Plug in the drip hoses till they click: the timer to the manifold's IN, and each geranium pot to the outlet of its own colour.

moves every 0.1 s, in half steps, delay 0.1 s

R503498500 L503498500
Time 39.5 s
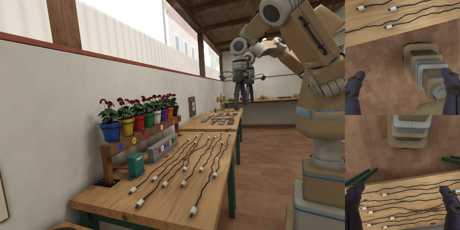C507 R611523513500600500445500417126t500426646i500574647e664447535 L573521445500600500555500583126t500575646i500426647e586445390

R503504500e489518506 L503504500e484518505
R503518500e475548517 L503518500e462550507
R503532500e472566520 L503530500e456570510
R504536502e480560511 L503536500e473562509
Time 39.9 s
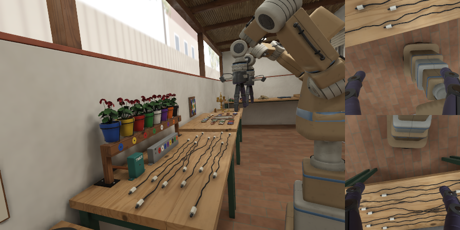C507 R611528513500600500445500417126t500426646i500574647e660456538 L573525445500600500555500583126t500575646i500426647e580454391

R506528501e494538502 L504528502e492538506
Re499516498 Le499516506
hold
R503498500
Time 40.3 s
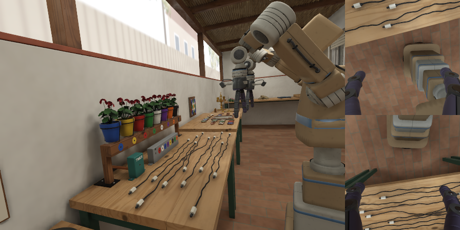C507 R612531513500600500445500417126t500426646i500574647e659460539 L573529445500600500555500583126t500575646i500426647e579459391

hold
hold
L504498499
hold
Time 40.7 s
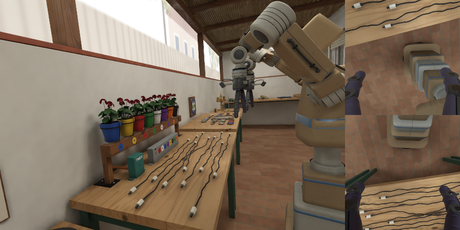C507 R611531513500600500445500417126t500426646i500574647e659461539 L573529445500600500555500583126t500575646i500426647e579459391

hold
hold
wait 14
R507504515500494497500t500504500i500496500e503498500 L497504503500494503500t500496500i500505500
R511512530501486494500t500512500i500488500e508494501 L492512506498486507500t500488500i500512500e500496513
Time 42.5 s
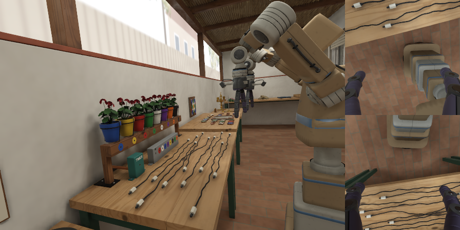C507 R612532515502600500447501415126t500429646i500571647e659460539 L572530445499600500553501585125t500572646i500430647e579459391

R512518544501480492500t500512500e510490500 L488518507498480510500t500488500i500512500e505492516
R514522553501476489500t500510499i500490499e509488495 L485520510498476514500t500490500i500511500e507490518
R516524559503472487500t500507500i500489500e504492492 L480526511498472514500t500493500i500511500e506490523
R517528563504468486500t500505500i500489500e495500494 L478530510497470515500t500495500i500511500e508490532
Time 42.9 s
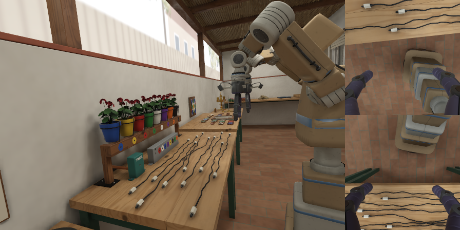C507 R614538527510599503465507407097t500442646i500556647e662458539 L567536447490599496535507593096t500558646i500445647e581457395

R517530566503468485500t500505500i500488500 L478530510498468517500t500495500i500511500e507492538
R518530567503468485500t500506500i500489498 L478530510497468518500t500494499i500511497
R519530565506468485500t500507500i500488493 L478532510498468517500t500493500i500511493
R519532565506466485500t500508500i500488487 L479534512498468517500t500492500i500512487
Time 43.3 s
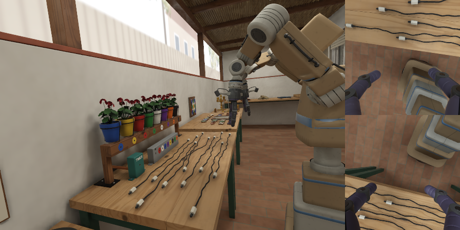C507 R618545541521597509489512401073t500450646i500540642e659460538 L562543449480597490511512599073t500550646i500460642e581457403

R516532561503466485500t500508498i500488487 L479532509498468517500t500492498i500512487
R517532563503468485500t500508495i500489491 L478532510495468517500t500492494i500511491
R517534563506468485500t500508491i500490496 L478536510495468517500t500492491i500510496
R517536563506466485500t500510488i500491498e473536509 L479538512498468517500t500489489i500509499
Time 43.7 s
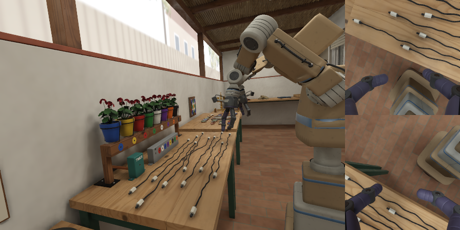C507 R621552556529594518515514402048t500462639i500526631e656464538 L556551451472594481485515598048t500538639i500474631e579460414

R517536563506466485500t500511489e474540516 L478538510498468517500t500489490i500506500
R517536563503468485500t500509493e477538513 L478536510498468517500t500491493e505524563
R517538563503468485500t500506497e480542516 L479540512497468518500t500494497e511524568
R520542563506468485500t500505499i500499500e480548523 L478542510497468518500t500495499e507534566
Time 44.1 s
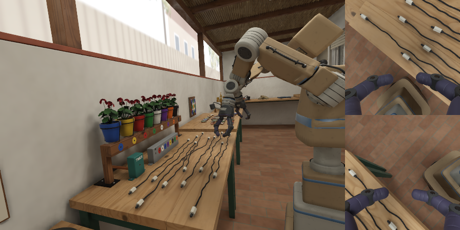C507 R624561570534590527540512409032t500473630i500522630e651472542 L550560453466590471460514591032t500527630i500478631e579466427

R520544563506468485500t500505500e483552529 L476542512497470515500t500496500
R517544563503466485500t500505500i500499500e485552530 L475546510497470515500t500496500
R516546561503466485500t500506499i500494498e490552529 L475548510498468517500t500497500
R519550565504468486500t500501499i500497499e492556532 L475550510498468517500
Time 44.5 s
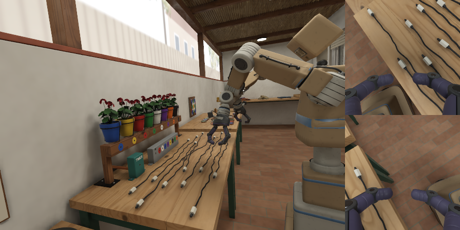C507 R628572584536585538562508422022t500479629i500518629e649482549 L544571456464585461438510578027t500522630i500479631e579477440

R519552565506468485500t500500501i500502501e495560532 L475554510498468517500
R519552562504468486500t500499501e495560529 L476554509497470515500
R517550556504470486500i500503501e500556526 L478552508497474515500
R516548549504474489500e498554520 L481550508498476514500
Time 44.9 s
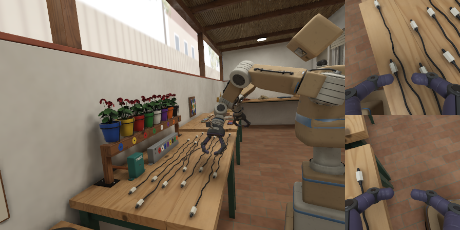C507 R631582597536580547577503437026t500479630i500521631e649494556 L539582458465580452423505564027t500522630i500479631e581493451

R512538537504480492500e501546517 L487538506499482511500
R510530528502484493500 L490530500499486508500
R507516515 L495518497
hold
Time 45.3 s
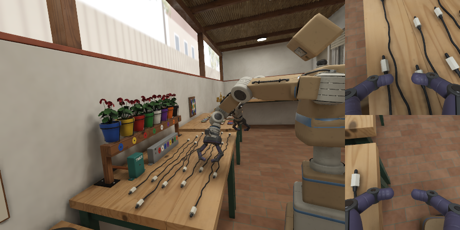C507 R632589604535578552584499446026t500479630i500521631e649501559 L536589459466578447416501555027t500522630i500479631e583507456

L503498495501500502500
hold
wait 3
R502494496 L503496495
R503492495 L503494495
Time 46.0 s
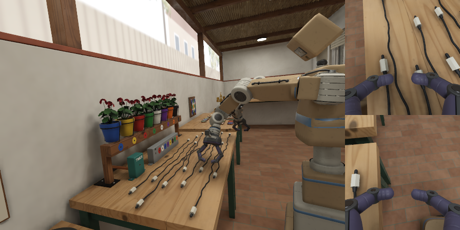C507 R632589604534578552584500446026t500479630i500521631e649500559 L537589459466578447416500555027t500522630i500479631e583506455

hold
hold
hold
hold
B504500501
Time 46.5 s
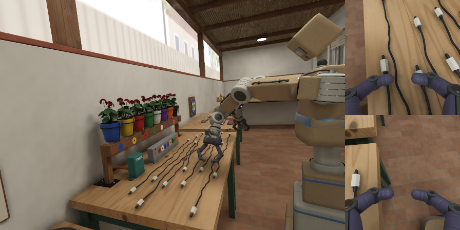C507 R632588603534578552584500446026t500479630i500521631e649500559 L537588459466578447416500555027t500522630i500479631e583506455

B509501504
B514501506
B519501507
B524502509
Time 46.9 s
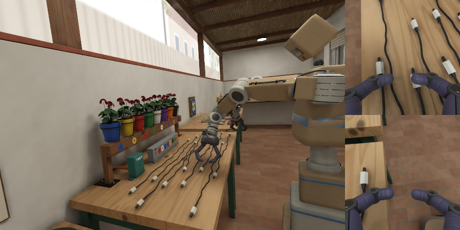C507 R625588605533578553585500447026t500479630i500521631e643500561 L532588459466578447415500553027t500522630i500479631e578506457

B528503511
B532503513
B535503514
B538503515
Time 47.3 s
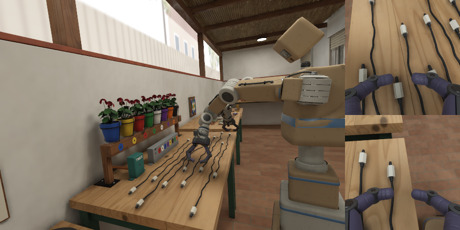C507 R608588610531578554587500450026t500479630i500521631e627500566 L520588460468578446414500550027t500522630i500479631e566506459

B540503516
B541504516
B541504516
B541504516
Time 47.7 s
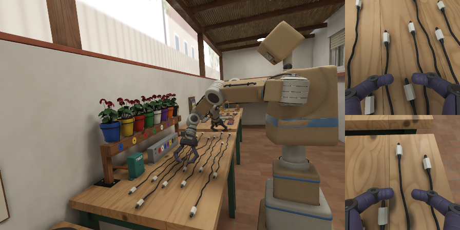C507 R582588615529578556589500455026t500479630i500521631e606500572 L502588461471578444411500545027t500522630i500479631e550506462

B541504516
B540503516
B537503515
B534503513
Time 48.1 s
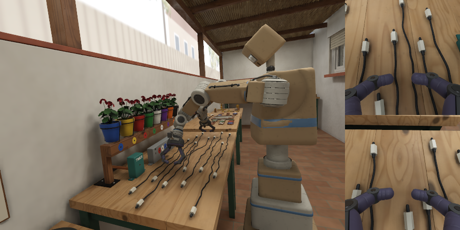C507 R562589618526578557591499459026t500479630i500521631e586500577 L489589461474578443409500542027t500522630i500479631e535506464

B531503512
B527502511
B522502509
B518501507
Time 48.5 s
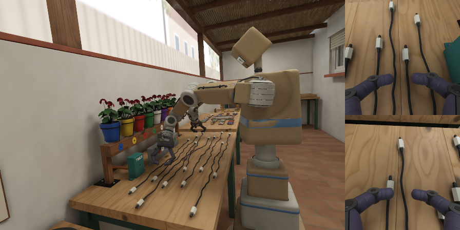C507 R546588620524578558592500462026t500479630i500521631e571500580 L478588461476578442408500539027t500522630i500479631e524506465

B512501505
B508501503
hold
hold
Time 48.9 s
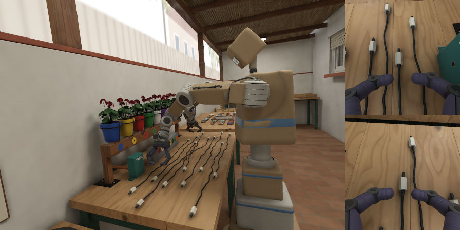C507 R541588621524578558593500462026t500479630i500521631e567500581 L475588460476578442407500538027t500522630i500479631e521506466

hold
hold
hold
R502508506 L498506481
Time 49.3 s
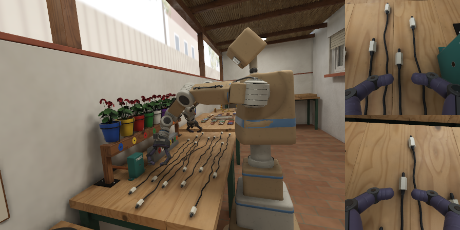C507 R542588621524578558593500462026t500479630i500521631e567500580 L475588460476578442407500538027t500522630i500479631e521506466

R503520516 L494516467
R503530516 L492526458
R503536513501502502500 L492532458
R502534509 L494536467
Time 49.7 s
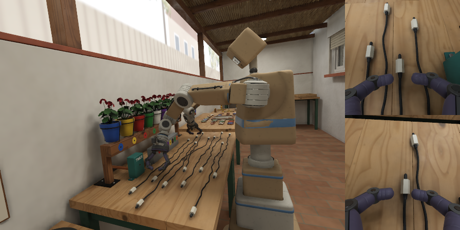C507 R542595624524578558592500462026t500479630i500521631e566506581 L473594453476578442407500538027t500522630i500479631e517508460

R504530505 L497534477
R504524502 L500528484
R503516500t500506500i500495500 L501522492t500496500i500505500
R502510499i500499500 L502514496
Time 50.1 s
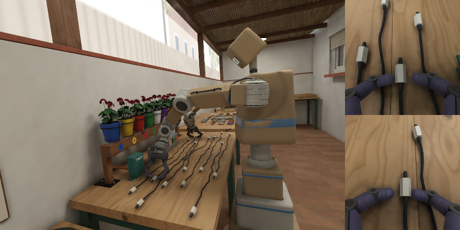C507 R542600625524578558592500461022t500482630i500520630e566512580 L472600450476578442407500538024t500520630i500479630e516512459

R503510497 L503510497i500505500
Ri500501501 L502510499t500497500i500505500
Rt500501501
Rt500502501i500501501 Lt500497501
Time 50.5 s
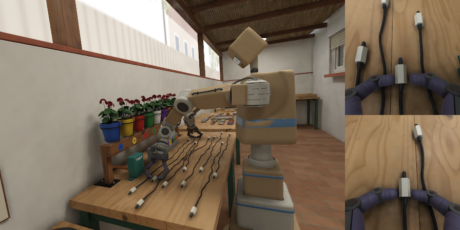C507 R542601625524578558592501461020t500484629i500521629e566513580 L472601449476578442407500538020t500518629i500481630e516513459

Rt500501499i500495499 Li500499501
Rt500509495i500482492 Lt500497501
Rt500515490i500472483
Rt500517490i500472482 L506510498t500497501
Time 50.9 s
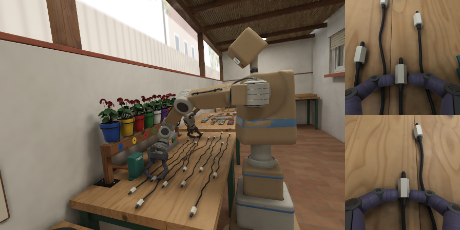C507 R542601625524578558592500461012t500487627i500516627e566513580 L471601450476578442407499538019t500516629i500480630e516513459

Rt500517490
Li500499501
Rt500518489i500473483 Lt500498501
hold
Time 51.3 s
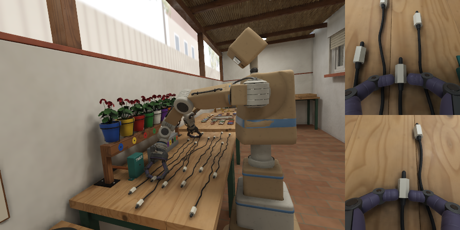C507 R542601625524578558592500462011t500487628i500515627e566513580 L471601450476578442407499538018t500514629i500480630e516513459

Lt500498501
hold
R503504497 L507508497t500495497i500511496
R503492495 L507494499t500488492i500522488
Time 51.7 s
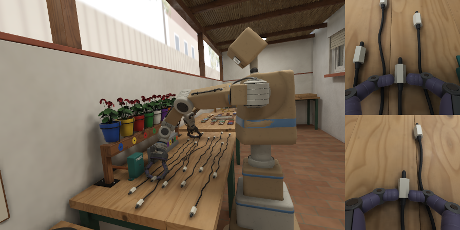C507 R542601625524578558592500462011t500488628i500515627e566513580 L471601450476578442407499538015t500513629i500481629e516513459

R502474493 L507476502t500482487i500530479
R500452490t500519487i500472482 L509454508t500482488i500528481
R498440481t500516489i500476485 L513440513t500484490i500524486
R496446473t500513492i500480489 L515444521t500488492i500518490
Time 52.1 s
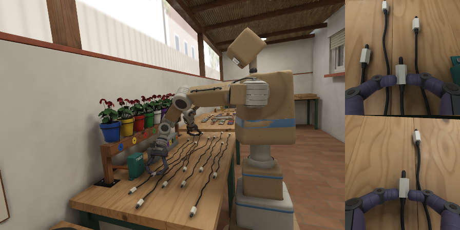C507 R540591622524578558592500462011t500487629i500514628e566505581 L473591452476578442408500538011t500512629i500485628e516506459

R495458471t500510494i500485493 L514460524t500491495i500513494
R495474481t500509495i500487494 L510476515t500492495i500512495
hold
hold
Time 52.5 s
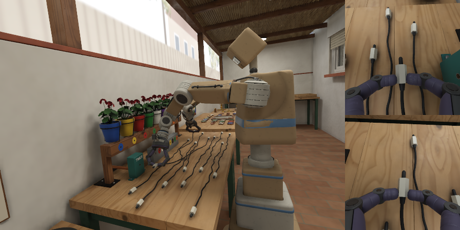C507 R539588619524578558592500462011t500487630i500514628e566502579 L474588455476578442407500538011t500513630i500485629e518503461

L505498496
hold
B500501500
L503498497 B500510500
B501525500
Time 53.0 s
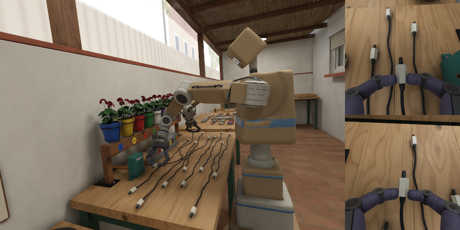C507 R539588619524578558592500462011t500487630i500514628e565502577 L474587455476578442407500538011t500513630i500485629e517503459

B501538500
R500494490502500499500 B501543500
B501536500
B501521500
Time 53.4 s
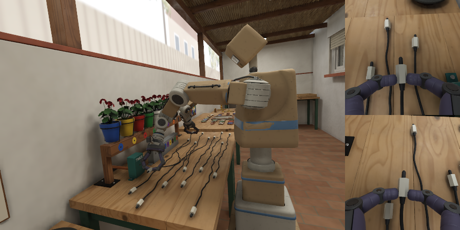C507 R532587603524577558592500462011t500487630i500514628e558502562 L467588439476578442407500538011t500513630i500485629e510503445

hold
hold
hold
hold
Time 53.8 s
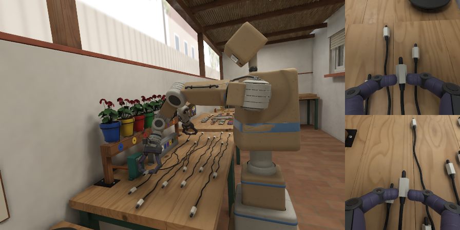C507 R532588602524578558592500461011t500487630i500514628e558502561 L466587438476578442407500538011t500513630i500485629e510503443

hold
hold
hold
hold
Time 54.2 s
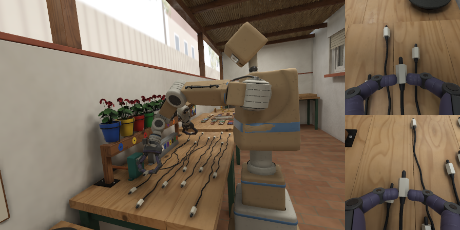C507 R531588601524578558592500462011t500487630i500514628e557502561 L466588438476578442407500538011t500513630i500485629e509503443

R500494477500492503500 L508494501500508500500
R496488454497482505500 L513490503502518499500
R494486438495476507500 L518486503502524499500
R491486428495472509500t500511492i500486493 L521486504502528499500e501462492
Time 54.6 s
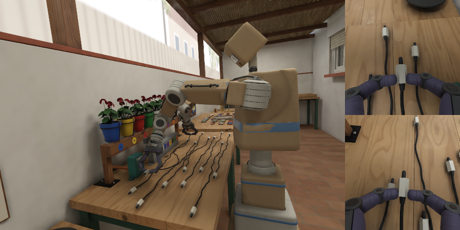C507 R530586594515579559596502472011t500487630i500514628e559497562 L468586439470578445412500548011t500513630i500485629e508499440

R488484418495468509500t500510493i500487494e503460487 L522486508502532499500e506460495
R489484416493466511500t500511493i500486494e501456476 L522486508500534497500t500490494i500514493
R489486416493466511500t500513491i500483491 L523486507500534497500t500492495i500512494
R486488416493466511500t500515489i500480488 L523486510503534497500
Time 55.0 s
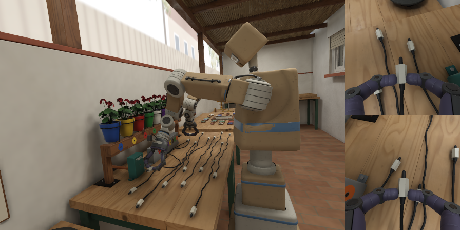C507 R527584578497582557599509494011t500487630i500514629e560488558 L471584441460579453425501566011t500513630i500485629e509490438

R485488414493466511500t500515490i500480489 L520488509502536499500
R486488416493466511500t500511493i500485493 L520488509500536497500
R485488417493466511500i500486494 L520488509500534497500
R483490416493466511500t500510493i500487494 L520488509500534497500
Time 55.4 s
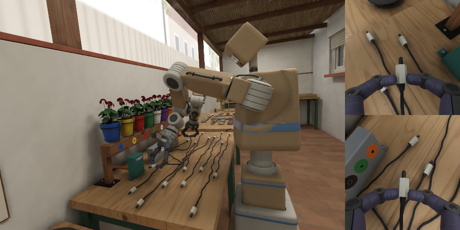C507 R523582560476583550597517519011t500487630i500514629e559485554 L475582443450580466445502584011t500513630i500485629e509484434

R483492416495466509500t500510494 L519492511500534497500
R482492417495466509500 L519492511502534499500
R479494417493464511500e496494475 L516492510502534499500
R478494415492464512500e495504484 L517494512500536497500
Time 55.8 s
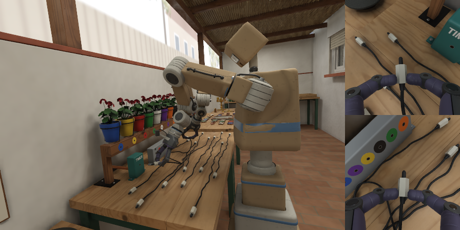C507 R517581539456582536585526545011t500487630i500514629e558483547 L479580446444581482472502596011t500513630i500485629e509480431

R479496417493466511500t500511493i500485493 L516498510500536497500
R476500416493464511500 L513498513502536499500e486500467
R472502417493464511500t500510493i500487494 L511500514502536499500e480514462
R469504420493464511500t500511493i500486493 L510506515500534497500e477518459
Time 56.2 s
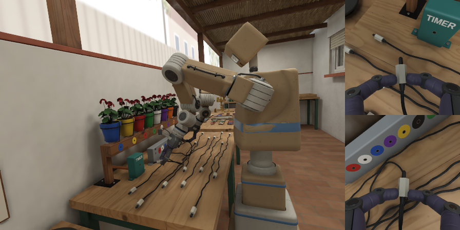C507 R511581520443580519569534564011t500487630i500514629e556486543 L482581450442582498498502600011t500513630i500485629e507480425

R463506422493464511500t500513491i500482491 L502508519502536496500e476524448
R455510428492464512500t500515489i500480488 L493510523503536497500e471536436
R443514438492466512500t500517488i500477486 L479514528502536499500t500490494i500514493e468550423
R431518453493466511500t500519486i500475483 L463518530502534499500e470566419
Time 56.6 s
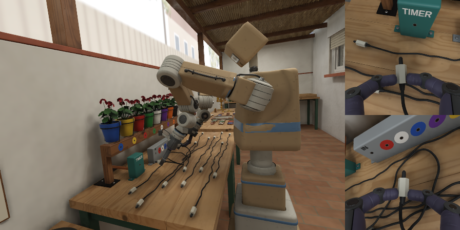C507 R502583505435576501550541576011t500487630i500514629e554491543 L481583454445583512521500598011t500513630i500485629e501487412

R429520475495472509500t500520484i500472480e495546532 L450520530502526499500e480560434
R432518496493480508500e499552537 L447518527502520499500t500488492i500517490e487544459
R445516508497488505500e501552533 L455514524500514500500t500486491i500520488
R461512516498492504500i500472481 L465508518501508502500t500485489i500522485
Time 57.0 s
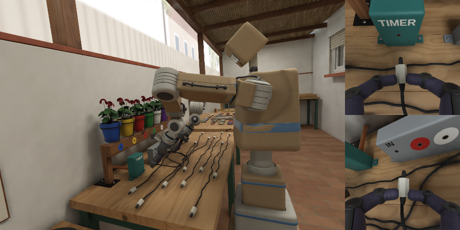C507 R487587500432572487534546582010t500488629i500514628e554501549 L470588460449583521538500592011t500513630i500485629e498497403

R480504511t500518486i500474483 L483504511t500483487i500525483
Rt500516488i500476486 Lt500486490i500521487
R504498502t500513491i500481490 L503496500t500489493i500516491
Rt500510493i500486494 Lt500492495i500512494
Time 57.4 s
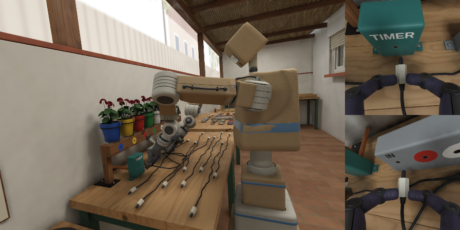C507 R483588501432572485531547583010t500488630i500514629e554503550 L466589462449583523540500591011t500512629i500485628e498498402

Rt500509494i500487495
Ri500487494
R501498502 L503496503
R503498503 L504496505
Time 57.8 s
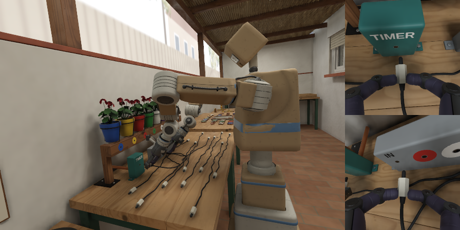C507 R483589502432572485531547583011t500487630i500514629e554503550 L466589462449583523540500591011t500513630i500485629e498498402

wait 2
L503498500
hold
R500498497 L499498498
R494498489499500498500 L493496495
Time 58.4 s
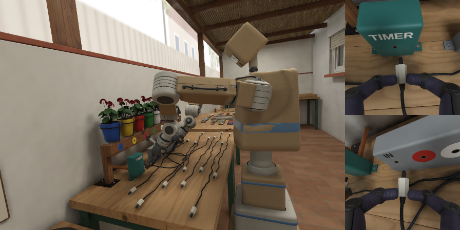C507 R483589502432572485531547583011t500487630i500514629e554503550 L466589463449583523541500591011t500513630i500485629e498498402

R487498487 L489496493
R484498490499500498500 L487496497499500498500
R485498494 L487498500
R484496500 L488498504
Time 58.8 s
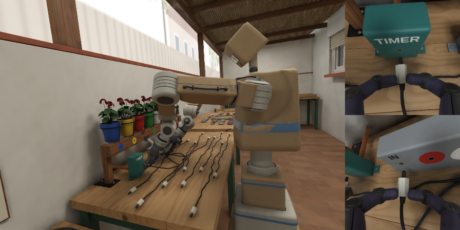C507 R479589499433572484532547582011t500487630i500514629e553505547 L463589462450584522541500591011t500513630i500485629e498498401

R488496504 L491496505
R493498503 L492494506
R495498504e499514506 L492494506
R495496504e501516507 L491496505
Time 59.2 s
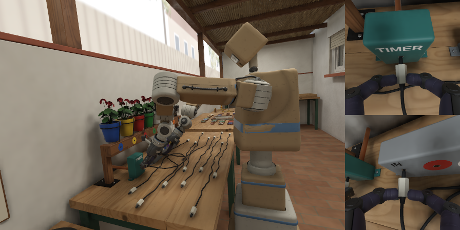C507 R476589499433572484532547582011t500487630i500514629e553506547 L460589463450584522541500591011t500513630i500485628e498498402

R495496507e501516504 L489496506t500491494i500514493
R495498507t500510493e500510500 L488496507t500488493i500517491
R492498506t500512491i500485492 L486496508t500486491i500519489
R489496506t500514490i500482490 L486494508t500485489i500522486
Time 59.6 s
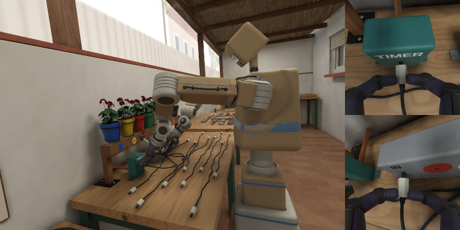C507 R476589500433572484532547582011t500487630i500514629e553508547 L459589463450584522541500591011t500513629i500485628e498499403

R489496509t500516489i500479488 L482494509t500483488i500524484
R488496510t500517487i500476485 L479494512t500481486i500527481
Rt500519485i500474483 L482494509i500527482
R492496506t500520485i500472482 L485492507
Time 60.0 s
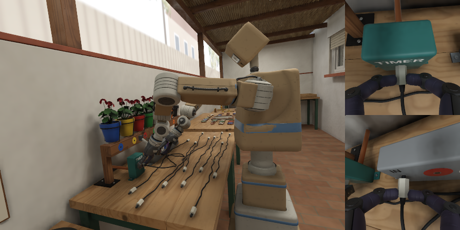C507 R474589500433573484532547582010t500487629i500514628e553508547 L457589464451584522541500591011t500512629i500485627e498499404

hold
hold
R500496503t500515489i500478487
R504498499t500506497i500491497
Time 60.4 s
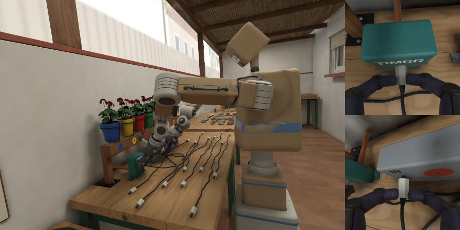C507 R474589500433572484532547582010t500487629i500514628e553508547 L457589464451584522541500591011t500512629i500485627e498499404

Rt500499500i500500501
Rt500497500i500503500
Rt500497499i500503500
R504498499
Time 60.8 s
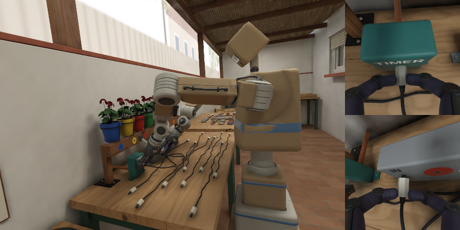C507 R475589500433572484532547582016t500484630i500517629e553508547 L457589464451584522541500591011t500512628i500485627e498499404

R516500487
R525500480t500498500
R519498485i500500501
hold
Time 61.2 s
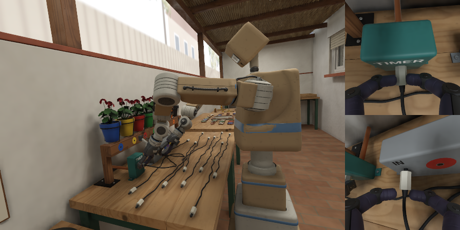C507 R478590497433572484532547582019t500482629i500518629e553508546 L457589464451584522541500591011t500512628i500485627e498499404

Rt500499501i500501502
Rt500499501i500501501
Rt500505501i500496501
R501500502
R500502503t500505500i500495500
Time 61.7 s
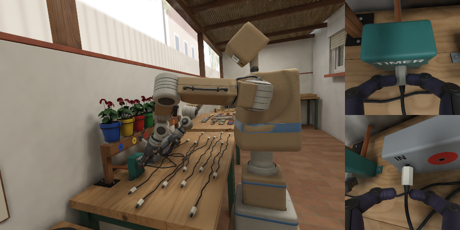C507 R478590497433572484532547582014t500485630i500516631e553508546 L457589464451584522541500591011t500512628i500485627e498499404

Rt500503500i500495500
R498498501t500503500i500495500
Rt500503500
Rt500502497i500493496
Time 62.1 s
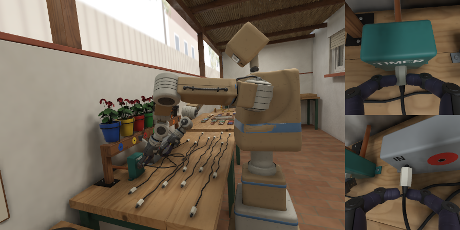C507 R477590497433572484532547582005t500489630i500511631e553508546 L457589464451584522541500591011t500512628i500485627e498499404

R498496501t500507494i500486490
R495496504t500509492i500483487
R492496506t500508496i500487493
R489494509t500503500i500494498
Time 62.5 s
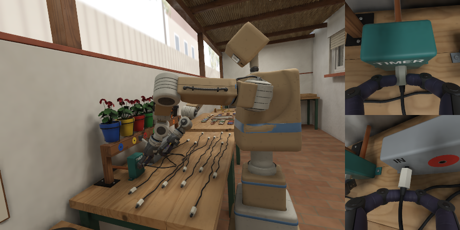C507 R476590498433572484532547582000t500493627i500504627e553509546 L457589464451584522541500591011t500512628i500485627e498499404

R488494510t500500502i500499501
R484494513i500499501
R480494516t500500501i500500501
R477492519i500501502
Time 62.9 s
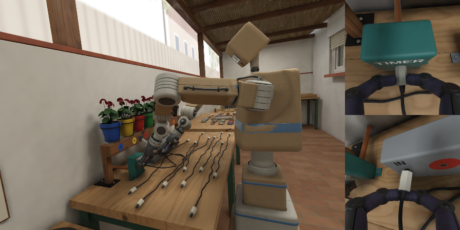C507 R476590498433573484531547582000t500492628i500505627e553509546 L457589464450584522541500591011t500512629i500485627e498499404

R478492520t500500501i500502502
Ri500502503
hold
Ri500501503
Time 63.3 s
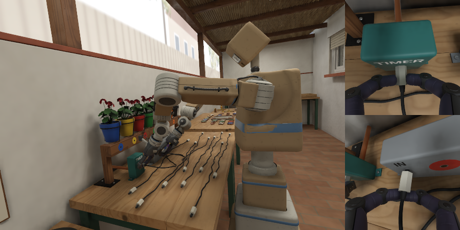C507 R475590498433573484531548582000t500491629i500505626e553509546 L457589464450584522541500591011t500512629i500485628e498499404

R481492518
R492494509t500498500i500504503
R501498502t500493501i500510504
R503498500t500490502i500513504
Rt500492501i500513504
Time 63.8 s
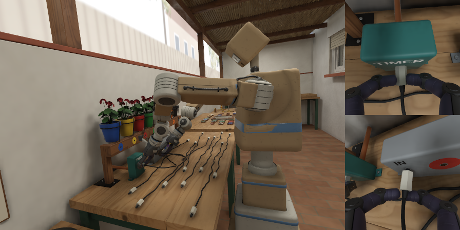C507 R476590498432572485532547582011t500485630i500512629e552509546 L457589464451584522541500591011t500512628i500485627e498499404

R501498502i500510502
R504498499i500504501
R513498500i500501500
R520496502i500499500
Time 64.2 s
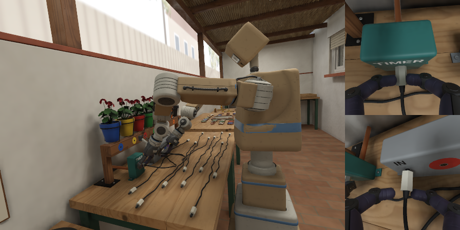C507 R477590498433572484532547582023t500480630i500520631e553509546 L457589464451584522541500591011t500512628i500485627e498499404

R515496503
hold
L485490507
hold
Rt500505500i500495500
R500492500
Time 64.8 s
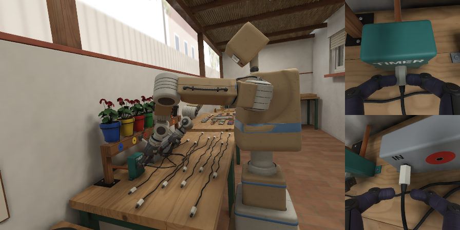C507 R478590498433572484532547582020t500482630i500518631e553508547 L457589464451584522541500591011t500512628i500485627e498499404

R498488501i500495500
Rt500503500i500495500
R500496503t500503500i500495500
Rt500503500i500496500
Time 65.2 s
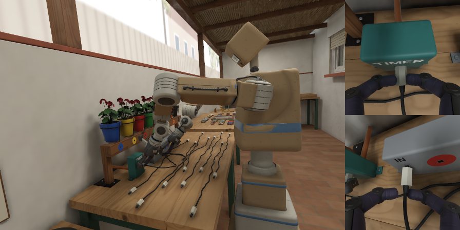C507 R478589498433572484532547582009t500487630i500512631e553507547 L457589464451584522541500591011t500512628i500485627e498499404

R500498503t500499499i500499499
R497502503t500502497i500493495
R494504502t500507495i500486491
R490502503t500512492i500481486
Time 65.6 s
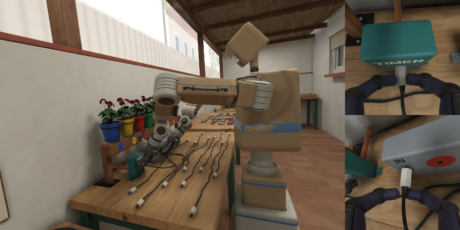C507 R477590498433572484532547582003t500489628i500508629e553508547 L457589464451584522541500591011t500512628i500485627e498499404

R489498506t500510494i500484489
R489494509t500507498i500488494
R484494513t500503500i500493498
R479494515t500502501i500495499
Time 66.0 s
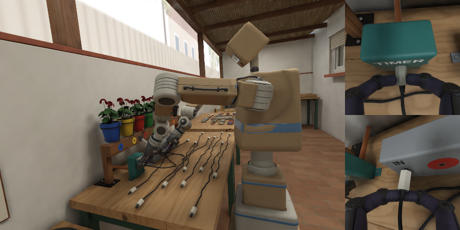C507 R476590498433573484531547582000t500493626i500504627e553509546 L457589464450584522541500591011t500512628i500485628e498499404

R477492519t500501501i500497500
R477492519t500500501i500498501
Rt500499502i500501502
hold
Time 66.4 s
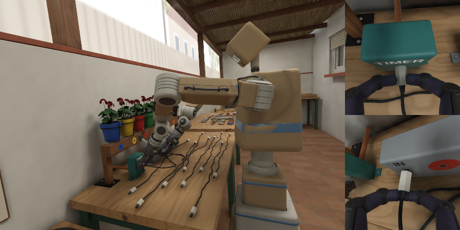C507 R476590498433573484531547582000t500491628i500504626e553509546 L457589464450584522541500591011t500512629i500485628e498499404

hold
R492494509t500500501i500502503
R503496500t500496501i500507504
R503500500t500491501i500512504
Rt500491501i500513504
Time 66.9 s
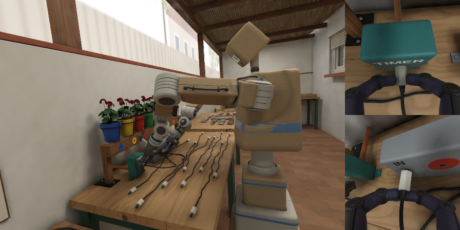C507 R476590498432572485532547582006t500487630i500509628e553509546 L457589464451584522541500591011t500512628i500485627e498499404

R501498502i500511503
R504496499i500505501
R513496500
R518496501
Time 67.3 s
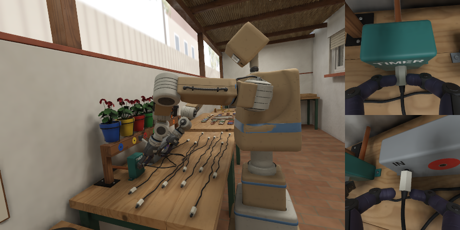C507 R477590498433572484532547582022t500481630i500519631e553509546 L457589464451584522541500591011t500512628i500485627e498499404

R514496502
hold
hold
R500492500t500507500i500495500
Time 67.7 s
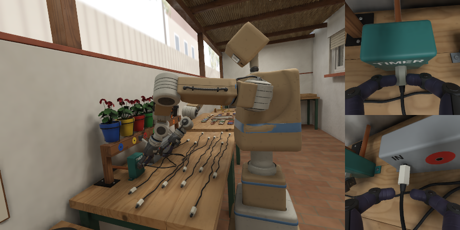C507 R478590498433572484532547582022t500481630i500519631e553508547 L457589464451584522541500591011t500512628i500485627e498499404

R499486498
R497488500i500495500
Rt500503500i500495500
Rt500502500i500495500
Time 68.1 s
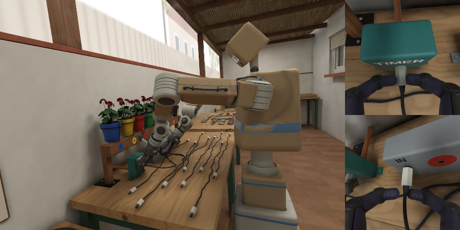C507 R478589498433572484532547582009t500488630i500514631e553508547 L457589464451584522541500591011t500512628i500485627e498499404

R501498502t500498499i500499499
R497502503t500502497i500492495
R494506502t500508494i500484489
R491504505t500514491i500478484
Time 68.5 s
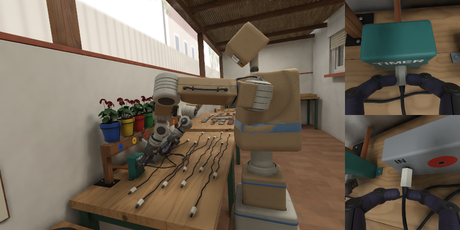C507 R477590498433572484532547582000t500491627i500507627e553508546 L457589464451584522541500591011t500512628i500485627e498499404

R489498506i500482487
R488494510t500509496i500486492
R484494513t500505499i500490496
R480492516t500502501i500494499
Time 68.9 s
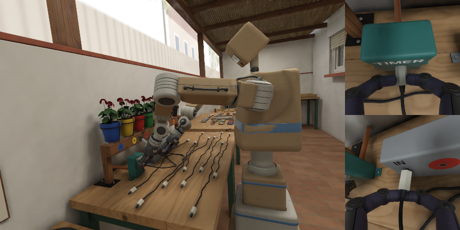C507 R476590498433573484531547582000t500494626i500505627e553509546 L457589464450584522541500591011t500512628i500485628e498499404

R477492519t500501501i500496500
R475492520t500500502i500498501
Ri500500502
Rt500500501
Rt500500501
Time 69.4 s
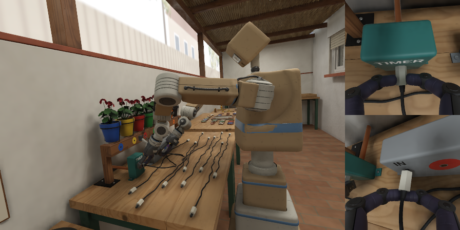C507 R476590498433573484531547582000t500492628i500505626e553510546 L457589464450584522541500591011t500512629i500485628e498499404

R479492519
R490494510t500498501i500503503
R501498502t500493502i500509504
R502498499t500490502i500513504
Rt500491501i500513504
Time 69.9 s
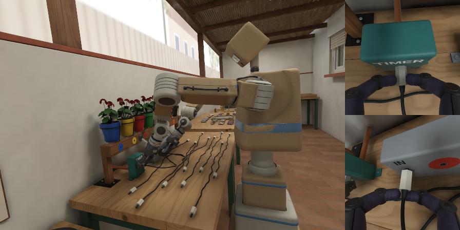C507 R476590498432572485532547582010t500485630i500511629e552509546 L457589464451584522541500591011t500512628i500485627e498499404

R503498500i500511502
R506498501i500504501
R513494507
R520492515i500499500
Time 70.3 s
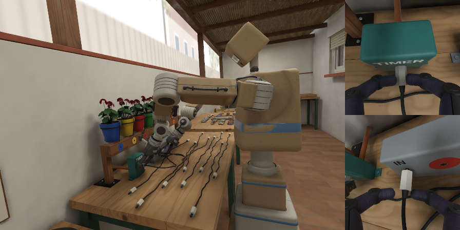C507 R477590498433572484532547582024t500480630i500520631e553509547 L457589464451584522541500591011t500512628i500485627e498499404

R516494513
hold
hold
hold
hold
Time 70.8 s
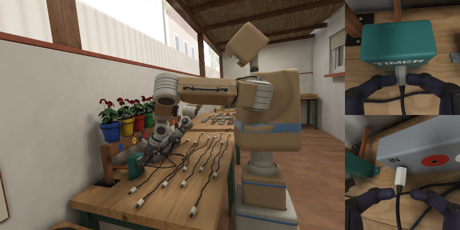C507 R478590499433572484532547582023t500480630i500519631e553508549 L457589464451584522541500591011t500512628i500485627e498499404

hold
R500492500t500505500i500495500
R498488501
R497490503t500504500i500495500
Rt500503500i500495500
Ri500495500
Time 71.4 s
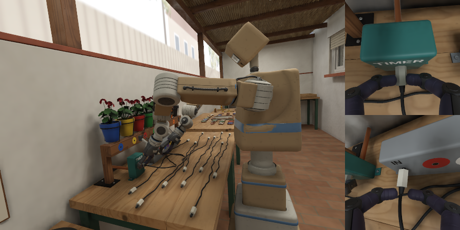C507 R478588500433572484532547582013t500485630i500514631e553507549 L457589464451584522541500591011t500512628i500485627e498499404

R501498502t500503500i500496500
R498502501t500503500
R495506504t500503498i500494496
R491504508t500510494i500482488
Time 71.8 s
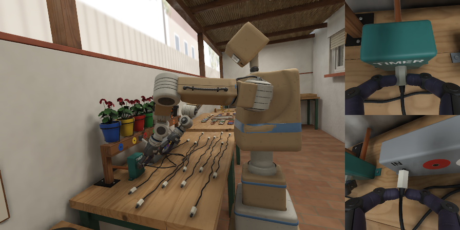C507 R477589499433572484532547582006t500488630i500511631e553508548 L457589464451584522541500591011t500512628i500485628e498499404

R486498511t500515489i500474480
R483494514t500513492i500476483
R479492515t500510495i500479486
R474490516t500508497i500481488
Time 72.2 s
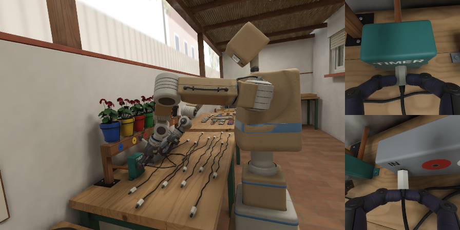C507 R477590500434573484532547582000t500492626i500509629e553509548 L457589464450584522541500591011t500512628i500485628e498499404

R471490518i500482489
R472490520t500507498i500483490
hold
R478488520t500506498i500484491
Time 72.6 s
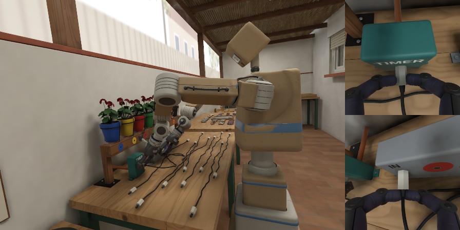C507 R476590500434573484532547582000t500491626i500508629e553509548 L457589464450584522541500591011t500512629i500485628e498499404

hold
R479490519i500485491 L487492506t500486491i500521488
R490494510t500502500i500491495 L495494504t500495497i500508497
R501498502t500493503i500503500 L504496499t500501500i500500501
R504498499t500488505i500512502 L504498499t500503500i500498500
R504496499500500500500t500488505i500514502 Lt500505500i500496500
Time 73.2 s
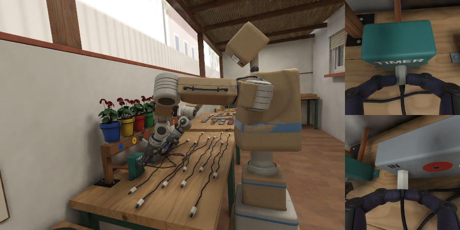C507 R476590500433572485532547582006t500487628i500509629e553509548 L457589464450583522541500591013t500514629i500484628e498499403

Rt500491502i500512502
R509492498t500497499i500505500 L509490498
R523480500t500500499i500501500 L518476491t500503500i500499501
R538468500 L531464481498498501500t500503501i500499502
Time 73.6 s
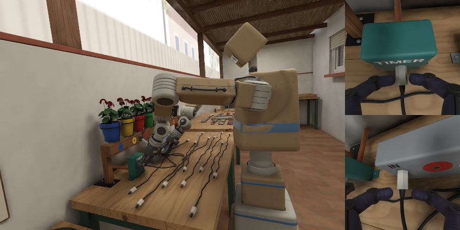C507 R478589500433572485532547582028t500477630i500522631e553507549 L459588463450584522541500591021t500519629i500481628e498498402

R557460495502502499500e506458511 L542456466498496501500t500503501i500499502
R575458488500506497500 L554454452500494500500i500499501
R587464494503514495500 L562462440500486500500i500499501
R597470509505522493500 L565472437498476501500
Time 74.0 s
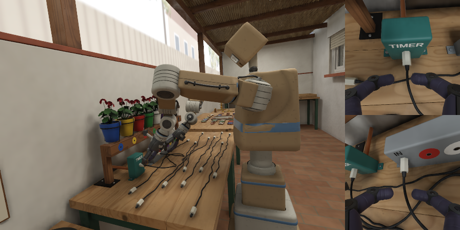C507 R490582498433573487535547581027t500478630i500522631e555499551 L467580455448583521537500593025t500521630i500480630e500491394

R591480537507528492500 L556482452497468503500
R583486564507534489500 L545490469497462503500e504472569
R571490582508538488500e506458482 L536496484497460503500e509472591
R566494588510538487500e508448478 L531500491497458503500e518470601
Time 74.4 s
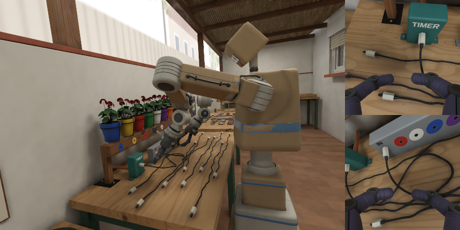C507 R508578508437577504554541573027t500478630i500522631e556491548 L478577445444582508514501599026t500522630i500479631e501485406

R562498589510538487500e511448478 L528502493497460503500e526470600
R560500590510538487500e511458488 L522502495497460503500e529478587
R560502593510538487500e514464492 L520504496498460501500e530486579
R557504593508538488500e511476501 L517508499500460503500e526498567
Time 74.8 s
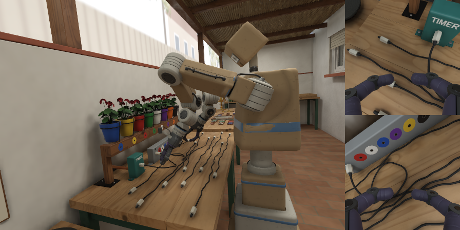C507 R521579528447581524575531558027t500478630i500522631e558481546 L483578443443581489485502599026t500522630i500479631e507480425

R556504588508538488500 L514508499500462503500e519508552
R556506588510538487500 L512508498498462501500e518514547
R556508588510538487500 L510508500497462503500e519510546
R556510588508538488500 L510510500497460503500e514516540
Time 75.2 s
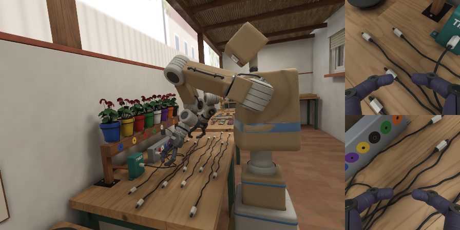C507 R533580548463583542590521537027t500478630i500522631e560480551 L485580442447580472457502590026t500522630i500479631e512481437

R553510585510538490500 L509510498500462503500e507524528
R553510585510538490500 L507510499500462503500
R553512585508538488500 L506512498500462503500
R551512582508536488500 L504512499500462503500
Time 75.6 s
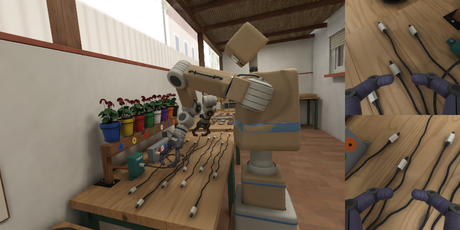C507 R545583567483582554599513511027t500478630i500522631e562483560 L487583442456579457433502574026t500522630i500479631e513486442

R552512584508536488500 L504512499498462501500
R552512584508536488500 L504512499498462501500
R547510578508532491500 L504510499500464503500
R540510565507528492500 L503508497500470503500
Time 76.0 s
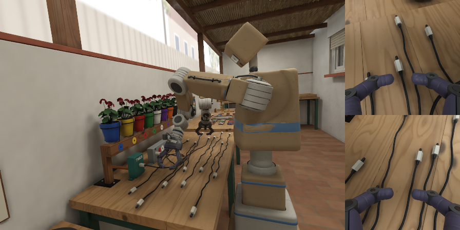C507 R557587588508579560598503483027t500478630i500522631e566487570 L488587442470578445413501549026t500522630i500479631e513493445

R534508555507522492500e509514521 L502508496500476503500e507520518
R527504540505516493500 L502506499500482503500e509516518
R516500520503510497500
R507498505 L502498496500496500500
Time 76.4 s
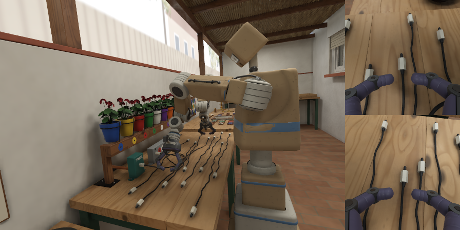C507 R563588597519577561596500470027t500478630i500522631e568489574 L488588442477577441407500537026t500522630i500479631e514496448

L502498496
hold
hold
hold
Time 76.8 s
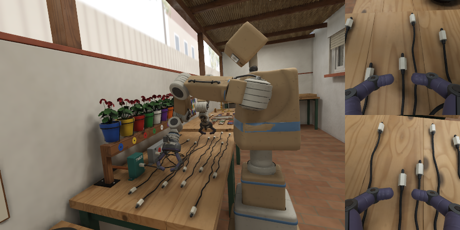C507 R563588597519577561595500470027t500478630i500522631e568489574 L488588442477577440407500536026t500522630i500479631e514496448

R499496496 L501498494
R498496494 L499498493
hold
R502496496
hold
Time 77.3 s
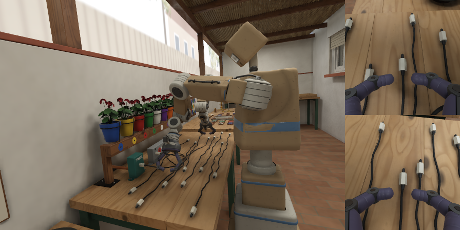C507 R563588597519577561595500470027t500478630i500522631e567489573 L488588441477577440407500536026t500522630i500479631e514496448

hold
R506506511500502500500 L499508486
R510516522e512522524 L494518474
R511526527498502501500e515532531 L492526471503502500500
R512532524e514538530 L493532472
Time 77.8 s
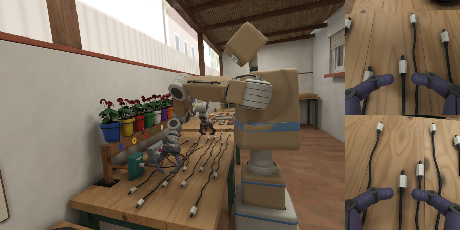C507 R564591600520577561595500469027t500478630i500522631e569493578 L487591438477577441407500536026t500522630i500479631e511498445

R509532518 L495534478
R506532511500500500500 L497534487
R504526505 L499526493
R503518500t500505500i500495500 L501518494t500495500i500505500
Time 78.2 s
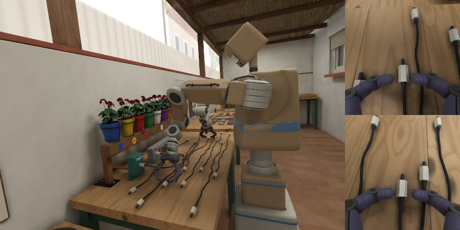C507 R565599604521577560595500468027t500478630i500522631e570500580 L486599435477578441407500537026t500522630i500479631e510503444

R502510499 L502510496
R500506497t500504500i500495500 L503506497t500495500i500505500
Rt500503500i500495500 L503506497i500505500
Lt500502500i500505500
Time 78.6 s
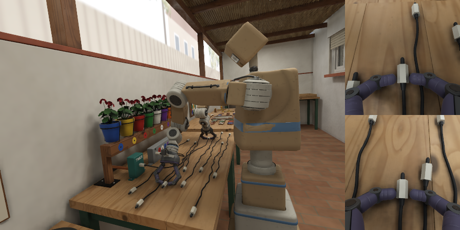C507 R566600604520577560595500468019t500482630i500518630e570501580 L485600434476577441407499537017t500518630i500484630e510504444

Ri500495500
Rt500503501 Lt500493497i500511495
Rt500502499i500494498 Lt500484492i500521486
Rt500510494i500482490 Lt500478487i500528478
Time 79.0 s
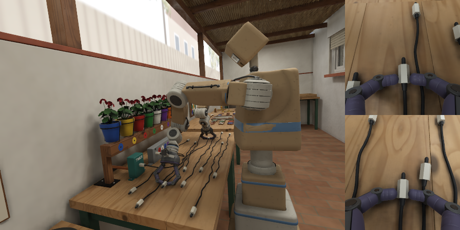C507 R565600604520577560595500468015t500485629i500516630e570501580 L485601434476578442407499537012t500517628i500489629e510504444

Rt500517488i500472480
Rt500519488i500471478
Ri500471479 Lt500479487i500527480
Li500528480
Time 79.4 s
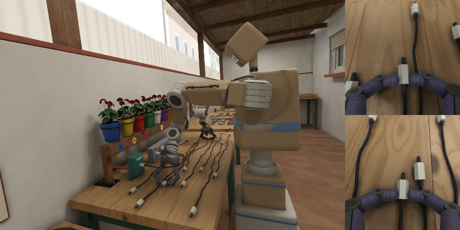C507 R565601604520577560595500468011t500486628i500514629e570501580 L485601434476578442407499537009t500516628i500489628e510504444

hold
hold
hold
R502500496 L506500498
R502486496 L507488499
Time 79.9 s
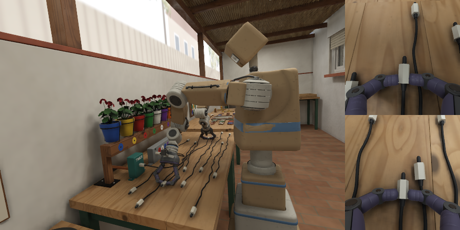C507 R565601604520578560595500468011t500486628i500514629e570501580 L485601435476578442407499537009t500515629i500489629e510504444

R501470494 L506470501t500479486i500528478
R498450488i500472480 L508452507
R496442480t500515491i500476485 L508442514t500482489i500526482
R493446472t500512493i500481489 L512448521t500485492i500521487
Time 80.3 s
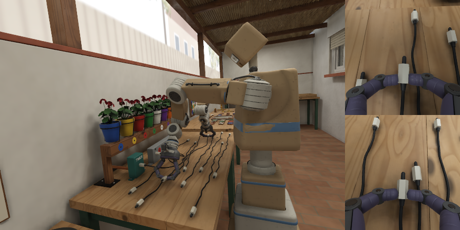C507 R565592602520578560595500468011t500486629i500513629e571494580 L486592437476578442407500537009t500515629i500489629e510497443

R491458469t500511494i500482490 L513458526t500488494i500517491
R496476480 L508478517t500489494i500515492
R499490493t500510495i500485493
R500496497i500485492 L503498497
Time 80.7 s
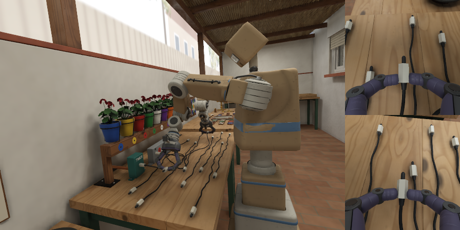C507 R563587598520578560595500468011t500485630i500513630e571490578 L488587440477578442407500537010t500516630i500489630e513494445

hold
R501496494 L503496497500502500500
R490494478498492504500e491488482 L504492499502508499500e504488502
R479490458497482505500e482474465 L507488499502516499500
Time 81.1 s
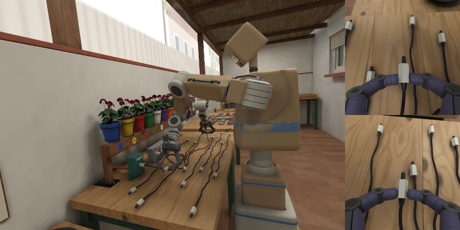C507 R562587597518578560595501470011t500485630i500513630e570489576 L488587441475578442408500539010t500516630i500489630e513493445

R469486440496474508500 L510482500502526499500
R462484428495470509500 L513480503502530499500
R457484421493466511500 L512478506500534497500
R455486418492464512500 L511476507500536497500
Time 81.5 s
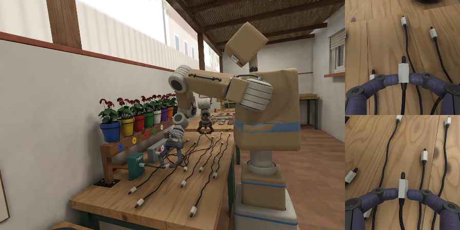C507 R554584582500581559599506492011t500485630i500513630e566485568 L490583442465579449419501558010t500516630i500489630e514487444

R456486417492464512500t500510494 L512476508500536497500
R456486417493464511500t500512492i500482489 L509476508500536497500
R455488418493464511500i500482490e484478446 L508478509502536496500
R455488418493464513500t500510494i500485492e488472440 L508478509503536497500
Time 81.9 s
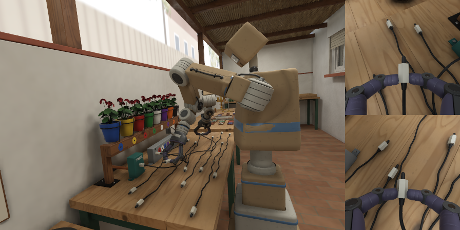C507 R543582564478583551597515518011t500485630i500513630e562481558 L491578444454580461438502578010t500516630i500489630e515480441

R455488418493464513500t500512492i500482489e491482453 L506478511502536499500
R455490418493464511500t500514491i500479487e493494469 L506478513500536497500
R454492421493464511500t500516489i500476484e494502477 L504478515500534497500
R452494418492462512500i500477485e493508485 L503478516500536497500
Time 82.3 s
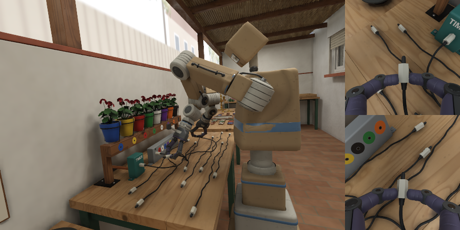C507 R532580547458582539587524542011t500486630i500513630e560478548 L492574448447581475461502592010t500516630i500489630e517474438

R453496417492464512500t500512492i500482489e491518495 L500480516502536496500
R453498417492464512500t500514491i500479487 L498480517503536497500
R451500416493462513500t500516489i500477484 L499480518502536499500
R449504418493462513500t500518488i500474482 L499478518500536497500
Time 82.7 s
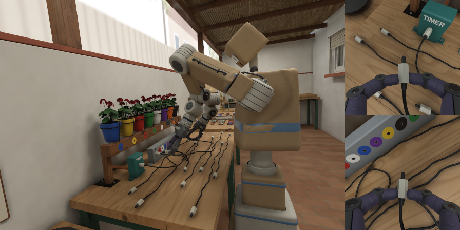C507 R521580528443580521570534563011t500486630i500513630e558482546 L491570452444582491487502599010t500516630i500489630e516469432

R444508421492462512500t500520486i500472479 L498478522500538497500
R438512427492464512500t500520485i500471478e492534522 L495480522502536499500e490486456
R426516437492464512500e494540531 L493482523503536497500e488490453
R416520450493466511500t500520485e496546537 L495482522502534496500e486494447
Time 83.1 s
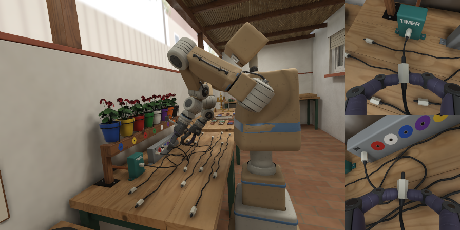C507 R505584510434575498546543578011t500486630i500513629e556489548 L490566458445583509517501598010t500516630i500489630e515466423

R413520475493472511500e498552542 L495482522500532497500
R422520496495478509500e504554546 L494484521502528499500i500514493
R441516509497486505500e505548537 L495486517502522499500
R457512514497492503500e501540527 L497490513502516499500
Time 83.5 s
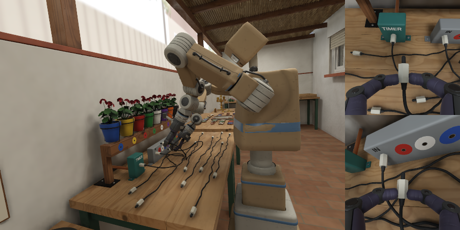C507 R490588508432572488534546582011t500486630i500513629e556499555 L488564462449584518534500594010t500516630i500489630e512466413

R479504512e504522517 L501494507500508500500
R495500507t500519486i500472480
Rt500516489i500476485
Rt500512491i500481489
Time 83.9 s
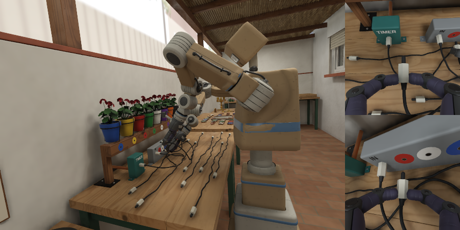C507 R487589509431571486532547582011t500486630i500513630e556502558 L488563463450584520538500593010t500516630i500489630e512466412

Rt500510494i500485493
hold
R504500502
L504498502
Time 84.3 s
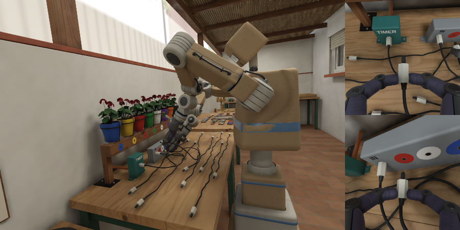C507 R487589509431571486532547582011t500485630i500513630e556502558 L488563463450584520538500593010t500516630i500489630e512466412

R504498502
hold
hold
hold
R494496502501500502500
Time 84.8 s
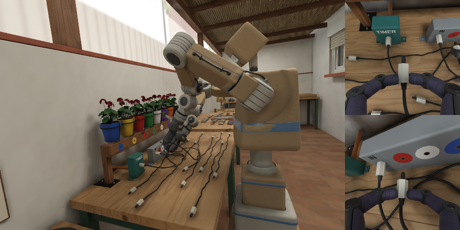C507 R487589510431571486532547582011t500485630i500513630e556502558 L488563463450584520538500593010t500516630i500489630e512466413

R487496506
R483496508
R483496508
R485496507
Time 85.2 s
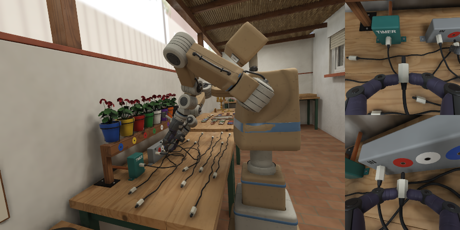C507 R484589511431571486532547582011t500485630i500513630e556503558 L488563463450584520538500593010t500516630i500489630e512466413

R488496504e499516506
R491496505e501516507 Lt500488492
R489496506500500503500e499514508
R489494506e499510506
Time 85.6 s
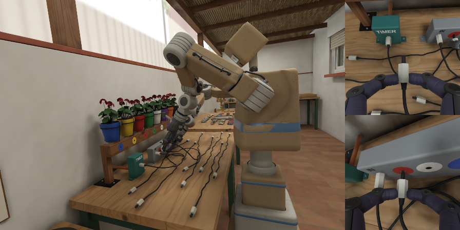C507 R480589512431571486532547583011t500485630i500513630e556505559 L488563463450584520538500593010t500516630i500489630e512466413

R489496506
R488494507500500500500t500512491i500482489 L503496500
R485494510t500514490i500479487
R485496510t500516488i500477484
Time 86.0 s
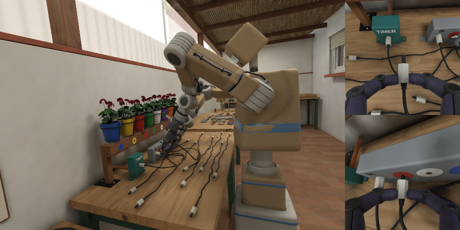C507 R479589513431571486531547583011t500485630i500513630e556506559 L488563463450584520538500593010t500516630i500489630e512466412

R483494511t500518487i500474482
R480492514t500520486i500472480
R476492514i500471478
hold
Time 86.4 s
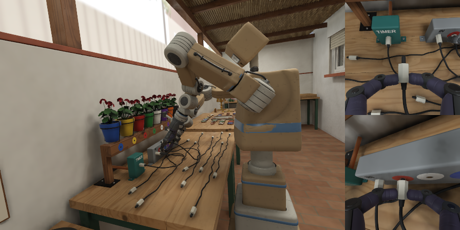C507 R477589513432571485531547583011t500486629i500513629e556506558 L488563463450584520538500593010t500516630i500489630e512466412

hold
hold
R495494507t500516490i500476485
R503496500t500506497i500491496
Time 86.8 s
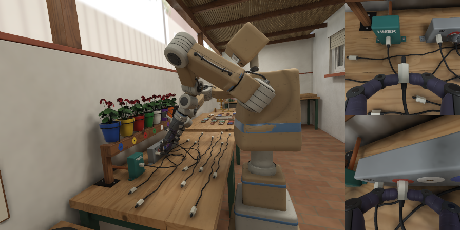C507 R477589513431571486531547583011t500486629i500513629e556507558 L488563463450584520538500593010t500516630i500489630e512466412

R504496499t500499500i500500501
Rt500497500i500502500
Rt500495500i500504500
R504494499t500494500i500507500
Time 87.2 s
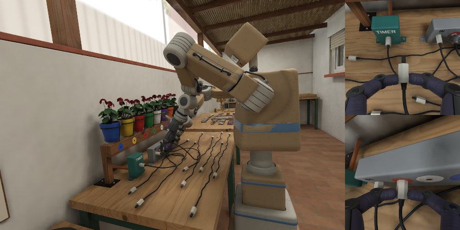C507 R477589513431571486531547582019t500481629i500516629e556506559 L488563463450584520538500593010t500516630i500489630e512466412

R518482501i500507501 L505496506503500497500
R536468500t500498500i500504501 L507494515506500498500
R555460492502502499500 L508494522507500497500
R570460488502506499500 L507494525507500497500
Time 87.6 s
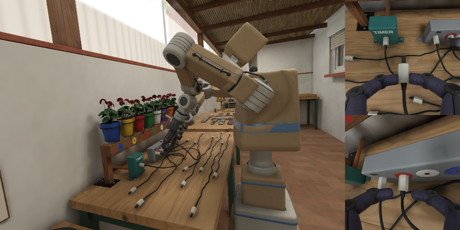C507 R486582512431571487532547582027t500478629i500521630e558501561 L489563467452584524538496593010t500516630i500489630e512467412

R585464488502512496500 L507496528510498497500
R592470500504520492500e501456482 L505494532512498496500
R583480526507528489500 L505494535513498494500
R569486550508532491500 L503494536513500494500
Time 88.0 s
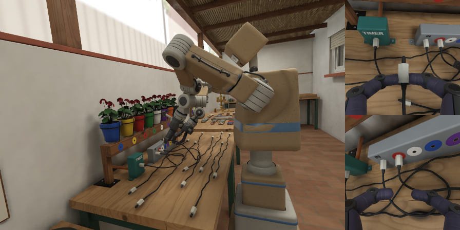C507 R504577516433574500547542577027t500478629i500521630e559493559 L490562474454584530536486592010t500516630i500489630e511468413

R558492566508536488500 L501494543515500493500
R549496574508538488500 L499494547516498495500
R545498574508536488500e503478487 L496496547516498495500
R542500577508536488500e506466482 L494496546515500493500
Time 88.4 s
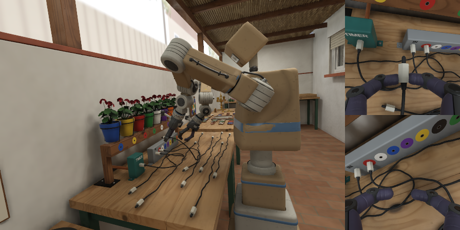C507 R514577532442579520568534565027t500478629i500521630e559487557 L488562484458582539534474590010t500516630i500489630e509471414

R538502580510538487500e506472488 L489494547516500495500
R538504580510538487500e504488499 L485496545516498495500
R536508579508538488500e503492500 L480498545513498494500
R534510580508536488500e504488499 L475500543512500496500
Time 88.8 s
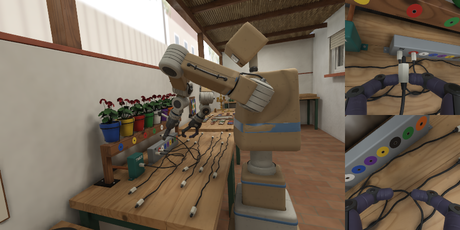C507 R522579549457581538586524545027t500478629i500521630e561483556 L484561494461579547532464588010t500516630i500489630e506476415

R532508577508536488500e504494505 L473500537512500496500
R532510575508536488500 L471500531510498497500t500485490i500517491
R531510573508534488500 L472500525509498498500t500486491i500516492
R530512576508534488500 L473500524506500498500t500488492i500514494
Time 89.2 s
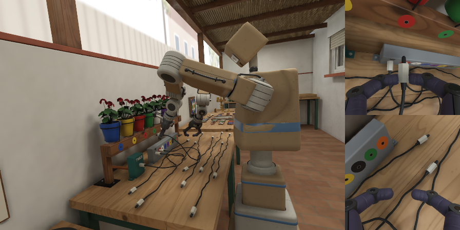C507 R528582566476582552596514523027t500478629i500521630e561483559 L478562501463577552530457585010t500515630i500489630e504481416

R529512577507536489500 L472500520504500499500
R527512575507536489500 L477500516504500499500i500514493
R527514575508534488500 L479500512
R526514574508532491500 L481500508503500500500
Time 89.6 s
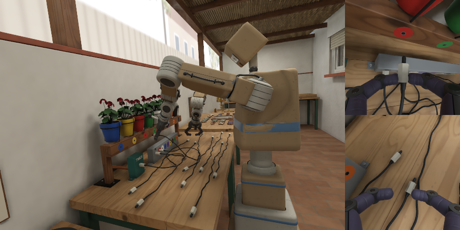C507 R534585581495581559600506500027t500478629i500521630e562488564 L473563505463576553530455584010t500515630i500489631e503484417

R524512568508530491500 L484500505
R522510559507528492500 L487498506
R518508547505522493500
R515506537503516495500 L500498500
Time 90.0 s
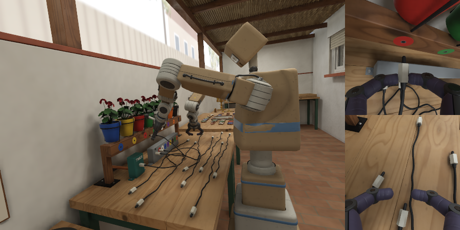C507 R538588596513577562598500478027t500478629i500521630e562494566 L469563506463576554530455584010t500515630i500489631e503485418

R508500519503508497500
hold
hold
hold
hold
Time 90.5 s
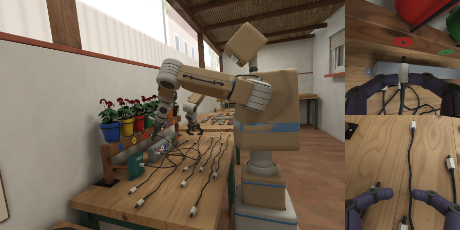C507 R539588597515577562597500476027t500478629i500521630e561495567 L469563506463576554530455584010t500515630i500489631e503486418

hold
R500496497
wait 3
L496496501500498500500
L487494503501496502500
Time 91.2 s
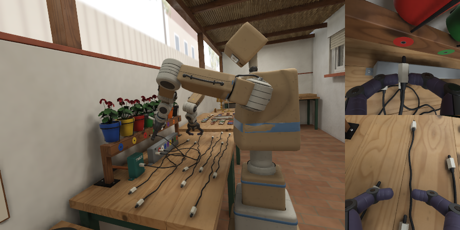C507 R539588597515577562597500476027t500478629i500521630e561495566 L469563506463576554529455584010t500515630i500489631e503486419

L484494505
L485496504500498500500
L487496503500498500500
L490496503t500488493i500515492
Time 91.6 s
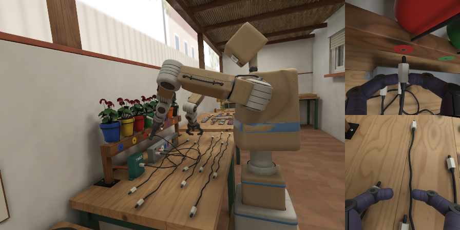C507 R539588597515577562597500476027t500478629i500521630e561495566 L465563507462576553528455585010t500515630i500489631e503486420

L490496503
L490496503
L490496503
L490496503
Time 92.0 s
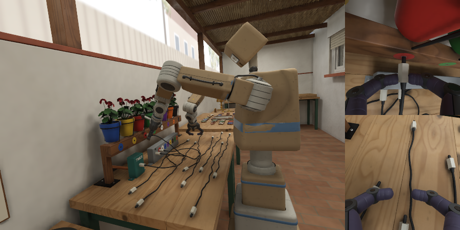C507 R539588597515577562597500476027t500478629i500521630e561495566 L463563508462576553528454585010t500515630i500489630e503487421

L487496503t500486491i500518489
L483496504t500484490i500521487
L480496504t500483488i500524485
L481494502t500481486i500526482
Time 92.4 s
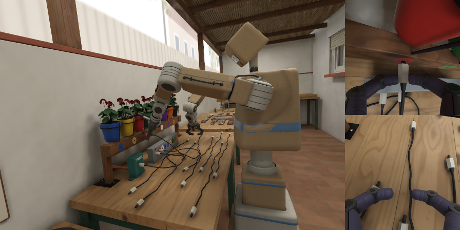C507 R539588597515577562597500476027t500478629i500521630e561496566 L461563509462576553528455585009t500515630i500489630e503488422

L477494503t500479485i500528479
L474494506i500530477
L475492504
hold
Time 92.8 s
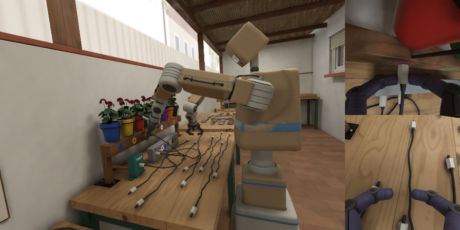C507 R539588597515577562597500476027t500478629i500521630e561496566 L460563510463576553528455585009t500514629i500488629e503489424

hold
L494494499t500489494i500517490
L503496497t500501500i500501500
L504498499t500502500i500499500
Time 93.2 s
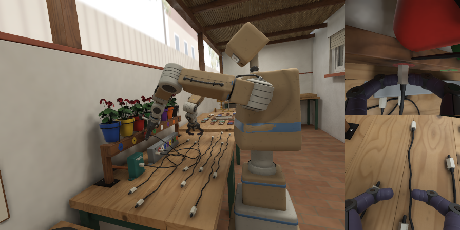C507 R539588597515577562597500476027t500478629i500521630e561496566 L460563510462576553528455585010t500515629i500488629e503489423

Lt500504500i500497500
L504496499t500507500i500492500
L506492495t500507501i500491501
L516480485t500503501i500494501e504480492
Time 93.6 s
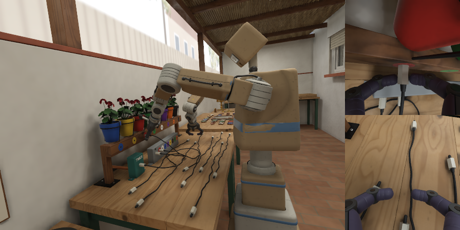C507 R539588597515577562597500476027t500478629i500521630e561495566 L460563510462575553528454585025t500522629i500481630e503488422

L528468475500498500500t500500501e505468481
L546460465498496501500t500498500
L563460460497494500500
L572466452496486498500
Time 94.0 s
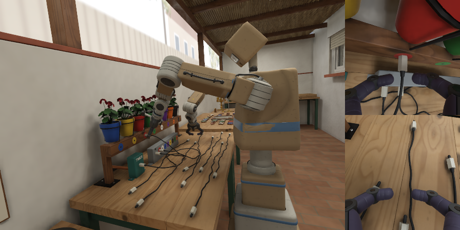C507 R539588597515577562597500476027t500478629i500521630e561495566 L467557504460575552526455585026t500522630i500479630e505480416

L579476444492478496500
L563490441489470496500
L545500441487466497500
L528508442486464498500
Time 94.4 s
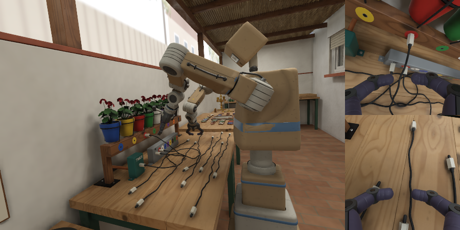C507 R539588597515577562597500476027t500478629i500521630e561495566 L481553492453579541510459591026t500521630i500479630e509471417

L520510442486462496500e526480538
L516514443486462496500
L514514445487462497500
L513516446487462497500
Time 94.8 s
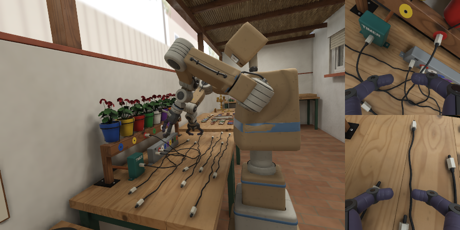C507 R539588597515577562597500476027t500478629i500521630e561495566 L485556479447582520484468593026t500521630i500479630e514468423

L511518447487464497500
L511520447486464496500e519498539
L511520447486462496500e521496539
L510520448487462497500e516504536
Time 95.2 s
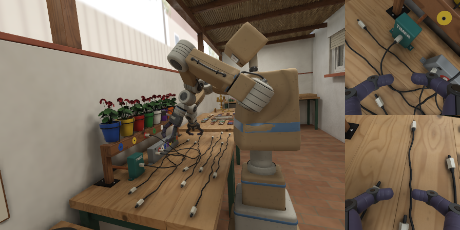C507 R539588597515577562597500476027t500478629i500521630e561495566 L487561468447585498459476588026t500521630i500479630e517467430

L509524447487464497500e515508534
L507524448487464497500e508512529
L508524450487464497500
L508524450487464497500
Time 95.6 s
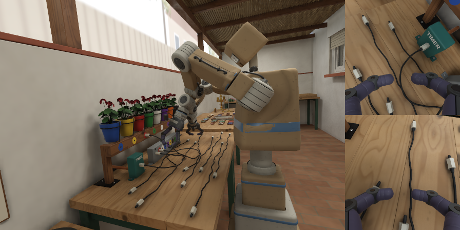C507 R539588597515577562597500476027t500478629i500521630e561495566 L489566456452584476435485575026t500521630i500479630e519470436

L507526448487464497500
L507526448487464497500e490530516
L507526448487464497500e498524520
L508526450487464497500e495526517
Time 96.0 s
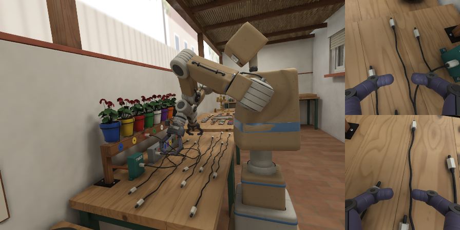C507 R539588597515577562597500476027t500478629i500521630e561495566 L490572445463582456417492556026t500521630i500479630e517475440

L508526452490466498500
L505524455490468498500
L505522458490472498500
L505518465492476499500
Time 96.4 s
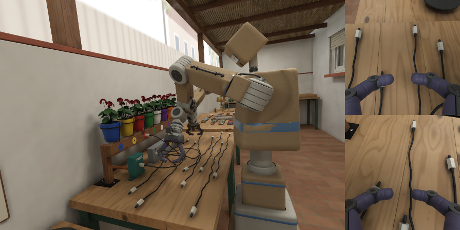C507 R539588597515577562597500476027t500478629i500521630e561495566 L492578435478579443406498534026t500521630i500479630e514482441

L504512473494482499500
L503506485497490500500
hold
hold
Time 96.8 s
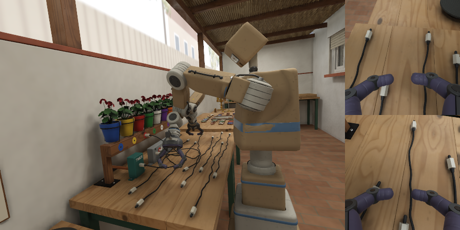C507 R539588597515577562597500476027t500478629i500521630e561495566 L492581430485577438403499523026t500521630i500479630e512485440

hold
hold
hold
L500498497
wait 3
B500497500
B500487501
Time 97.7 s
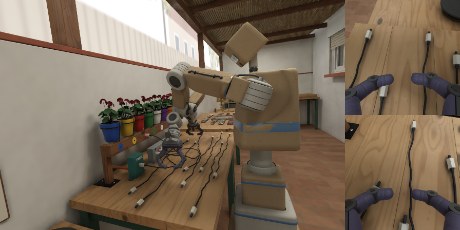C507 R539588597515577562597500476027t500478629i500521630e562495567 L492581430485577438403499523026t500521630i500479630e512485441

B499473501
B498460501
B498450501
B499442502
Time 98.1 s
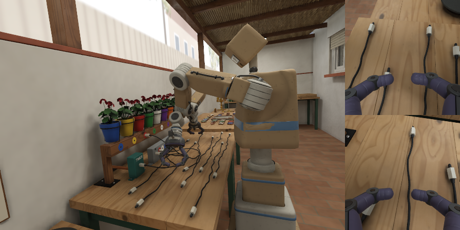C507 R544588609515577562597500476027t500478629i500521630e568495581 L498581441485577438403499523026t500521630i500479630e519485455

B499440502
B498441502
B498445502
B499455501
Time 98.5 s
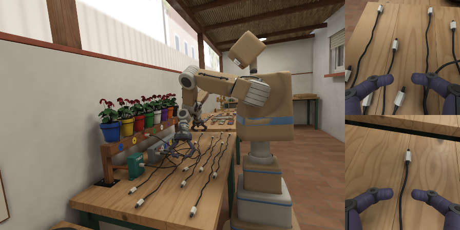C507 R554588632515577562597500477027t500478629i500521630e577495604 L508581465485577437402500522026t500521630i500479630e529485477

L501498494 B499467500
B499480500
hold
hold
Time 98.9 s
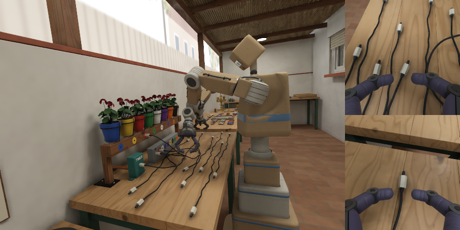C507 R558588643515577562597500477027t500478629i500521630e581495612 L514581476485576437402499522026t500521630i500479630e533485485

hold
hold
hold
hold
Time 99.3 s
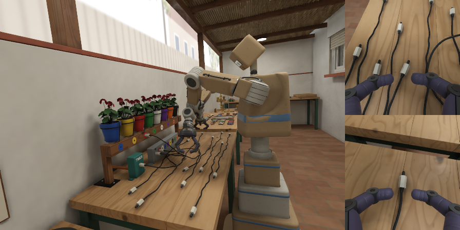C507 R558588643515577562597500477027t500478629i500521630e581495612 L513581475485577437402499522026t500521630i500479630e533485486

hold
R503502503500502500500 L501504494500506500500
R505508509500504500500 L501510492500512500500
R506512513498504501500 L500514490502516499500
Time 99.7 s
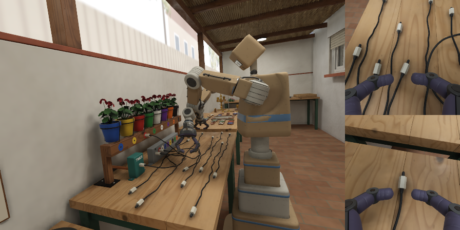C507 R559589644516577562597500476027t500478629i500521630e581496613 L513582475483577438404499526026t500521630i500479630e533486486

R506514513498504501500 L498516488502518499500
R504518512500506500500 L499522486500522500500
R506520511500506500500 L499526483500524500500
R505520509 L497528484502526499500
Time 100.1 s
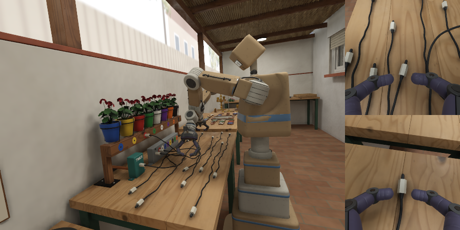C507 R559593647518577561596500472027t500478629i500521630e581500614 L512586473475577441408500539026t500521630i500479630e532488485

R505518506498502501500 L497530484503526500500
R503516503 L497532484503522500500
R501516502 L499532486500520500500
R502514499 L500530490500516500500
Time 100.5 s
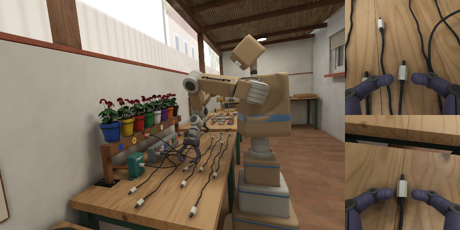C507 R560597648518578560596500471027t500478629i500521630e581504614 L511593470466578447416500554026t500521630i500479630e530492484

R503510500501502502500 L499530493500514500500e489534496
R503508500 L501526494e487532490
R502506499500500500500t500505500i500495500 L502522496502504499500t500496500i500505500
R503504497 L500512497
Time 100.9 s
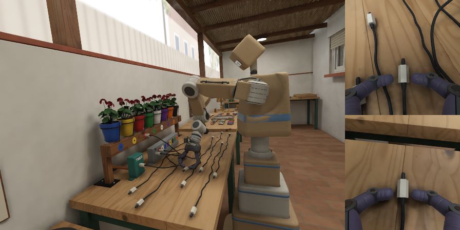C507 R560600649519578560595500470027t500478629i500521630e581506614 L511600468462578450421500561026t500521630i500479630e528498483

R503504497t500504501 L502506499t500496500i500505500
Rt500502501i500496501 Li500505501
Rt500502501i500496501 Lt500498501
Rt500502501i500496501 Lt500498501i500504501
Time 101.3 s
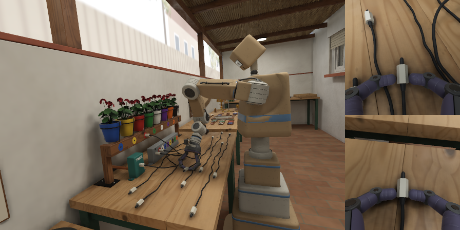C507 R560600649518578560596501470016t500483629i500516630e580506614 L511601468461578450421500562017t500517629i500483630e528498483

Rt500501499i500495498 Lt500497501i500505501
Rt500509494i500484490 Lt500498499i500505498
Rt500517489i500474481 L502506499t500490494i500518490
Rt500518488i500473479 L502506499501500502500t500483488i500528480
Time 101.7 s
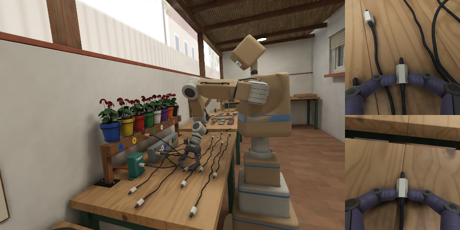C507 R560601649518578560596500470012t500484628i500513628e580506614 L511601468462578450421501562014t500515629i500485630e528498483

Rt500519489i500472481 Lt500481488i500530478
hold
Li500529479
Rt500519488
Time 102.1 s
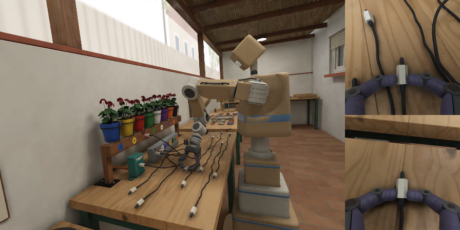C507 R559601649518578560595501470011t500485628i500512628e580506614 L511601468461578451421500562011t500514628i500486628e528499483

hold
hold
R503500497 L503500500
R503486497 L503488500
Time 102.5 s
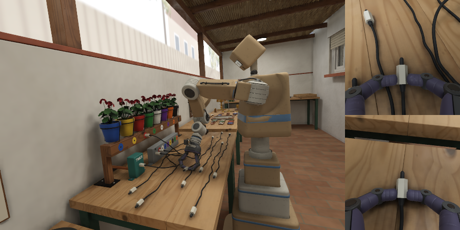C507 R559601649518578560595501470011t500485628i500512628e580506614 L511601468461578451421500562011t500514628i500486629e528498483

R503470495 L504470502
R501450489t500518488i500474482 L508452507
R498442481t500515491i500479487 L514442512t500484490i500526483
R494446474t500511493i500483491 L518448519t500487492i500522487
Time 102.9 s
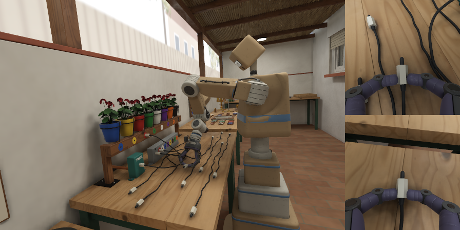C507 R559594647518578560596500471011t500485629i500512629e581499614 L512594470461578451421500562011t500514629i500487629e529491482

R493458469t500508495i500488494 L520460522t500490495i500517492
R496476480t500509495 L514476514t500490495i500516492
Lt500491495i500515492
Lt500490494
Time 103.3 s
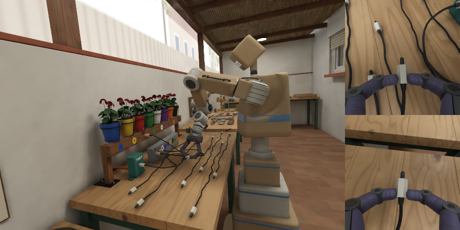C507 R558587643518578560596500470011t500484630i500512629e581496612 L515587473461578451421500562011t500515630i500487630e532487484

hold
hold
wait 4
R495488478500492503500 L501484507496508498500
R489478455497482505500e500472487 L500470516493516498500
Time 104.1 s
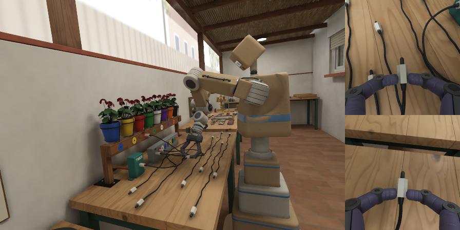C507 R557586641517578560596501473011t500484630i500512629e581495612 L514586474460577451423501564011t500515630i500487630e532486484

R484472439496474508500e499454473 L500460523492522496500
R481468428495470509500e499450467 L500456526491526495500
R477466421495468509500 L500452528489530496500
R475466418493464511500 L498450532489532496500e533462515
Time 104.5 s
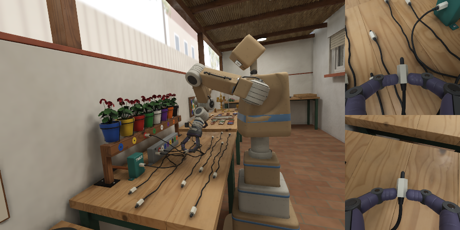C507 R553581629501580560599506490011t500484630i500512629e581485606 L514578479455576453434507575011t500515630i500487630e537479487

R471466416493462511500 L496452534488532494500e538458515
R470466419493464511500 L498456532486532496500e533466512
R469466417493464511500 L498458532486532496500
R469466417493464511500t500510493i500488495 L498462532488532494500
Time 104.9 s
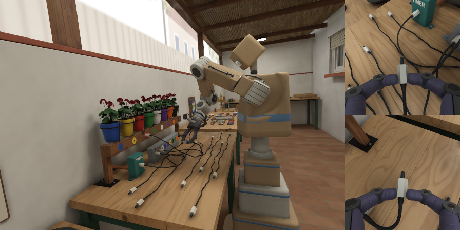C507 R545573608476582552597515521011t500484630i500512629e583477601 L513567487446573458457519588011t500515630i500487630e544471489

R469468420493464511500 L498470532488532494500
R465468418493464511500 L498474532488534494500
R462470418493464511500 L496478534488534494500e507494502
R460472419493464511500 L499486534488532494500e496506501
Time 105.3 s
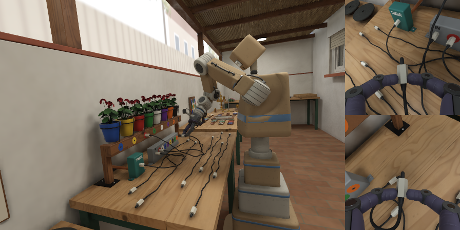C507 R537567590458582539586524545012t500484629i500513630e584473596 L511562495440572466481529594011t500515630i500487630e548468490

R459472420493464511500 L498498532489532496500e492514506
R454472421492462512500 L496510534489532496500e489522509
R451476424492464512500t500511493i500486493 L495520535489532496500e482534509
R447480425493464511500t500513491i500483490 L492532538488534494500e476546512
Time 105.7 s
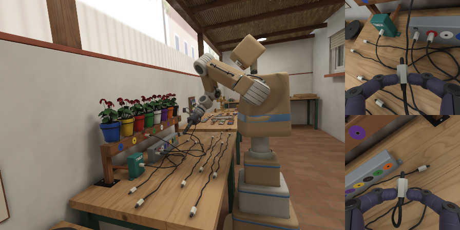C507 R526562573443579521569533564012t500485629i500513630e584472594 L510564503435572474505537593011t500515630i500487630e546472491

R438482427494464512500t500515490i500480488 L480546539488534494500
R430486433493462513500t500517488i500478486 L469556541489532496500t500489493i500516491
R419492444492464512500t500518486i500475483 L455560544490528498500t500487491i500519488
R411498459493466511500t500520485i500473481 L449562541492524496500t500485490i500522486
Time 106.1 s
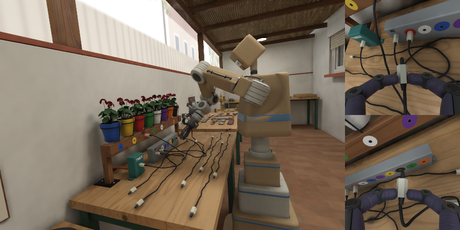C507 R513559559434575504550539577011t500485629i500512629e582476595 L505574511433572482525544586011t500515630i500487630e542483495

R414506479495472509500 L450554533496516498500t500483489i500525483e472558497
R423510497495480507500t500521485i500471480 L453544525499510498500t500481487i500527480e471560493
R439512508497488505500 L461536516500506500500t500480485i500529477e478548492
R458510511498494504500 L472524510500504500500e482538491
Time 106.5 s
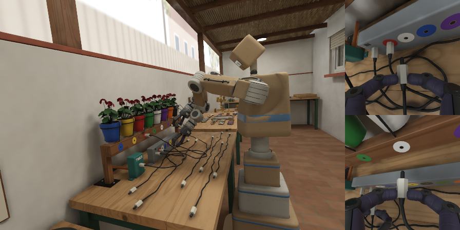C507 R495561555432572489533544583010t500486629i500513629e578485596 L494586518433573486534547581010t500514629i500487630e537495495

R479506509 L485510504e486524488
R495500504498498501500t500518487i500474484 L496502501t500483488i500526482
Rt500514490i500479489 Lt500486491i500521487
Rt500511493i500484493 Lt500490493i500516491
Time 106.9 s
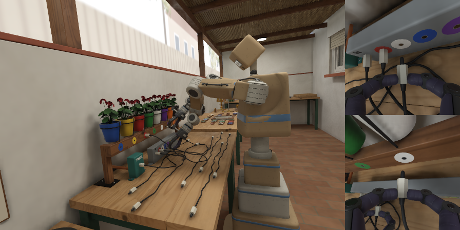C507 R490562556431571487530545584010t500486629i500513629e578487597 L490589519433573487536547581010t500514629i500487630e535498494

Rt500510493i500486494 Lt500491494i500515492
hold
hold
R496498501499502498500 L496496501
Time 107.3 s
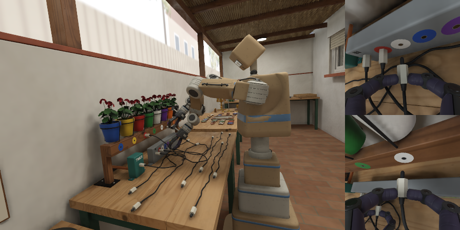C507 R490562557431571487530545584011t500485630i500513630e578487597 L490589519433573487536547581011t500515630i500487630e535498494

R490498503498502494500 L488496504500498497500e495510497
R484498505498500494500 L484496505499498496500e491514492
R481496508499500496500 L484496505e492514493
R483496508 L487498506
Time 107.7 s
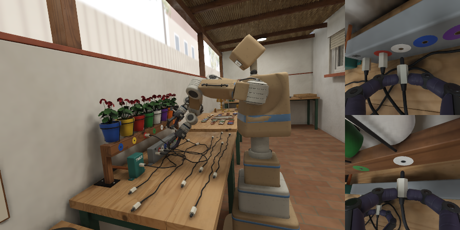C507 R487563558434573486533545583011t500485630i500513630e577488595 L487588520435574486536547581011t500515630i500487630e534499493

R488496504499502498500 L488496504500500500500
R491498505 L490496503
R491496505 L490496503
R492496506 L491496505
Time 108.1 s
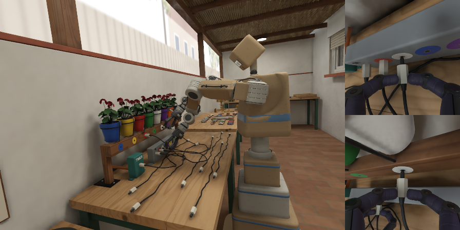C507 R484563559434574486534545582011t500485630i500513630e576490594 L484588522435574486536547581011t500515630i500487630e534500493

R491496508 L490496503e496514498
R486496508t500513491i500482491 L487496503t500488493i500517490e492518493
R485496510t500515490i500479489 L483496504t500485491i500520488
R482496512t500517488i500477486 L479496506t500484489i500523485
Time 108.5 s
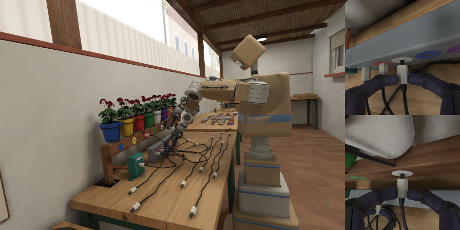C507 R482562560434574486533545583011t500485629i500513630e575491593 L483588522435575486536547581011t500515629i500487629e533502492

R484498513t500519487i500474484 L481496505t500482488i500525483
R481496515t500520485i500472481 L478494505t500480486i500528480
R477496516t500521484i500471480 L475494507i500529478
R478494518t500520486i500470477 L475494507
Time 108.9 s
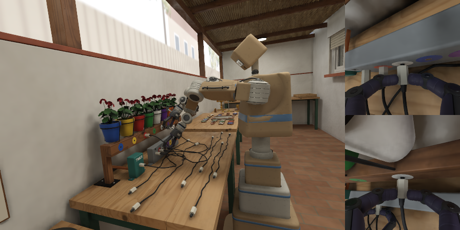C507 R481563560435574485533545583010t500486628i500513629e575493592 L482588522435575486536547580011t500515629i500487629e534503493

Ri500470478
hold
hold
hold
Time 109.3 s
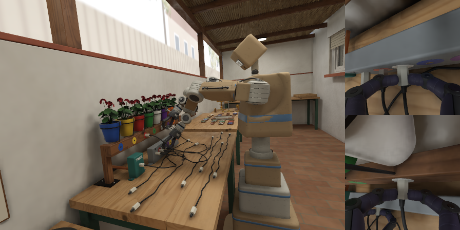C507 R480563560435574486533545583010t500486628i500513629e574493591 L481589523435575486536547580011t500515629i500488628e534504493

R495496507t500515491i500476484 L494494502t500484490i500523485
R503498500t500505497i500490496 L502496499t500494497i500509496
R504498499t500499500i500500501 L504496499t500501500i500500501
Rt500497500i500503500 Lt500503500i500498500
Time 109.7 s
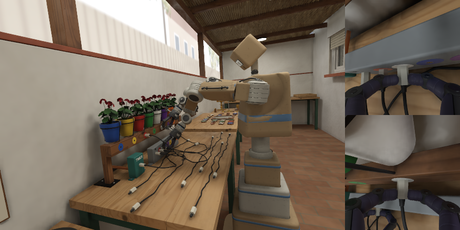C507 R481563560434574486534546582011t500485628i500512629e575492592 L481589523435574486536547581011t500515629i500487629e533503492

Rt500496500i500505500 Lt500505500i500496500
R506494501t500493501i500508500 L506494498t500507501i500493501
R523480500t500493502 L522480498t500504500i500492501
R542466497t500497501i500504501 L539466497500498500500t500501500i500495501
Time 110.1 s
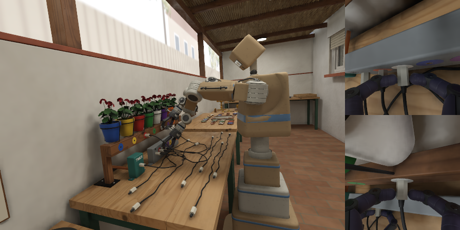C507 R481563560434574486534545582024t500479629i500519630e576490594 L482588523435574486536547581023t500522630i500482630e533501492

R562462488502502499500t500501501 L558456492i500498501e510460502
R577464481500504497500 L571454483501496502500e520444509
R592468474500506497500t500501500 L583452472501494502500e533432515
R604478476502512496500 L589454457503490500500e543424515
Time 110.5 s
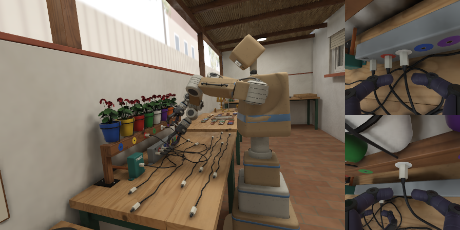C507 R495555558434574488536545582027t500478630i500521631e581479599 L494579521434574486534546582027t500522630i500478631e537489494

R606494491505520493500 L575460434504480502500e536436507
R604508511505526491500 L559466417507472505500e526448497
R601520529507532489500 L538474407508466507500e517456489
R596528543508536488500 L522480403509462505500e513462484
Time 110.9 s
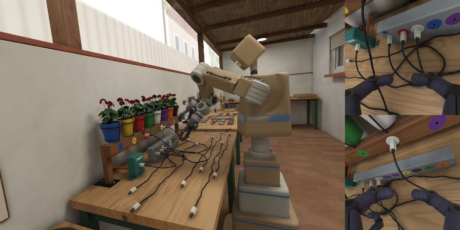C507 R517555558436577500550541576027t500478630i500521631e585472597 L509571506434573480520543588027t500522630i500478631e544476493

R587530551508538488500 L509484406509462505500e501470476
R582532554507538487500 L503486408509462505500e488482469
R575534552507538487500 L499492413509462505500
R571534550508540488500e491504469 L496496418509462508500
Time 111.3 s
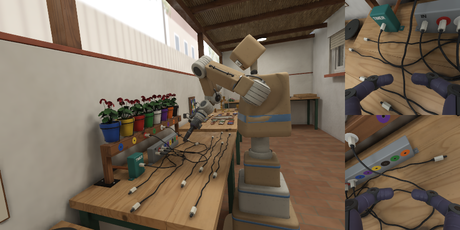C507 R535562570445581519571533562027t500478630i500521631e585470593 L511569486438572468494536593027t500522630i500478631e542471487

R565534545508540488500e493496457 L497502426509462508500
R559532545508538488500e493498459 L499506432511464507500
R557530542508538488500 L498510437511464507500
R551530538508538488500 L498514443509464508500
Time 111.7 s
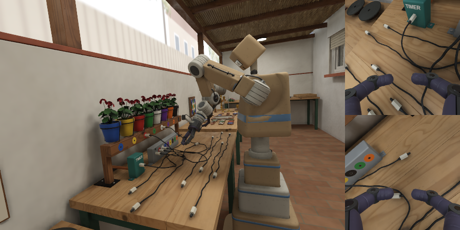C507 R550570581462584539589523538027t500478630i500521631e583471586 L510570469446572457464526589027t500522630i500478631e537473480

R547530536508538488500 L497518446509462508500
R545528533508538488500 L498520450511464507500
R544526532507536489500 L498520453511464507500
R542526530507536489500 L498522453509464508500
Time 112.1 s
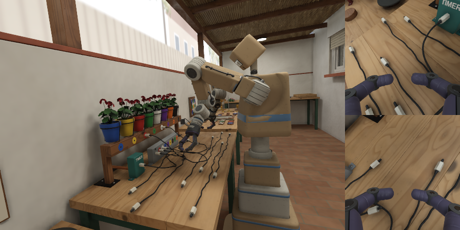C507 R560577589481583552598514513027t500478630i500521631e579477584 L509575457455573448439517578027t500522630i500478631e531477473

R537526530507536489500 L500524456509464508500
R535526528507536489500 L500524459511466507500e475528459
R535526528507538489500 L500526459511464507500e471534449
R534524526507536489500 L499528460511464507500e475536450
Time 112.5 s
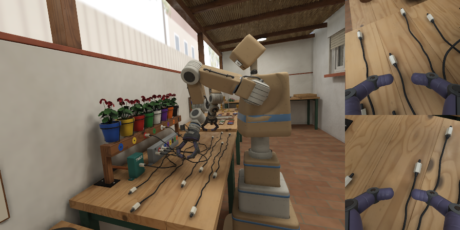C507 R567582595500582558599507490027t500478630i500521631e576484584 L509580449464574444422509562027t500522630i500478631e526482464

R530522525507532489500 L498526466509468508500e480532457
R528518521505528491500 L500522472508474507500e484528461
R522514518503524495500 L500518477507478505500e488524466
R516512513503518497500 L502514483505482503500
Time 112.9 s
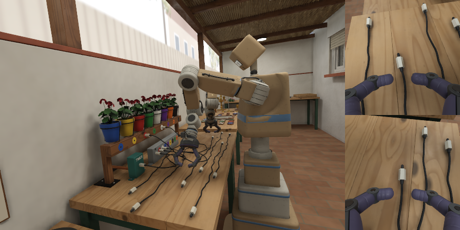C507 R573587599520578559594501467027t500478630i500521631e574490586 L508586441474577442410502543027t500522630i500478631e522488455

R511506507503510497500 L502506490503490503500
R505500503
hold
hold
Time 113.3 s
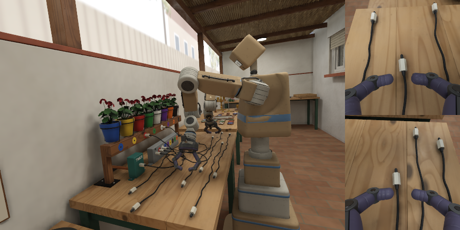C507 R575588601525577559592500461027t500478630i500521631e574492587 L508588440476577441407500537027t500522630i500478631e522489454

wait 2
L503496503
R503498503 L504496505
L504496505
hold
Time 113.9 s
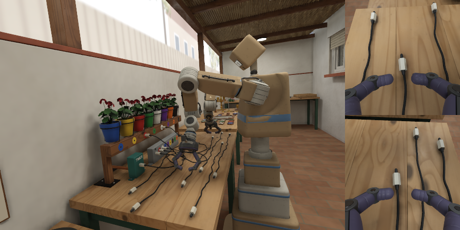C507 R575589601525577559592500461027t500478630i500521631e574492587 L508588440476577441407500538027t500522630i500478631e522489454

hold
R503506513498496501500 L497506490500496500500
R503516526497490500500 L492518478500492500500e492520478
R502528532497488500500 L490528475501492502500e490534472
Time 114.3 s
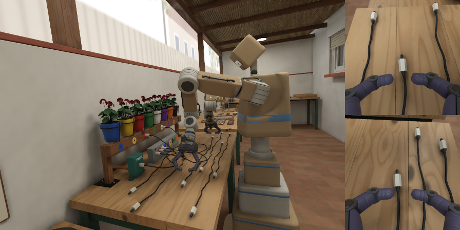C507 R575590604523577559593500464027t500478630i500521631e574493589 L507590438478577441406500535027t500522630i500478631e521491452

R504534530498488501500 L490532475501492502500e490538472
R503534523500490500500 L495532481500494500500
R503532513500494500500 L497532487
R502526509 L499526496
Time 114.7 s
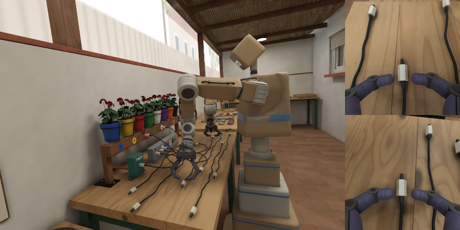C507 R575598608519578560596499471027t500478630i500521631e573498591 L505598433481578440405500531027t500522630i500478631e519499449

R501520504500498503500t500505500i500495500 L502518499501500502500t500495500i500505500
R504512502 L503510500
R504506499i500495500 L503506500i500505500
R502506499t500502501i500496501 Lt500498501i500504501
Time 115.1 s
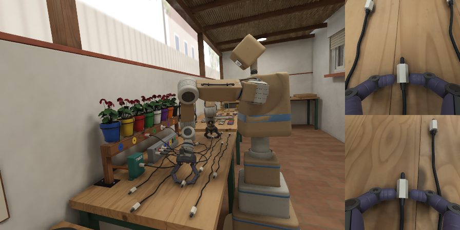C507 R575601609518578561596501472018t500483629i500517630e573500591 L505601433480578440405500531018t500517629i500482630e519501449

Ri500496501 Lt500498501i500504501
Rt500502501i500496501 Lt500498501i500504501
Rt500501499i500495498 Lt500499499i500505498
Rt500509494i500483490 Lt500491495i500517491
R502502499t500516489i500474481 L504502502t500484490i500526482
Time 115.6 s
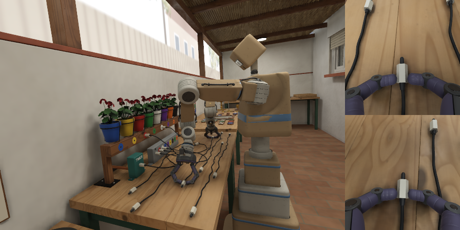C507 R574601609518578560596500472013t500485628i500514629e573501591 L505601433480578440405499531013t500515628i500486629e519501449

R503488497t500517489i500473480 L504486502t500482488i500527480
R503470495t500519489i500472481 L504468505t500481488i500528481
R501450489t500518489i500474483e506458495 L506450511t500481488i500526483
R499442483t500515491i500479488e507452487 L509440518t500485491i500521488
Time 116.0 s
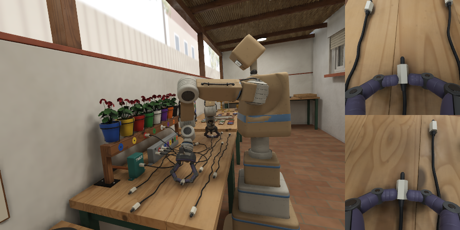C507 R574597608518578560596500472011t500485629i500512628e574496591 L505597434480578441405499531010t500515629i500488628e520497448

R497448477t500511494i500484492 L512446524t500488493i500516492
R493458472t500508495i500488494 L511456530t500491495i500512495
R496478483 L508476519i500512494e505482519
Ri500488494 Le503492513
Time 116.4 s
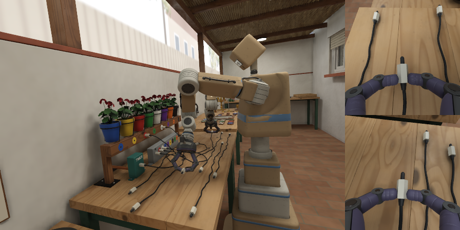C507 R573587603517578560596500472011t500485629i500513629e575489588 L507587439480578441405499531011t500515630i500487629e521490451

Lt500490494
R503498500
hold
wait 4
B500503500
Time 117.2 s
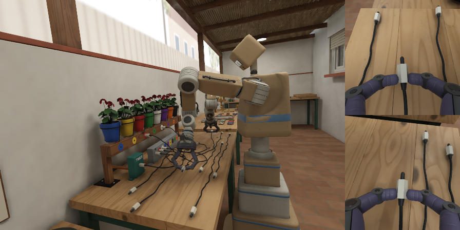C507 R573587603518578560596500472011t500485629i500513629e575489587 L507587439480578440405500531011t500515630i500487629e521490451

B500512500
L504498499 B500526500
B500539501
B500549501
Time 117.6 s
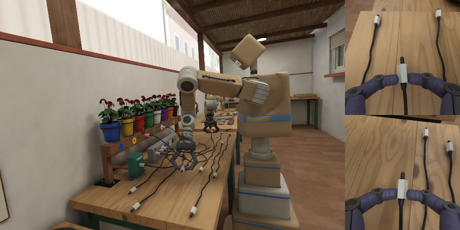C507 R569587594517578560596500472011t500485629i500513629e571489578 L504587430480578440405500531011t500515630i500487629e518490441

B501557501
B501561501
B500562501
B500560501
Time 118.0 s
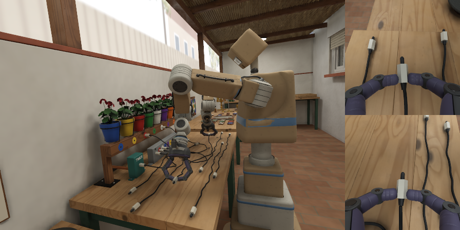C507 R559587570517578560596500472011t500485629i500513629e561489555 L494587406481578440405500530011t500515630i500487629e508490418

B500553501
L503496503 B500543501
B500531501
B501518501
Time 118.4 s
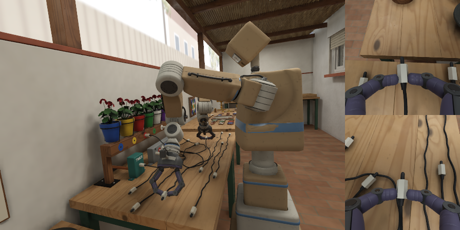C507 R551587552517578560596500472011t500485629i500513629e554489537 L487587388481578440405500530011t500515630i500487629e501490400

Rt500510494i500489495 Lt500490493i500512495
hold
hold
hold
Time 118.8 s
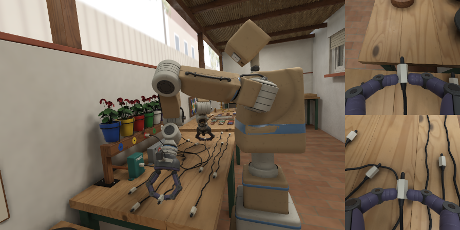C507 R551587551517578560596500472012t500485629i500513629e553489536 L486587387481578440405500530011t500515630i500487630e500490399

hold
hold
hold
R507482499498492504500 L500488513503508500500
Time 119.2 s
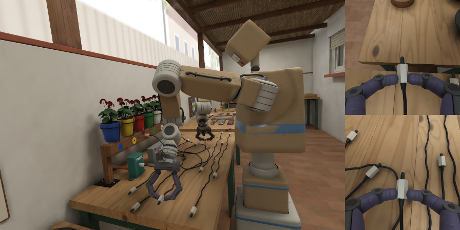C507 R551587551517578560596500472012t500485629i500513629e553489535 L486587386481578440405500530011t500515630i500487630e500490399

R509466495497484505500 L496480524505518503500
R508454491495476507500e520446496 L495474532508526504500
R504450489495472509500e527434489 L493470539508532504500
R499450483495468509500e528440490 L491468543510534502500
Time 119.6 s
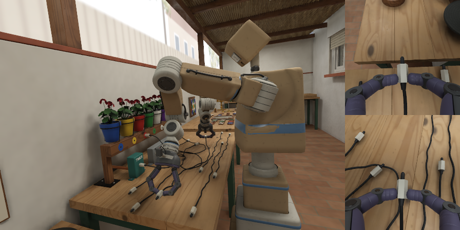C507 R551579549503580560599505488012t500485629i500513629e557478535 L484583393469580449411496546011t500515630i500487630e502485398

R491454476493466511500e529448495 L490466544511536504500
R485462471493468511500 L490468544511536504500
R478468466492468509500 L490468544511536504500
R467474462492466509500 L490468544511536504500
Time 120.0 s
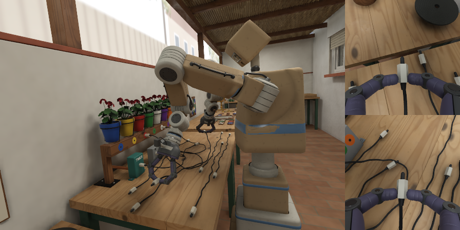C507 R548571544485582555599512510012t500485629i500513629e563468534 L481577402457582463425490565011t500515630i500487630e505478395

R460480457493466511500 L490468544511536504500
R456488455494466512500 L490470544513536503500
R455492454494466512500 L490470544513536503500
R455496457493466511500 L488470546512538506500t500489492i500514493
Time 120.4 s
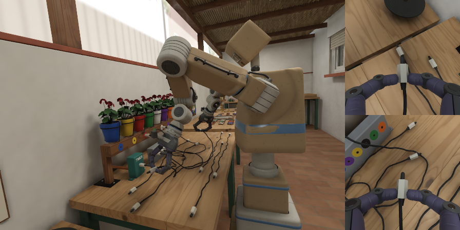C507 R538568534466583544592520534012t500485629i500513629e564466532 L478571412448584484445482582011t500515630i500487630e507475386

R459502461493466511500t500510493 L488470546512538506500i500512494
R462506466492466512500t500511492i500487494 L488472546511536504500t500490493
R466510471492464512500t500513491i500484492 L488474546511536504500e504530435
R470514478492464512500t500515490i500481490 L488474548511538504500e500548430
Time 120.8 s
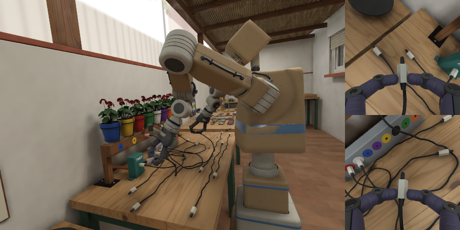C507 R528569525450581529579529554011t500485629i500513629e563469536 L475565422444582505470474592011t500515629i500487630e509477374

R476520486493466511500t500517488i500478487 L486476547513536503500t500488491i500516492e504550438
R480524491492466512500t500518486i500475484 L486478547513536503500t500486490i500519490e509538447
R481528495492466512500t500520485i500473482 L485480548512538506500t500484488i500522487
R470534501493466511500 L479484550512538506500t500482486i500524484
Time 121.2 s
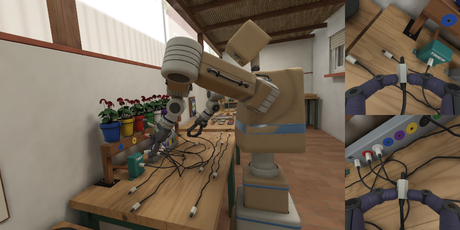C507 R522574521438578510560538571011t500486629i500513629e561477548 L471561433446580528496465594011t500515629i500487630e511485363

R456540510493466511500t500519485 L470488552511536504500t500481485i500526482
R439542521493470511500e550606642 L457492555511536504500t500480484i500527480
R424538530493476511500e552610615 L444498558511536504500i500527481
R423532532496482508500e542592571 L438506550511530504500
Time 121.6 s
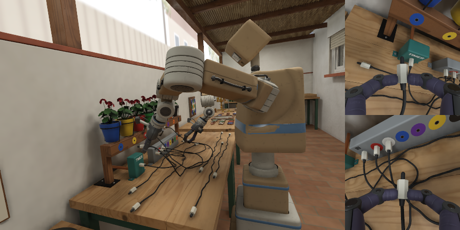C507 R508584524432573491538545581010t500486629i500513629e568497574 L461559447455575549525458587010t500514629i500487629e509491362

R433526528497488505500 L437510543508522504500
R449516520497492503500 L448510531505514503500
R463510515497494503500 L462510520504508502500
R481504508t500517486i500474483 L482506509
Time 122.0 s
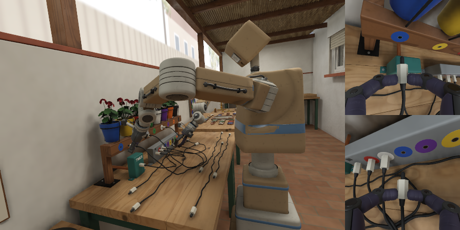C507 R497588529432572486532546583010t500486629i500513629e570506578 L450562453460572557535455582010t500514629i500487629e505495368

Rt500514489i500479488 Lt500483488i500524486
Rt500511492i500484493 Lt500487490i500519490
Rt500508494i500488496 Lt500490493i500513494
Rt500509494 Lt500491494i500512496
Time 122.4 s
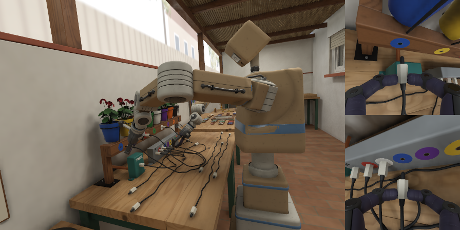C507 R495589529431571485531547583011t500485629i500513630e571506578 L448562454461571558536454581010t500514629i500487629e505496368

Li500512495
R502496499
hold
R502496499
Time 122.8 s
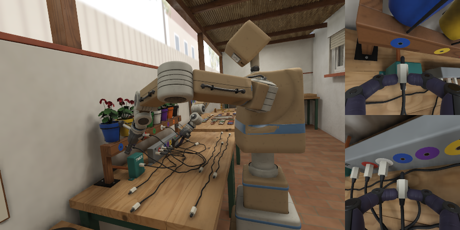C507 R495589529431571485531547583012t500485629i500513631e571506578 L448562454460572558536454581011t500515629i500487630e505496368

Ri500487493
R502498499
hold
R500498500500502500500 L498496501499500498500
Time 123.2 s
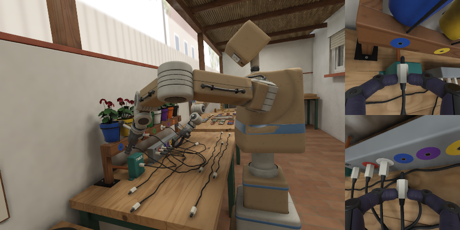C507 R495589529431571485531547583012t500485629i500513630e570506578 L448562454460572558536454581011t500515629i500487630e505496368

R493496503499504498500 L494496502498500494500
R487496506499504496500 L489496506497498493500
R483496508499504496500 L485496507497498493500
R483496508497502497500 L482496507495498494500
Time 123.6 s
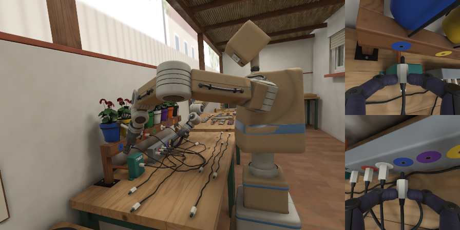C507 R491589530433573487535547581012t500485629i500513630e569506577 L445562455464575556533454583011t500515629i500487630e504495372

R488496507 L485496507
R489496506 L486496508499500498500
R491496505 L489496506
R491496505 L491496505
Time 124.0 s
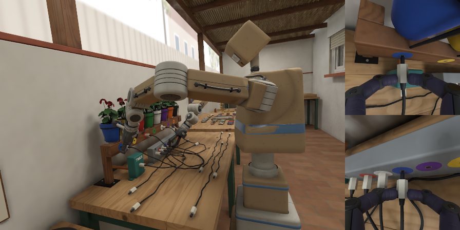C507 R488589531433573486535547581012t500485629i500513630e568506576 L442562457465576555532455583011t500515629i500487630e502494376

R491496505 L491496505
R488496507 L489494506t500489493i500515492
R485494507500502500500t500511493i500484491 L485494507t500487492i500518490
R482494509t500513491i500481489 L483496508t500485490i500520488
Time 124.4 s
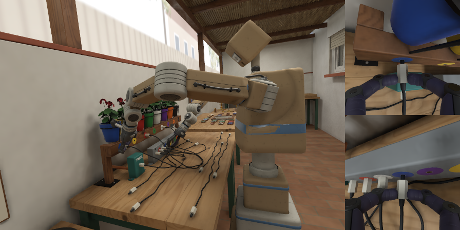C507 R487589532434574486535547581011t500485629i500513629e568506575 L440562457465576555532455583011t500515629i500487630e502495379

R480494511t500515490i500479487 L482494507t500483488i500523485
R480494511t500517488i500476485 L481492508t500482487i500525484
R477494513t500518487i500474483 L476492509t500481487i500528479
R477494513t500519488i500472479 L475492510
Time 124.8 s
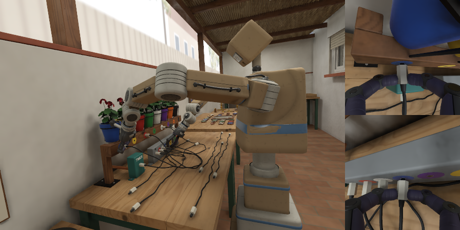C507 R486589532434574486535547581011t500486628i500513629e567507574 L440562458466577554532455583011t500514629i500487629e501495381

R477492513t500518488
hold
L482488507
hold
R479492515
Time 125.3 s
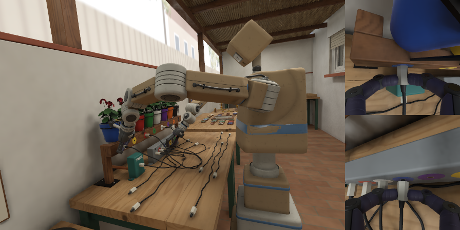C507 R486589532434574486535547581011t500486628i500513628e567507574 L439563458466577554532455583010t500514629i500487628e501495382

R473494517
R471494518
R477492516
hold
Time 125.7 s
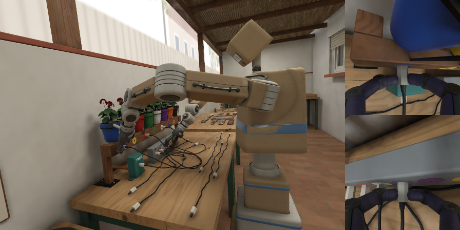C507 R485589533434574486535547581010t500486628i500513628e566507574 L439563458466577555532455583010t500514629i500487628e501495382

hold
R492494506t500510495i500484492 L494492502t500490494i500516491
R502498499t500500499i500499500 L503496500t500499500i500501500
R503498497t500498500i500501500 L503496500t500502500i500499500
Rt500496500i500503500 Lt500504500i500497500
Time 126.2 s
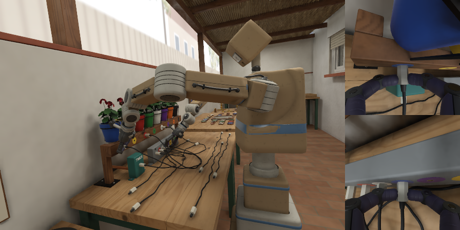C507 R485589533433573487536547581013t500485627i500514629e567507574 L439563458465576555532455583013t500516629i500486629e501495380

R504496499t500494502i500505501 Lt500507500i500494500
R509492498t500493502i500507501 L507492497i500493501
R523482500t500496502i500505502 L516482487e505486491
R537470501t500499501 L521472478t500500501
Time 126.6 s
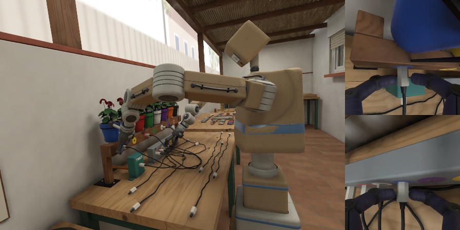C507 R485589532433573486536547581025t500478629i500520629e568506575 L439562458465576555532455583025t500522629i500480629e502494378

R555460494500502500500 L529466466500498500500i500499501
R568456486502504499500e517458512 L536466456499496498500
R581456479503506497500 L543466445497494500500
R592458480502510496500 L549472437497492500500
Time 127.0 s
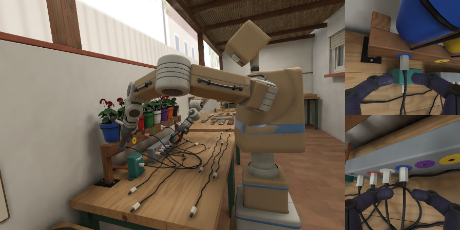C507 R497581531433573488537547580027t500478630i500521631e572498579 L445556449464576554530455584027t500522630i500478630e507490367

R597460496501516494500 L550490431494486499500
R595460519504520492500 L547510431490478498500
R585462542505526491500e512432483 L539526437489472499500
R575468555505532491500e512430480 L532534444489470499500
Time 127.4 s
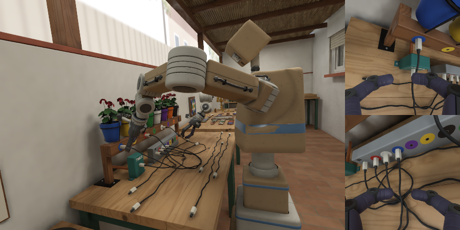C507 R519571533436577499551543575027t500478630i500521631e576486578 L456556433456579543516460590026t500522630i500478630e513491356

R561476556507534489500e502438468 L528538449489470499500
R546484548507536487500e490448459 L526538453489472499500
R534490542507538487500e483456450 L522540457487470497500
R525494534507536489500 L517536463489470499500
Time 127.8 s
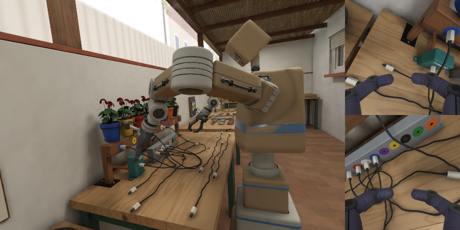C507 R529568543443581515569537563027t500478630i500521631e575474570 L460564423450582528498466594026t500522630i500478630e514492355

R517496530507536489500 L516534469489470499500
R513498526507538489500 L516530475489470499500
R510500522507536489500 L512526477489470499500
R509502521507536489500 L511524481487470497500
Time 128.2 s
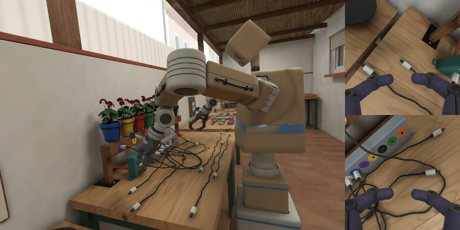C507 R533568550456583533585529543027t500478630i500521631e571471561 L463572416447584510476474593026t500522630i500478630e509491362

R507504518507536489500 L509522485489470499500
R503508516505534491500 L507520487489470499500
R501510517505536491500e477504462 L506518488487470500500
R501512517504536489500e478502454 L507516489487470500500
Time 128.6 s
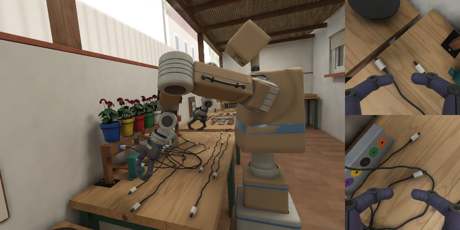C507 R534570554472584546596520520027t500478630i500521631e566472553 L464578411447585491456482588026t500522630i500478630e504490375

R500514513507534489500 L507516492489470499500e482498573
R499516511505534491500 L505516493489470499500e487494577
R499518511505534491500 L502514493489470499500e491498574
R498522514505534491500 L503512495489470499500e493506567
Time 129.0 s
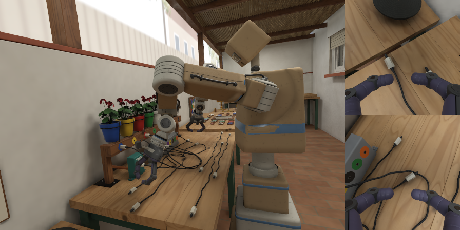C507 R533573557493584554599512495027t500478630i500521631e560476546 L465582409452583473437489577026t500522630i500478630e501489390

R496526511505534491500 L503512495489470499500e495510571
R495528509505534491500 L502512496490470500500e498510568
R496530508505534491500 L500510497490472500500e499518560
R496532508505534491500 L502510496489472499500e499528552
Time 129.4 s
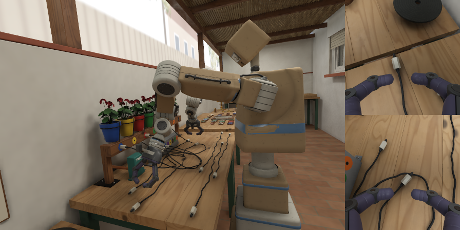C507 R532580560517581557594504466027t500478630i500521631e554487540 L465586407462580454420495559026t500522630i500478630e500492404

R495530507505530491500 L503508497492474499500e500528544
R494528505505526493500 L502508499492478499500e504522546
R497522503503520497500 L502506499493484501500e505516542
R500514503502512499500 L501502502496488501500
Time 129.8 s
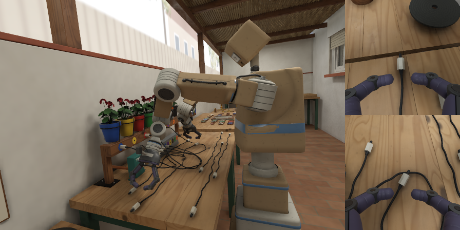C507 R531586560531578554586501449027t500478630i500521631e550499533 L465588406470578445411499546026t500522630i500478630e501496413

R504506502502506499500 L503498500497492500500
hold
L503498500
hold
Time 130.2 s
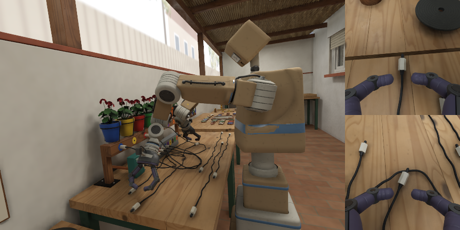C507 R531588561534577554584500446027t500478630i500521631e550502531 L464588406473577442409500542026t500522630i500478630e501497415

hold
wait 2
R505496503
hold
R506498501
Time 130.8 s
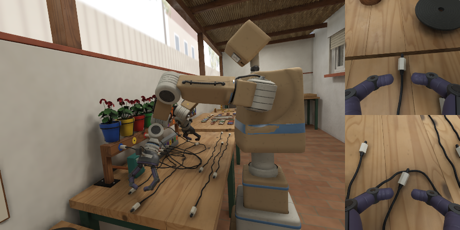C507 R531588561534577554584500446027t500478630i500521631e550502532 L464588406473577442409500542026t500522630i500478630e501497415

hold
hold
R507500505497506503500
R509502508494512505500
R512504511493516508500
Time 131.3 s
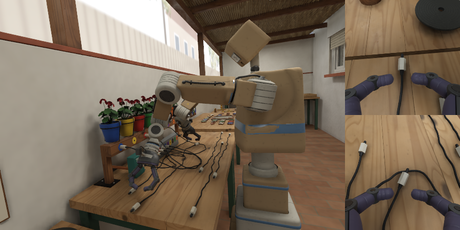C507 R532588561535578552582501443027t500478630i500521631e550501534 L464588406473577442409500542026t500522630i500478630e501497415

R513506516493520508500
R515508516491524508500
R517512517489526509500e507498541
R515514516489524512500
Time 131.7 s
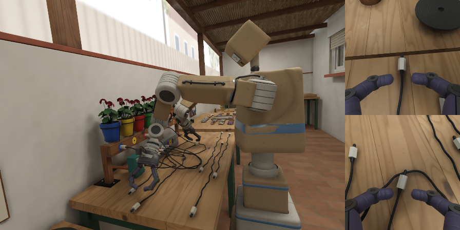C507 R534591565538584539571501429027t500478630i500521631e552501543 L464588406473577442409500542026t500522630i500478630e501497415

R514514514490522510500
R513516513493520508500
R512516511494516505500
R509518508494510505500
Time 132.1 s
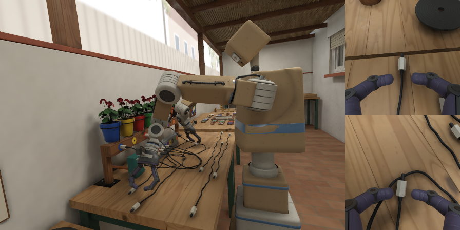C507 R536595567538588530561501420027t500478630i500521631e554501551 L464588407473577442409500542026t500522630i500478630e501497415

R508520504495508504500
R506512501
hold
hold
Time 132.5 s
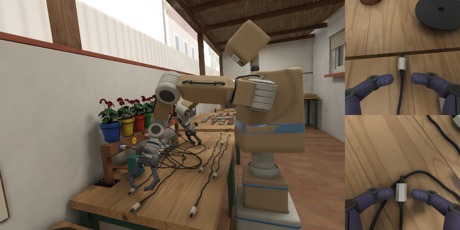C507 R537598568537589526557500418027t500478630i500521631e555503553 L464588407473577442409500542026t500522630i500478630e501497415

Rt500506500i500495500
hold
Rt500505500i500495500
Rt500503500i500495500
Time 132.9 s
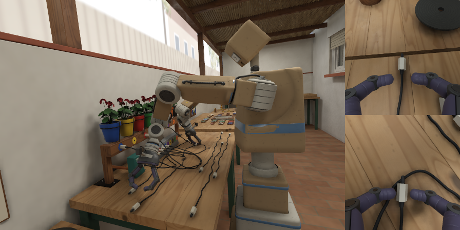C507 R537598568537589526557500418016t500484630i500517631e555503553 L464588407473577442409500542026t500522630i500478630e501497415

Ri500495500
Rt500502500i500495500
Rt500503500i500495500
Rt500504500i500501500
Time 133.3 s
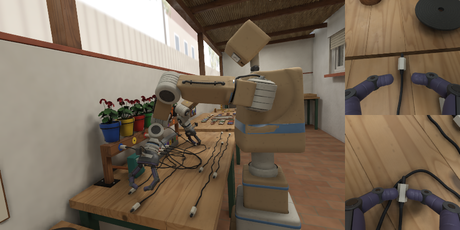C507 R537598568537589526557500418010t500486630i500512631e555503553 L464588407473577442409500542026t500522630i500478630e501497415

Rt500501499i500496498
Rt500503497i500493496
hold
R502496493500496500500
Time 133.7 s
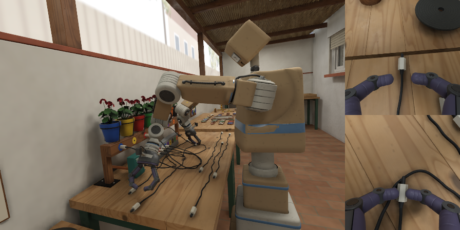C507 R537598568537589526557500418008t500487629i500511630e555503553 L464588407473577442409500542026t500522630i500478630e501497415

R498496488500490500500
R497498484500486500500
R497498484500482500500
R497498484500482500500
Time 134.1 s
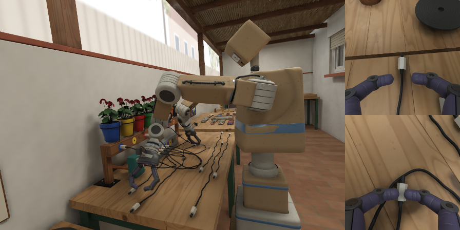C507 R536598565535589529564500424007t500487629i500510629e554502552 L464588407473577442409500542026t500522630i500478630e501497415

R497498484500482500500
R499500486498482501500
R498500488498482501500
R498500488500482500500
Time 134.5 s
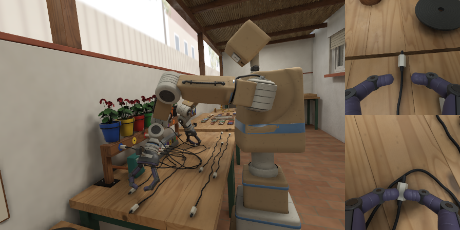C507 R535598563531589533573500432006t500487629i500509629e554500550 L464588407473577442409500542026t500522630i500478630e501497415

R499502486500482500500
R499502486500482500500
R500504487500482500500
R500506490500484500500
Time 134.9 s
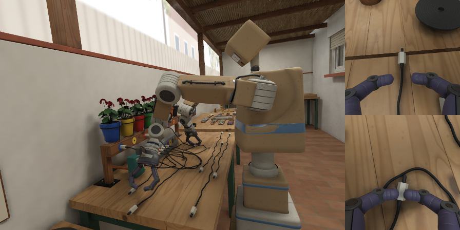C507 R534598561526589537581500442006t500486629i500509629e554499549 L464588407473577442409500542026t500522630i500478630e501497415

R500506490500488500500i500498500
Rt500501500i500499500
Rt500499500i500501500
R504502499t500497500i500502500
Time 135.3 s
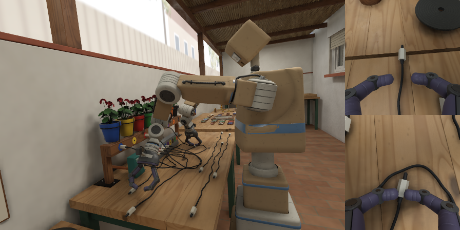C507 R533598559523589539585501448009t500485629i500510629e553499548 L464588406473577442409500542026t500522630i500478630e501497415

R503498500t500495500i500504500
R501484494t500492501i500510501
R494470487t500496500
R487466474i500506501
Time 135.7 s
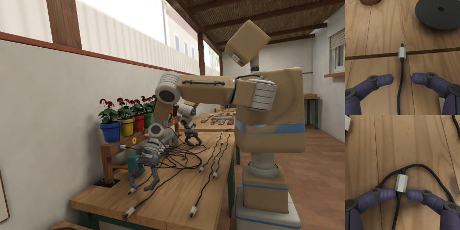C507 R532596558524589539585500448024t500478630i500518630e553497547 L464588407473577442409500542026t500522630i500478630e501497415

R482468468
R484478467
R487486474t500500501
R493492485
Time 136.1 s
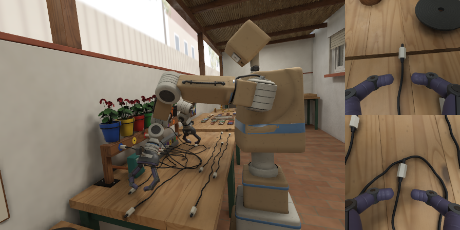C507 R529591552524589539585500448026t500478629i500520630e552496540 L464588406473577442409500542026t500522630i500478630e501497415

R501496494
R506498501498498501500
R504498502
R503496500500500500500
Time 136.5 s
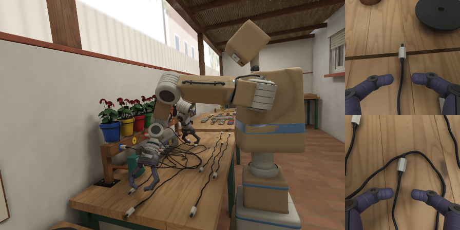C507 R528591550523589539586500448026t500478630i500520630e552496540 L464588406473577442409500542026t500522630i500478630e501497415

hold
R503498500
R505498503t500499500i500501501 L503498497
R509500511503500497500 L497502487500502500500
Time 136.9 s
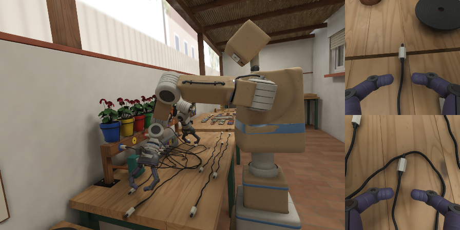C507 R528591551523589539585500448026t500478630i500521630e552496540 L464588406473577442409500542026t500522630i500478630e501497415

R511504520509500495500 L490506475
R516508526512500493500i500501500 L485512463502504499500
R518510529514500492500 L483518460
R518516532515498490500 L484522461503504500500
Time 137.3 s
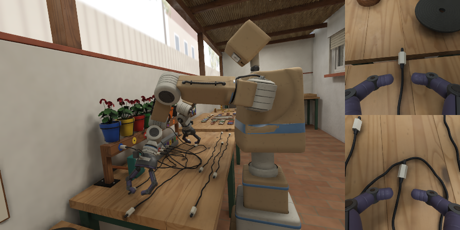C507 R530592555527585544585500448028t500477630i500521631e551499538 L462591400472577443410500544026t500522630i500478630e500498409

R518522532515498490500 L485526466
R514526524512500493500 L491528473e494530479
R512528518509500495500 L495526481500502500500
R510524510 L498522491
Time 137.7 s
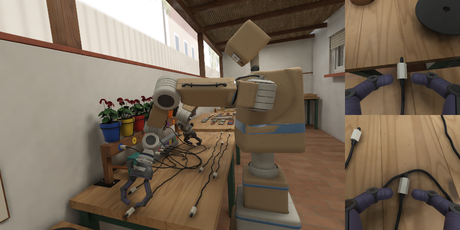C507 R533597561532579552586499448028t500477630i500522631e550508534 L458598394472578444411500545026t500522630i500478630e498503404

R507518505t500506500i500495500 L502516499t500495500i500505500
R504512502 L503510500e499522498
R504506499i500495500 L503504500i500505500e499516498
Ri500495500 L504504499t500498500i500504500
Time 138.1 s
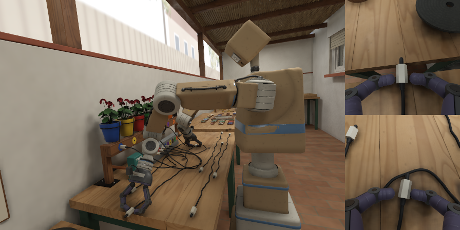C507 R533600562532578554586500449020t500481630i500518630e550511534 L458601393471578444411500546018t500517630i500483630e498506403

Ri500495500 Li500504501
R506506498t500503500i500495500 Lt500498501i500501501
Rt500499500i500499500 Lt500498499i500505498
Rt500507496i500488493 Lt500490494i500517490
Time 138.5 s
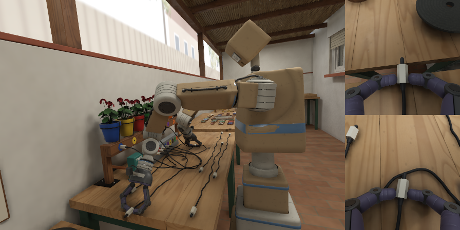C507 R533600562532578554586501448016t500482630i500514630e550511533 L458601393471578444411500546015t500516629i500485630e498506403

Rt500515491i500477484 Lt500484489i500527481
Rt500521487i500471477 L504502502t500483489i500527480
Rt500520488i500472479 Lt500481489i500528480
Li500528481
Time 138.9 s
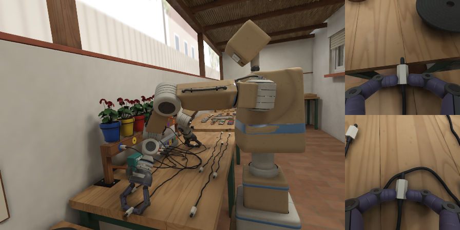C507 R533601562532578554586501448011t500484628i500511628e550511534 L458601393471578444411500546011t500515628i500487628e498506403

Rt500520488
Ri500472479 Li500528480
R507504499
hold
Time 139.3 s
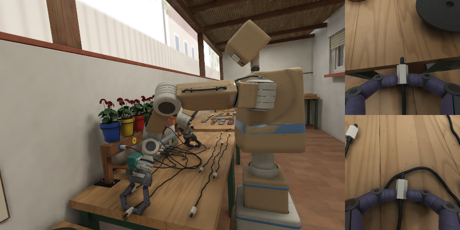C507 R533601562532578554586501448011t500484628i500511629e550511534 L458601393471578444411500546011t500514628i500487628e498506403

R507502499 L506500501
R507490497 L506486501
R507474497 L508468501
R509454495 L513448503t500483489i500526482
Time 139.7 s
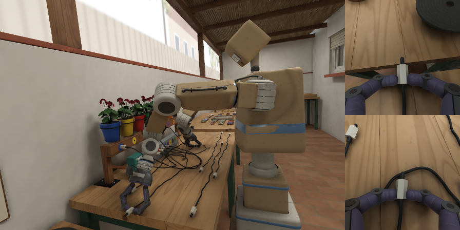C507 R533599562532578554586500449010t500485628i500512629e550509534 L458598393471578445411500546010t500514629i500487628e498504402

R509442492t500518490i500474482 L518434503t500486491i500522486
R512434486t500514493i500478487e505446496 L527422504t500489494i500517491
R513426482t500511495i500483491e507436484 L531414506t500491495i500514493e513432494
R514428479e511438478 L533418506t500489493i500517490e519426508
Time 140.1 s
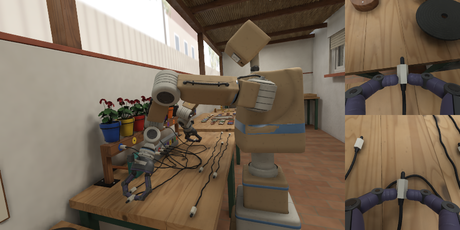C507 R535585558532578554586500449011t500484630i500512630e551496534 L463583394471578445411499546011t500515629i500487629e500491399

R514434479t500514492i500480488e512444477 L533424506t500486491i500520488e524428514
R512444480t500512493i500483490e511452476 L531434506t500484489i500523485e525436516
R510456484e509468480 L525450506t500482487i500525482e521452516
R507474492t500511494i500484492 L513472503t500483488i500525483e512476511
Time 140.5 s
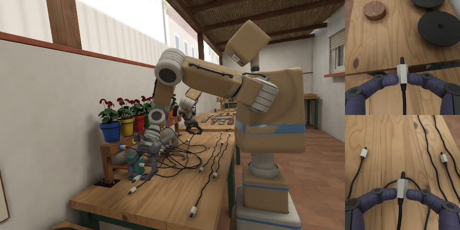C507 R536573554532578554586500449011t500484630i500512630e554484531 L469569395471578445411499546011t500515629i500487629e505477401

L504488502t500486491i500520488
Lt500490493i500515492
Lt500492495i500513494
hold
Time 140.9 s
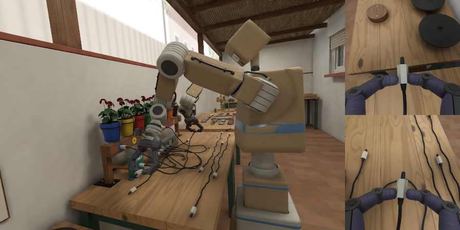C507 R536572554532578554586500449011t500484630i500512630e554483530 L469568395471578444411500546011t500515629i500487629e506476401

hold
R504498502
B500494500
B500483500
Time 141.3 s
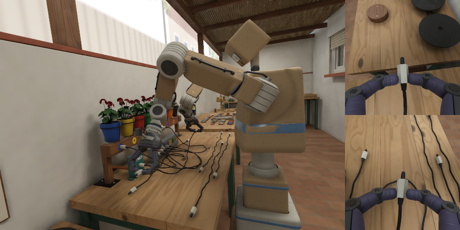C507 R537572554533578554586500449011t500484630i500512630e555483531 L469568395471578445411500546011t500515630i500487629e506476402

B500472500
B500461500
B499451500
L504496502 B499444500
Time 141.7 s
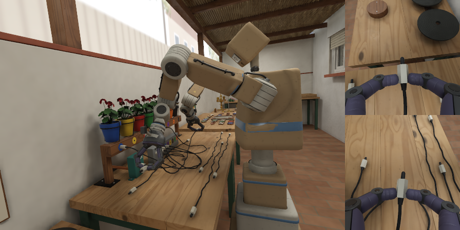C507 R542572567532578554586500449011t500484630i500512630e561483546 L474568408471578444411500546011t500515630i500487629e512476417

B500437499
B500436499
B499434499
B499437500
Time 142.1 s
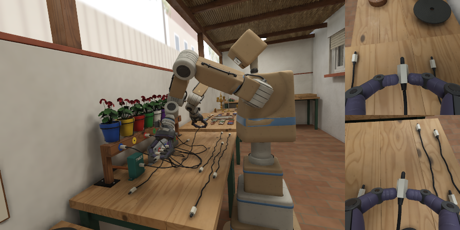C507 R553572595533578553586500448011t500484630i500512630e571483571 L485568437471578444411500546011t500515630i500487629e523476442

B500439500
B500445499
B499454499
B499464500
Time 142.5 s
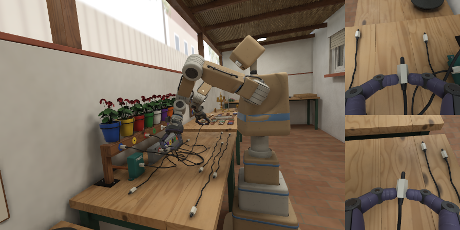C507 R563572618533578553586500448011t500484630i500512630e580483593 L495568459471578444411500546011t500515630i500487629e531476464

B500475500
B500487500
Lt500490493i500512494
hold
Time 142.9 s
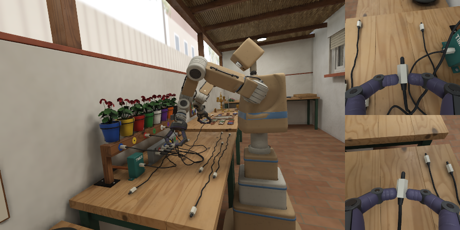C507 R565572624533578553586500448011t500484630i500512630e583483600 L497568465471578444411500546011t500515629i500487629e534476471

hold
hold
hold
hold
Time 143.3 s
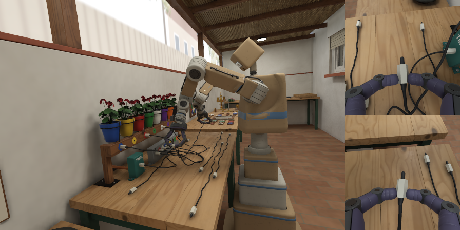C507 R565572623533578554586500448011t500484630i500512630e583483600 L497568465471578444411500546011t500515629i500487629e534476471

hold
R503498500500498500500 L505496503
R502496499500492503500 L512490518497508500500
R502492499497482505500 L520484538496514498500e513484538
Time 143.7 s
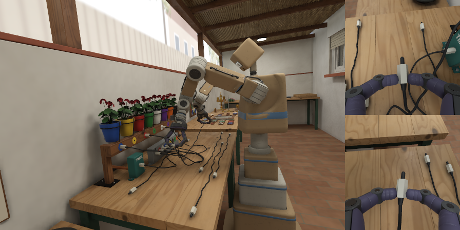C507 R565572623531578554587500451011t500484630i500512630e583483600 L498568466470578445412500548011t500515629i500487629e534475472

R502490496496474508500 L527478553493520495500e522476556
R501490494495470509500 L532476559491524495500e522480556
R497490493495466509500 L534478565491526495500e522486556
R495488491495464509500t500512492i500483490 L534480568492528493500e531482560
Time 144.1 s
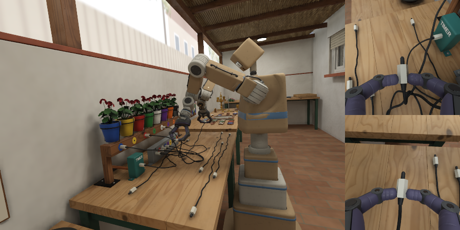C507 R563570621511582557596505474011t500484630i500512630e587476604 L504563480462575446424508564011t500515629i500487629e539471483

R494488489496464511500t500511493i500485492 L532480569492530493500e540480565
R492488491494464512500 L531482567491530495500e538484560
R492488491493464511500 L530486563489530493500
R490488488495464509500 L526490561489530493500
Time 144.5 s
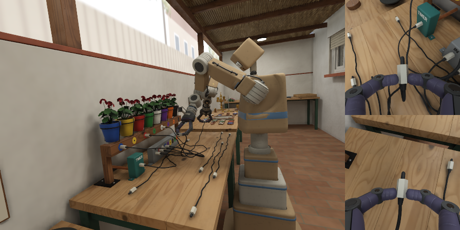C507 R561568619489584553599513501011t500484630i500512630e591469608 L510560495454573450441516579011t500515629i500487629e547467496

R486486486495464509500 L524492558492530493500
R486486486495464509500 L521496552492530493500t500490493i500514493
R483486483496462511500 L519500549491530495500t500491494i500512494
R482488481494462512500 L518502547491532495500
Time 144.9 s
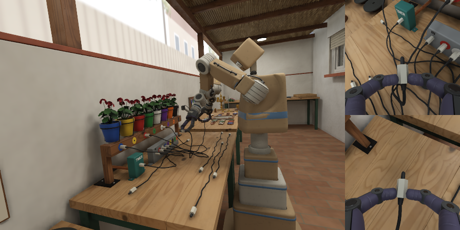C507 R556566615469584545594520527011t500484630i500512630e595465612 L514560506446572456461524589011t500515629i500487629e553467504

R478486479494464512500 L515506544492532493500
R476486476496464511500 L514510543491530495500t500490493i500514493e498520520
R472486471495464509500 L510512538491530495500i500513494e486530514
R464486468495462509500 L506516536491532495500t500491494i500512495e483532511
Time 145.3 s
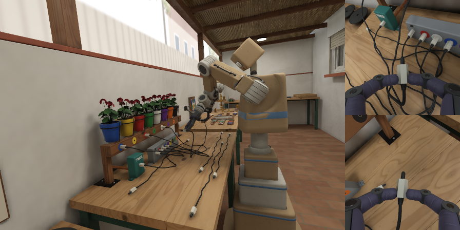C507 R551563611454583533583528548011t500484630i500512630e598464618 L516562515441572463481531593011t500515629i500487629e553471508

R457484463496462511500t500512492i500483490 L504520533491530495500e483532508
R453484458494464512500t500514491i500480488 L502522532491530495500i500512494e483534508
R444484453493464511500t500512492i500483490 L496526534491530495500e488532510
R433484446495462509500t500514491i500480488 L489530534491530495500t500490493i500514492e488534510
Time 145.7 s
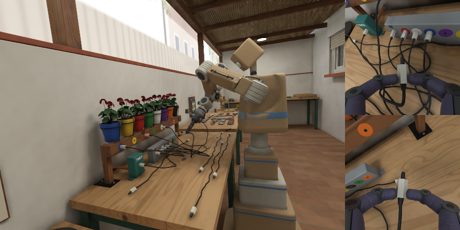C507 R538560600440579513562536569011t500484630i500512630e599466624 L515568524436572473506540591011t500515629i500487630e551477511

R424488443496462511500t500516489i500477485e488528517 L483538537491530495500t500491494i500513494e488536510
R416492444494464512500t500518487i500475482e480536514 L475544539492530493500i500512494
R409496448493466511500t500520486i500472480e473542509 L464550542493528495500t500490493i500514493
R404502454495468509500t500521485i500470477e468550502 L457552540495524497500t500488492i500517491e482554507
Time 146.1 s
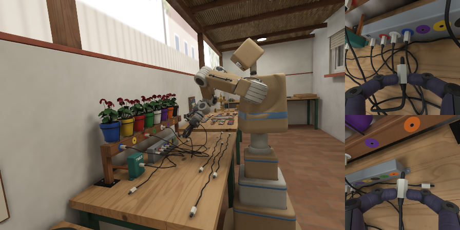C507 R521559590434575496543542580010t500485630i500512630e596472626 L510577532435573481525545586011t500515629i500487630e548485513

R411508463496474508500e467562504 L455548531496518498500t500486490i500520488
R422512473498482507500e468564498 L458540524497512497500t500484488i500523485e480548498
R441512484497488505500 L467528516499508498500t500482487i500525483e482542494
R459510487 L476522509t500480485i500527480e487536497
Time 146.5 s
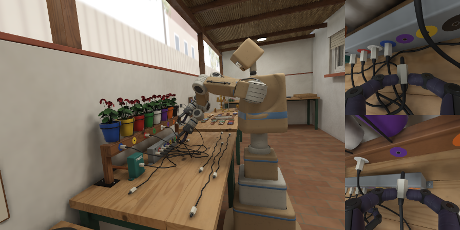C507 R503562584432572484528545585010t500485630i500512630e589483625 L500588538435574485534547581010t500515629i500488629e545496514

R478504492498496501500 L488512504t500482486i500526482
R495500497t500519486i500472479 Lt500485489i500521487
Rt500516489i500476484 Lt500489492i500516492
Rt500513492i500481489 Lt500491494i500512495
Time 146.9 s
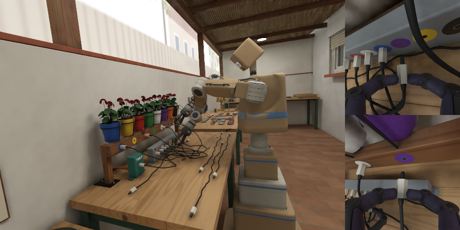C507 R501563583432572483527545585010t500485630i500512630e588485624 L499589539434574485534547582010t500515629i500487629e544498513

Rt500510494i500485492
Li500512494
L500496497
R500498497 L501496494
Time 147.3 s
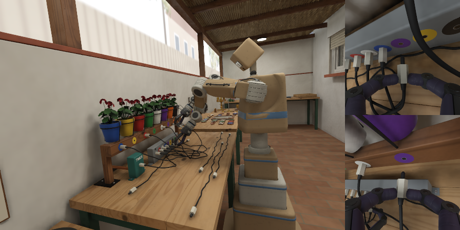C507 R501563583432572483527546585011t500485630i500512630e588485624 L499589539434574485534547582011t500515629i500487630e544498513

hold
L502498499
hold
hold
hold
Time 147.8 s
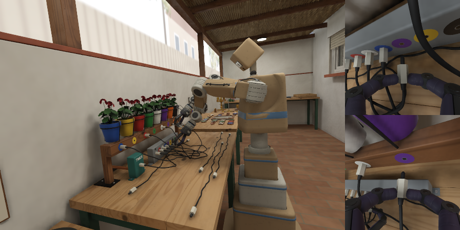C507 R500563583432572483527546585011t500485630i500512630e588485624 L499589538434574485534547582011t500515629i500487630e544498513

R496496501501502502500 L496496501499500498500
R488494504501504502500 L488496504497498497500e496514498
R484496505501504502500 L485496507497496497500e495520497
R485498504 L485498507e498518501
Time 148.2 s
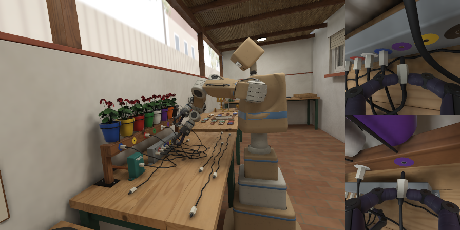C507 R498562584431571485529545584011t500485630i500512630e587486622 L496588539436575483534547581011t500515629i500487630e543500513

R487496506501502502500 L487496506499498498500e500516503
R488494504 L488496504e501508502
R491496505 L490498503t500489495i500516491e499510498
R493496503 L490496503e497510497
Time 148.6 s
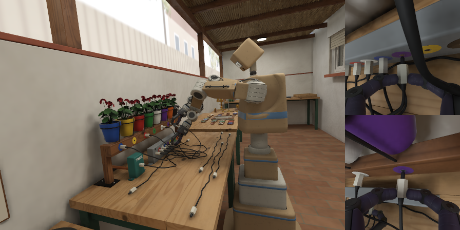C507 R495562585431571486529545584011t500485630i500512630e586487621 L493589541437576482534547581011t500515630i500487630e543502513

R491496505 L488496502e497514500
R491496505e494516499 L488496502e496512498
R488496507t500512492i500483490e495522504 L486496501t500487492i500519489
R485498510t500514491i500480488e494522502 L483496504501500502500t500485491i500522487
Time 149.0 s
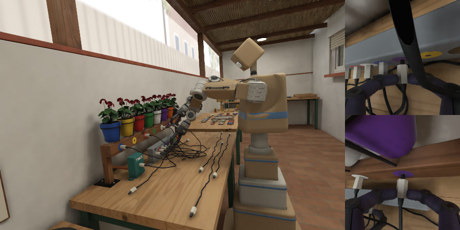C507 R493562586431571485529545585011t500485630i500512630e586489621 L491588542437576482534547581011t500515630i500488629e543503513

R483496511t500516489i500477485 L483496504t500483489i500524484
R483496511t500518488i500475483 L480494504t500481487i500526481e497512500
R480494514t500519486i500472480e496510495 L478494505t500480486i500529479e496516498
R477494516t500521485i500470477e496508495 L474494506t500479485i500530478e496514498
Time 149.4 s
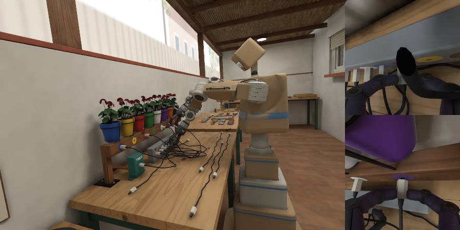C507 R492562586432572485528545585011t500485629i500512630e585492621 L490588542437576482534547581010t500515630i500488629e543505513

R473492517e495504491 L471494505
R472492520t500520487 L472492507
Ri500470476
hold
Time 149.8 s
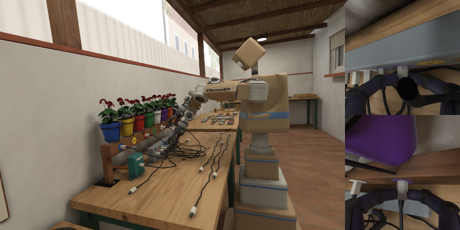C507 R491563586432572485528545585010t500486629i500512630e584492620 L489589542437576482535547581010t500515630i500488629e543507513

hold
hold
R493494508t500511494i500482490 L488494502t500481487i500527482
R503496500t500500501i500499500 L502496499t500491494i500514492
R506496498t500498500i500501500 L503496497t500503499i500498500
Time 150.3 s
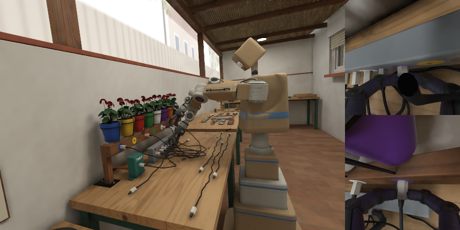C507 R491563586431571486529545584011t500485629i500512630e585491621 L489589542437575483534547581010t500515630i500488629e542506512

Rt500496500i500504500 L503496497t500507501i500491502
Rt500493500i500508500 Lt500508502i500490503
R507492499t500493501i500509500 L507492499t500506501i500491502
R522480498t500497500i500505500 L522480498t500502500i500497501
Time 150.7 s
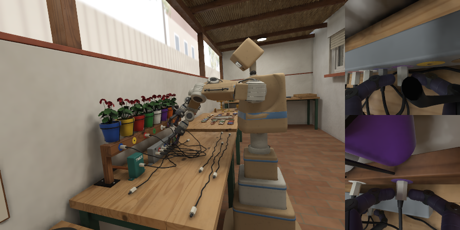C507 R491563587431571486529545584026t500478630i500519630e585491621 L489588542437575483534547581027t500523631i500479631e542505512

R539468497 L540468496t500499500
R556460490500502500500t500502500 L558462489500498500500i500501500e506464501
R570460485500506497500 L573462482t500499499e516446507
R586464485502512496500 L587464471500496500500e524438511
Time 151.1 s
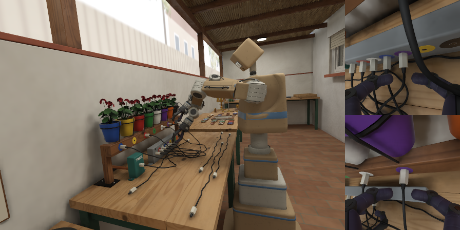C507 R504554585431571488532545584027t500478630i500521630e590483626 L503581540436575483533547582027t500522630i500478631e543497512

R596470489505518493500 L595464459500494500500e533430512
R596484507505526491500 L588462444503488500500e527440504
R586494531507534489500 L574456433505480503500e522444495
R576500544507536487500 L545450425508472504500t500500501e517442483
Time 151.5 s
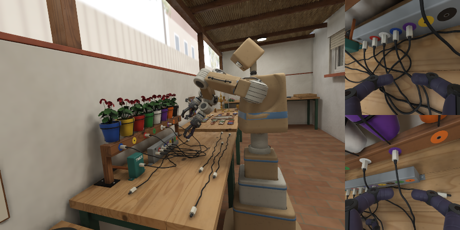C507 R522552587433574502547541578026t500479630i500521630e595472625 L519573530436575481526545586027t500522629i500478631e549483513

R570504549507536487500 L517448422509466505500e517434473
R564506554508538488500 L497448423511462507500e518432468
R557506554508538488500 L482452430511462507500e518440465
R554510557508538488500 L474454436511464507500e520444464
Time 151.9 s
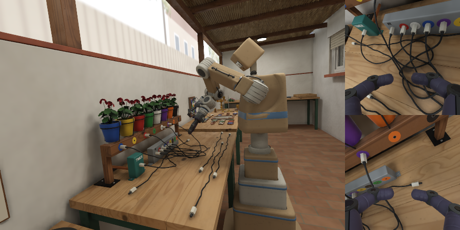C507 R537553601444579524572531562026t500479630i500521630e597468622 L518562513439573470498537593027t500522630i500478631e553468506

R549512558508536488500 L474458442511464507500e507458461
R546514560508536488500e496494483 L472460446512464508500e497470458
R543516560508538488500e498488476 L467462450512464508500
R539516558508536488500e495496481 L468464454512464508500
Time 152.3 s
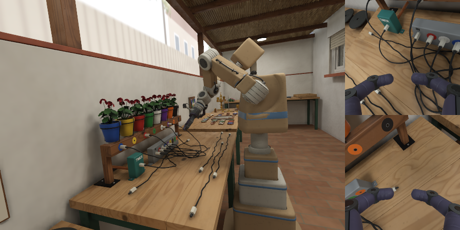C507 R546557615460581542588522542026t500479630i500521630e597466619 L511554501444573461472527592027t500522630i500478631e554461497

R536516561508536488500e489508493 L468466457512464508500
R533518563507536489500e487514497 L468474464512466508500
R532518562507536489500e488510489 L469482468512466508500
R530518563508536488500e487514490 L472494471512464508500
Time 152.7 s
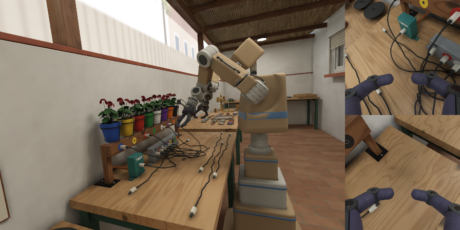C507 R553562629479581554598513518026t500479630i500521630e595467617 L504549493451574454447517583027t500522630i500478631e551459490

R529518561507536489500e484524500 L474504477512466508500
R527520563507534489500 L476516483512466508500
R526520564507534489500 L480526488512466508500
R524518558508530491500 L484532493510470510500
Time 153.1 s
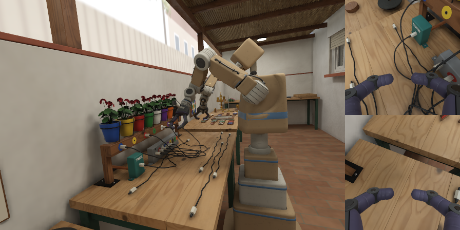C507 R559566641499580560600505496026t500479630i500521630e592473618 L500553490459576449428507570027t500522630i500478631e546465489

R520514551507526492500 L486536496509474508500
R517512540505522493500 L490534498508480507500
R512510531505518496500 L496528501507486505500
R508504517 L498514501504492502500
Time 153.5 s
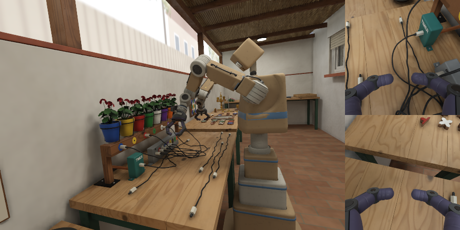C507 R562569651513577562598501479026t500479630i500521630e589478620 L497561490463577448418500557027t500522630i500478631e542471491

hold
R504496499500500500500
hold
hold
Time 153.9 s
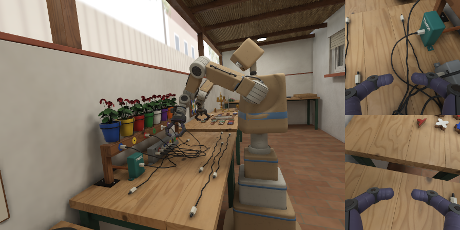C507 R563569651514577562597500478026t500479630i500521630e589479620 L497562490464577448417500556027t500522630i500478631e541472491

B500506500
R502498499 B500518500
B500530499
B500541499
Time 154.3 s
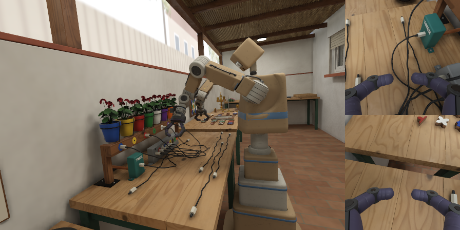C507 R559569643514577562597500478026t500479630i500521630e587479614 L493562482464577448417500556027t500522630i500478631e539472485

B500551500
B500557500
B500562500
B500565499
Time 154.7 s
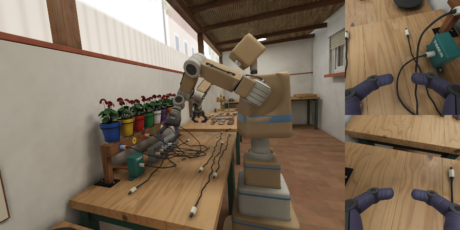C507 R551569623514577562597500477026t500479630i500521630e578479591 L485562462464577448418500557027t500522630i500478631e530472463

B500563499
B500559500
B500553500
B500545500
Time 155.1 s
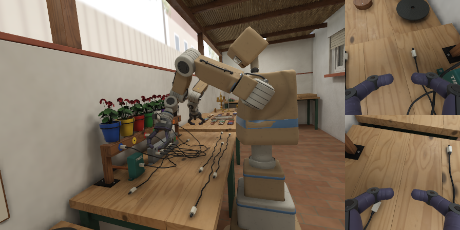C507 R541569599514577563597500477026t500479630i500521630e568479568 L475562437464577448418500557027t500522630i500478631e520472439

B500535500
B500522500
B500510500
hold
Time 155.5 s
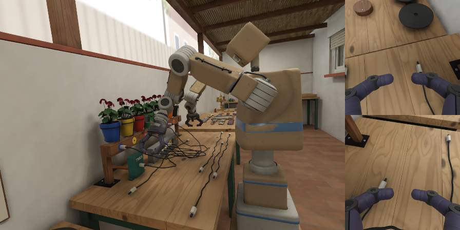C507 R537569589514577563597500477026t500479630i500521630e565479558 L471562427464577448418500557027t500522630i500478631e516472429

hold
hold
hold
hold
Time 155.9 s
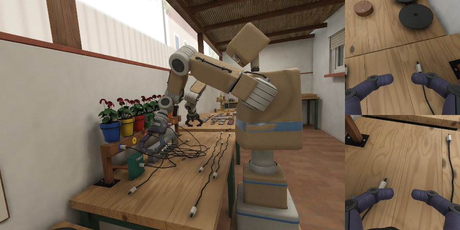C507 R538569589514577562597500477026t500479630i500521630e564479558 L471562428464577448418500557027t500522630i500478631e516472429

hold
hold
R497510503 L494512502
R488522504 L484530505
R482532507 L475544510
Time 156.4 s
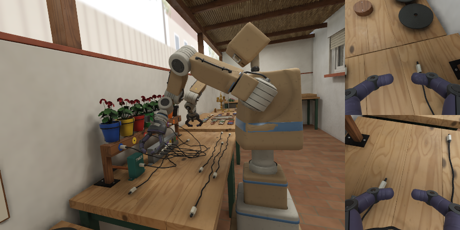C507 R537571590514577562597500477026t500479630i500521630e563481558 L470564428464577448418500557027t500522630i500478631e515475431

R481536508 L470552514
R479540509498498501500 L467560514
R479542509 L467562514
R481540508 L469558512500502500500
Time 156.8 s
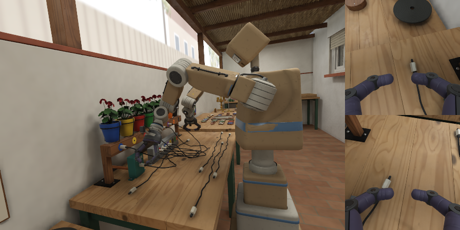C507 R532580592514577562597500478026t500479630i500521630e560490557 L463576431464577447417500556027t500522630i500478631e511489436

R484532505 L473548511
R488526504 L479538509501502502500
R491520505 L487528506
R497510503 L494514502
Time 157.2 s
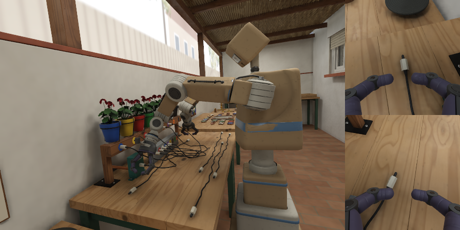C507 R528587593514577562597500478026t500479630i500521630e558497556 L457587434464577448418501557027t500522630i500478631e510500438

L500502500
hold
hold
R496506511499504498500t500499500i500501500 L497506490502494499500
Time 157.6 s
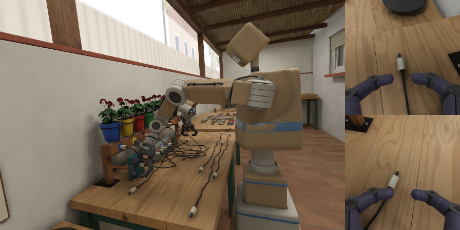C507 R528588593514577562598500478026t500479630i500521630e558498556 L456588434464577448418500557027t500522630i500478631e510501438

R488516523499506498500 L491514479502488499500
R485528530500508500500t500499500 L487526474500486500500
R489532527500508500500 L489532473500486500500
R494532518498506501500 L492536478500490500500
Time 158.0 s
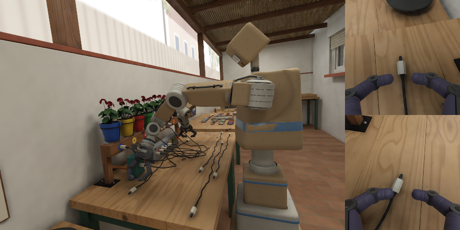C507 R525593598517578560596499473028t500478630i500522630e556509555 L454593430469578446414500550027t500522630i500478631e509510438

R497532513 L496534483500492500500
R501526507501502502500 L502526490
R504520502t500505500i500495500 L506520495t500495500i500506500
R506510498 L505510496
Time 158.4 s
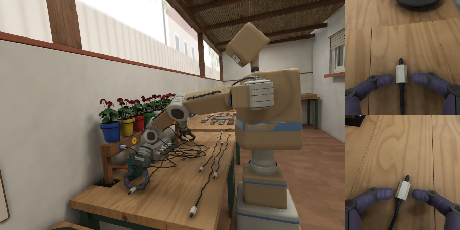C507 R523600601519578559595499470028t500478630i500522630e556519553 L452600428472578444411501546026t500521630i500479631e510519440

R506504498 L506506498
Rt500502501i500496501 Lt500498500i500505500
R506504498t500502501i500496501 L504506499500500500500t500498500i500505500
Rt500502501i500496501 Lt500498500i500505500
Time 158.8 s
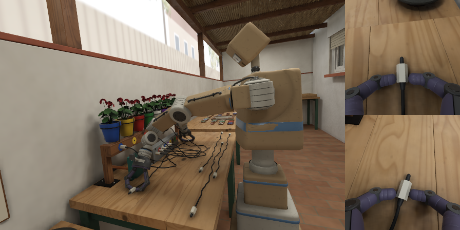C507 R523600601518578560596500470018t500482630i500517630e556520552 L452601428471578444411500546016t500517630i500484630e511521440

Rt500498500i500499500 L506504498t500499499i500506498
Rt500506496i500488493 Lt500490494i500518489
Rt500514491i500477485 Lt500483489i500527481
Rt500519488i500472479 Lt500482488i500527479
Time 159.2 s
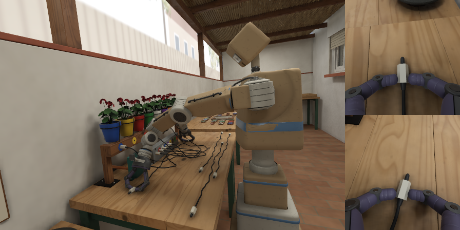C507 R523601601518578560596500470014t500484628i500514629e556520552 L452601428471578444411500546012t500516628i500487629e511521440

R505500496t500517490i500473481 L507500499t500481489i500528480
R506484495t500518491i500472481 L507486499
R508466491t500517491i500472480 L508468501t500481488
R512446486t500516491i500473481 L509448505t500482488i500526482
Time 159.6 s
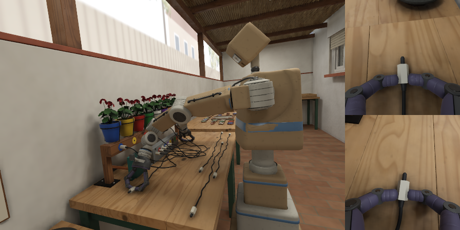C507 R523599601519578560596500470011t500486628i500513629e556516554 L452599428471578444411500546010t500515629i500488628e510518439

R517440473t500512493i500477485 L514440512t500485491i500522487
R519448467t500509495i500482489 L519446518t500489494i500517491
R520460464t500507496i500485491 L520456522t500492495i500513494
R514478476t500510495i500482489 L514476514t500491495
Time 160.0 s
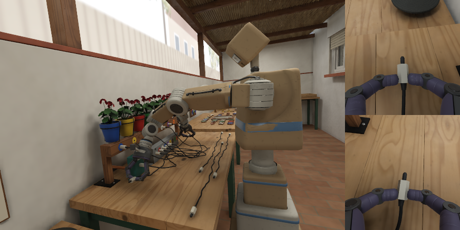C507 R526589595518578560596500471012t500485628i500513629e557505558 L454589432471578444411500546011t500515629i500488629e510509440

L508490504
Rt500507496i500486492
hold
Rt500508496
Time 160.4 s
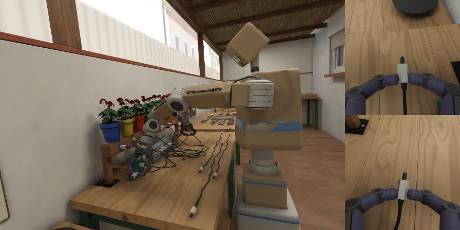C507 R526587593519578560596500470012t500485629i500513629e557504557 L455587433472578444411500546011t500516630i500488629e510509440

hold
hold
R506496498 L507496497
hold
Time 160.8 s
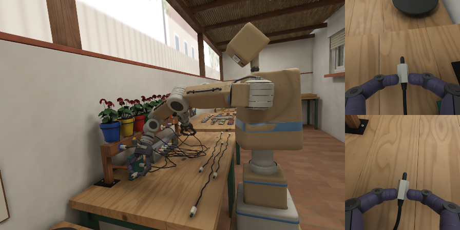C507 R527587593519578560596500470012t500485629i500513629e557504558 L456587433472578444411500546011t500516630i500488629e510508440

hold
hold
R506472495500490503500e508460507 L507474497504510502500
R509446492497480505500e519418518 L513448494507518502500e484418451
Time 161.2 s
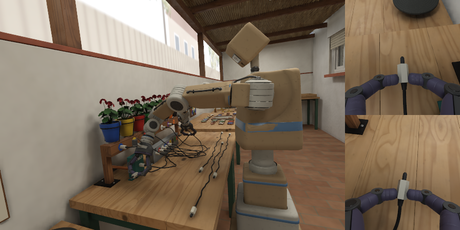C507 R527585593516578560596500473012t500485629i500513629e558500558 L456585433470578446412500548011t500516630i500488629e509505437

R517426486495474507500t500509495i500485491e534400526 L521428494510526502500t500489493i500514493e492394442
R519422479493470508500e544410532 L528424493510530502500t500487491i500517491e501400438
R518424468492466509500i500486492e549418532 L532426498513534503500t500485489i500520488e506410428
R516430459492464509500t500510494i500484490 L536432500513534503500t500483488i500523486
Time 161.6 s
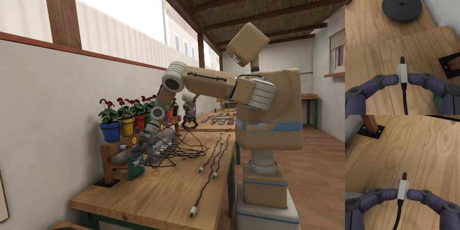C507 R530568587495582557600507499012t500485629i500513629e568479565 L461568433455581462427492568011t500515629i500488629e508482422

R513438449493464511500t500512493i500481488 L541438503511536501500t500482487i500525483
R511450440493464511500t500514492i500478485 L545450505511536501500t500480485i500527480
R510462430492464509500t500512493i500481488 L549460507511536501500
R510472423492464509500t500510494i500484490 L554470510511536501500t500479485i500529480
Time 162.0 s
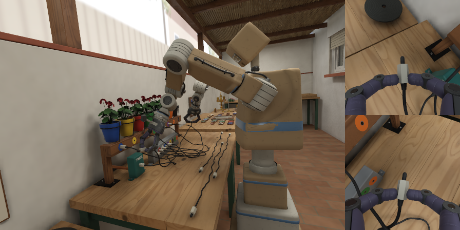C507 R531558573474583549596515525011t500485629i500513629e577468569 L470558435446582483449484584010t500515629i500488629e512470406

R507482417492464509500t500509495i500484491 L558478515513536503500
R506490415492464509500i500485491 L559484516513536503500
R504496422492462509500i500486492 L555490520513536503500
R502504429492462509500i500485491e503498497 L550492524511536501500
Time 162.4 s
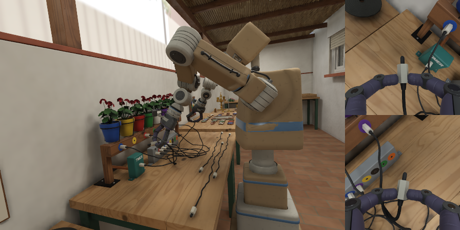C507 R531556557458583537585523547012t500485629i500513629e579464567 L481556439442582503470475592010t500514629i500488629e515467395

R501510438493464511500t500511494i500482489 L544494532511536501500
R500516446492464512500t500509495i500485491 L537496537513536503500
R497524458490462510500i500486492e495544545 L530498543513536503500
R495532468492462509500t500508496i500487492e497560564 L520500551513536503500t500480485i500528481
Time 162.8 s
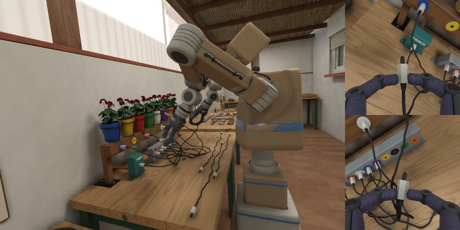C507 R530561544443580516565533568012t500485629i500513629e579468570 L489555449445579528500466594010t500514629i500488629e515469388

R492540478492462509500e506576575 L506504559513538503500t500482487i500525484
R489546483492462512500t500510494i500484490e524592591 L493508565513538503500
R477552493492462512500t500512493i500481488 L468510569513534503500t500480485i500528481
R464558503492464512500t500514491i500478485 L444514574511530501500t500479484i500529479
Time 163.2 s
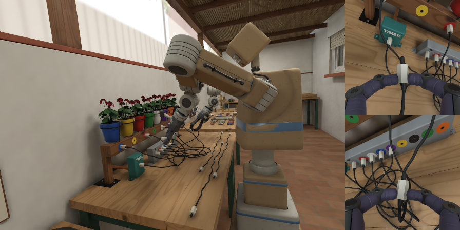C507 R525572540435576494541541581011t500485629i500513629e582487588 L485558464454575548524459588010t500514629i500488629e510481381

R443562518493468511500t500516489i500476482 L423516570510524502500
R427560528495472509500t500518488i500473479 L416514558508518504500
R426554529496478508500i500472478 L418514545507512502500
R432542527495486507500t500520488i500471478e492538496 L426512536506508501500
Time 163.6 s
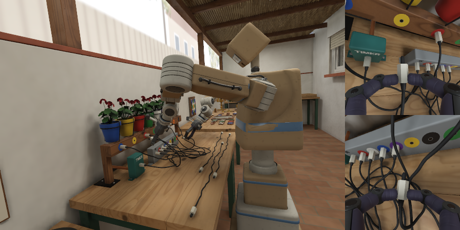C507 R512584545434573482525545586011t500486628i500513629e590508598 L469561475459572556534456583010t500514629i500488629e506491384

R445528521497492505500t500520487e483526488 L440508525503506500500
R459518515e480516488 L455504518
R478510508498498501500t500518488i500471479e485510491 L478500510
Rt500515491i500475484e495508497 L495500504t500482487i500525484
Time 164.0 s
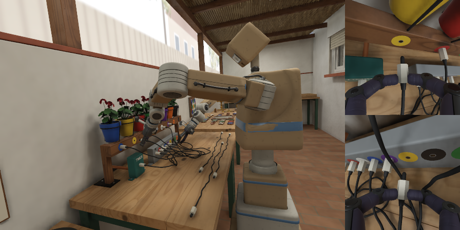C507 R503589548434571478521546586010t500486629i500513629e587511596 L459563480461572558537455581010t500514629i500488629e504494389

Rt500512494i500480489 Lt500485490i500521489
Rt500509496i500484492 Lt500489492i500516493
Lt500489493i500514494
hold
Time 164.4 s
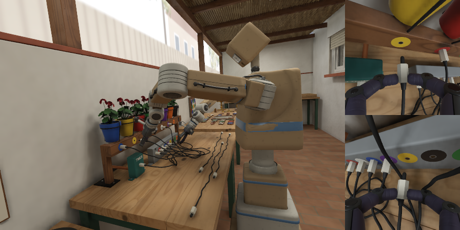C507 R503589548433571478521547586011t500485630i500513630e588511596 L459563480460571558537455581011t500515630i500487631e504494389

R500498500 L500498500
R499498498 L498498501
R499498498
L502496499
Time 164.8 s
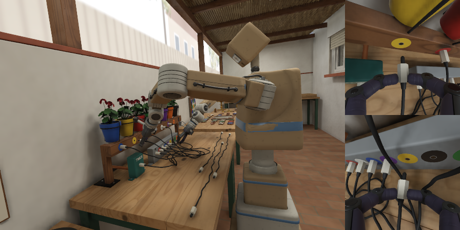C507 R502589548433571478521547586011t500485630i500513630e587511596 L458563480460571558537455581011t500515630i500487631e504494389

hold
hold
R497496503501502502500 L498496501500498497500
R489496506500504503500 L491496505499498496500
R485496507500506503500 L485496507498498494500
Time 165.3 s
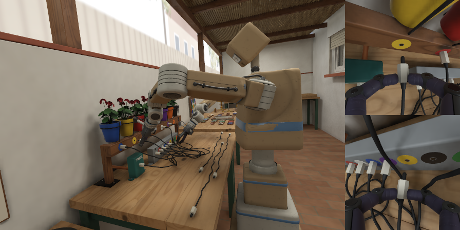C507 R501589549433571479522547586011t500485630i500513630e587512596 L457563480461572557535454582011t500515630i500487631e503494390

R485496507 L485496507
R485496507501502502500 L485496504499498498500
R487496506501502502500 L488496504499498498500
R488496504 L488496504
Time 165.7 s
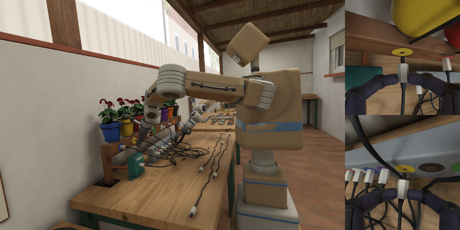C507 R497589551431570480523547585011t500485630i500513630e585512595 L454562482462574556533454583011t500515630i500487631e503494394

R490496503 L490496503
R490496503 L490496503
R488496504 L490496503
R487494506t500513493i500481489 L488494504t500487491i500518490
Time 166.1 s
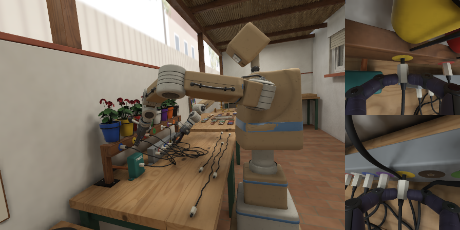C507 R496588551432570480523547585011t500485630i500513630e584512594 L452562483462574556533454583011t500515630i500487630e503494396

R484494505t500515491i500478486 L484494505t500485489i500521487
R481494508t500516489i500475483 L481496505t500483488i500524485
R481494508t500518488i500473480 L481496505t500481486i500526482
R478492508t500520487i500470478 L478492505t500479485i500528480
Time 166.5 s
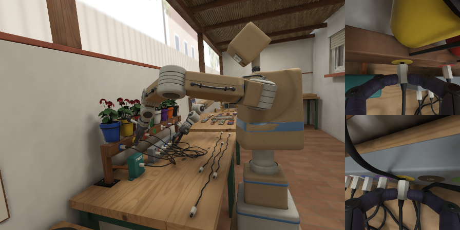C507 R494588552432571480523547585011t500486629i500513630e583512593 L451562483463574556533455583011t500515629i500487630e502494398

R473492511t500521485i500469476 L475492507t500479486i500530477
R470492511t500520486 L471492508
R470490511 L468490508
R473490509 L471490508
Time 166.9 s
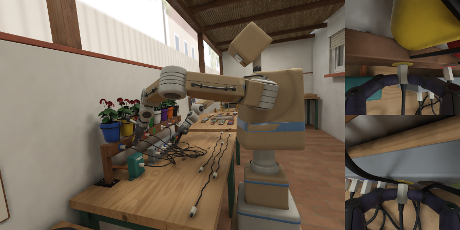C507 R492588553432571480524546585011t500486629i500513630e582512592 L449563484464575556533455583010t500515629i500488629e502495399

hold
hold
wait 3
R493494503t500518488i500472480
R502496499t500509494i500484490
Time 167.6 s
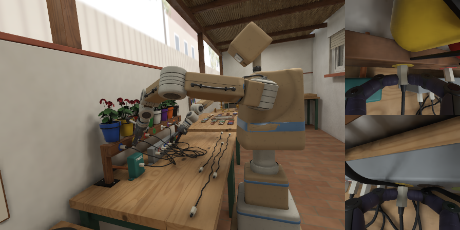C507 R492588553431570481524547585010t500486629i500513630e582513592 L449563484463575556533455583010t500515629i500488629e502495399

R503498497t500498499i500499498
R496500501t500494501i500506501 L497500500500500500500
Rt500494501i500507501
Rt500495501i500507501
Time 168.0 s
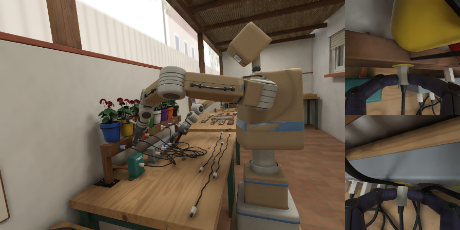C507 R491589553431570481524547585018t500481630i500515630e582513592 L449563484464574556534454582010t500515629i500488629e502495398

Rt500499500i500507501
R501498502500500500500i500506501
hold
Ri500503501
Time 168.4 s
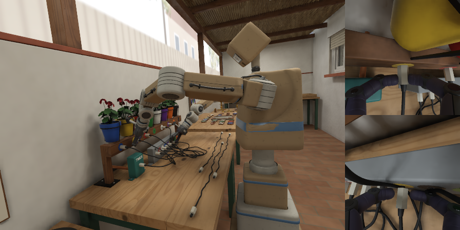C507 R491589553431570481524547585024t500480630i500521630e582513592 L449563484464575556534454582010t500515629i500488629e502495399

Ri500502502
R517498499t500505500i500497501
R544498490i500496500
R547498488i500494499
R526498494t500498500i500494500
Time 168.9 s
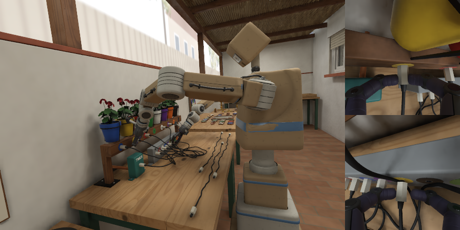C507 R498589552431570481524547585017t500484630i500517631e586513595 L449563484464575556534455583010t500515629i500488629e502495398

Ri500495500
Ri500495500
R499500498t500502499i500497498
R493502495t500510495i500487492
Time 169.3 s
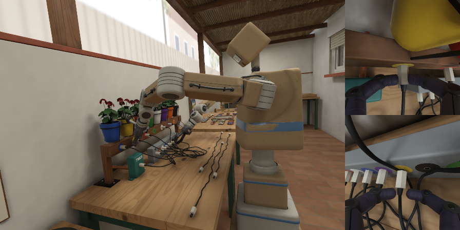C507 R498589552431570481524547585013t500482630i500512630e586513595 L449563484464575556534455582010t500515629i500488629e502495398

R489500496t500506500i500498500
R487496500t500503499i500495498
R485494507t500510494i500483489
R480492511t500517488i500473479
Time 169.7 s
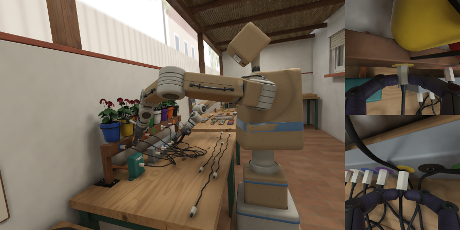C507 R497590551432570480523547585006t500487628i500509629e585513594 L449563484464575556534455583010t500515629i500488629e502495399

R476490514t500518488i500472478
R471488515t500518490i500475481
R469482519t500514493i500481489
Rt500512495i500484492
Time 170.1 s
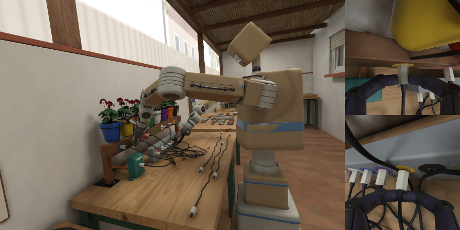C507 R497590550433571480523546586000t500490626i500502624e584514593 L449563484464575556534455583010t500515629i500488629e502495399

Rt500511496i500486493
Rt500509496i500488494
Rt500507498i500491497
R477486513t500506499i500493498
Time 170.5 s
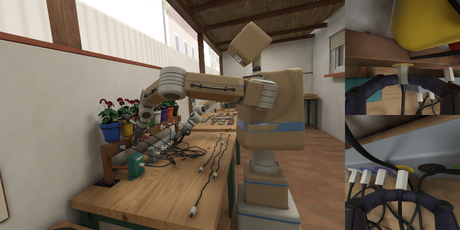C507 R497590551432571480523546586000t500490627i500502625e584514594 L449563484464575556534455583010t500514629i500488629e502495399

R497494505t500500501i500502502
R504496502t500493503i500513505
R503498500t500491502i500516504
Rt500491502i500517504
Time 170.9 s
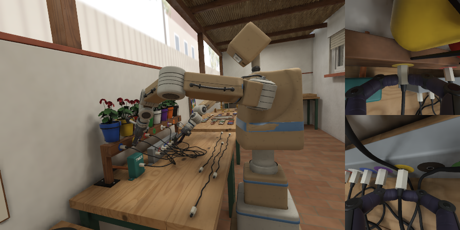C507 R497590551431570481524547585011t500484630i500512629e585514594 L449563484464575556534455583010t500515629i500488629e502495399

Rt500496501i500509502
R506496501t500499500i500503501
R511492501i500499500
R511492501
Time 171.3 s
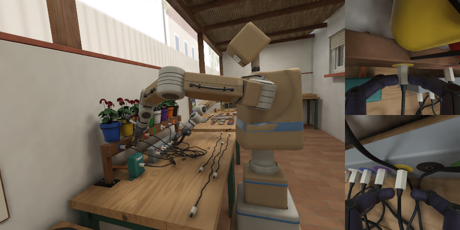C507 R498590551431570481524547585023t500480630i500520631e586514595 L449563484464575556534455582010t500515629i500488629e502495398

hold
hold
hold
R500492500t500505500i500495500
R499488498
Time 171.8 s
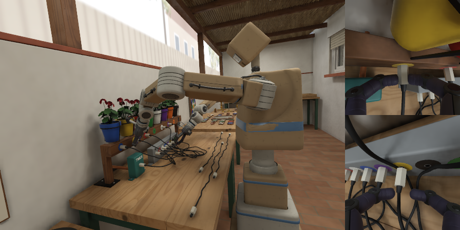C507 R499589551431570481524547585017t500483630i500517631e587513595 L449563484464575556534455583010t500515629i500488629e502495398

R499490498t500504500i500495500
R500496500t500503500i500495500
R500498500t500503500i500495500
Rt500503500
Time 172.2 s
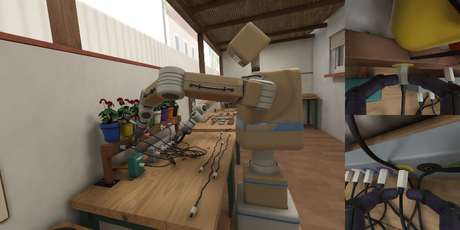C507 R499588551431570481524547585008t500487630i500511631e586513595 L449563484464575556534455583010t500515629i500488629e502495398

R496500498t500500499i500497498
R492504496t500509494i500485490
R489502499t500515490i500476482
R485496504t500516490i500474481
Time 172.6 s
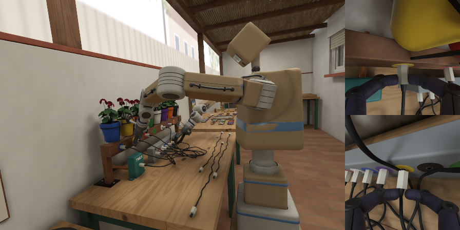C507 R498590551432571480524547585000t500492626i500509629e585513594 L449563484464575556534455583010t500514629i500488629e502495399

R481490505t500513492
R478486510t500510495i500478484
R472484513t500509496i500479486
R469484515t500509497i500480487
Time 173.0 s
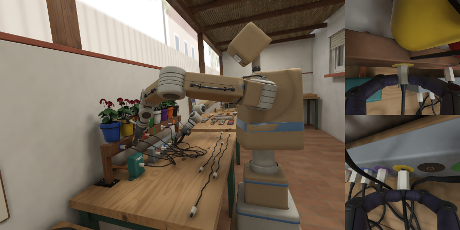C507 R498590551433572480524546585000t500492625i500508628e585513594 L449563484464575556534455583010t500515629i500488629e502495399

R466482515t500508497i500481488
hold
hold
R470484511500506503500
R474486506497512500500
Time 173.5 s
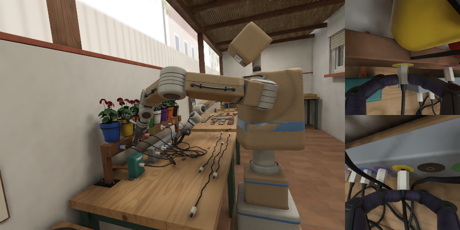C507 R498590551433572481525546585000t500492625i500508628e584513593 L449563484464575556534455583010t500514629i500488629e502495399

R476488502496514498500
R480490501496512498500
R478490502
R474490506500502500500
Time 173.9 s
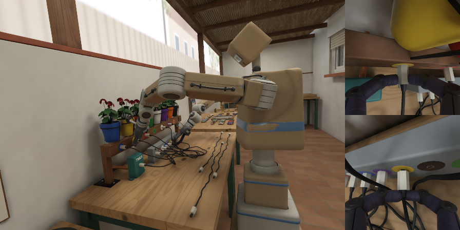C507 R497590550433573485533547582000t500492624i500508628e582513592 L449563484464575556534455583010t500514629i500488629e502495399

R473490509
R475488510
hold
hold
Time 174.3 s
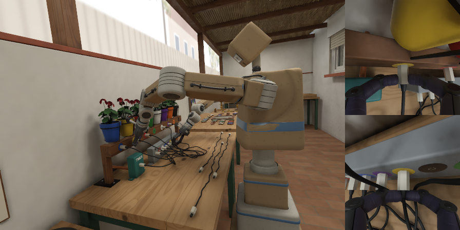C507 R496590550434574485534547582000t500492624i500508628e581513591 L449563484464575556534455583010t500514629i500488629e502495399

R489492506t500508498i500481489 L497498500t500484490i500524485
R503496503t500503501i500488494 Lt500494497i500510496
R506498501t500494504i500502500 Lt500501500i500500501
Rt500487506i500512502 Lt500503500i500497500
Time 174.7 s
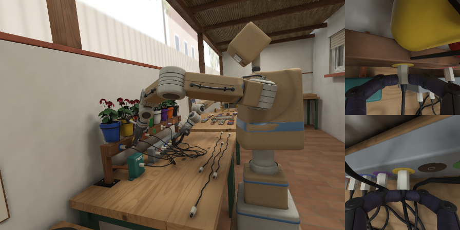C507 R496590550433573485534547581001t500490626i500508629e582514592 L449563484464575556533455583012t500516629i500488629e502495398

Rt500487505i500514502 L500496500t500504500i500495500
R504492499t500491502i500512502 L505494496t500507501i500492500
R520480499t500496500i500505501e508484507 L516480485t500506501i500493501
R534466498 L528468475500498500500t500502500
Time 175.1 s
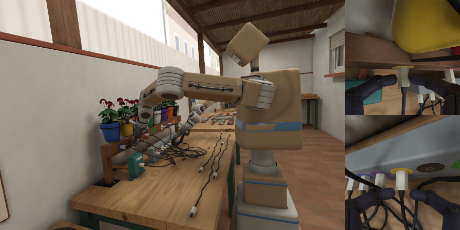C507 R497589550433573485533547582027t500478630i500521631e583512593 L449562483464575556533455583026t500523630i500480630e503494397

R552456494500502500500 L546460465t500499500
R563452485502506499500t500501500 L561460461497494500500
R573448479502510496500 L574466455496488498500
R581448473502516493500 L584478448493482498500
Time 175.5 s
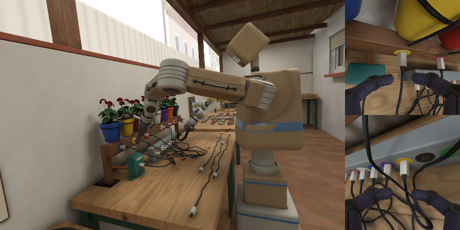C507 R510580548433573488537547581027t500478630i500521631e589505597 L462554475461575553529456585027t500522630i500479630e506488386

R572458478505524491500e469434471 L576494441490474498500
R558468486507530489500e442426447 L561506438487466497500
R543476496508534488500e432428429 L544514439486464496500
R535480502508536488500 L538516441486464496500
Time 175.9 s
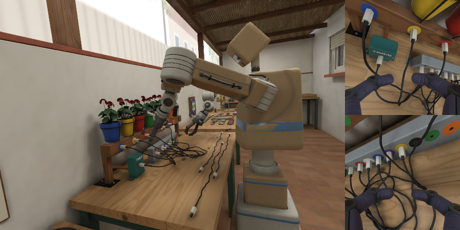C507 R522573545436577501552542574027t500478630i500521631e581491588 L474554463453579540512461591027t500522630i500479630e509482384

R532484505508536488500e439434408 L535520441487464497500e505470535
R529484505510536490500e451432404 L530520442487464497500e503472542
R528486506510538490500e461438401 L529522443486464496500
R526490507508536488500e474448410 L529524446486464496500e504478553
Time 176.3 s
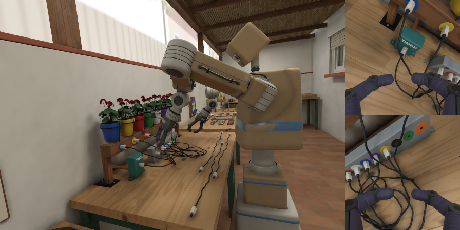C507 R530570547447581523575532558027t500478630i500521631e571477569 L481560448447583517483470594027t500522630i500479630e509477391

R528494509508536488500e483458419 L529526446486464498500e506472562
R530496509508536488500e488470428 L527526447486464498500e509474565
R534500511508536488500e486484442 L529528446487464497500e509480565
R537504511507534489500e486500457 L529528446487464497500
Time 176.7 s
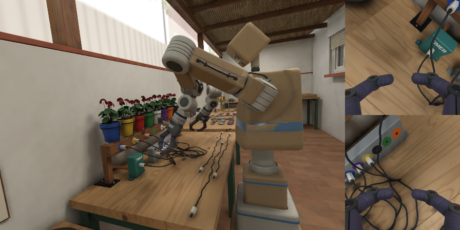C507 R535569549460583539588524540027t500478630i500521631e568470553 L486566438446584498461478590027t500522630i500479630e511471404

R540510511507534489500e487502459 L525528449487464497500e499506552
R541514513507534489500e488502456 L525530449487464497500e503508552
R543518515507534489500e485510466 L527530447487464497500e500512548
R547522516507534489500 L527532447487464497500
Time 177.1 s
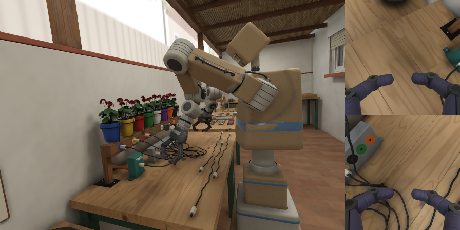C507 R545573553480583552598514514027t500478630i500521631e565471545 L492573424452584474436487576027t500522630i500479630e511472415

R551526518507534489500 L525532449487464497500
R552528520507534489500 L525532449487464497500
R556532519507534489500 L525532449487464497500
R555534520507534489500 L524532450487466497500
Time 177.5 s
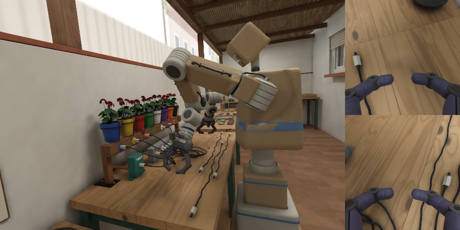C507 R555579557498581558599507492027t500478630i500521631e561478543 L496580414462582457420494559027t500522630i500479630e508480419

R551534518508530491500 L522528454490470498500
R548532518507526492500 L520526458490472498500
R543526515505522493500 L518522465492478499500
R533520512503516495500 L514516473494484499500
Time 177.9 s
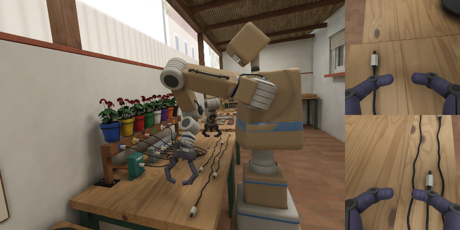C507 R566586561516578561596502472027t500478630i500521631e558487545 L501587404474579444409499541027t500522630i500479630e505488419

R519510508500510497500 L509506485497490500500
hold
R503498500500500500500
hold
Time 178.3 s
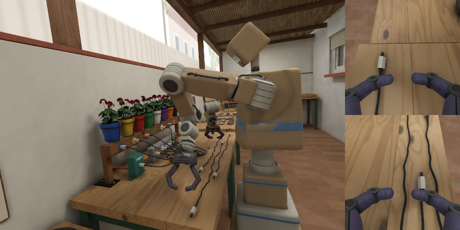C507 R569588562522577560594500466027t500478630i500521631e557488546 L502588401478578441406500535027t500522630i500479630e505489419

hold
hold
R503498500 L503498503
hold
L504496502
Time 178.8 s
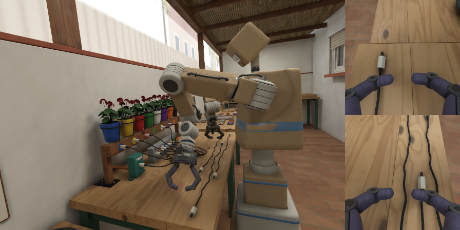C507 R569588562521577560594500466027t500478630i500521631e557488546 L502588401478578441406500535027t500522630i500479630e505489419

hold
hold
hold
B496500500
B484501500
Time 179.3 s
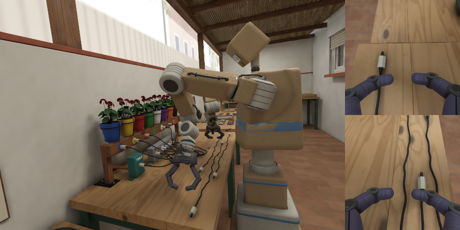C507 R569588562521577560594500466027t500478630i500521631e558488546 L502588401478578441406500535027t500522630i500479630e506489419

L504496499500500500500 B473502499
B470502499
B479502499
hold
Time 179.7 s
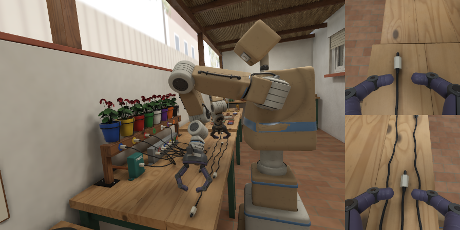C507 R581588556521577561594501466027t500478630i500521631e568488541 L513588396477578441406499535027t500522630i500479630e515489414

hold
hold
hold
hold
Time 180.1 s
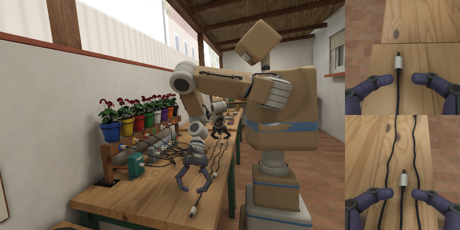C507 R579588557522577560594500466027t500478630i500521631e568488541 L512588397478578441406500535027t500522630i500479630e515489414

hold
hold
hold
L503498500
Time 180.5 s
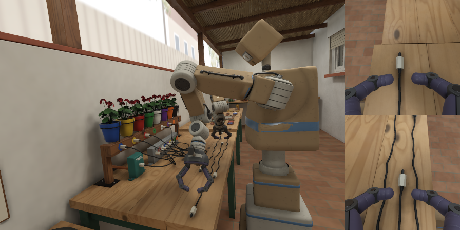C507 R579588557522577560594500466027t500478630i500521631e568488541 L512588396478578441406500535027t500522630i500479630e515489414

hold
R505502506 L502502493
R508512517498502501500 L499510480500502500500
R510524525498504501500 L497520471
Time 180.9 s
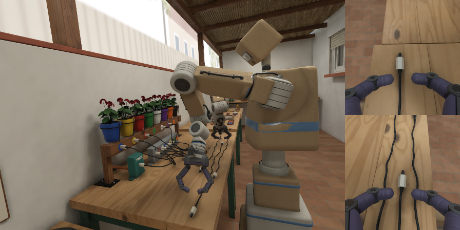C507 R580590559522577560594501465027t500478630i500521631e568489543 L512590394477578441407500536027t500522630i500479630e514490413

R511532527498504501500 L498528468500502500500
R510536522 L496534473e487542474
R507534515500502500500 L498534481e488548476
R505530506 L501530489
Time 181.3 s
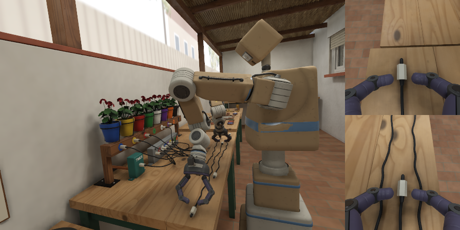C507 R582597563523577559593500463027t500478630i500521631e567496546 L511597389477578441407500536027t500522630i500479630e512498408

R503522503 L503522495
R504516502498500501500t500505500i500495500 L503514497t500495500i500504501
R503508500 L501508502
R502506499i500495500 L504506502i500505500
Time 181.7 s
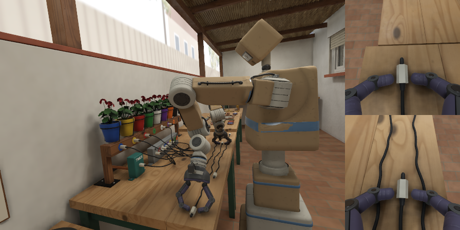C507 R582600564523578559593500463021t500481630i500519630e566499547 L511600388477577441407500537021t500518630i500481630e511502408

Rt500503500i500495500 Lt500498500i500505500
Ri500495500
Rt500503500 Lt500498501i500504501
Ri500496501 Lt500498501i500504501
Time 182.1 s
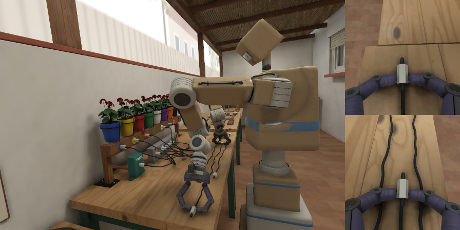C507 R582600564523578559593501463016t500484630i500516630e566499547 L510601388477577441407500537015t500517629i500485630e511502408

Rt500499500i500499500 Lt500495497i500510495
Rt500507497i500487494 Lt500487492i500521486
R503506500t500515491i500476485 Lt500482487i500528478
Rt500520487i500471478 Lt500483489i500527480
Ri500471479 Lt500482489i500528481
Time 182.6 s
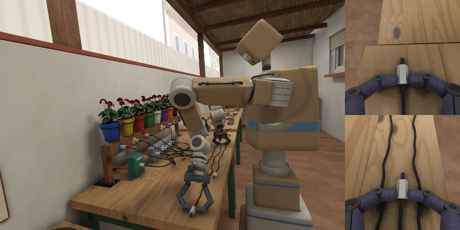C507 R581601564523578559593500463012t500485628i500513629e567499547 L510601388477578441407500537011t500515627i500487628e511502408

Rt500519488
hold
hold
hold
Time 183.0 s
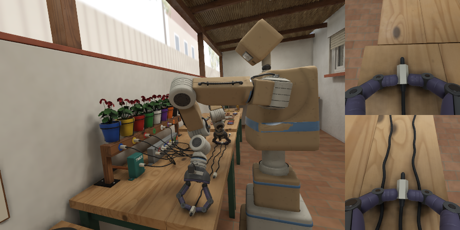C507 R582601564523578558593500463011t500486628i500513628e567499547 L510601388477578441407500537011t500515628i500487628e511502408

R503496497 L504494502
R503480497 L504478502
R501460494 L505458506
R497444487t500517489i500474483 L508444514t500484490i500524484e511448514
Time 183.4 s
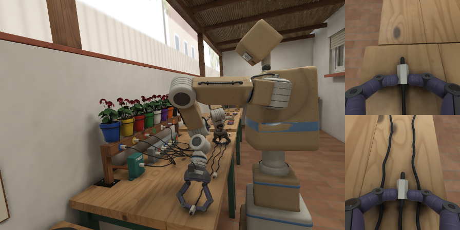C507 R581598563523578558593500463011t500486629i500513629e567496547 L511598388477578442407500537010t500515628i500488629e512498407

R495446478t500514492i500479488 L512444521t500487493i500519489e516444526
R491452473t500511495i500484492 L514450527t500491495i500514493e516454526
R492468478t500510495i500485493 L513468523500500500500
R498486488i500485492 L507486512i500513493
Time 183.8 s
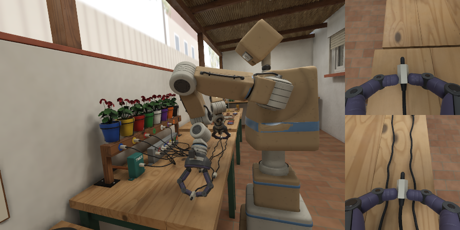C507 R579587558523578558593501463011t500485630i500513630e569487544 L513587393477578442407500537011t500516629i500488629e515488411

L503494503t500491495i500512494
hold
hold
hold
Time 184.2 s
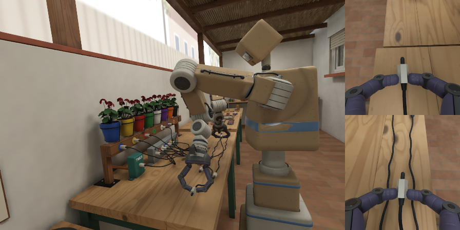C507 R579587558523578558593500463011t500485630i500513630e569487544 L513587394477578442407500537011t500516629i500488629e515488412

B500498500
B501490500
B503480500
B504469500
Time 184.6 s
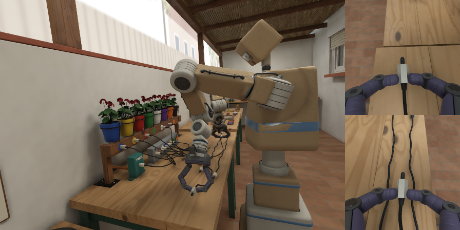C507 R580587560523577559593500463011t500485630i500513630e570487548 L514587396477578442407500537011t500516630i500488629e516488416

B505459500
B506452500
R502496499 B507444500
B507439500
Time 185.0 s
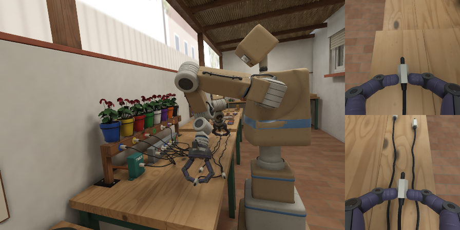C507 R585587578523578558593500463011t500485630i500513630e575487568 L519587415477578442407500537011t500516629i500488629e521488436

B508434500
B508434499
B508433499
B508435500
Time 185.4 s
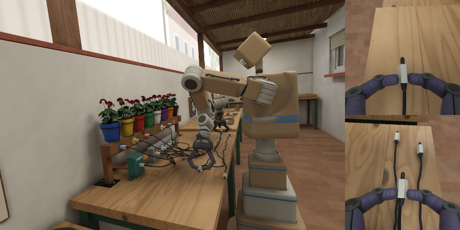C507 R593587606523578558593500463011t500485630i500513630e583487595 L526587442477578442407500537011t500516629i500488629e529488463

B508438500
B507444500
B506450500
B505457500
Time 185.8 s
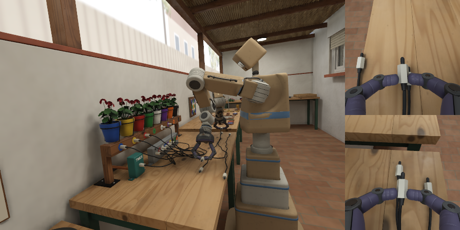C507 R600587634523578558593500463011t500485630i500513630e589487619 L534587470477578441407500537011t500516629i500488629e535488487

B504467499
B503478500
B502489500
hold
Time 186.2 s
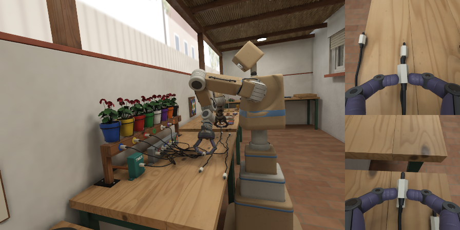C507 R603587644523578558593500463011t500485630i500513630e592487630 L536587480477578441407500537011t500516629i500488629e538488497

Lt500490494
hold
hold
R501498502 L503494503500502500500
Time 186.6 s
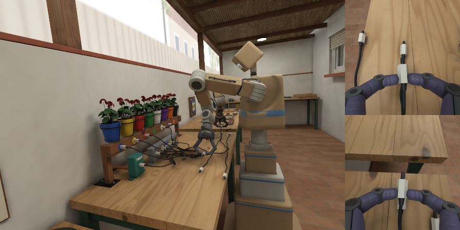C507 R603587643523578558593500463011t500485630i500513630e592487630 L536587480477578442407500537011t500516629i500488629e538488498

R490490498500492503500 L501484514497508500500
R479482494497482505500 L500472528495516497500e517476537
R472476491495476507500 L499462540492524496500e528460554
R466472489495472509500 L498458548491530495500e531460552
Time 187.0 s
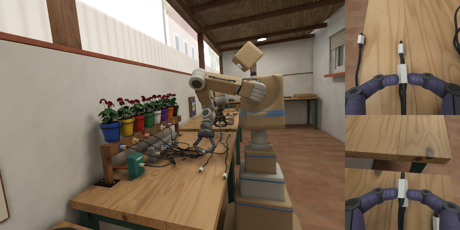C507 R598584642514579559596502473011t500485630i500513630e593483629 L535582485471576442412503547011t500516629i500488629e541483505

R460468489496468511500 L496456552489532493500e536462548
R457468488495466509500 L494454553489534493500e546456550
R456468487493464511500 L494454556489534493500t500490493i500511495e546460548
R457468488494464512500 L495456558489534493500e540466537
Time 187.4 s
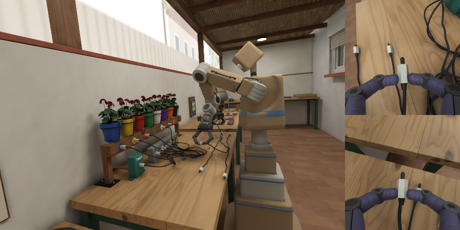C507 R589578640497582557600508494011t500485630i500513630e597476628 L534574495462574444425511565011t500516629i500488629e551474515

R457468488496466511500 L496462555491536495500
R456468490495466509500 L496466555491536495500
R454470488493466511500 L496468555489534493500
R456472487493466511500 L493470555489534493500
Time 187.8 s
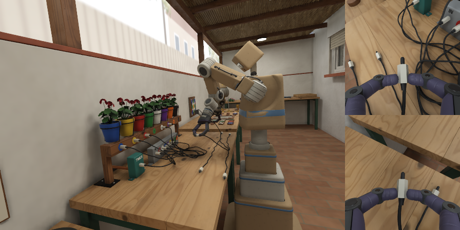C507 R579572637476583550597516520011t500485630i500513630e601469632 L532566508452572450445519581011t500515629i500487630e558468521

R456472490494464512500 L494476556491536495500
R454470488494464512500 L494480556491536495500
R454472488493466511500t500512492i500484491 L494488556491536495500
R454474488493466511500t500511493i500486492 L494494556491536495500e508510517
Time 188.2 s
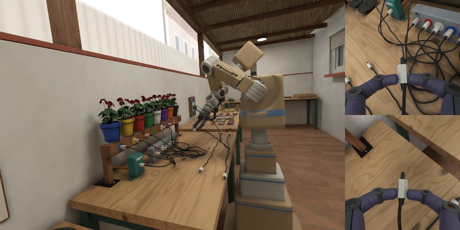C507 R567566634456582536585526546011t500485630i500513630e607467641 L530561522442570460473530591011t500515629i500487630e563466525

R453476489496464511500 L494502556489534493500e493524513
R452478488496464511500t500512492i500484491 L491512556489534493500e479538512
R450478486493464511500 L490524557491536495500e476546514
R449480487493466511500t500514491i500481489 L487532557491536495500t500488492i500515492e481548518
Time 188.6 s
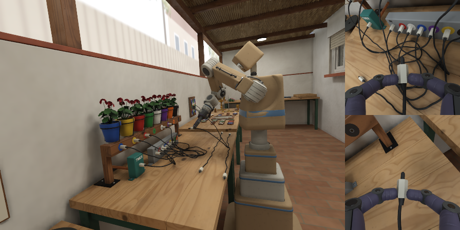C507 R557562632444580521571533563011t500485630i500513630e613469654 L528563534437571468495537593011t500515629i500487630e560473528

R444484491493464511500t500516489i500478486 L478540562491536495500t500486491i500518490e481552518
R435488496493464511500t500518488i500475484 L468548562491536495500t500485489i500521487e483552517
R421494504493466511500t500519486i500473481e516548549 L455556559491532495500t500483487i500524484
R415500509496468511500t500521484i500471478e504550533 L446560554493528495500t500481486i500526482e479558509
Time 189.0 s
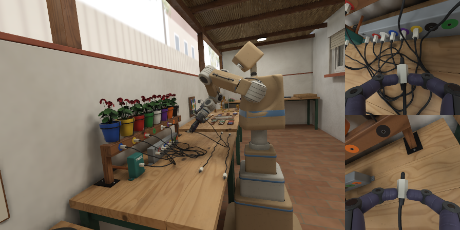C507 R543559630435576502550540576011t500486630i500513630e618477665 L522573548433572479521544587011t500515629i500487629e557484532

R419506514496472511500e491548520 L444556542497522497500t500481485i500527480e478558502
R427510515496480508500e484550513 L448550531499514498500e483552501
R443510515498488504500e481548508 L458538521500510500500e485546497
R460510511498492501500 L467528514e483544495
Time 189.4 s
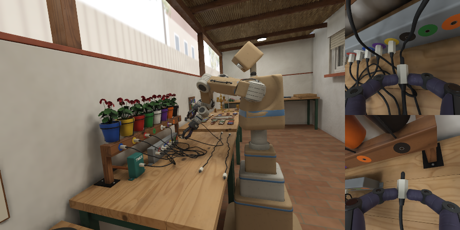C507 R526561634432572489534545583010t500486630i500513629e616487668 L510585557433573485533547582010t500514629i500487629e553495533

R481504505t500519486i500472480 L483512504e487528493
Rt500516489i500476485 Lt500484488i500524485e495510497
Rt500512491i500481489 L500498497t500487491i500519490
Rt500510494i500485493 L503498497500502500500t500491494i500514494
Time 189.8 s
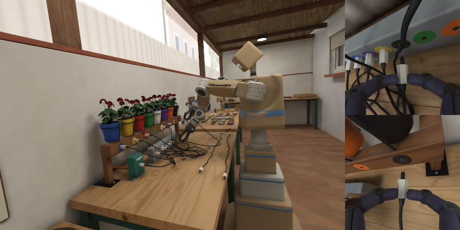C507 R522562635432572487532545583011t500486630i500513630e615489668 L507588558432573487534547581010t500514629i500487629e552498532

Li500512495
Rt500510493 Lt500491494i500512494
R502498496
hold
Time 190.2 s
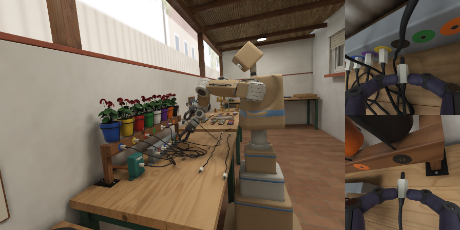C507 R522562635432572487532545583011t500485630i500513630e615489668 L507588558432573487535547581011t500515629i500487630e552498532

R501498494
R502498493 L501498494
hold
hold
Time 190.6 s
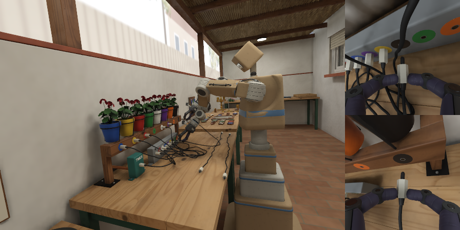C507 R522563634432572487532545583011t500485630i500513630e615489668 L507588558432573487535547581011t500515629i500487630e552498532

hold
R497496500 L498500504500498500500
R493496501 L494504512500496497500e501524507
R490496500 L488504514500496497500e501526507
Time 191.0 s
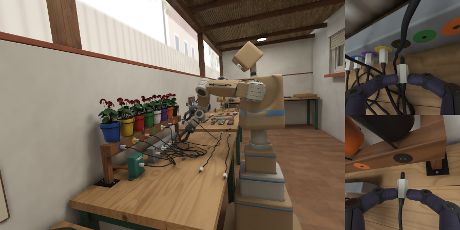C507 R521562635432572487532545583011t500485630i500513630e614489668 L506589560433573486534547582011t500515629i500487630e552500533

R487496500500502500500 L483502508500496497500e498524504
R488496502 L485498504
R490496503 L489494499500498500500
R491496502 L492492493
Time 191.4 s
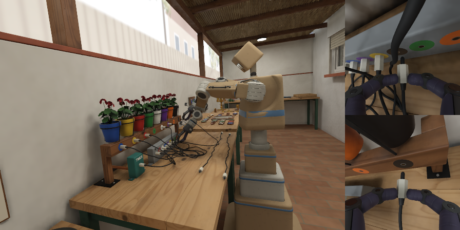C507 R518562636432572487532545583011t500485630i500513630e613489666 L502589561434574484533547582011t500515629i500487630e552502533

R493496501 L495492491
R493496501 L498492491
R492496499 L498494494
R491496502 L493496498
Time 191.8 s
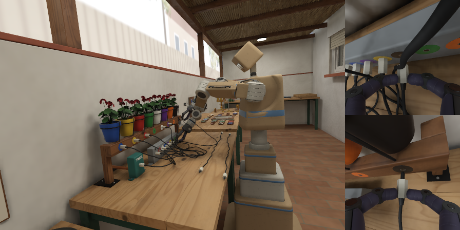C507 R516562636432572487532545583011t500485630i500513630e612490666 L501588560434574484533547582011t500515629i500487630e551502532

R490496503 L488496502
R490496503 L488496502
R488494504 L488496502t500490495i500516491
R484494505t500513492i500482490 L484496503t500487494i500519489e496516498
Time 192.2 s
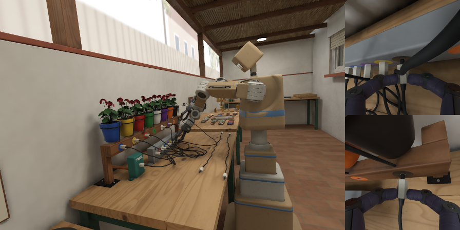C507 R515562637432572487532545583011t500485630i500513630e611490665 L500588561434574484533547582011t500515629i500487630e551502532

R481494508t500515490i500479487 L480496504t500485492i500522486e493518495
R481494508t500517489i500477485 L478496502t500483490i500524484
R479492509t500518487i500474482 L476494502t500482488i500527481
R473492511t500520486i500472479 L473494504t500480486i500529479
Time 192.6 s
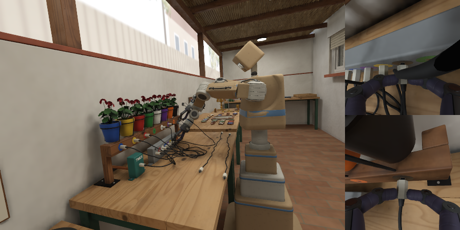C507 R513562638433573487532545583011t500485630i500513629e609491663 L498588561435574484533547582011t500515629i500487629e551505532

R472492513i500470478 L468494505t500479486i500530478
R478490510 Lt500479485
Rt500520486
R478488510
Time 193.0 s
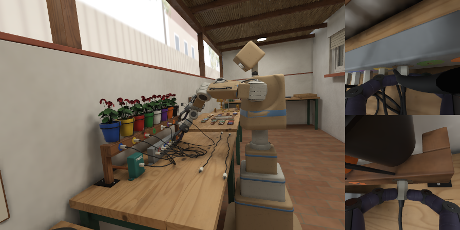C507 R512563638433573486532545583011t500486629i500513629e608492663 L497589562435574484534547582010t500515629i500488629e551505532

hold
hold
R491492505t500516490i500476485 L490494500t500479486i500529479
R502494499t500506497i500490496 L500496497t500485490i500522486
R503496497t500499500i500501500 L503498497t500497497i500506496
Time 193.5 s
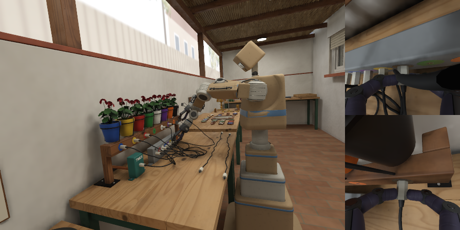C507 R512562638432572487532545583011t500485630i500513629e609491664 L497589562434574484533547582010t500515629i500488629e551505532

R503496497500500500500t500497500i500503500 Lt500506500i500493501
Rt500495500i500505501 L500496497t500507501i500491502
R503492497t500494501i500507501 L505494496t500507502i500490503
R519480498t500495500 L522480495t500503501i500492502e497494500
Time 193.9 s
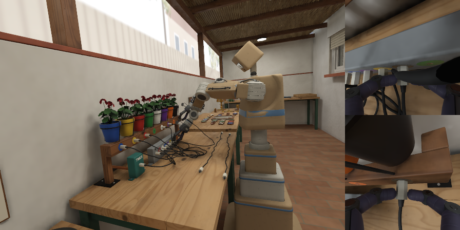C507 R512563638432572487532545583019t500481630i500516630e610491664 L497589562434574484533547582023t500521630i500481630e550504531

R537466495t500498500 L538464493i500498500
R554460490500502500500 L556456483500498500500i500501500e503462497
R566460483502506499500t500501500 L570454472500496500500t500499500e514440502
R579468477502510496500 L576456457501494502500e522432505
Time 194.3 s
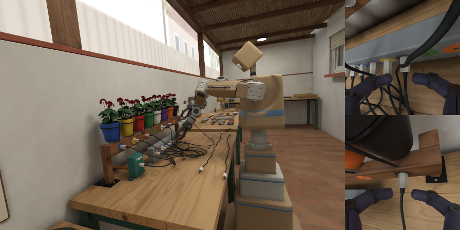C507 R521556638432572488533546583027t500478630i500521630e617485668 L506582560434574484532546583028t500522630i500478631e551495530

R592476474502516493500 L582456442501490502500i500501500e532422505
R592492480505524491500 L576462426504482502500e532428502
R588504491507532489500 L567468410505476503500e527440496
R574512499507534489500 L552474402505472503500e521454491
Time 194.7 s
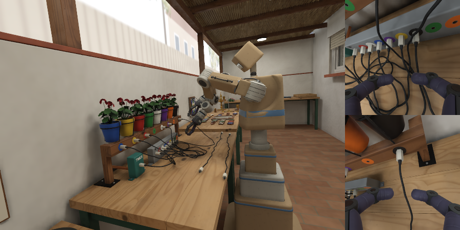C507 R540553634434575499547542578026t500478630i500521630e622477668 L522573547434573481524544586026t500522630i500479631e557480530

R566518506507536487500 L545478397507466505500e513462487
R563520508507536487500 L537482393509462505500e509468485
R562520509508536488500 L530488397509462505500e514468489
R560522511508536488500 L526492405511460507500e510478490
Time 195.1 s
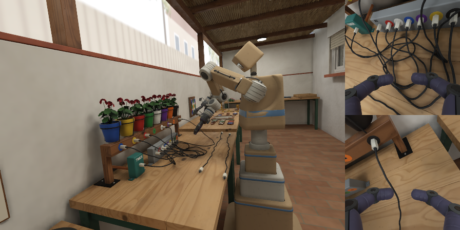C507 R556558637444580521571533563026t500478630i500521630e617470659 L532569523437571469498538593026t500522630i500479631e561472527

R557524510507536489500 L522498416509460508500
R557528510507536489500 L518504429509462505500
R556528512508534488500 L514510440509462505500
R557528510508534488500e464498442 L513514449509462508500
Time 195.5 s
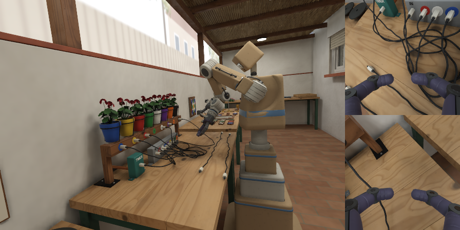C507 R567563639456582536585526546026t500478630i500521630e609469648 L535569509443571460474531592026t500522630i500479631e558472524

R557530510507536489500e469494435 L512516457509464508500
R557530510507536489500e469504443 L510518461511464507500
R556530512507536489500e469518461 L508520465511462507500
R553532511507534489500e469528471 L507520471511464507500
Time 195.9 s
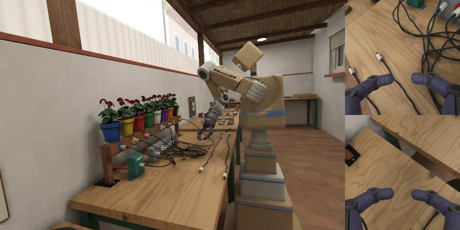C507 R580571643475582551596516521026t500478630i500521630e603470636 L537574498452572449445520581026t500522630i500479631e554476522

R554532513507534489500 L508522475511464507500
R556532512507534489500 L507524477511464507500
R554532510505534491500 L505524481511464507500
R554534513505536491500 L503526482512464508500
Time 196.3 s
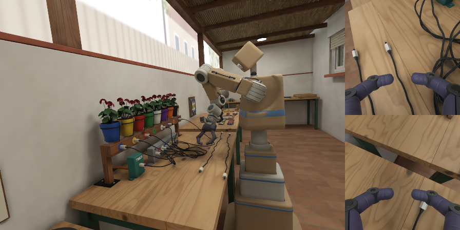C507 R592578646495581558600509496026t500478630i500521630e597477632 L539580493463574444424511564026t500522630i500479631e549480518

R554534513507534489500 L505528483510464510500
R550530511507530489500 L506526485509468508500
R542526510504526492500 L504522489509472505500
R535520508502522493500 L502516490508478504500
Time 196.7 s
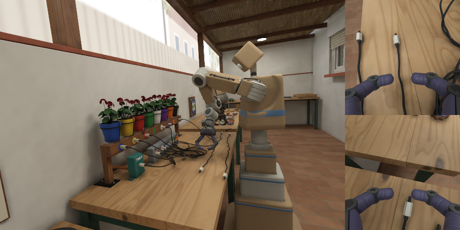C507 R602585649512578561597503476026t500478630i500521630e594486633 L539585490472576441412503547026t500522630i500479631e544485514

R528516506503516495500 L502512493505482503500
R517508505503508497500 L503506497
hold
L503498500500500500500
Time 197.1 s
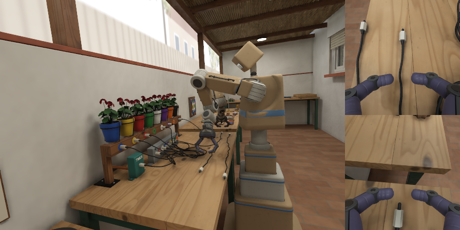C507 R606588650521577561594501467026t500478630i500521630e593489634 L540588489477577441407500537026t500522630i500479631e543486512

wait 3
L501498502
R501498502
hold
L503496500
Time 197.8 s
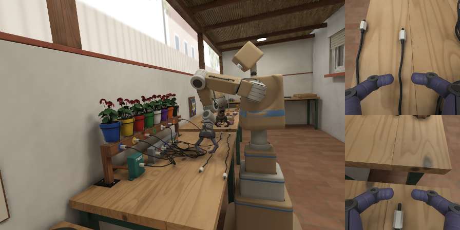C507 R606588650521577561594501467026t500478630i500521630e593489634 L540588490477577441407500537026t500522630i500479631e543486512

hold
hold
B500504500
B501516500
B501531500
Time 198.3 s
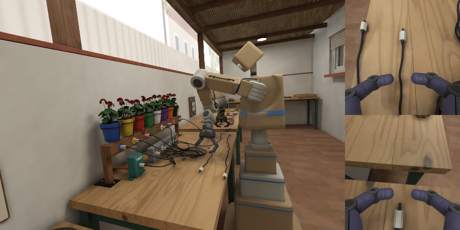C507 R606588649521577560594501467026t500478630i500521630e592489632 L539588488477577440407500537026t500522630i500479631e542486510

B501541500
B501542501
B501532501
B500515500
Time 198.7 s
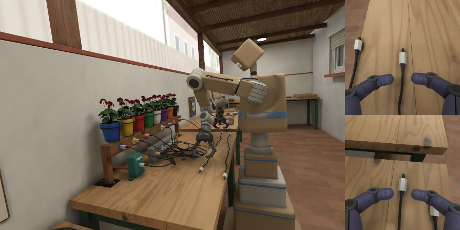C507 R597587631521576561594501467026t500478630i500521630e585489617 L531589470477578441407500537026t500522630i500479631e535486494

hold
hold
hold
R499494493500500500500
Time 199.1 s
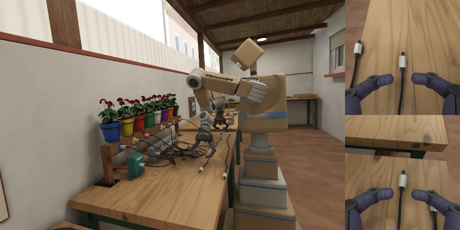C507 R599588633521577561594501467026t500478630i500521630e585489616 L532588472477577441407500537026t500522630i500479631e535486494

hold
hold
hold
R507508512500502500500 L498506488500502500500
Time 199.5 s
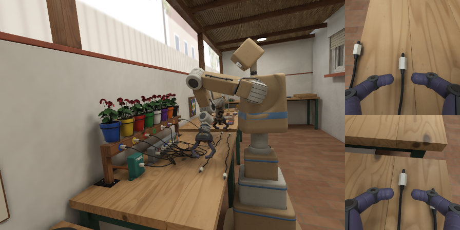C507 R598588632521577560594500467026t500478630i500521630e585489616 L532588471477577441407500537026t500522630i500479631e535486494

R510518522498506501500 L493518475500506500500
R511528527498508501500 L491528469501506502500e477538472
R511534527498506501500 L491532473501506502500e473548463
R511536520 L494534479e478550469
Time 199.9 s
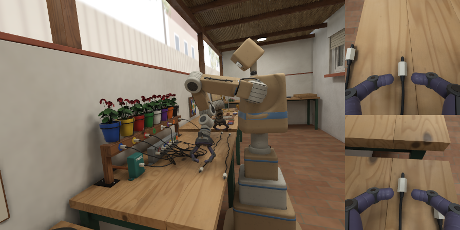C507 R601595638524578559593500462026t500478630i500521630e585494622 L529595465474578442409500541026t500522630i500479631e531493488

R506532511500502500500 L497532487500504500500
R504526505 L499526493
R504520502t500505500i500495500 L502518496t500496500i500505500
R503512500 L502510499
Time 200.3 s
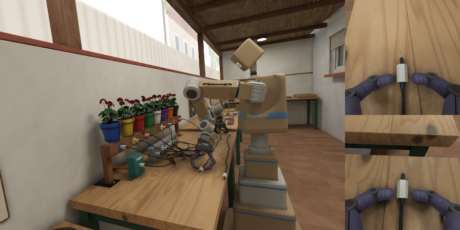C507 R601600639524577558592500462024t500480630i500520630e585500623 L529600464474577442409500542024t500521630i500480631e529500487

R502506499 L503506500t500496500i500505500
R502506499t500502501i500496501 Li500505500
Ri500496501 Lt500498500i500505500
Rt500502501i500496501 Lt500498501
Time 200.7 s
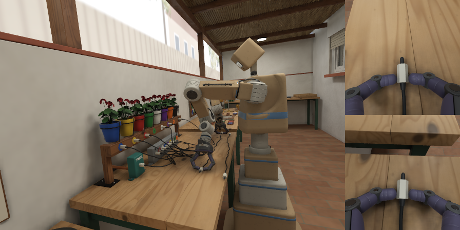C507 R601601639524577559592500462016t500483629i500515630e585500623 L529601464473577442409500542015t500517629i500485630e529501487

Rt500498501i500500501 Lt500498499i500505498
Rt500506497i500489495 Lt500490494i500517490
R503502497t500514492i500478486 L503502500t500483489i500526481
R502488496t500519488i500472479 L504486502t500482489i500527480
R501470494i500474481 L504468505t500481489i500528480
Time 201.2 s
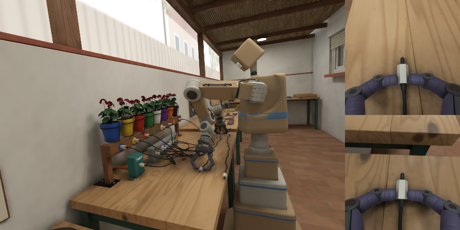C507 R601601639524578558592500462012t500484628i500513628e585499623 L529601464474578443409500542011t500515628i500487628e529500487

R500452490t500519489i500474482 L508452509t500482489i500527482
R496442483t500515491i500479487 L511442517t500485491i500522487
R493448475t500512493i500483491 L513446523t500489494i500517491
R491458473t500510494i500486493 L514458524t500490495i500515493
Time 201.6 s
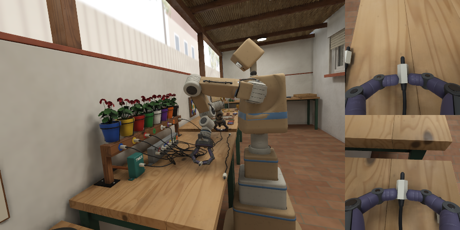C507 R600590636524578558592501462011t500485629i500512629e586490621 L530589468473578443409500542011t500515629i500488629e531491487

R495476484 L511478517t500488493i500518490e511478517
Rt500509495i500487494 Lt500491494i500513493
hold
R502500499 L502498499
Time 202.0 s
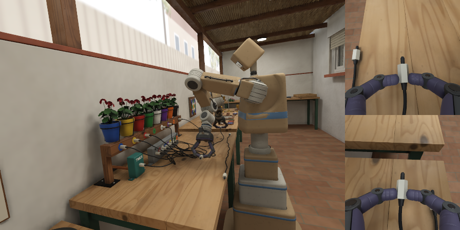C507 R599587634524578558592500462011t500485630i500512629e586488620 L531587470474578443409500542011t500516630i500488629e533488489

hold
hold
R490484485497492503500 L498492507503508500500
R475470469497482505500e502466470 L493486511507516502500
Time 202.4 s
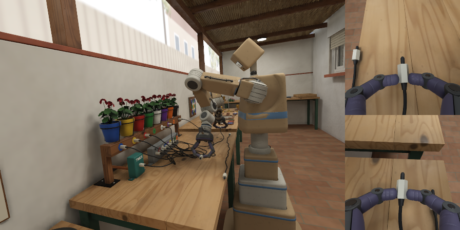C507 R598586632522578558593500464011t500485630i500513629e586487619 L531586470472578444410500544011t500516630i500488629e533487489

R465460456496474508500e506446447 L490482516508522504500
R459458449495470509500e510442443 L487480518510526502500
R452454444493468511500e516446453 L484478521510532502500
R449454443493466511500e518454462 L483476524511534504500
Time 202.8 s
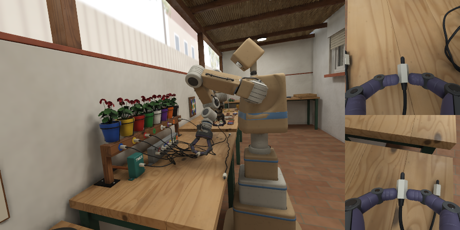C507 R588577622504581558599506484011t500485630i500513629e589475608 L527583474461581456420495560011t500516630i500488629e534482487

R449456443493464511500t500510494 L480476526511534504500
R449458443494464512500t500511493i500486492 L480474526511532504500
R449462443494464512500 L479476528510532502500e506472467
R449464443493464511500t500510494i500487494 L477476529511534501500e524452478
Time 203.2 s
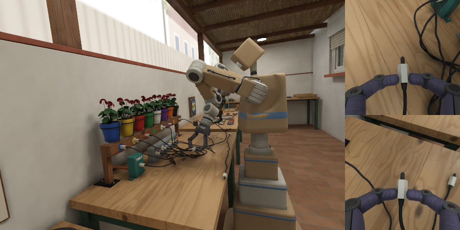C507 R576569609482583553598514511011t500485630i500513629e593467601 L522578481450583473438487577011t500516630i500488629e536476482

R449468443493464511500t500512492i500484491 L475476530513534503500e531442481
R448470445494464512500t500511493i500486493 L474472534513534503500t500488492i500516491e519460457
R448476445494464512500 L475474536511534504500t500486491i500519489e501482428
R448482442493464511500 L474474534513532503500t500484489i500521486e492502404
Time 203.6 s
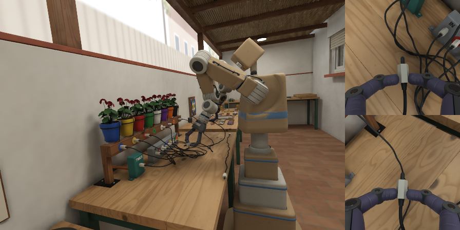C507 R563563596463583542591522536011t500485630i500513629e596463598 L516573488444583494459479589011t500516630i500488629e540467474

R447488440492464512500t500510494i500487494 L470474539513534503500t500487492i500517491e484524382
R445494441493464513500t500512492i500484491e488516507 L467472542511534504500t500489493i500514493e484544374
R446506443494464512500t500514491i500481489e480526511 L465474543511534504500t500487492i500517491e488558384
R444514443493462513500t500516489i500478487 L459472548511534504500t500485490i500520488e494566394
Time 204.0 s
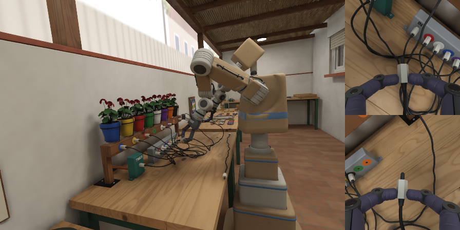C507 R551562583447581526576531558011t500485630i500513629e594465599 L508568498444582515483471594011t500515629i500488629e537475449

R442524444493464513500t500518487i500476484 L457472552511534504500t500483488i500523485e496568416
R439534447492464512500t500519485i500473481 L454472558511534504500t500482486i500525482e497566433
R434542453493464511500t500520485i500472480 L451474560512534506500t500480485i500528480e499550460
R425552461493464511500 L447476565514536504500
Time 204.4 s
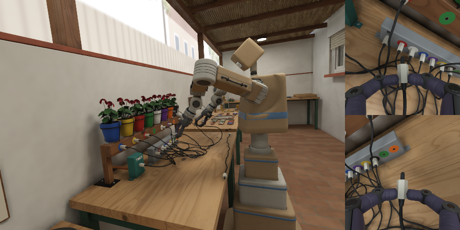C507 R534571569436576504552540575010t500486629i500512629e588475601 L496562512449578537510462592010t500515629i500488629e536487436

R419558473493468511500 L446480570513534503500
R420558487493472511500e474590554 L446488567511532504500
R429556501495478509500e481594556 L451498563511528504500
R439552511497486505500e488586543 L457504558508524504500
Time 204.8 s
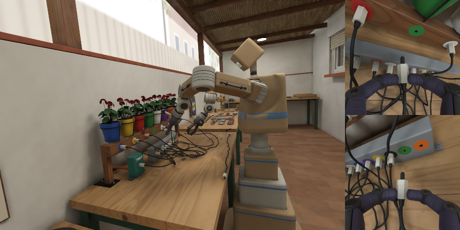C507 R518582566432573490537545581010t500486629i500512629e582492611 L485561524456574552528457586010t500515629i500488629e534492438

R454540514498492504500e495568529 L470510545507516502500
R467530514497494503500e495550519 L479510535504510502500t500482486i500526482
R486516508 L492506519
R498504504t500517488i500476485 L501502507500502500500t500484489i500523486
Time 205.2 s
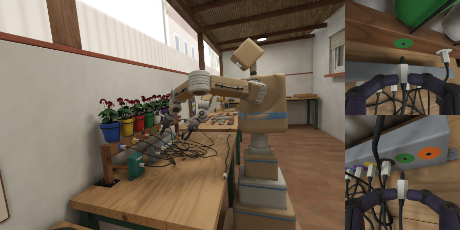C507 R510589568432572486532547582010t500486629i500512629e582502615 L479563531460572557535455582010t500515629i500488629e531494444

Rt500514490i500481489 Lt500488492i500518491
Rt500510493i500486494 Lt500491494i500513494
Rt500509494i500488495
hold
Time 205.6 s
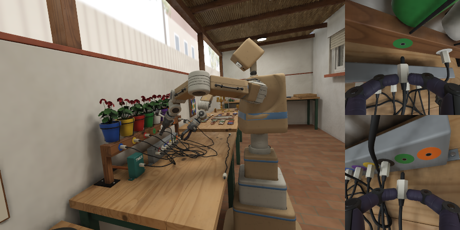C507 R510589568431571486532547582011t500485630i500513630e582502615 L479563531460572557535454582011t500515629i500488630e531495444

R504498502
hold
hold
hold
R495498504 L497494505
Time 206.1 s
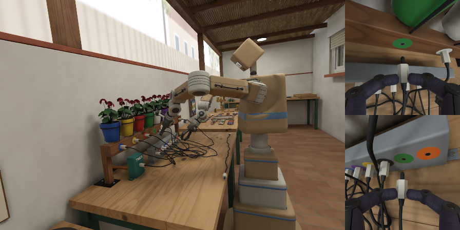C507 R510589568431571486532547582011t500485630i500513630e582502615 L479563531461572557535454582011t500516629i500488630e531495444

R489498509499500498500 L489494509499500498500
R485498510 L485494510
R485496510499500498500 L486494508499500498500
R488496507 L489496506
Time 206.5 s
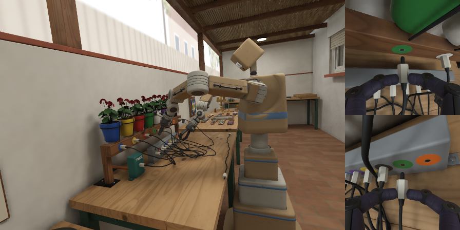C507 R507589570432572486533547582011t500485630i500513630e582503615 L476562533462573557535455582011t500516629i500488630e530494447

R488496507 L491496505
R489496506 L489496506
R491496508500502500500 L489496506
R491496508 L489496506
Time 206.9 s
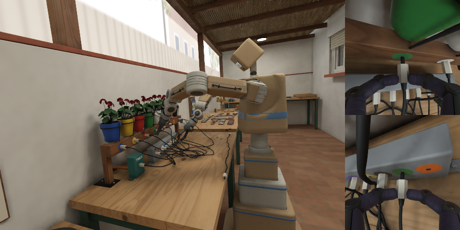C507 R504589571433572486533547582011t500485629i500513630e582504615 L473562534462573557535455582011t500515629i500488630e529495449

R489496509e498512501 L489494506
R486494511t500512492i500484491e501518507 L485492507t500488492i500516492
R483496514t500514491i500481489e501518507 L482494509t500486491i500519490
R483496514t500517490i500476484 L482494509t500484489i500522487
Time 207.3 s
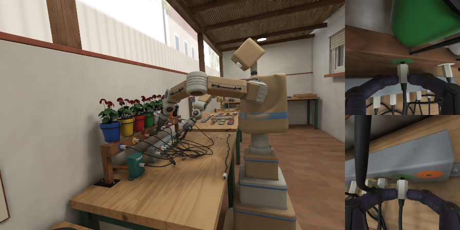C507 R502589571433573485533547582011t500485629i500513629e582506616 L472562535462573557535455582011t500515629i500488629e529495451

R481494515t500518488i500473481 L479492509t500483487i500524484
R475496517t500520487i500471479 L475492510501498502500t500481487i500528479
R472494520t500521486i500470478 L472490513i500529478
R478494518 L473488511
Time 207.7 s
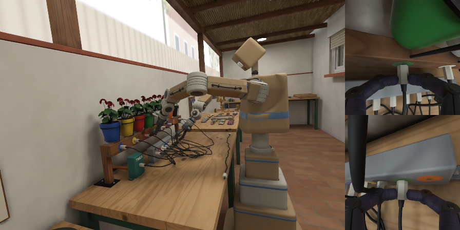C507 R501589572433573485533547582011t500485629i500513629e582507615 L470563536463574556535455582011t500515629i500488629e528495454

hold
hold
hold
hold
hold
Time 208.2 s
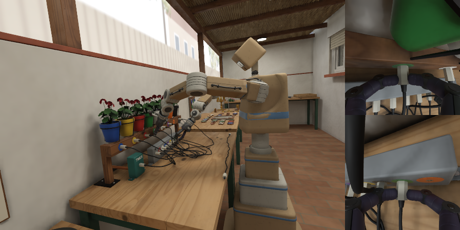C507 R501589572433573485533547582011t500485629i500513629e581507615 L470563536463574556535455582011t500515629i500488629e528495454

R493496508t500519488i500473481 L491492505t500490494i500516491
R504498502t500509494i500485492 L503494500t500501500i500501500
R506498501t500497500i500502500 L504496499t500502500i500499500
Rt500493501i500509502 Lt500504500i500496500
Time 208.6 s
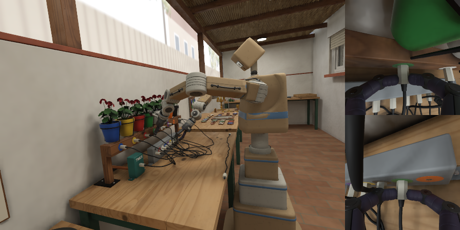C507 R501589572432572486533547582012t500484629i500512629e582507616 L470563535461573557535454582013t500517629i500487629e528495452

Rt500493501i500511502 L504494502t500506501i500493501
R507492499t500494501 L507492499t500506501i500492501
R523480500t500498500i500503500 L518480488t500502501
R542468497t500501500 L530466476i500498501
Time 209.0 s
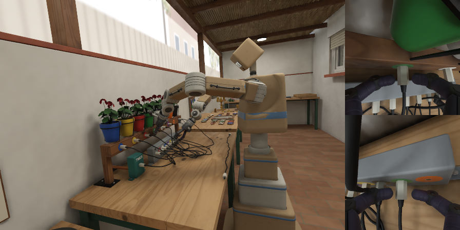C507 R504587572432572486534547582029t500477630i500522630e582505617 L472561534461573557535454582027t500523630i500479630e529494450

R562462491i500499500 L546458468499498498500
R576462483502502499500 L562460463497494500500
R591462473500504497500 L579466457494488499500e525472454
R599464467500506497500 L585478452493480498500e525468464
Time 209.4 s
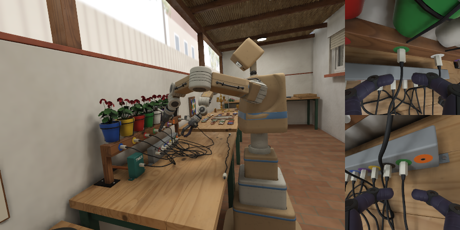C507 R518580568433573487535547581027t500478630i500522630e584497620 L483554526459574554531456584026t500522630i500479630e534489439

R606466476503514495500e496456457 L577492448491472495500
R606468489507522492500e494450435 L564506446489466496500
R594468509507530489500e498450427 L550514447486464496500
R580470526507536489500e507442425 L542516450486464496500
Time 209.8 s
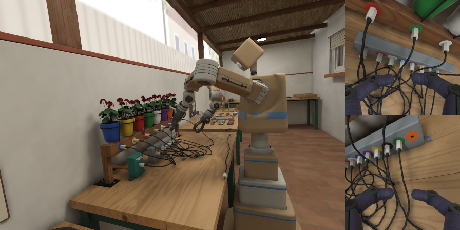C507 R540573566435576498548543577027t500478630i500521630e584487609 L497555514450578538509461592026t500522630i500479630e537483437

R563474539508538488500e518434427 L536518453486464496500
R555478546510540487500e520442442 L534520452487464497500
R551482551508540488500 L530522455486464498500
R554484557508540488500 L532526454485462497500
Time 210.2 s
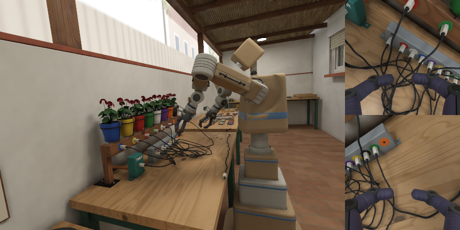C507 R553569577445581522573533560027t500478630i500521630e587475598 L504561502444582514481471594026t500522630i500479630e537477446

R556488563510538487500 L532526456486462496500e492478570
R556494566508538488500e512480498 L532526456487464497500e499474572
R558496572508538488500e517472496 L530526455487464497500e503476577
R559498576508538488500e525464493 L530528455487464497500e506482577
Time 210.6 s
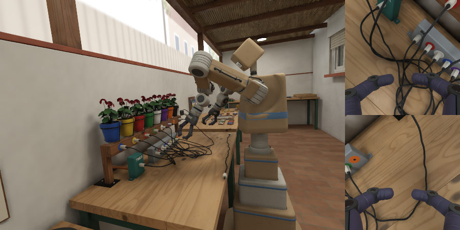C507 R563568590458583538587525542027t500478630i500521630e590470598 L510566493445583495459478588026t500522630i500479630e536472461

R560502580508538488500e520470499 L529528456487464497500e500496570
R558506582507538487500e508490519 L529530456487464497500e495514558
R554512580507538487500e498506532 L529530456487464497500
R552518577507538487500 L529532456487464497500
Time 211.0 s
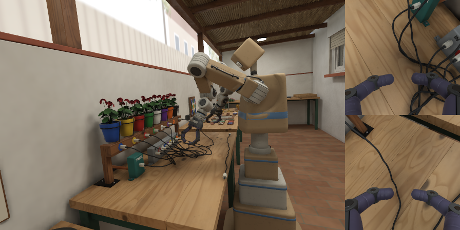C507 R577570610480583552598514515027t500478630i500521630e593467601 L516574481452583471434487574026t500522630i500479630e536473474

R542524569508538488500 L529532456487464497500e495522545
R535530559508538488500 L529532456487464497500e497520544
R525536547508536488500 L527532457489464496500e493530529
R516542539507536489500 L527532457489464496500
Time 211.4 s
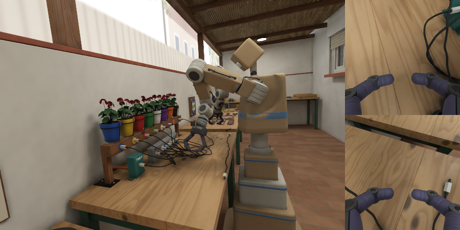C507 R583576621500581559599506491027t500478630i500521630e589474607 L522581473462581455418494557026t500522630i500479630e534479482

R508546529508534491500 L526530459489468496500
R502544519507528492500 L522526464490474498500
R499538511505522493500 L519520469492478499500
R497528505503516495500 L514514479494482499500
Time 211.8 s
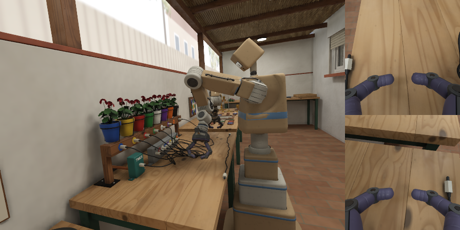C507 R584586626519577560595501469027t500478630i500521630e584485608 L526587464474577442408499539026t500522630i500479630e531487483

R498516501502510499500e491530505 L510508490
hold
L503496500500500500500
L503496500
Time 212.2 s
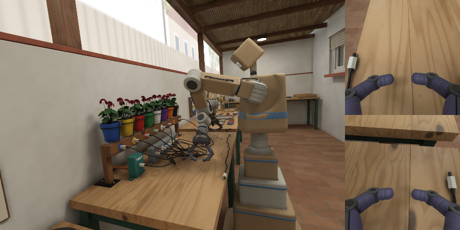C507 R584588626522577560594500465027t500478630i500521630e583489608 L527588463477577440406500535026t500522630i500479630e531488483

hold
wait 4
B496500500
B484500500
B468500501
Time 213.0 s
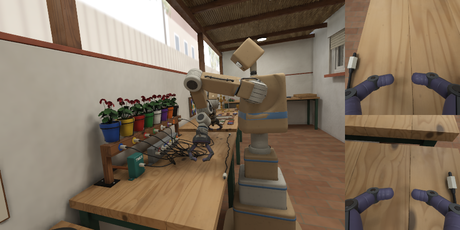C507 R585589626522577560594500465027t500478630i500521630e586489607 L529588462478577440406500535026t500522630i500479630e534488482

B455500501
B449500501
B451500501
B461500501
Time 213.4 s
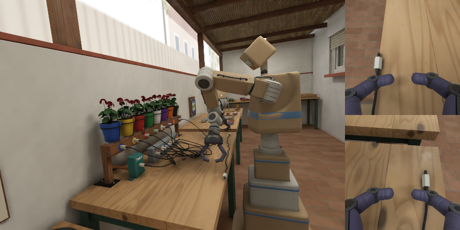C507 R603588618521577560594501466027t500478630i500521630e604489599 L547588454477577440406499535026t500522630i500479630e552488474

B476500500
hold
R497500503
hold
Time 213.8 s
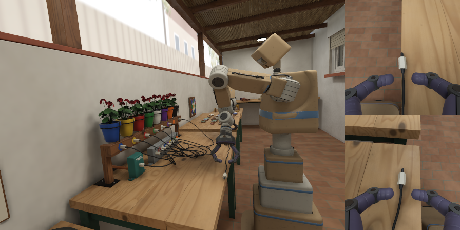C507 R610588615522577560594500466027t500478630i500521630e610489597 L555588452478577440406500535026t500522630i500479630e558488472

hold
hold
hold
hold
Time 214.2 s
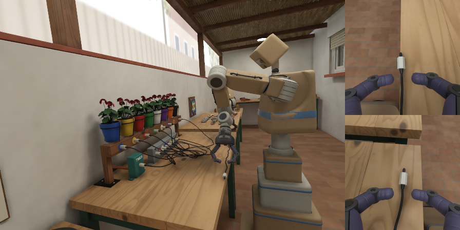C507 R610588615522577560594500466027t500478630i500521630e609489597 L555588452478577440406500535026t500522630i500479630e558488472

R507508512500502500500 L496506488t500503500i500496500
R512518524498504501500 L493516475t500504500e486522470
R514528530498506501500 L492526471502498499500t500503500e483534460
R514534527497506500500 L490534472e484544461
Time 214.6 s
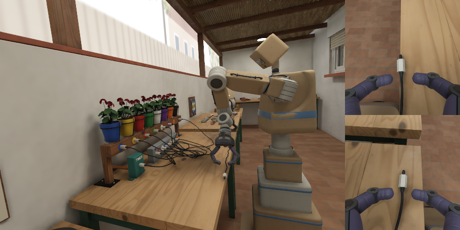C507 R611591618523577559593500464027t500478630i500521630e609492601 L553591448478577440406500534032t500525630i500476630e556492467

R511534520 L492534478e487540472
R507532512 L497530487e491534482
R506526508500502500500 L499526493
R504520505t500504500i500495500 L502520496t500493500i500505500
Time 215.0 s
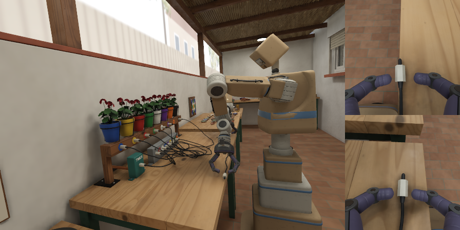C507 R613599622525578558592500461027t500478630i500521630e609498603 L551599444479577440406500534034t500526630i500475630e554500462

R503512500 L503512500
R502506499i500495500 Li500505500
Rt500502501i500496501 L504504502i500505500
Rt500502501i500496501 L506504501502500499500i500505500
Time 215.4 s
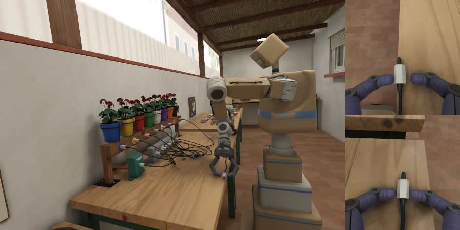C507 R613601623525577558592500461018t500482629i500516630e608499603 L551601444478577440406499534022t500519629i500481630e554501463

Rt500503501i500496501 Lt500499501i500505500
Rt500503501i500495501 Lt500498501i500505500
Rt500502499i500494498 Lt500497501i500505500
Rt500510494i500483489 Li500505500
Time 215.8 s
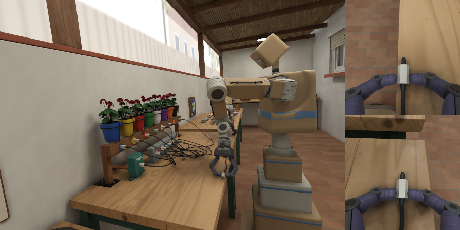C507 R613600623525577558592500461015t500483630i500514631e608499603 L551601444478578441406499534016t500519629i500486631e554501462

Rt500517489i500474480 Lt500498500i500506497
Rt500518488i500472479 Lt500490495i500518488
Rt500519489 Lt500483489i500528477
R503500497i500472480 L504498502t500482489i500529475
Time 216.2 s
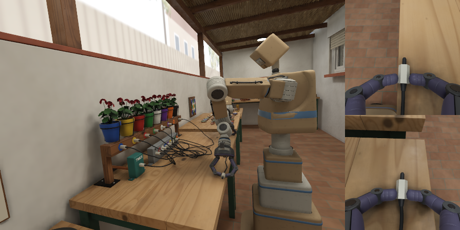C507 R613601623525578558592500461011t500485628i500512628e608499603 L551601444478578441406500534012t500516628i500487630e554502462

R503488497 L504484505t500482490i500530476
R503472495t500519488 L502466506t500482490i500530478
R500452490t500518489i500473481 L506450511t500483490i500527481
R496442483t500514491i500478486 L511442517t500486492i500523486e513450516
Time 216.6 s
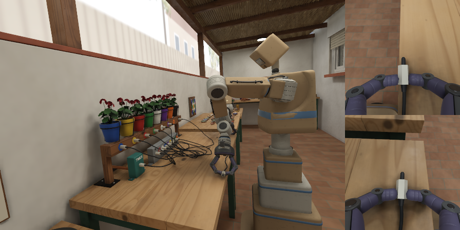C507 R613596622525578558592500461011t500485629i500512629e609495603 L551595445479578441406500534010t500516629i500489629e554497462

R493446475t500511494i500482490 L513446526t500489494i500518490e515446529
R491458473t500509495i500485492 L513458528t500491495i500515492e515458531
R495478484500500500500i500486492 L508476519e508482517
Ri500487493 Li500514493e503496507
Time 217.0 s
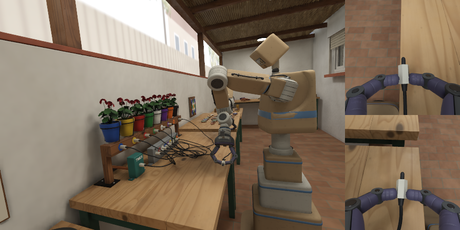C507 R611587617524578558592500461011t500484630i500512629e610488600 L553587449478578441406500534010t500516629i500489629e557488467

hold
hold
hold
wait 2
R504498499
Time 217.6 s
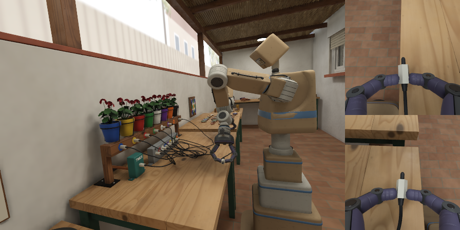C507 R611587617525578558592500461011t500484630i500512629e610488600 L553587450479578441406500534010t500516629i500489630e557488467

hold
R503498500
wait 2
B502499500
B509495500
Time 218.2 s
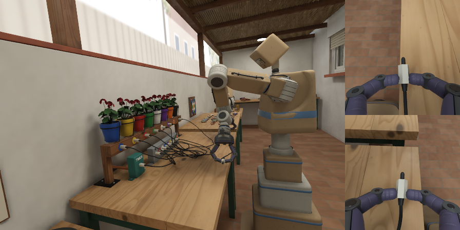C507 R611587617525578558592500461011t500484630i500512629e610488600 L553587450479578441406500534010t500516629i500489630e557488467

B518489500
B526483500
Lt500490494i500513494 B532479500
B537477501
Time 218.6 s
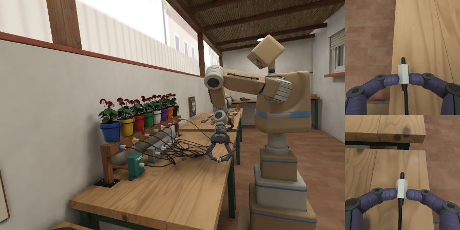C507 R603587627525578558592500461011t500484630i500512629e603488611 L546587460479578441406500534010t500516629i500489630e550488477

B537477501
B535478500
B532480500
B525485500
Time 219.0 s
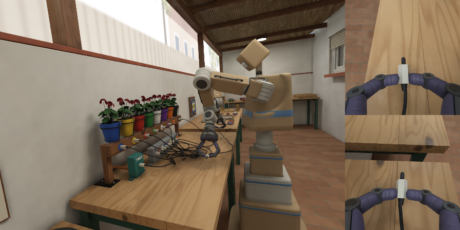C507 R592587642525578558592500461011t500484630i500512629e592488625 L535587475479578441406500534011t500516629i500489630e539488491

B516490500
L505498496
R505496496
hold
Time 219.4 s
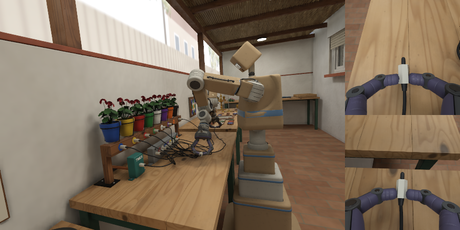C507 R590587645524578558592500461011t500484630i500512629e590488629 L533587478479578441406500534011t500516629i500489630e536487495

hold
hold
hold
hold
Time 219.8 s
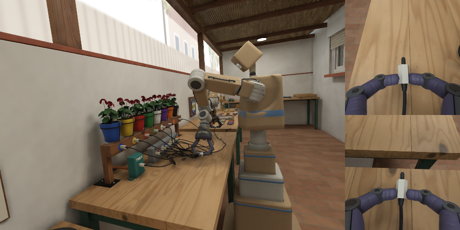C507 R590587645525578558592500461011t500484630i500512629e590488629 L533587478479578441406500534011t500516629i500489630e536488495

hold
R498486491500492503500 L503486513500508500500
R491472482497482505500 L503476526500516500500
R487462474496476508500 L504470533500520500500e518470532
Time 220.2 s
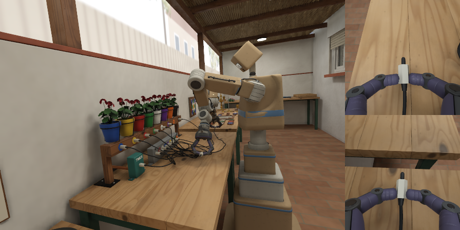C507 R589586644521578559594501465011t500484630i500512629e590485628 L533585480477578442407500537011t500516629i500489630e537486497

R485456469495472509500 L503466539500524500500e525460541
R483454463495468509500 L502464544500528500500e527462540
R480456459493466511500 L501466546502532499500e524466527
R479458458494464512500t500510493i500487494 L500468544502532499500
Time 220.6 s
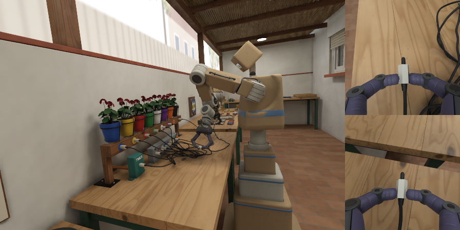C507 R585577637503581558599507486011t500484630i500512629e594475624 L532579489466578447416500554011t500516629i500489630e543477505

R476458458494464512500 L498468542500532500500
R475460456495466509500 L497472541500532500500
R474464454495466509500 L494474541500532497500
R473468450494464512500 L493476539500532497500t500490493
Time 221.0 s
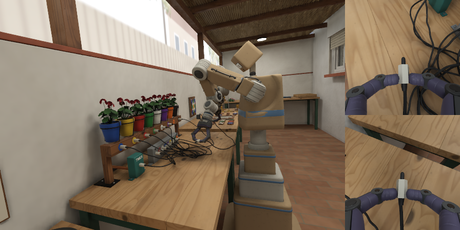C507 R577567626478583551597516516012t500484629i500512630e599467621 L531572499454579459434501575011t500516629i500489630e547472508

R473470450494466512500 L493478536500532500500
R470474447493464511500 L492480535501532502500
R466480445493464511500 L492482535502532499500
R464486439494464512500e504494486 L491482533502532499500
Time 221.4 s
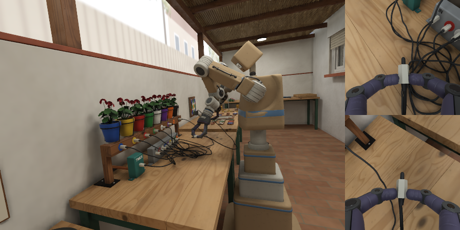C507 R571563615462583541590523537012t500484629i500512630e601463619 L529569506447579469451501587011t500516629i500489630e549468507

R461492436494466512500e500500484 L489484532500532500500i500512495
R458500429494464512500t500511493i500485492e490512485 L489486532500532500500
R454508424493464511500e480524491 L489486532502532499500
R450518422493466511500t500513492i500482490e463550502 L488488530502532499500
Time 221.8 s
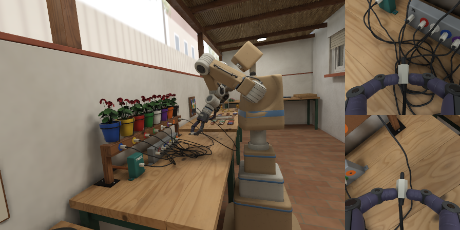C507 R560562598445580524573533560012t500484629i500512630e599465614 L526566515441580485476501597011t500516629i500489631e549466503

R444526421493466511500t500515490i500479487e456568510 L487488528502532499500
R437536425494466512500t500516488i500477484e459572513 L487490528500534500500
R430540433494466512500t500518487i500474482e464576519 L487490528500534500500
R427544448493470511500t500520485i500472479e471570528 L487492528502532499500
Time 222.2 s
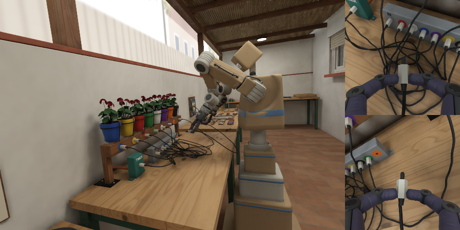C507 R548569583436577508556539573011t500485629i500512630e591480616 L522564520440580498498501600011t500516629i500489631e547466495

R422548460493472511500 L488492530502532499500
R414552477495476509500 L487492528502532499500
R415550494495480507500e484576544 L486494527502530499500i500513493
R425546506497486505500e491570540 L486494521501526502500t500489492i500515492
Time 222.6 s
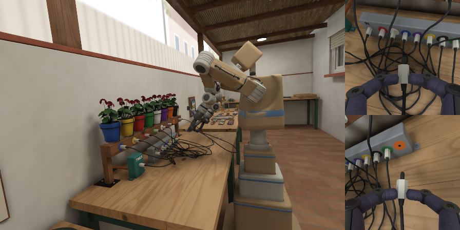C507 R527581575431572492538545581011t500485629i500512630e587494622 L518563528443581514524500597011t500516629i500489631e544469483

R436540516497490505500e493560529 L489494519501522502500t500490493i500513493
R450532517498492504500e500548523 L494496515500518500500i500513494
R466522515e498542520 L496496511500514500500
R483512511498498501500
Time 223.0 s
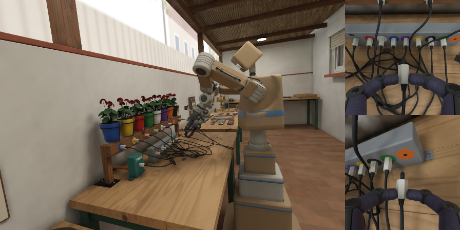C507 R516587577430571488532546583011t500485629i500512630e586505626 L516563531445581521536500593011t500516629i500489631e543472476

R497504505t500516488i500476484 L503498503
Rt500513491i500480489 L504498502
Rt500510493i500486493
Rt500509494i500487494
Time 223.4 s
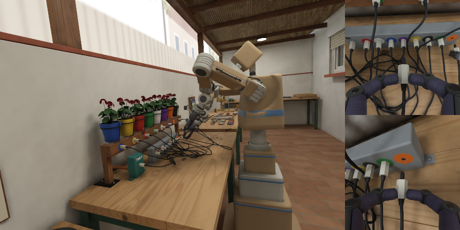C507 R515589578430570487532547583011t500485629i500512630e586506627 L516563531445580522538500593011t500516629i500489631e543472476

R501498502
R497498503497498497500
R492496506496498495500
R486496508497498493500
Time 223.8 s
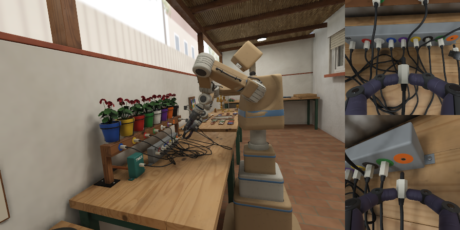C507 R514589578432571485532547582011t500485629i500512630e586506628 L516563531445580522538500593011t500516629i500489631e543472476

R482496509497498493500
R483496508
R486496508
R489498509500500500500
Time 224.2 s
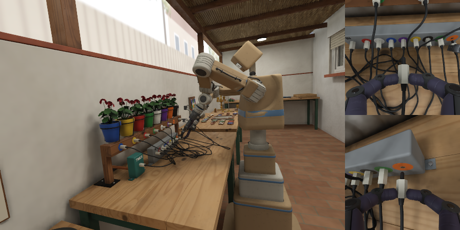C507 R510589580434574484533547582011t500485629i500512630e586506628 L516563531445580522538500593011t500516629i500489631e543472476

R491496508
R491496508
R488496507
R486496511t500511492i500484490
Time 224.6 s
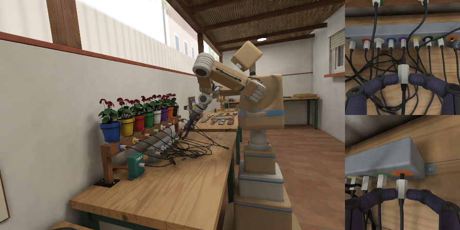C507 R507589581435574483533547582011t500485629i500513630e586507627 L516563531445580522538500593011t500516629i500489631e543472476

R484496513t500513491i500481488
R484496513t500515490i500478486
R481494515t500517489i500476485
R478494518t500519487i500474482
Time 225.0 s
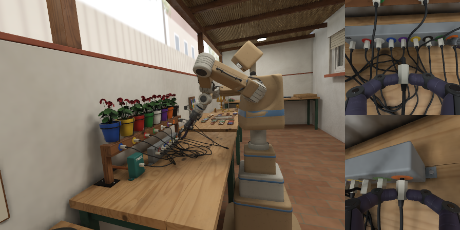C507 R506589581435574483532547582011t500485628i500512629e586508627 L516563531445580522538500593011t500516629i500489631e543472476

R477494519i500472478
Rt500519488
R481492518
hold
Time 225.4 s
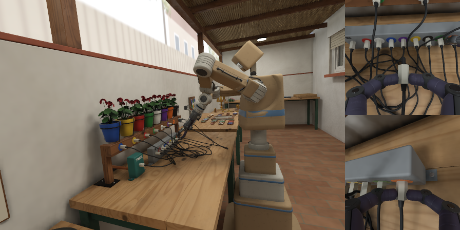C507 R505589582435574482532547582011t500485628i500512629e586508626 L516563531445580522538500593011t500516629i500489631e543472476

hold
R493496508t500510495i500484491
R503498500t500500501i500499500
R504498499t500498500i500501500
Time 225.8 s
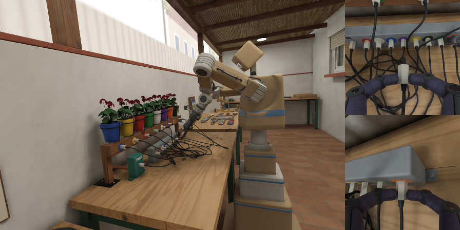C507 R505589582434574484533547582012t500484628i500513629e586508626 L516563531445581522538500593011t500516629i500489631e543472476

R503498500t500496500i500503501
Rt500494501i500507501
R507494499t500494501i500508501
R524482501t500497501i500506501
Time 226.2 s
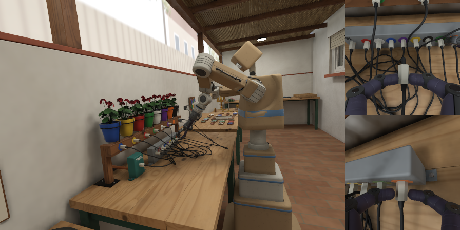C507 R506589581434574484533547582026t500477629i500520630e586508626 L516563531445580522538500593011t500516629i500489631e543472476

R541468500t500500501i500502501
R561462492
R577460481502502499500 L505496503
R591462473 L509496521503500497500
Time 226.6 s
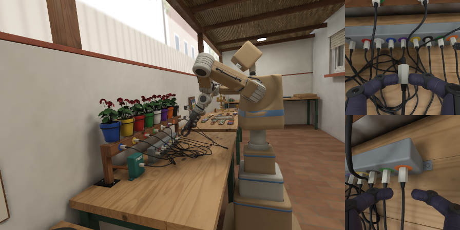C507 R517582579434574484533547582027t500478630i500521631e588500631 L516563531445580522538500593011t500516629i500489631e543472476

R599466469502502499500e503460487 L515496541507500497500
R604466483505506496500 L520494563510500497500
R604462501509510495500 L523492579512500496500
R589460537513514494500 L526492592515502493500
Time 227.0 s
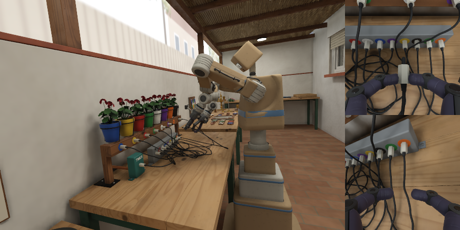C507 R541574577435575490538543582027t500478630i500521631e589490628 L520562546448580529537491592011t500516629i500489631e543472485

R572460568517518492500 L526494600518502493500
R559464586518520491500e524440501 L523494602518500493500t500489492i500515492
R553466594518520491500e533430499 L520494605518500493500t500487491i500518490
R549468596517520492500e536436512 L517494604518502493500t500489492i500515492
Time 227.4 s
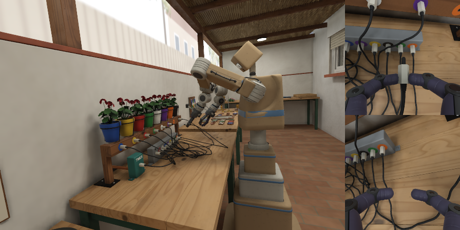C507 R553566596439579508551531581027t500478630i500521631e594477628 L524561569452579539537478590011t500516629i500489631e543474498

R551468598515518493500e537448524 L512494604521502494500t500487491i500518490
R552470599515516493500e543446527 L503496606521502494500t500485490i500521487
R551470598515516493500e546452532 L494496605518500493500t500483488i500524484
R551472598514516492500e547464542 L482498602518500493500t500482486i500526482
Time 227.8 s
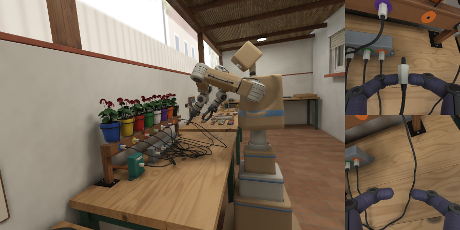C507 R563560617444580522560521577027t500478630i500521631e603465634 L524561592457576549535464586010t500515629i500489630e543480510

R547478593512516493500e543476547 L473500591516502495500t500480485i500528480
R536486574511512494500e533480528 L471500562512502498500
R527502543509508492500e529448451 L478500530507500499500t500481485
R519502533509508495500e540422378 L480498516506500501500
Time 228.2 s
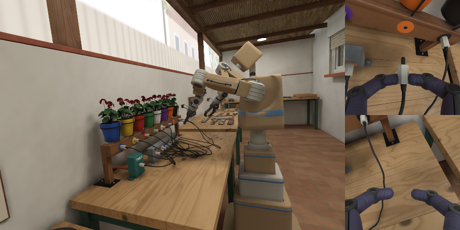C507 R570559631449580531566514574027t500478630i500521631e611457635 L519562604459573554535458584009t500515628i500489630e544486516

R515494534509510498500e537442383 L482500512506500501500t500484488i500525484
R512494537506508498500e517480458 L483500514504500499500t500487491i500520489
R514514543507510497500e481514508 L478500520t500490493i500514493
R515540550511516494500e443548525 L469502522503500500500t500491494i500513494
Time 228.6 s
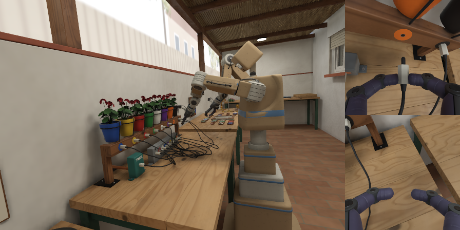C507 R573560639453579539571508570027t500478630i500521631e614451621 L514562608459572556535456583010t500515629i500489631e544489518

R510552541513516494500e429564517 L476502514
R500550523513512494500e433568503 L490500503
R498532504509508498500e455548495 L500496497
R500512497e481522495
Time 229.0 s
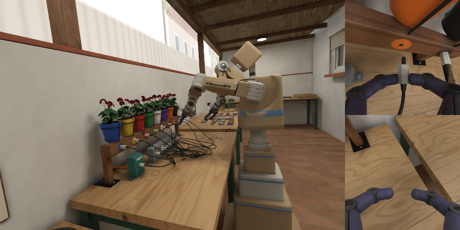C507 R573570646460577549578500563027t500478630i500521631e602463622 L511563610459572557535455582010t500516629i500489631e544491519

R503500497
hold
hold
hold
hold
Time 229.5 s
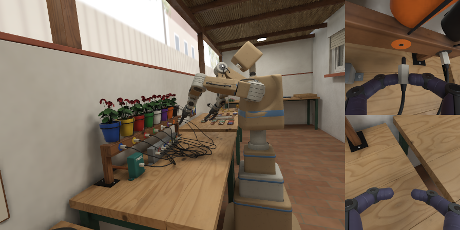C507 R573571646460577550578500563027t500478630i500521631e601464622 L511563610459572557535455582010t500516629i500489631e544491519

R500496497 L502498496
hold
hold
L502496499
R502498499 L497496500499498496500
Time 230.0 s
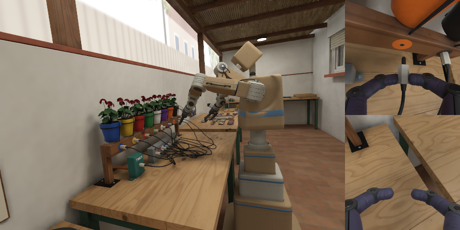C507 R573571646460577550578500563027t500478630i500521631e602463622 L511563610459572557535455582010t500516629i500489631e544491519

L493496501499498493500
L488496504498496491500
L485494504498496494500
L485496504497498497500
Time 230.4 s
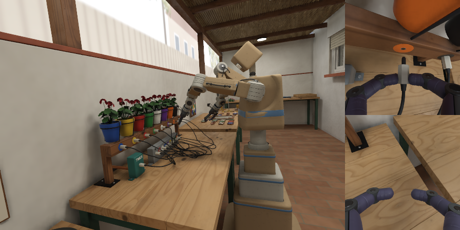C507 R573571646460577550578500563027t500478630i500521631e602464622 L508563611462575555530454584010t500516629i500489631e545492521

L485496504499498498500
L485496504
L488496502
L488496502
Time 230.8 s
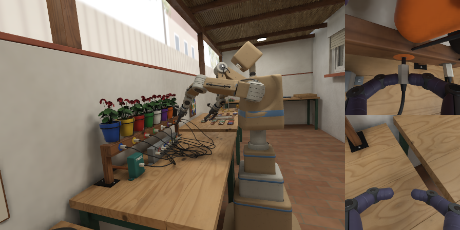C507 R573571646460577550578500563027t500478630i500521631e602464622 L505563612462575554529454584011t500516629i500489631e545493523

L487496503500500500500
L484496503t500488493i500517491
L481496502t500487491i500520488
L480494501t500485490i500523486
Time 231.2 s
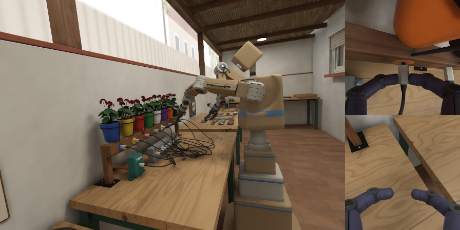C507 R573571646460577550578500563027t500478630i500521631e602464622 L503563613463576554530455584010t500516628i500489630e546494524

L477494500t500483488i500525484
L473494501t500482489i500528478
L468494502i500529477
L474492500t500481488
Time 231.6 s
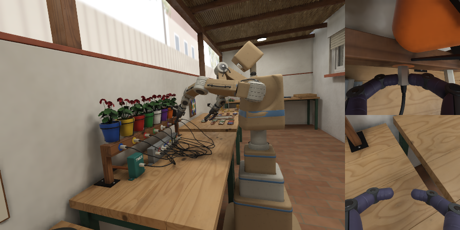C507 R573571646460577550578500563027t500478630i500521631e602464622 L502563614464576554530455584010t500515628i500489629e547496526

hold
hold
L490492498t500486492i500523485
L503496497t500495498i500509496
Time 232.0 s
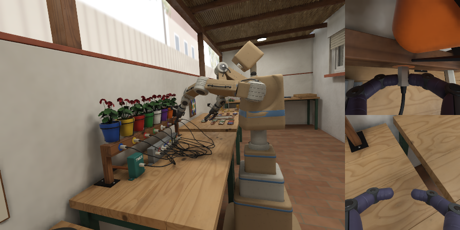C507 R573571646460577550578500563027t500478630i500521631e601464622 L502563614463575554530455584010t500515628i500489629e547496526

L503496497t500501500i500500501
L503496497t500503500i500498500
Lt500505500i500496500
L505494496t500507501i500491500
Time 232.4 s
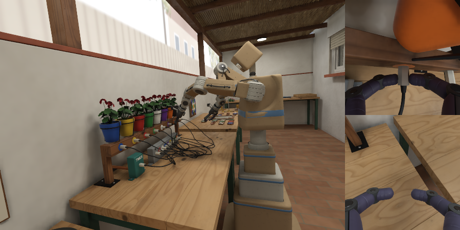C507 R573571646460577550578500563027t500478630i500521631e601464622 L502563614462575554529454584018t500520628i500485629e546495525

L513482487t500505502i500490501
L521468475t500501502i500494501
L534460462i500499501
L546458455t500504500i500495500
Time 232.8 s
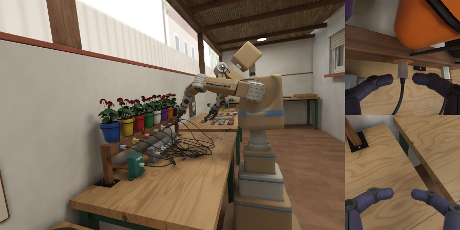C507 R573571646460577550578500563027t500478630i500521631e602464622 L506558609462575554529454584028t500523630i500478631e544489519

L558462451496500501500t500512504i500484509
L565468447491500505500t500515510i500482512
L564474451486502508500t500512510
L556482458485502510500i500494504
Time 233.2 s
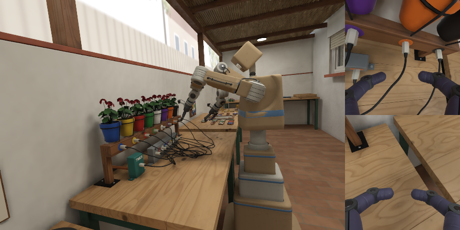C507 R573571646460577550578500563027t500478630i500521631e602464622 L518551599459576550531460586060t500538639i500461642e545479512

L545488464485500510500
L533490471488500507500t500501501e522472511
L520494484493500503500e515482509
Lt500502500e505496506
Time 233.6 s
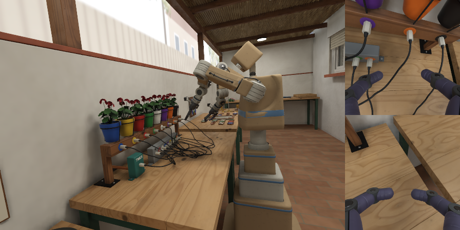C507 R573571646460577550578500563027t500478630i500521631e601464622 L526550593455578544534469589065t500540642i500459643e549473513

hold
hold
hold
hold
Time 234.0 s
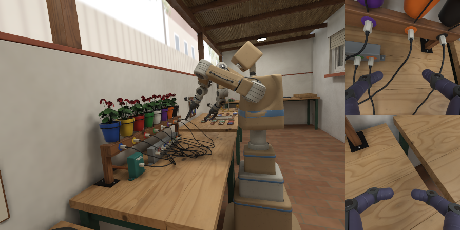C507 R573571646460577550578500563027t500478630i500521631e601464622 L525550593455578544533469589066t500542642i500459643e549473513

L502496499
hold
hold
hold
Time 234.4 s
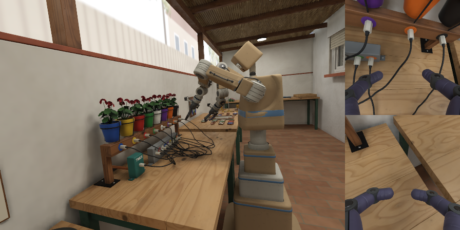C507 R573571646460577550578500563027t500478630i500521631e601464622 L525550593455578544533469589066t500542642i500459643e549473513

hold
hold
hold
hold
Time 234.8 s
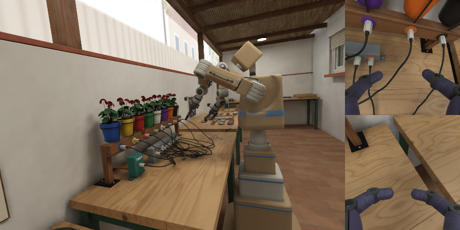C507 R573571646460577550578500563027t500478630i500521631e601464622 L525550593455578544533469589066t500542642i500459643e549473513

done
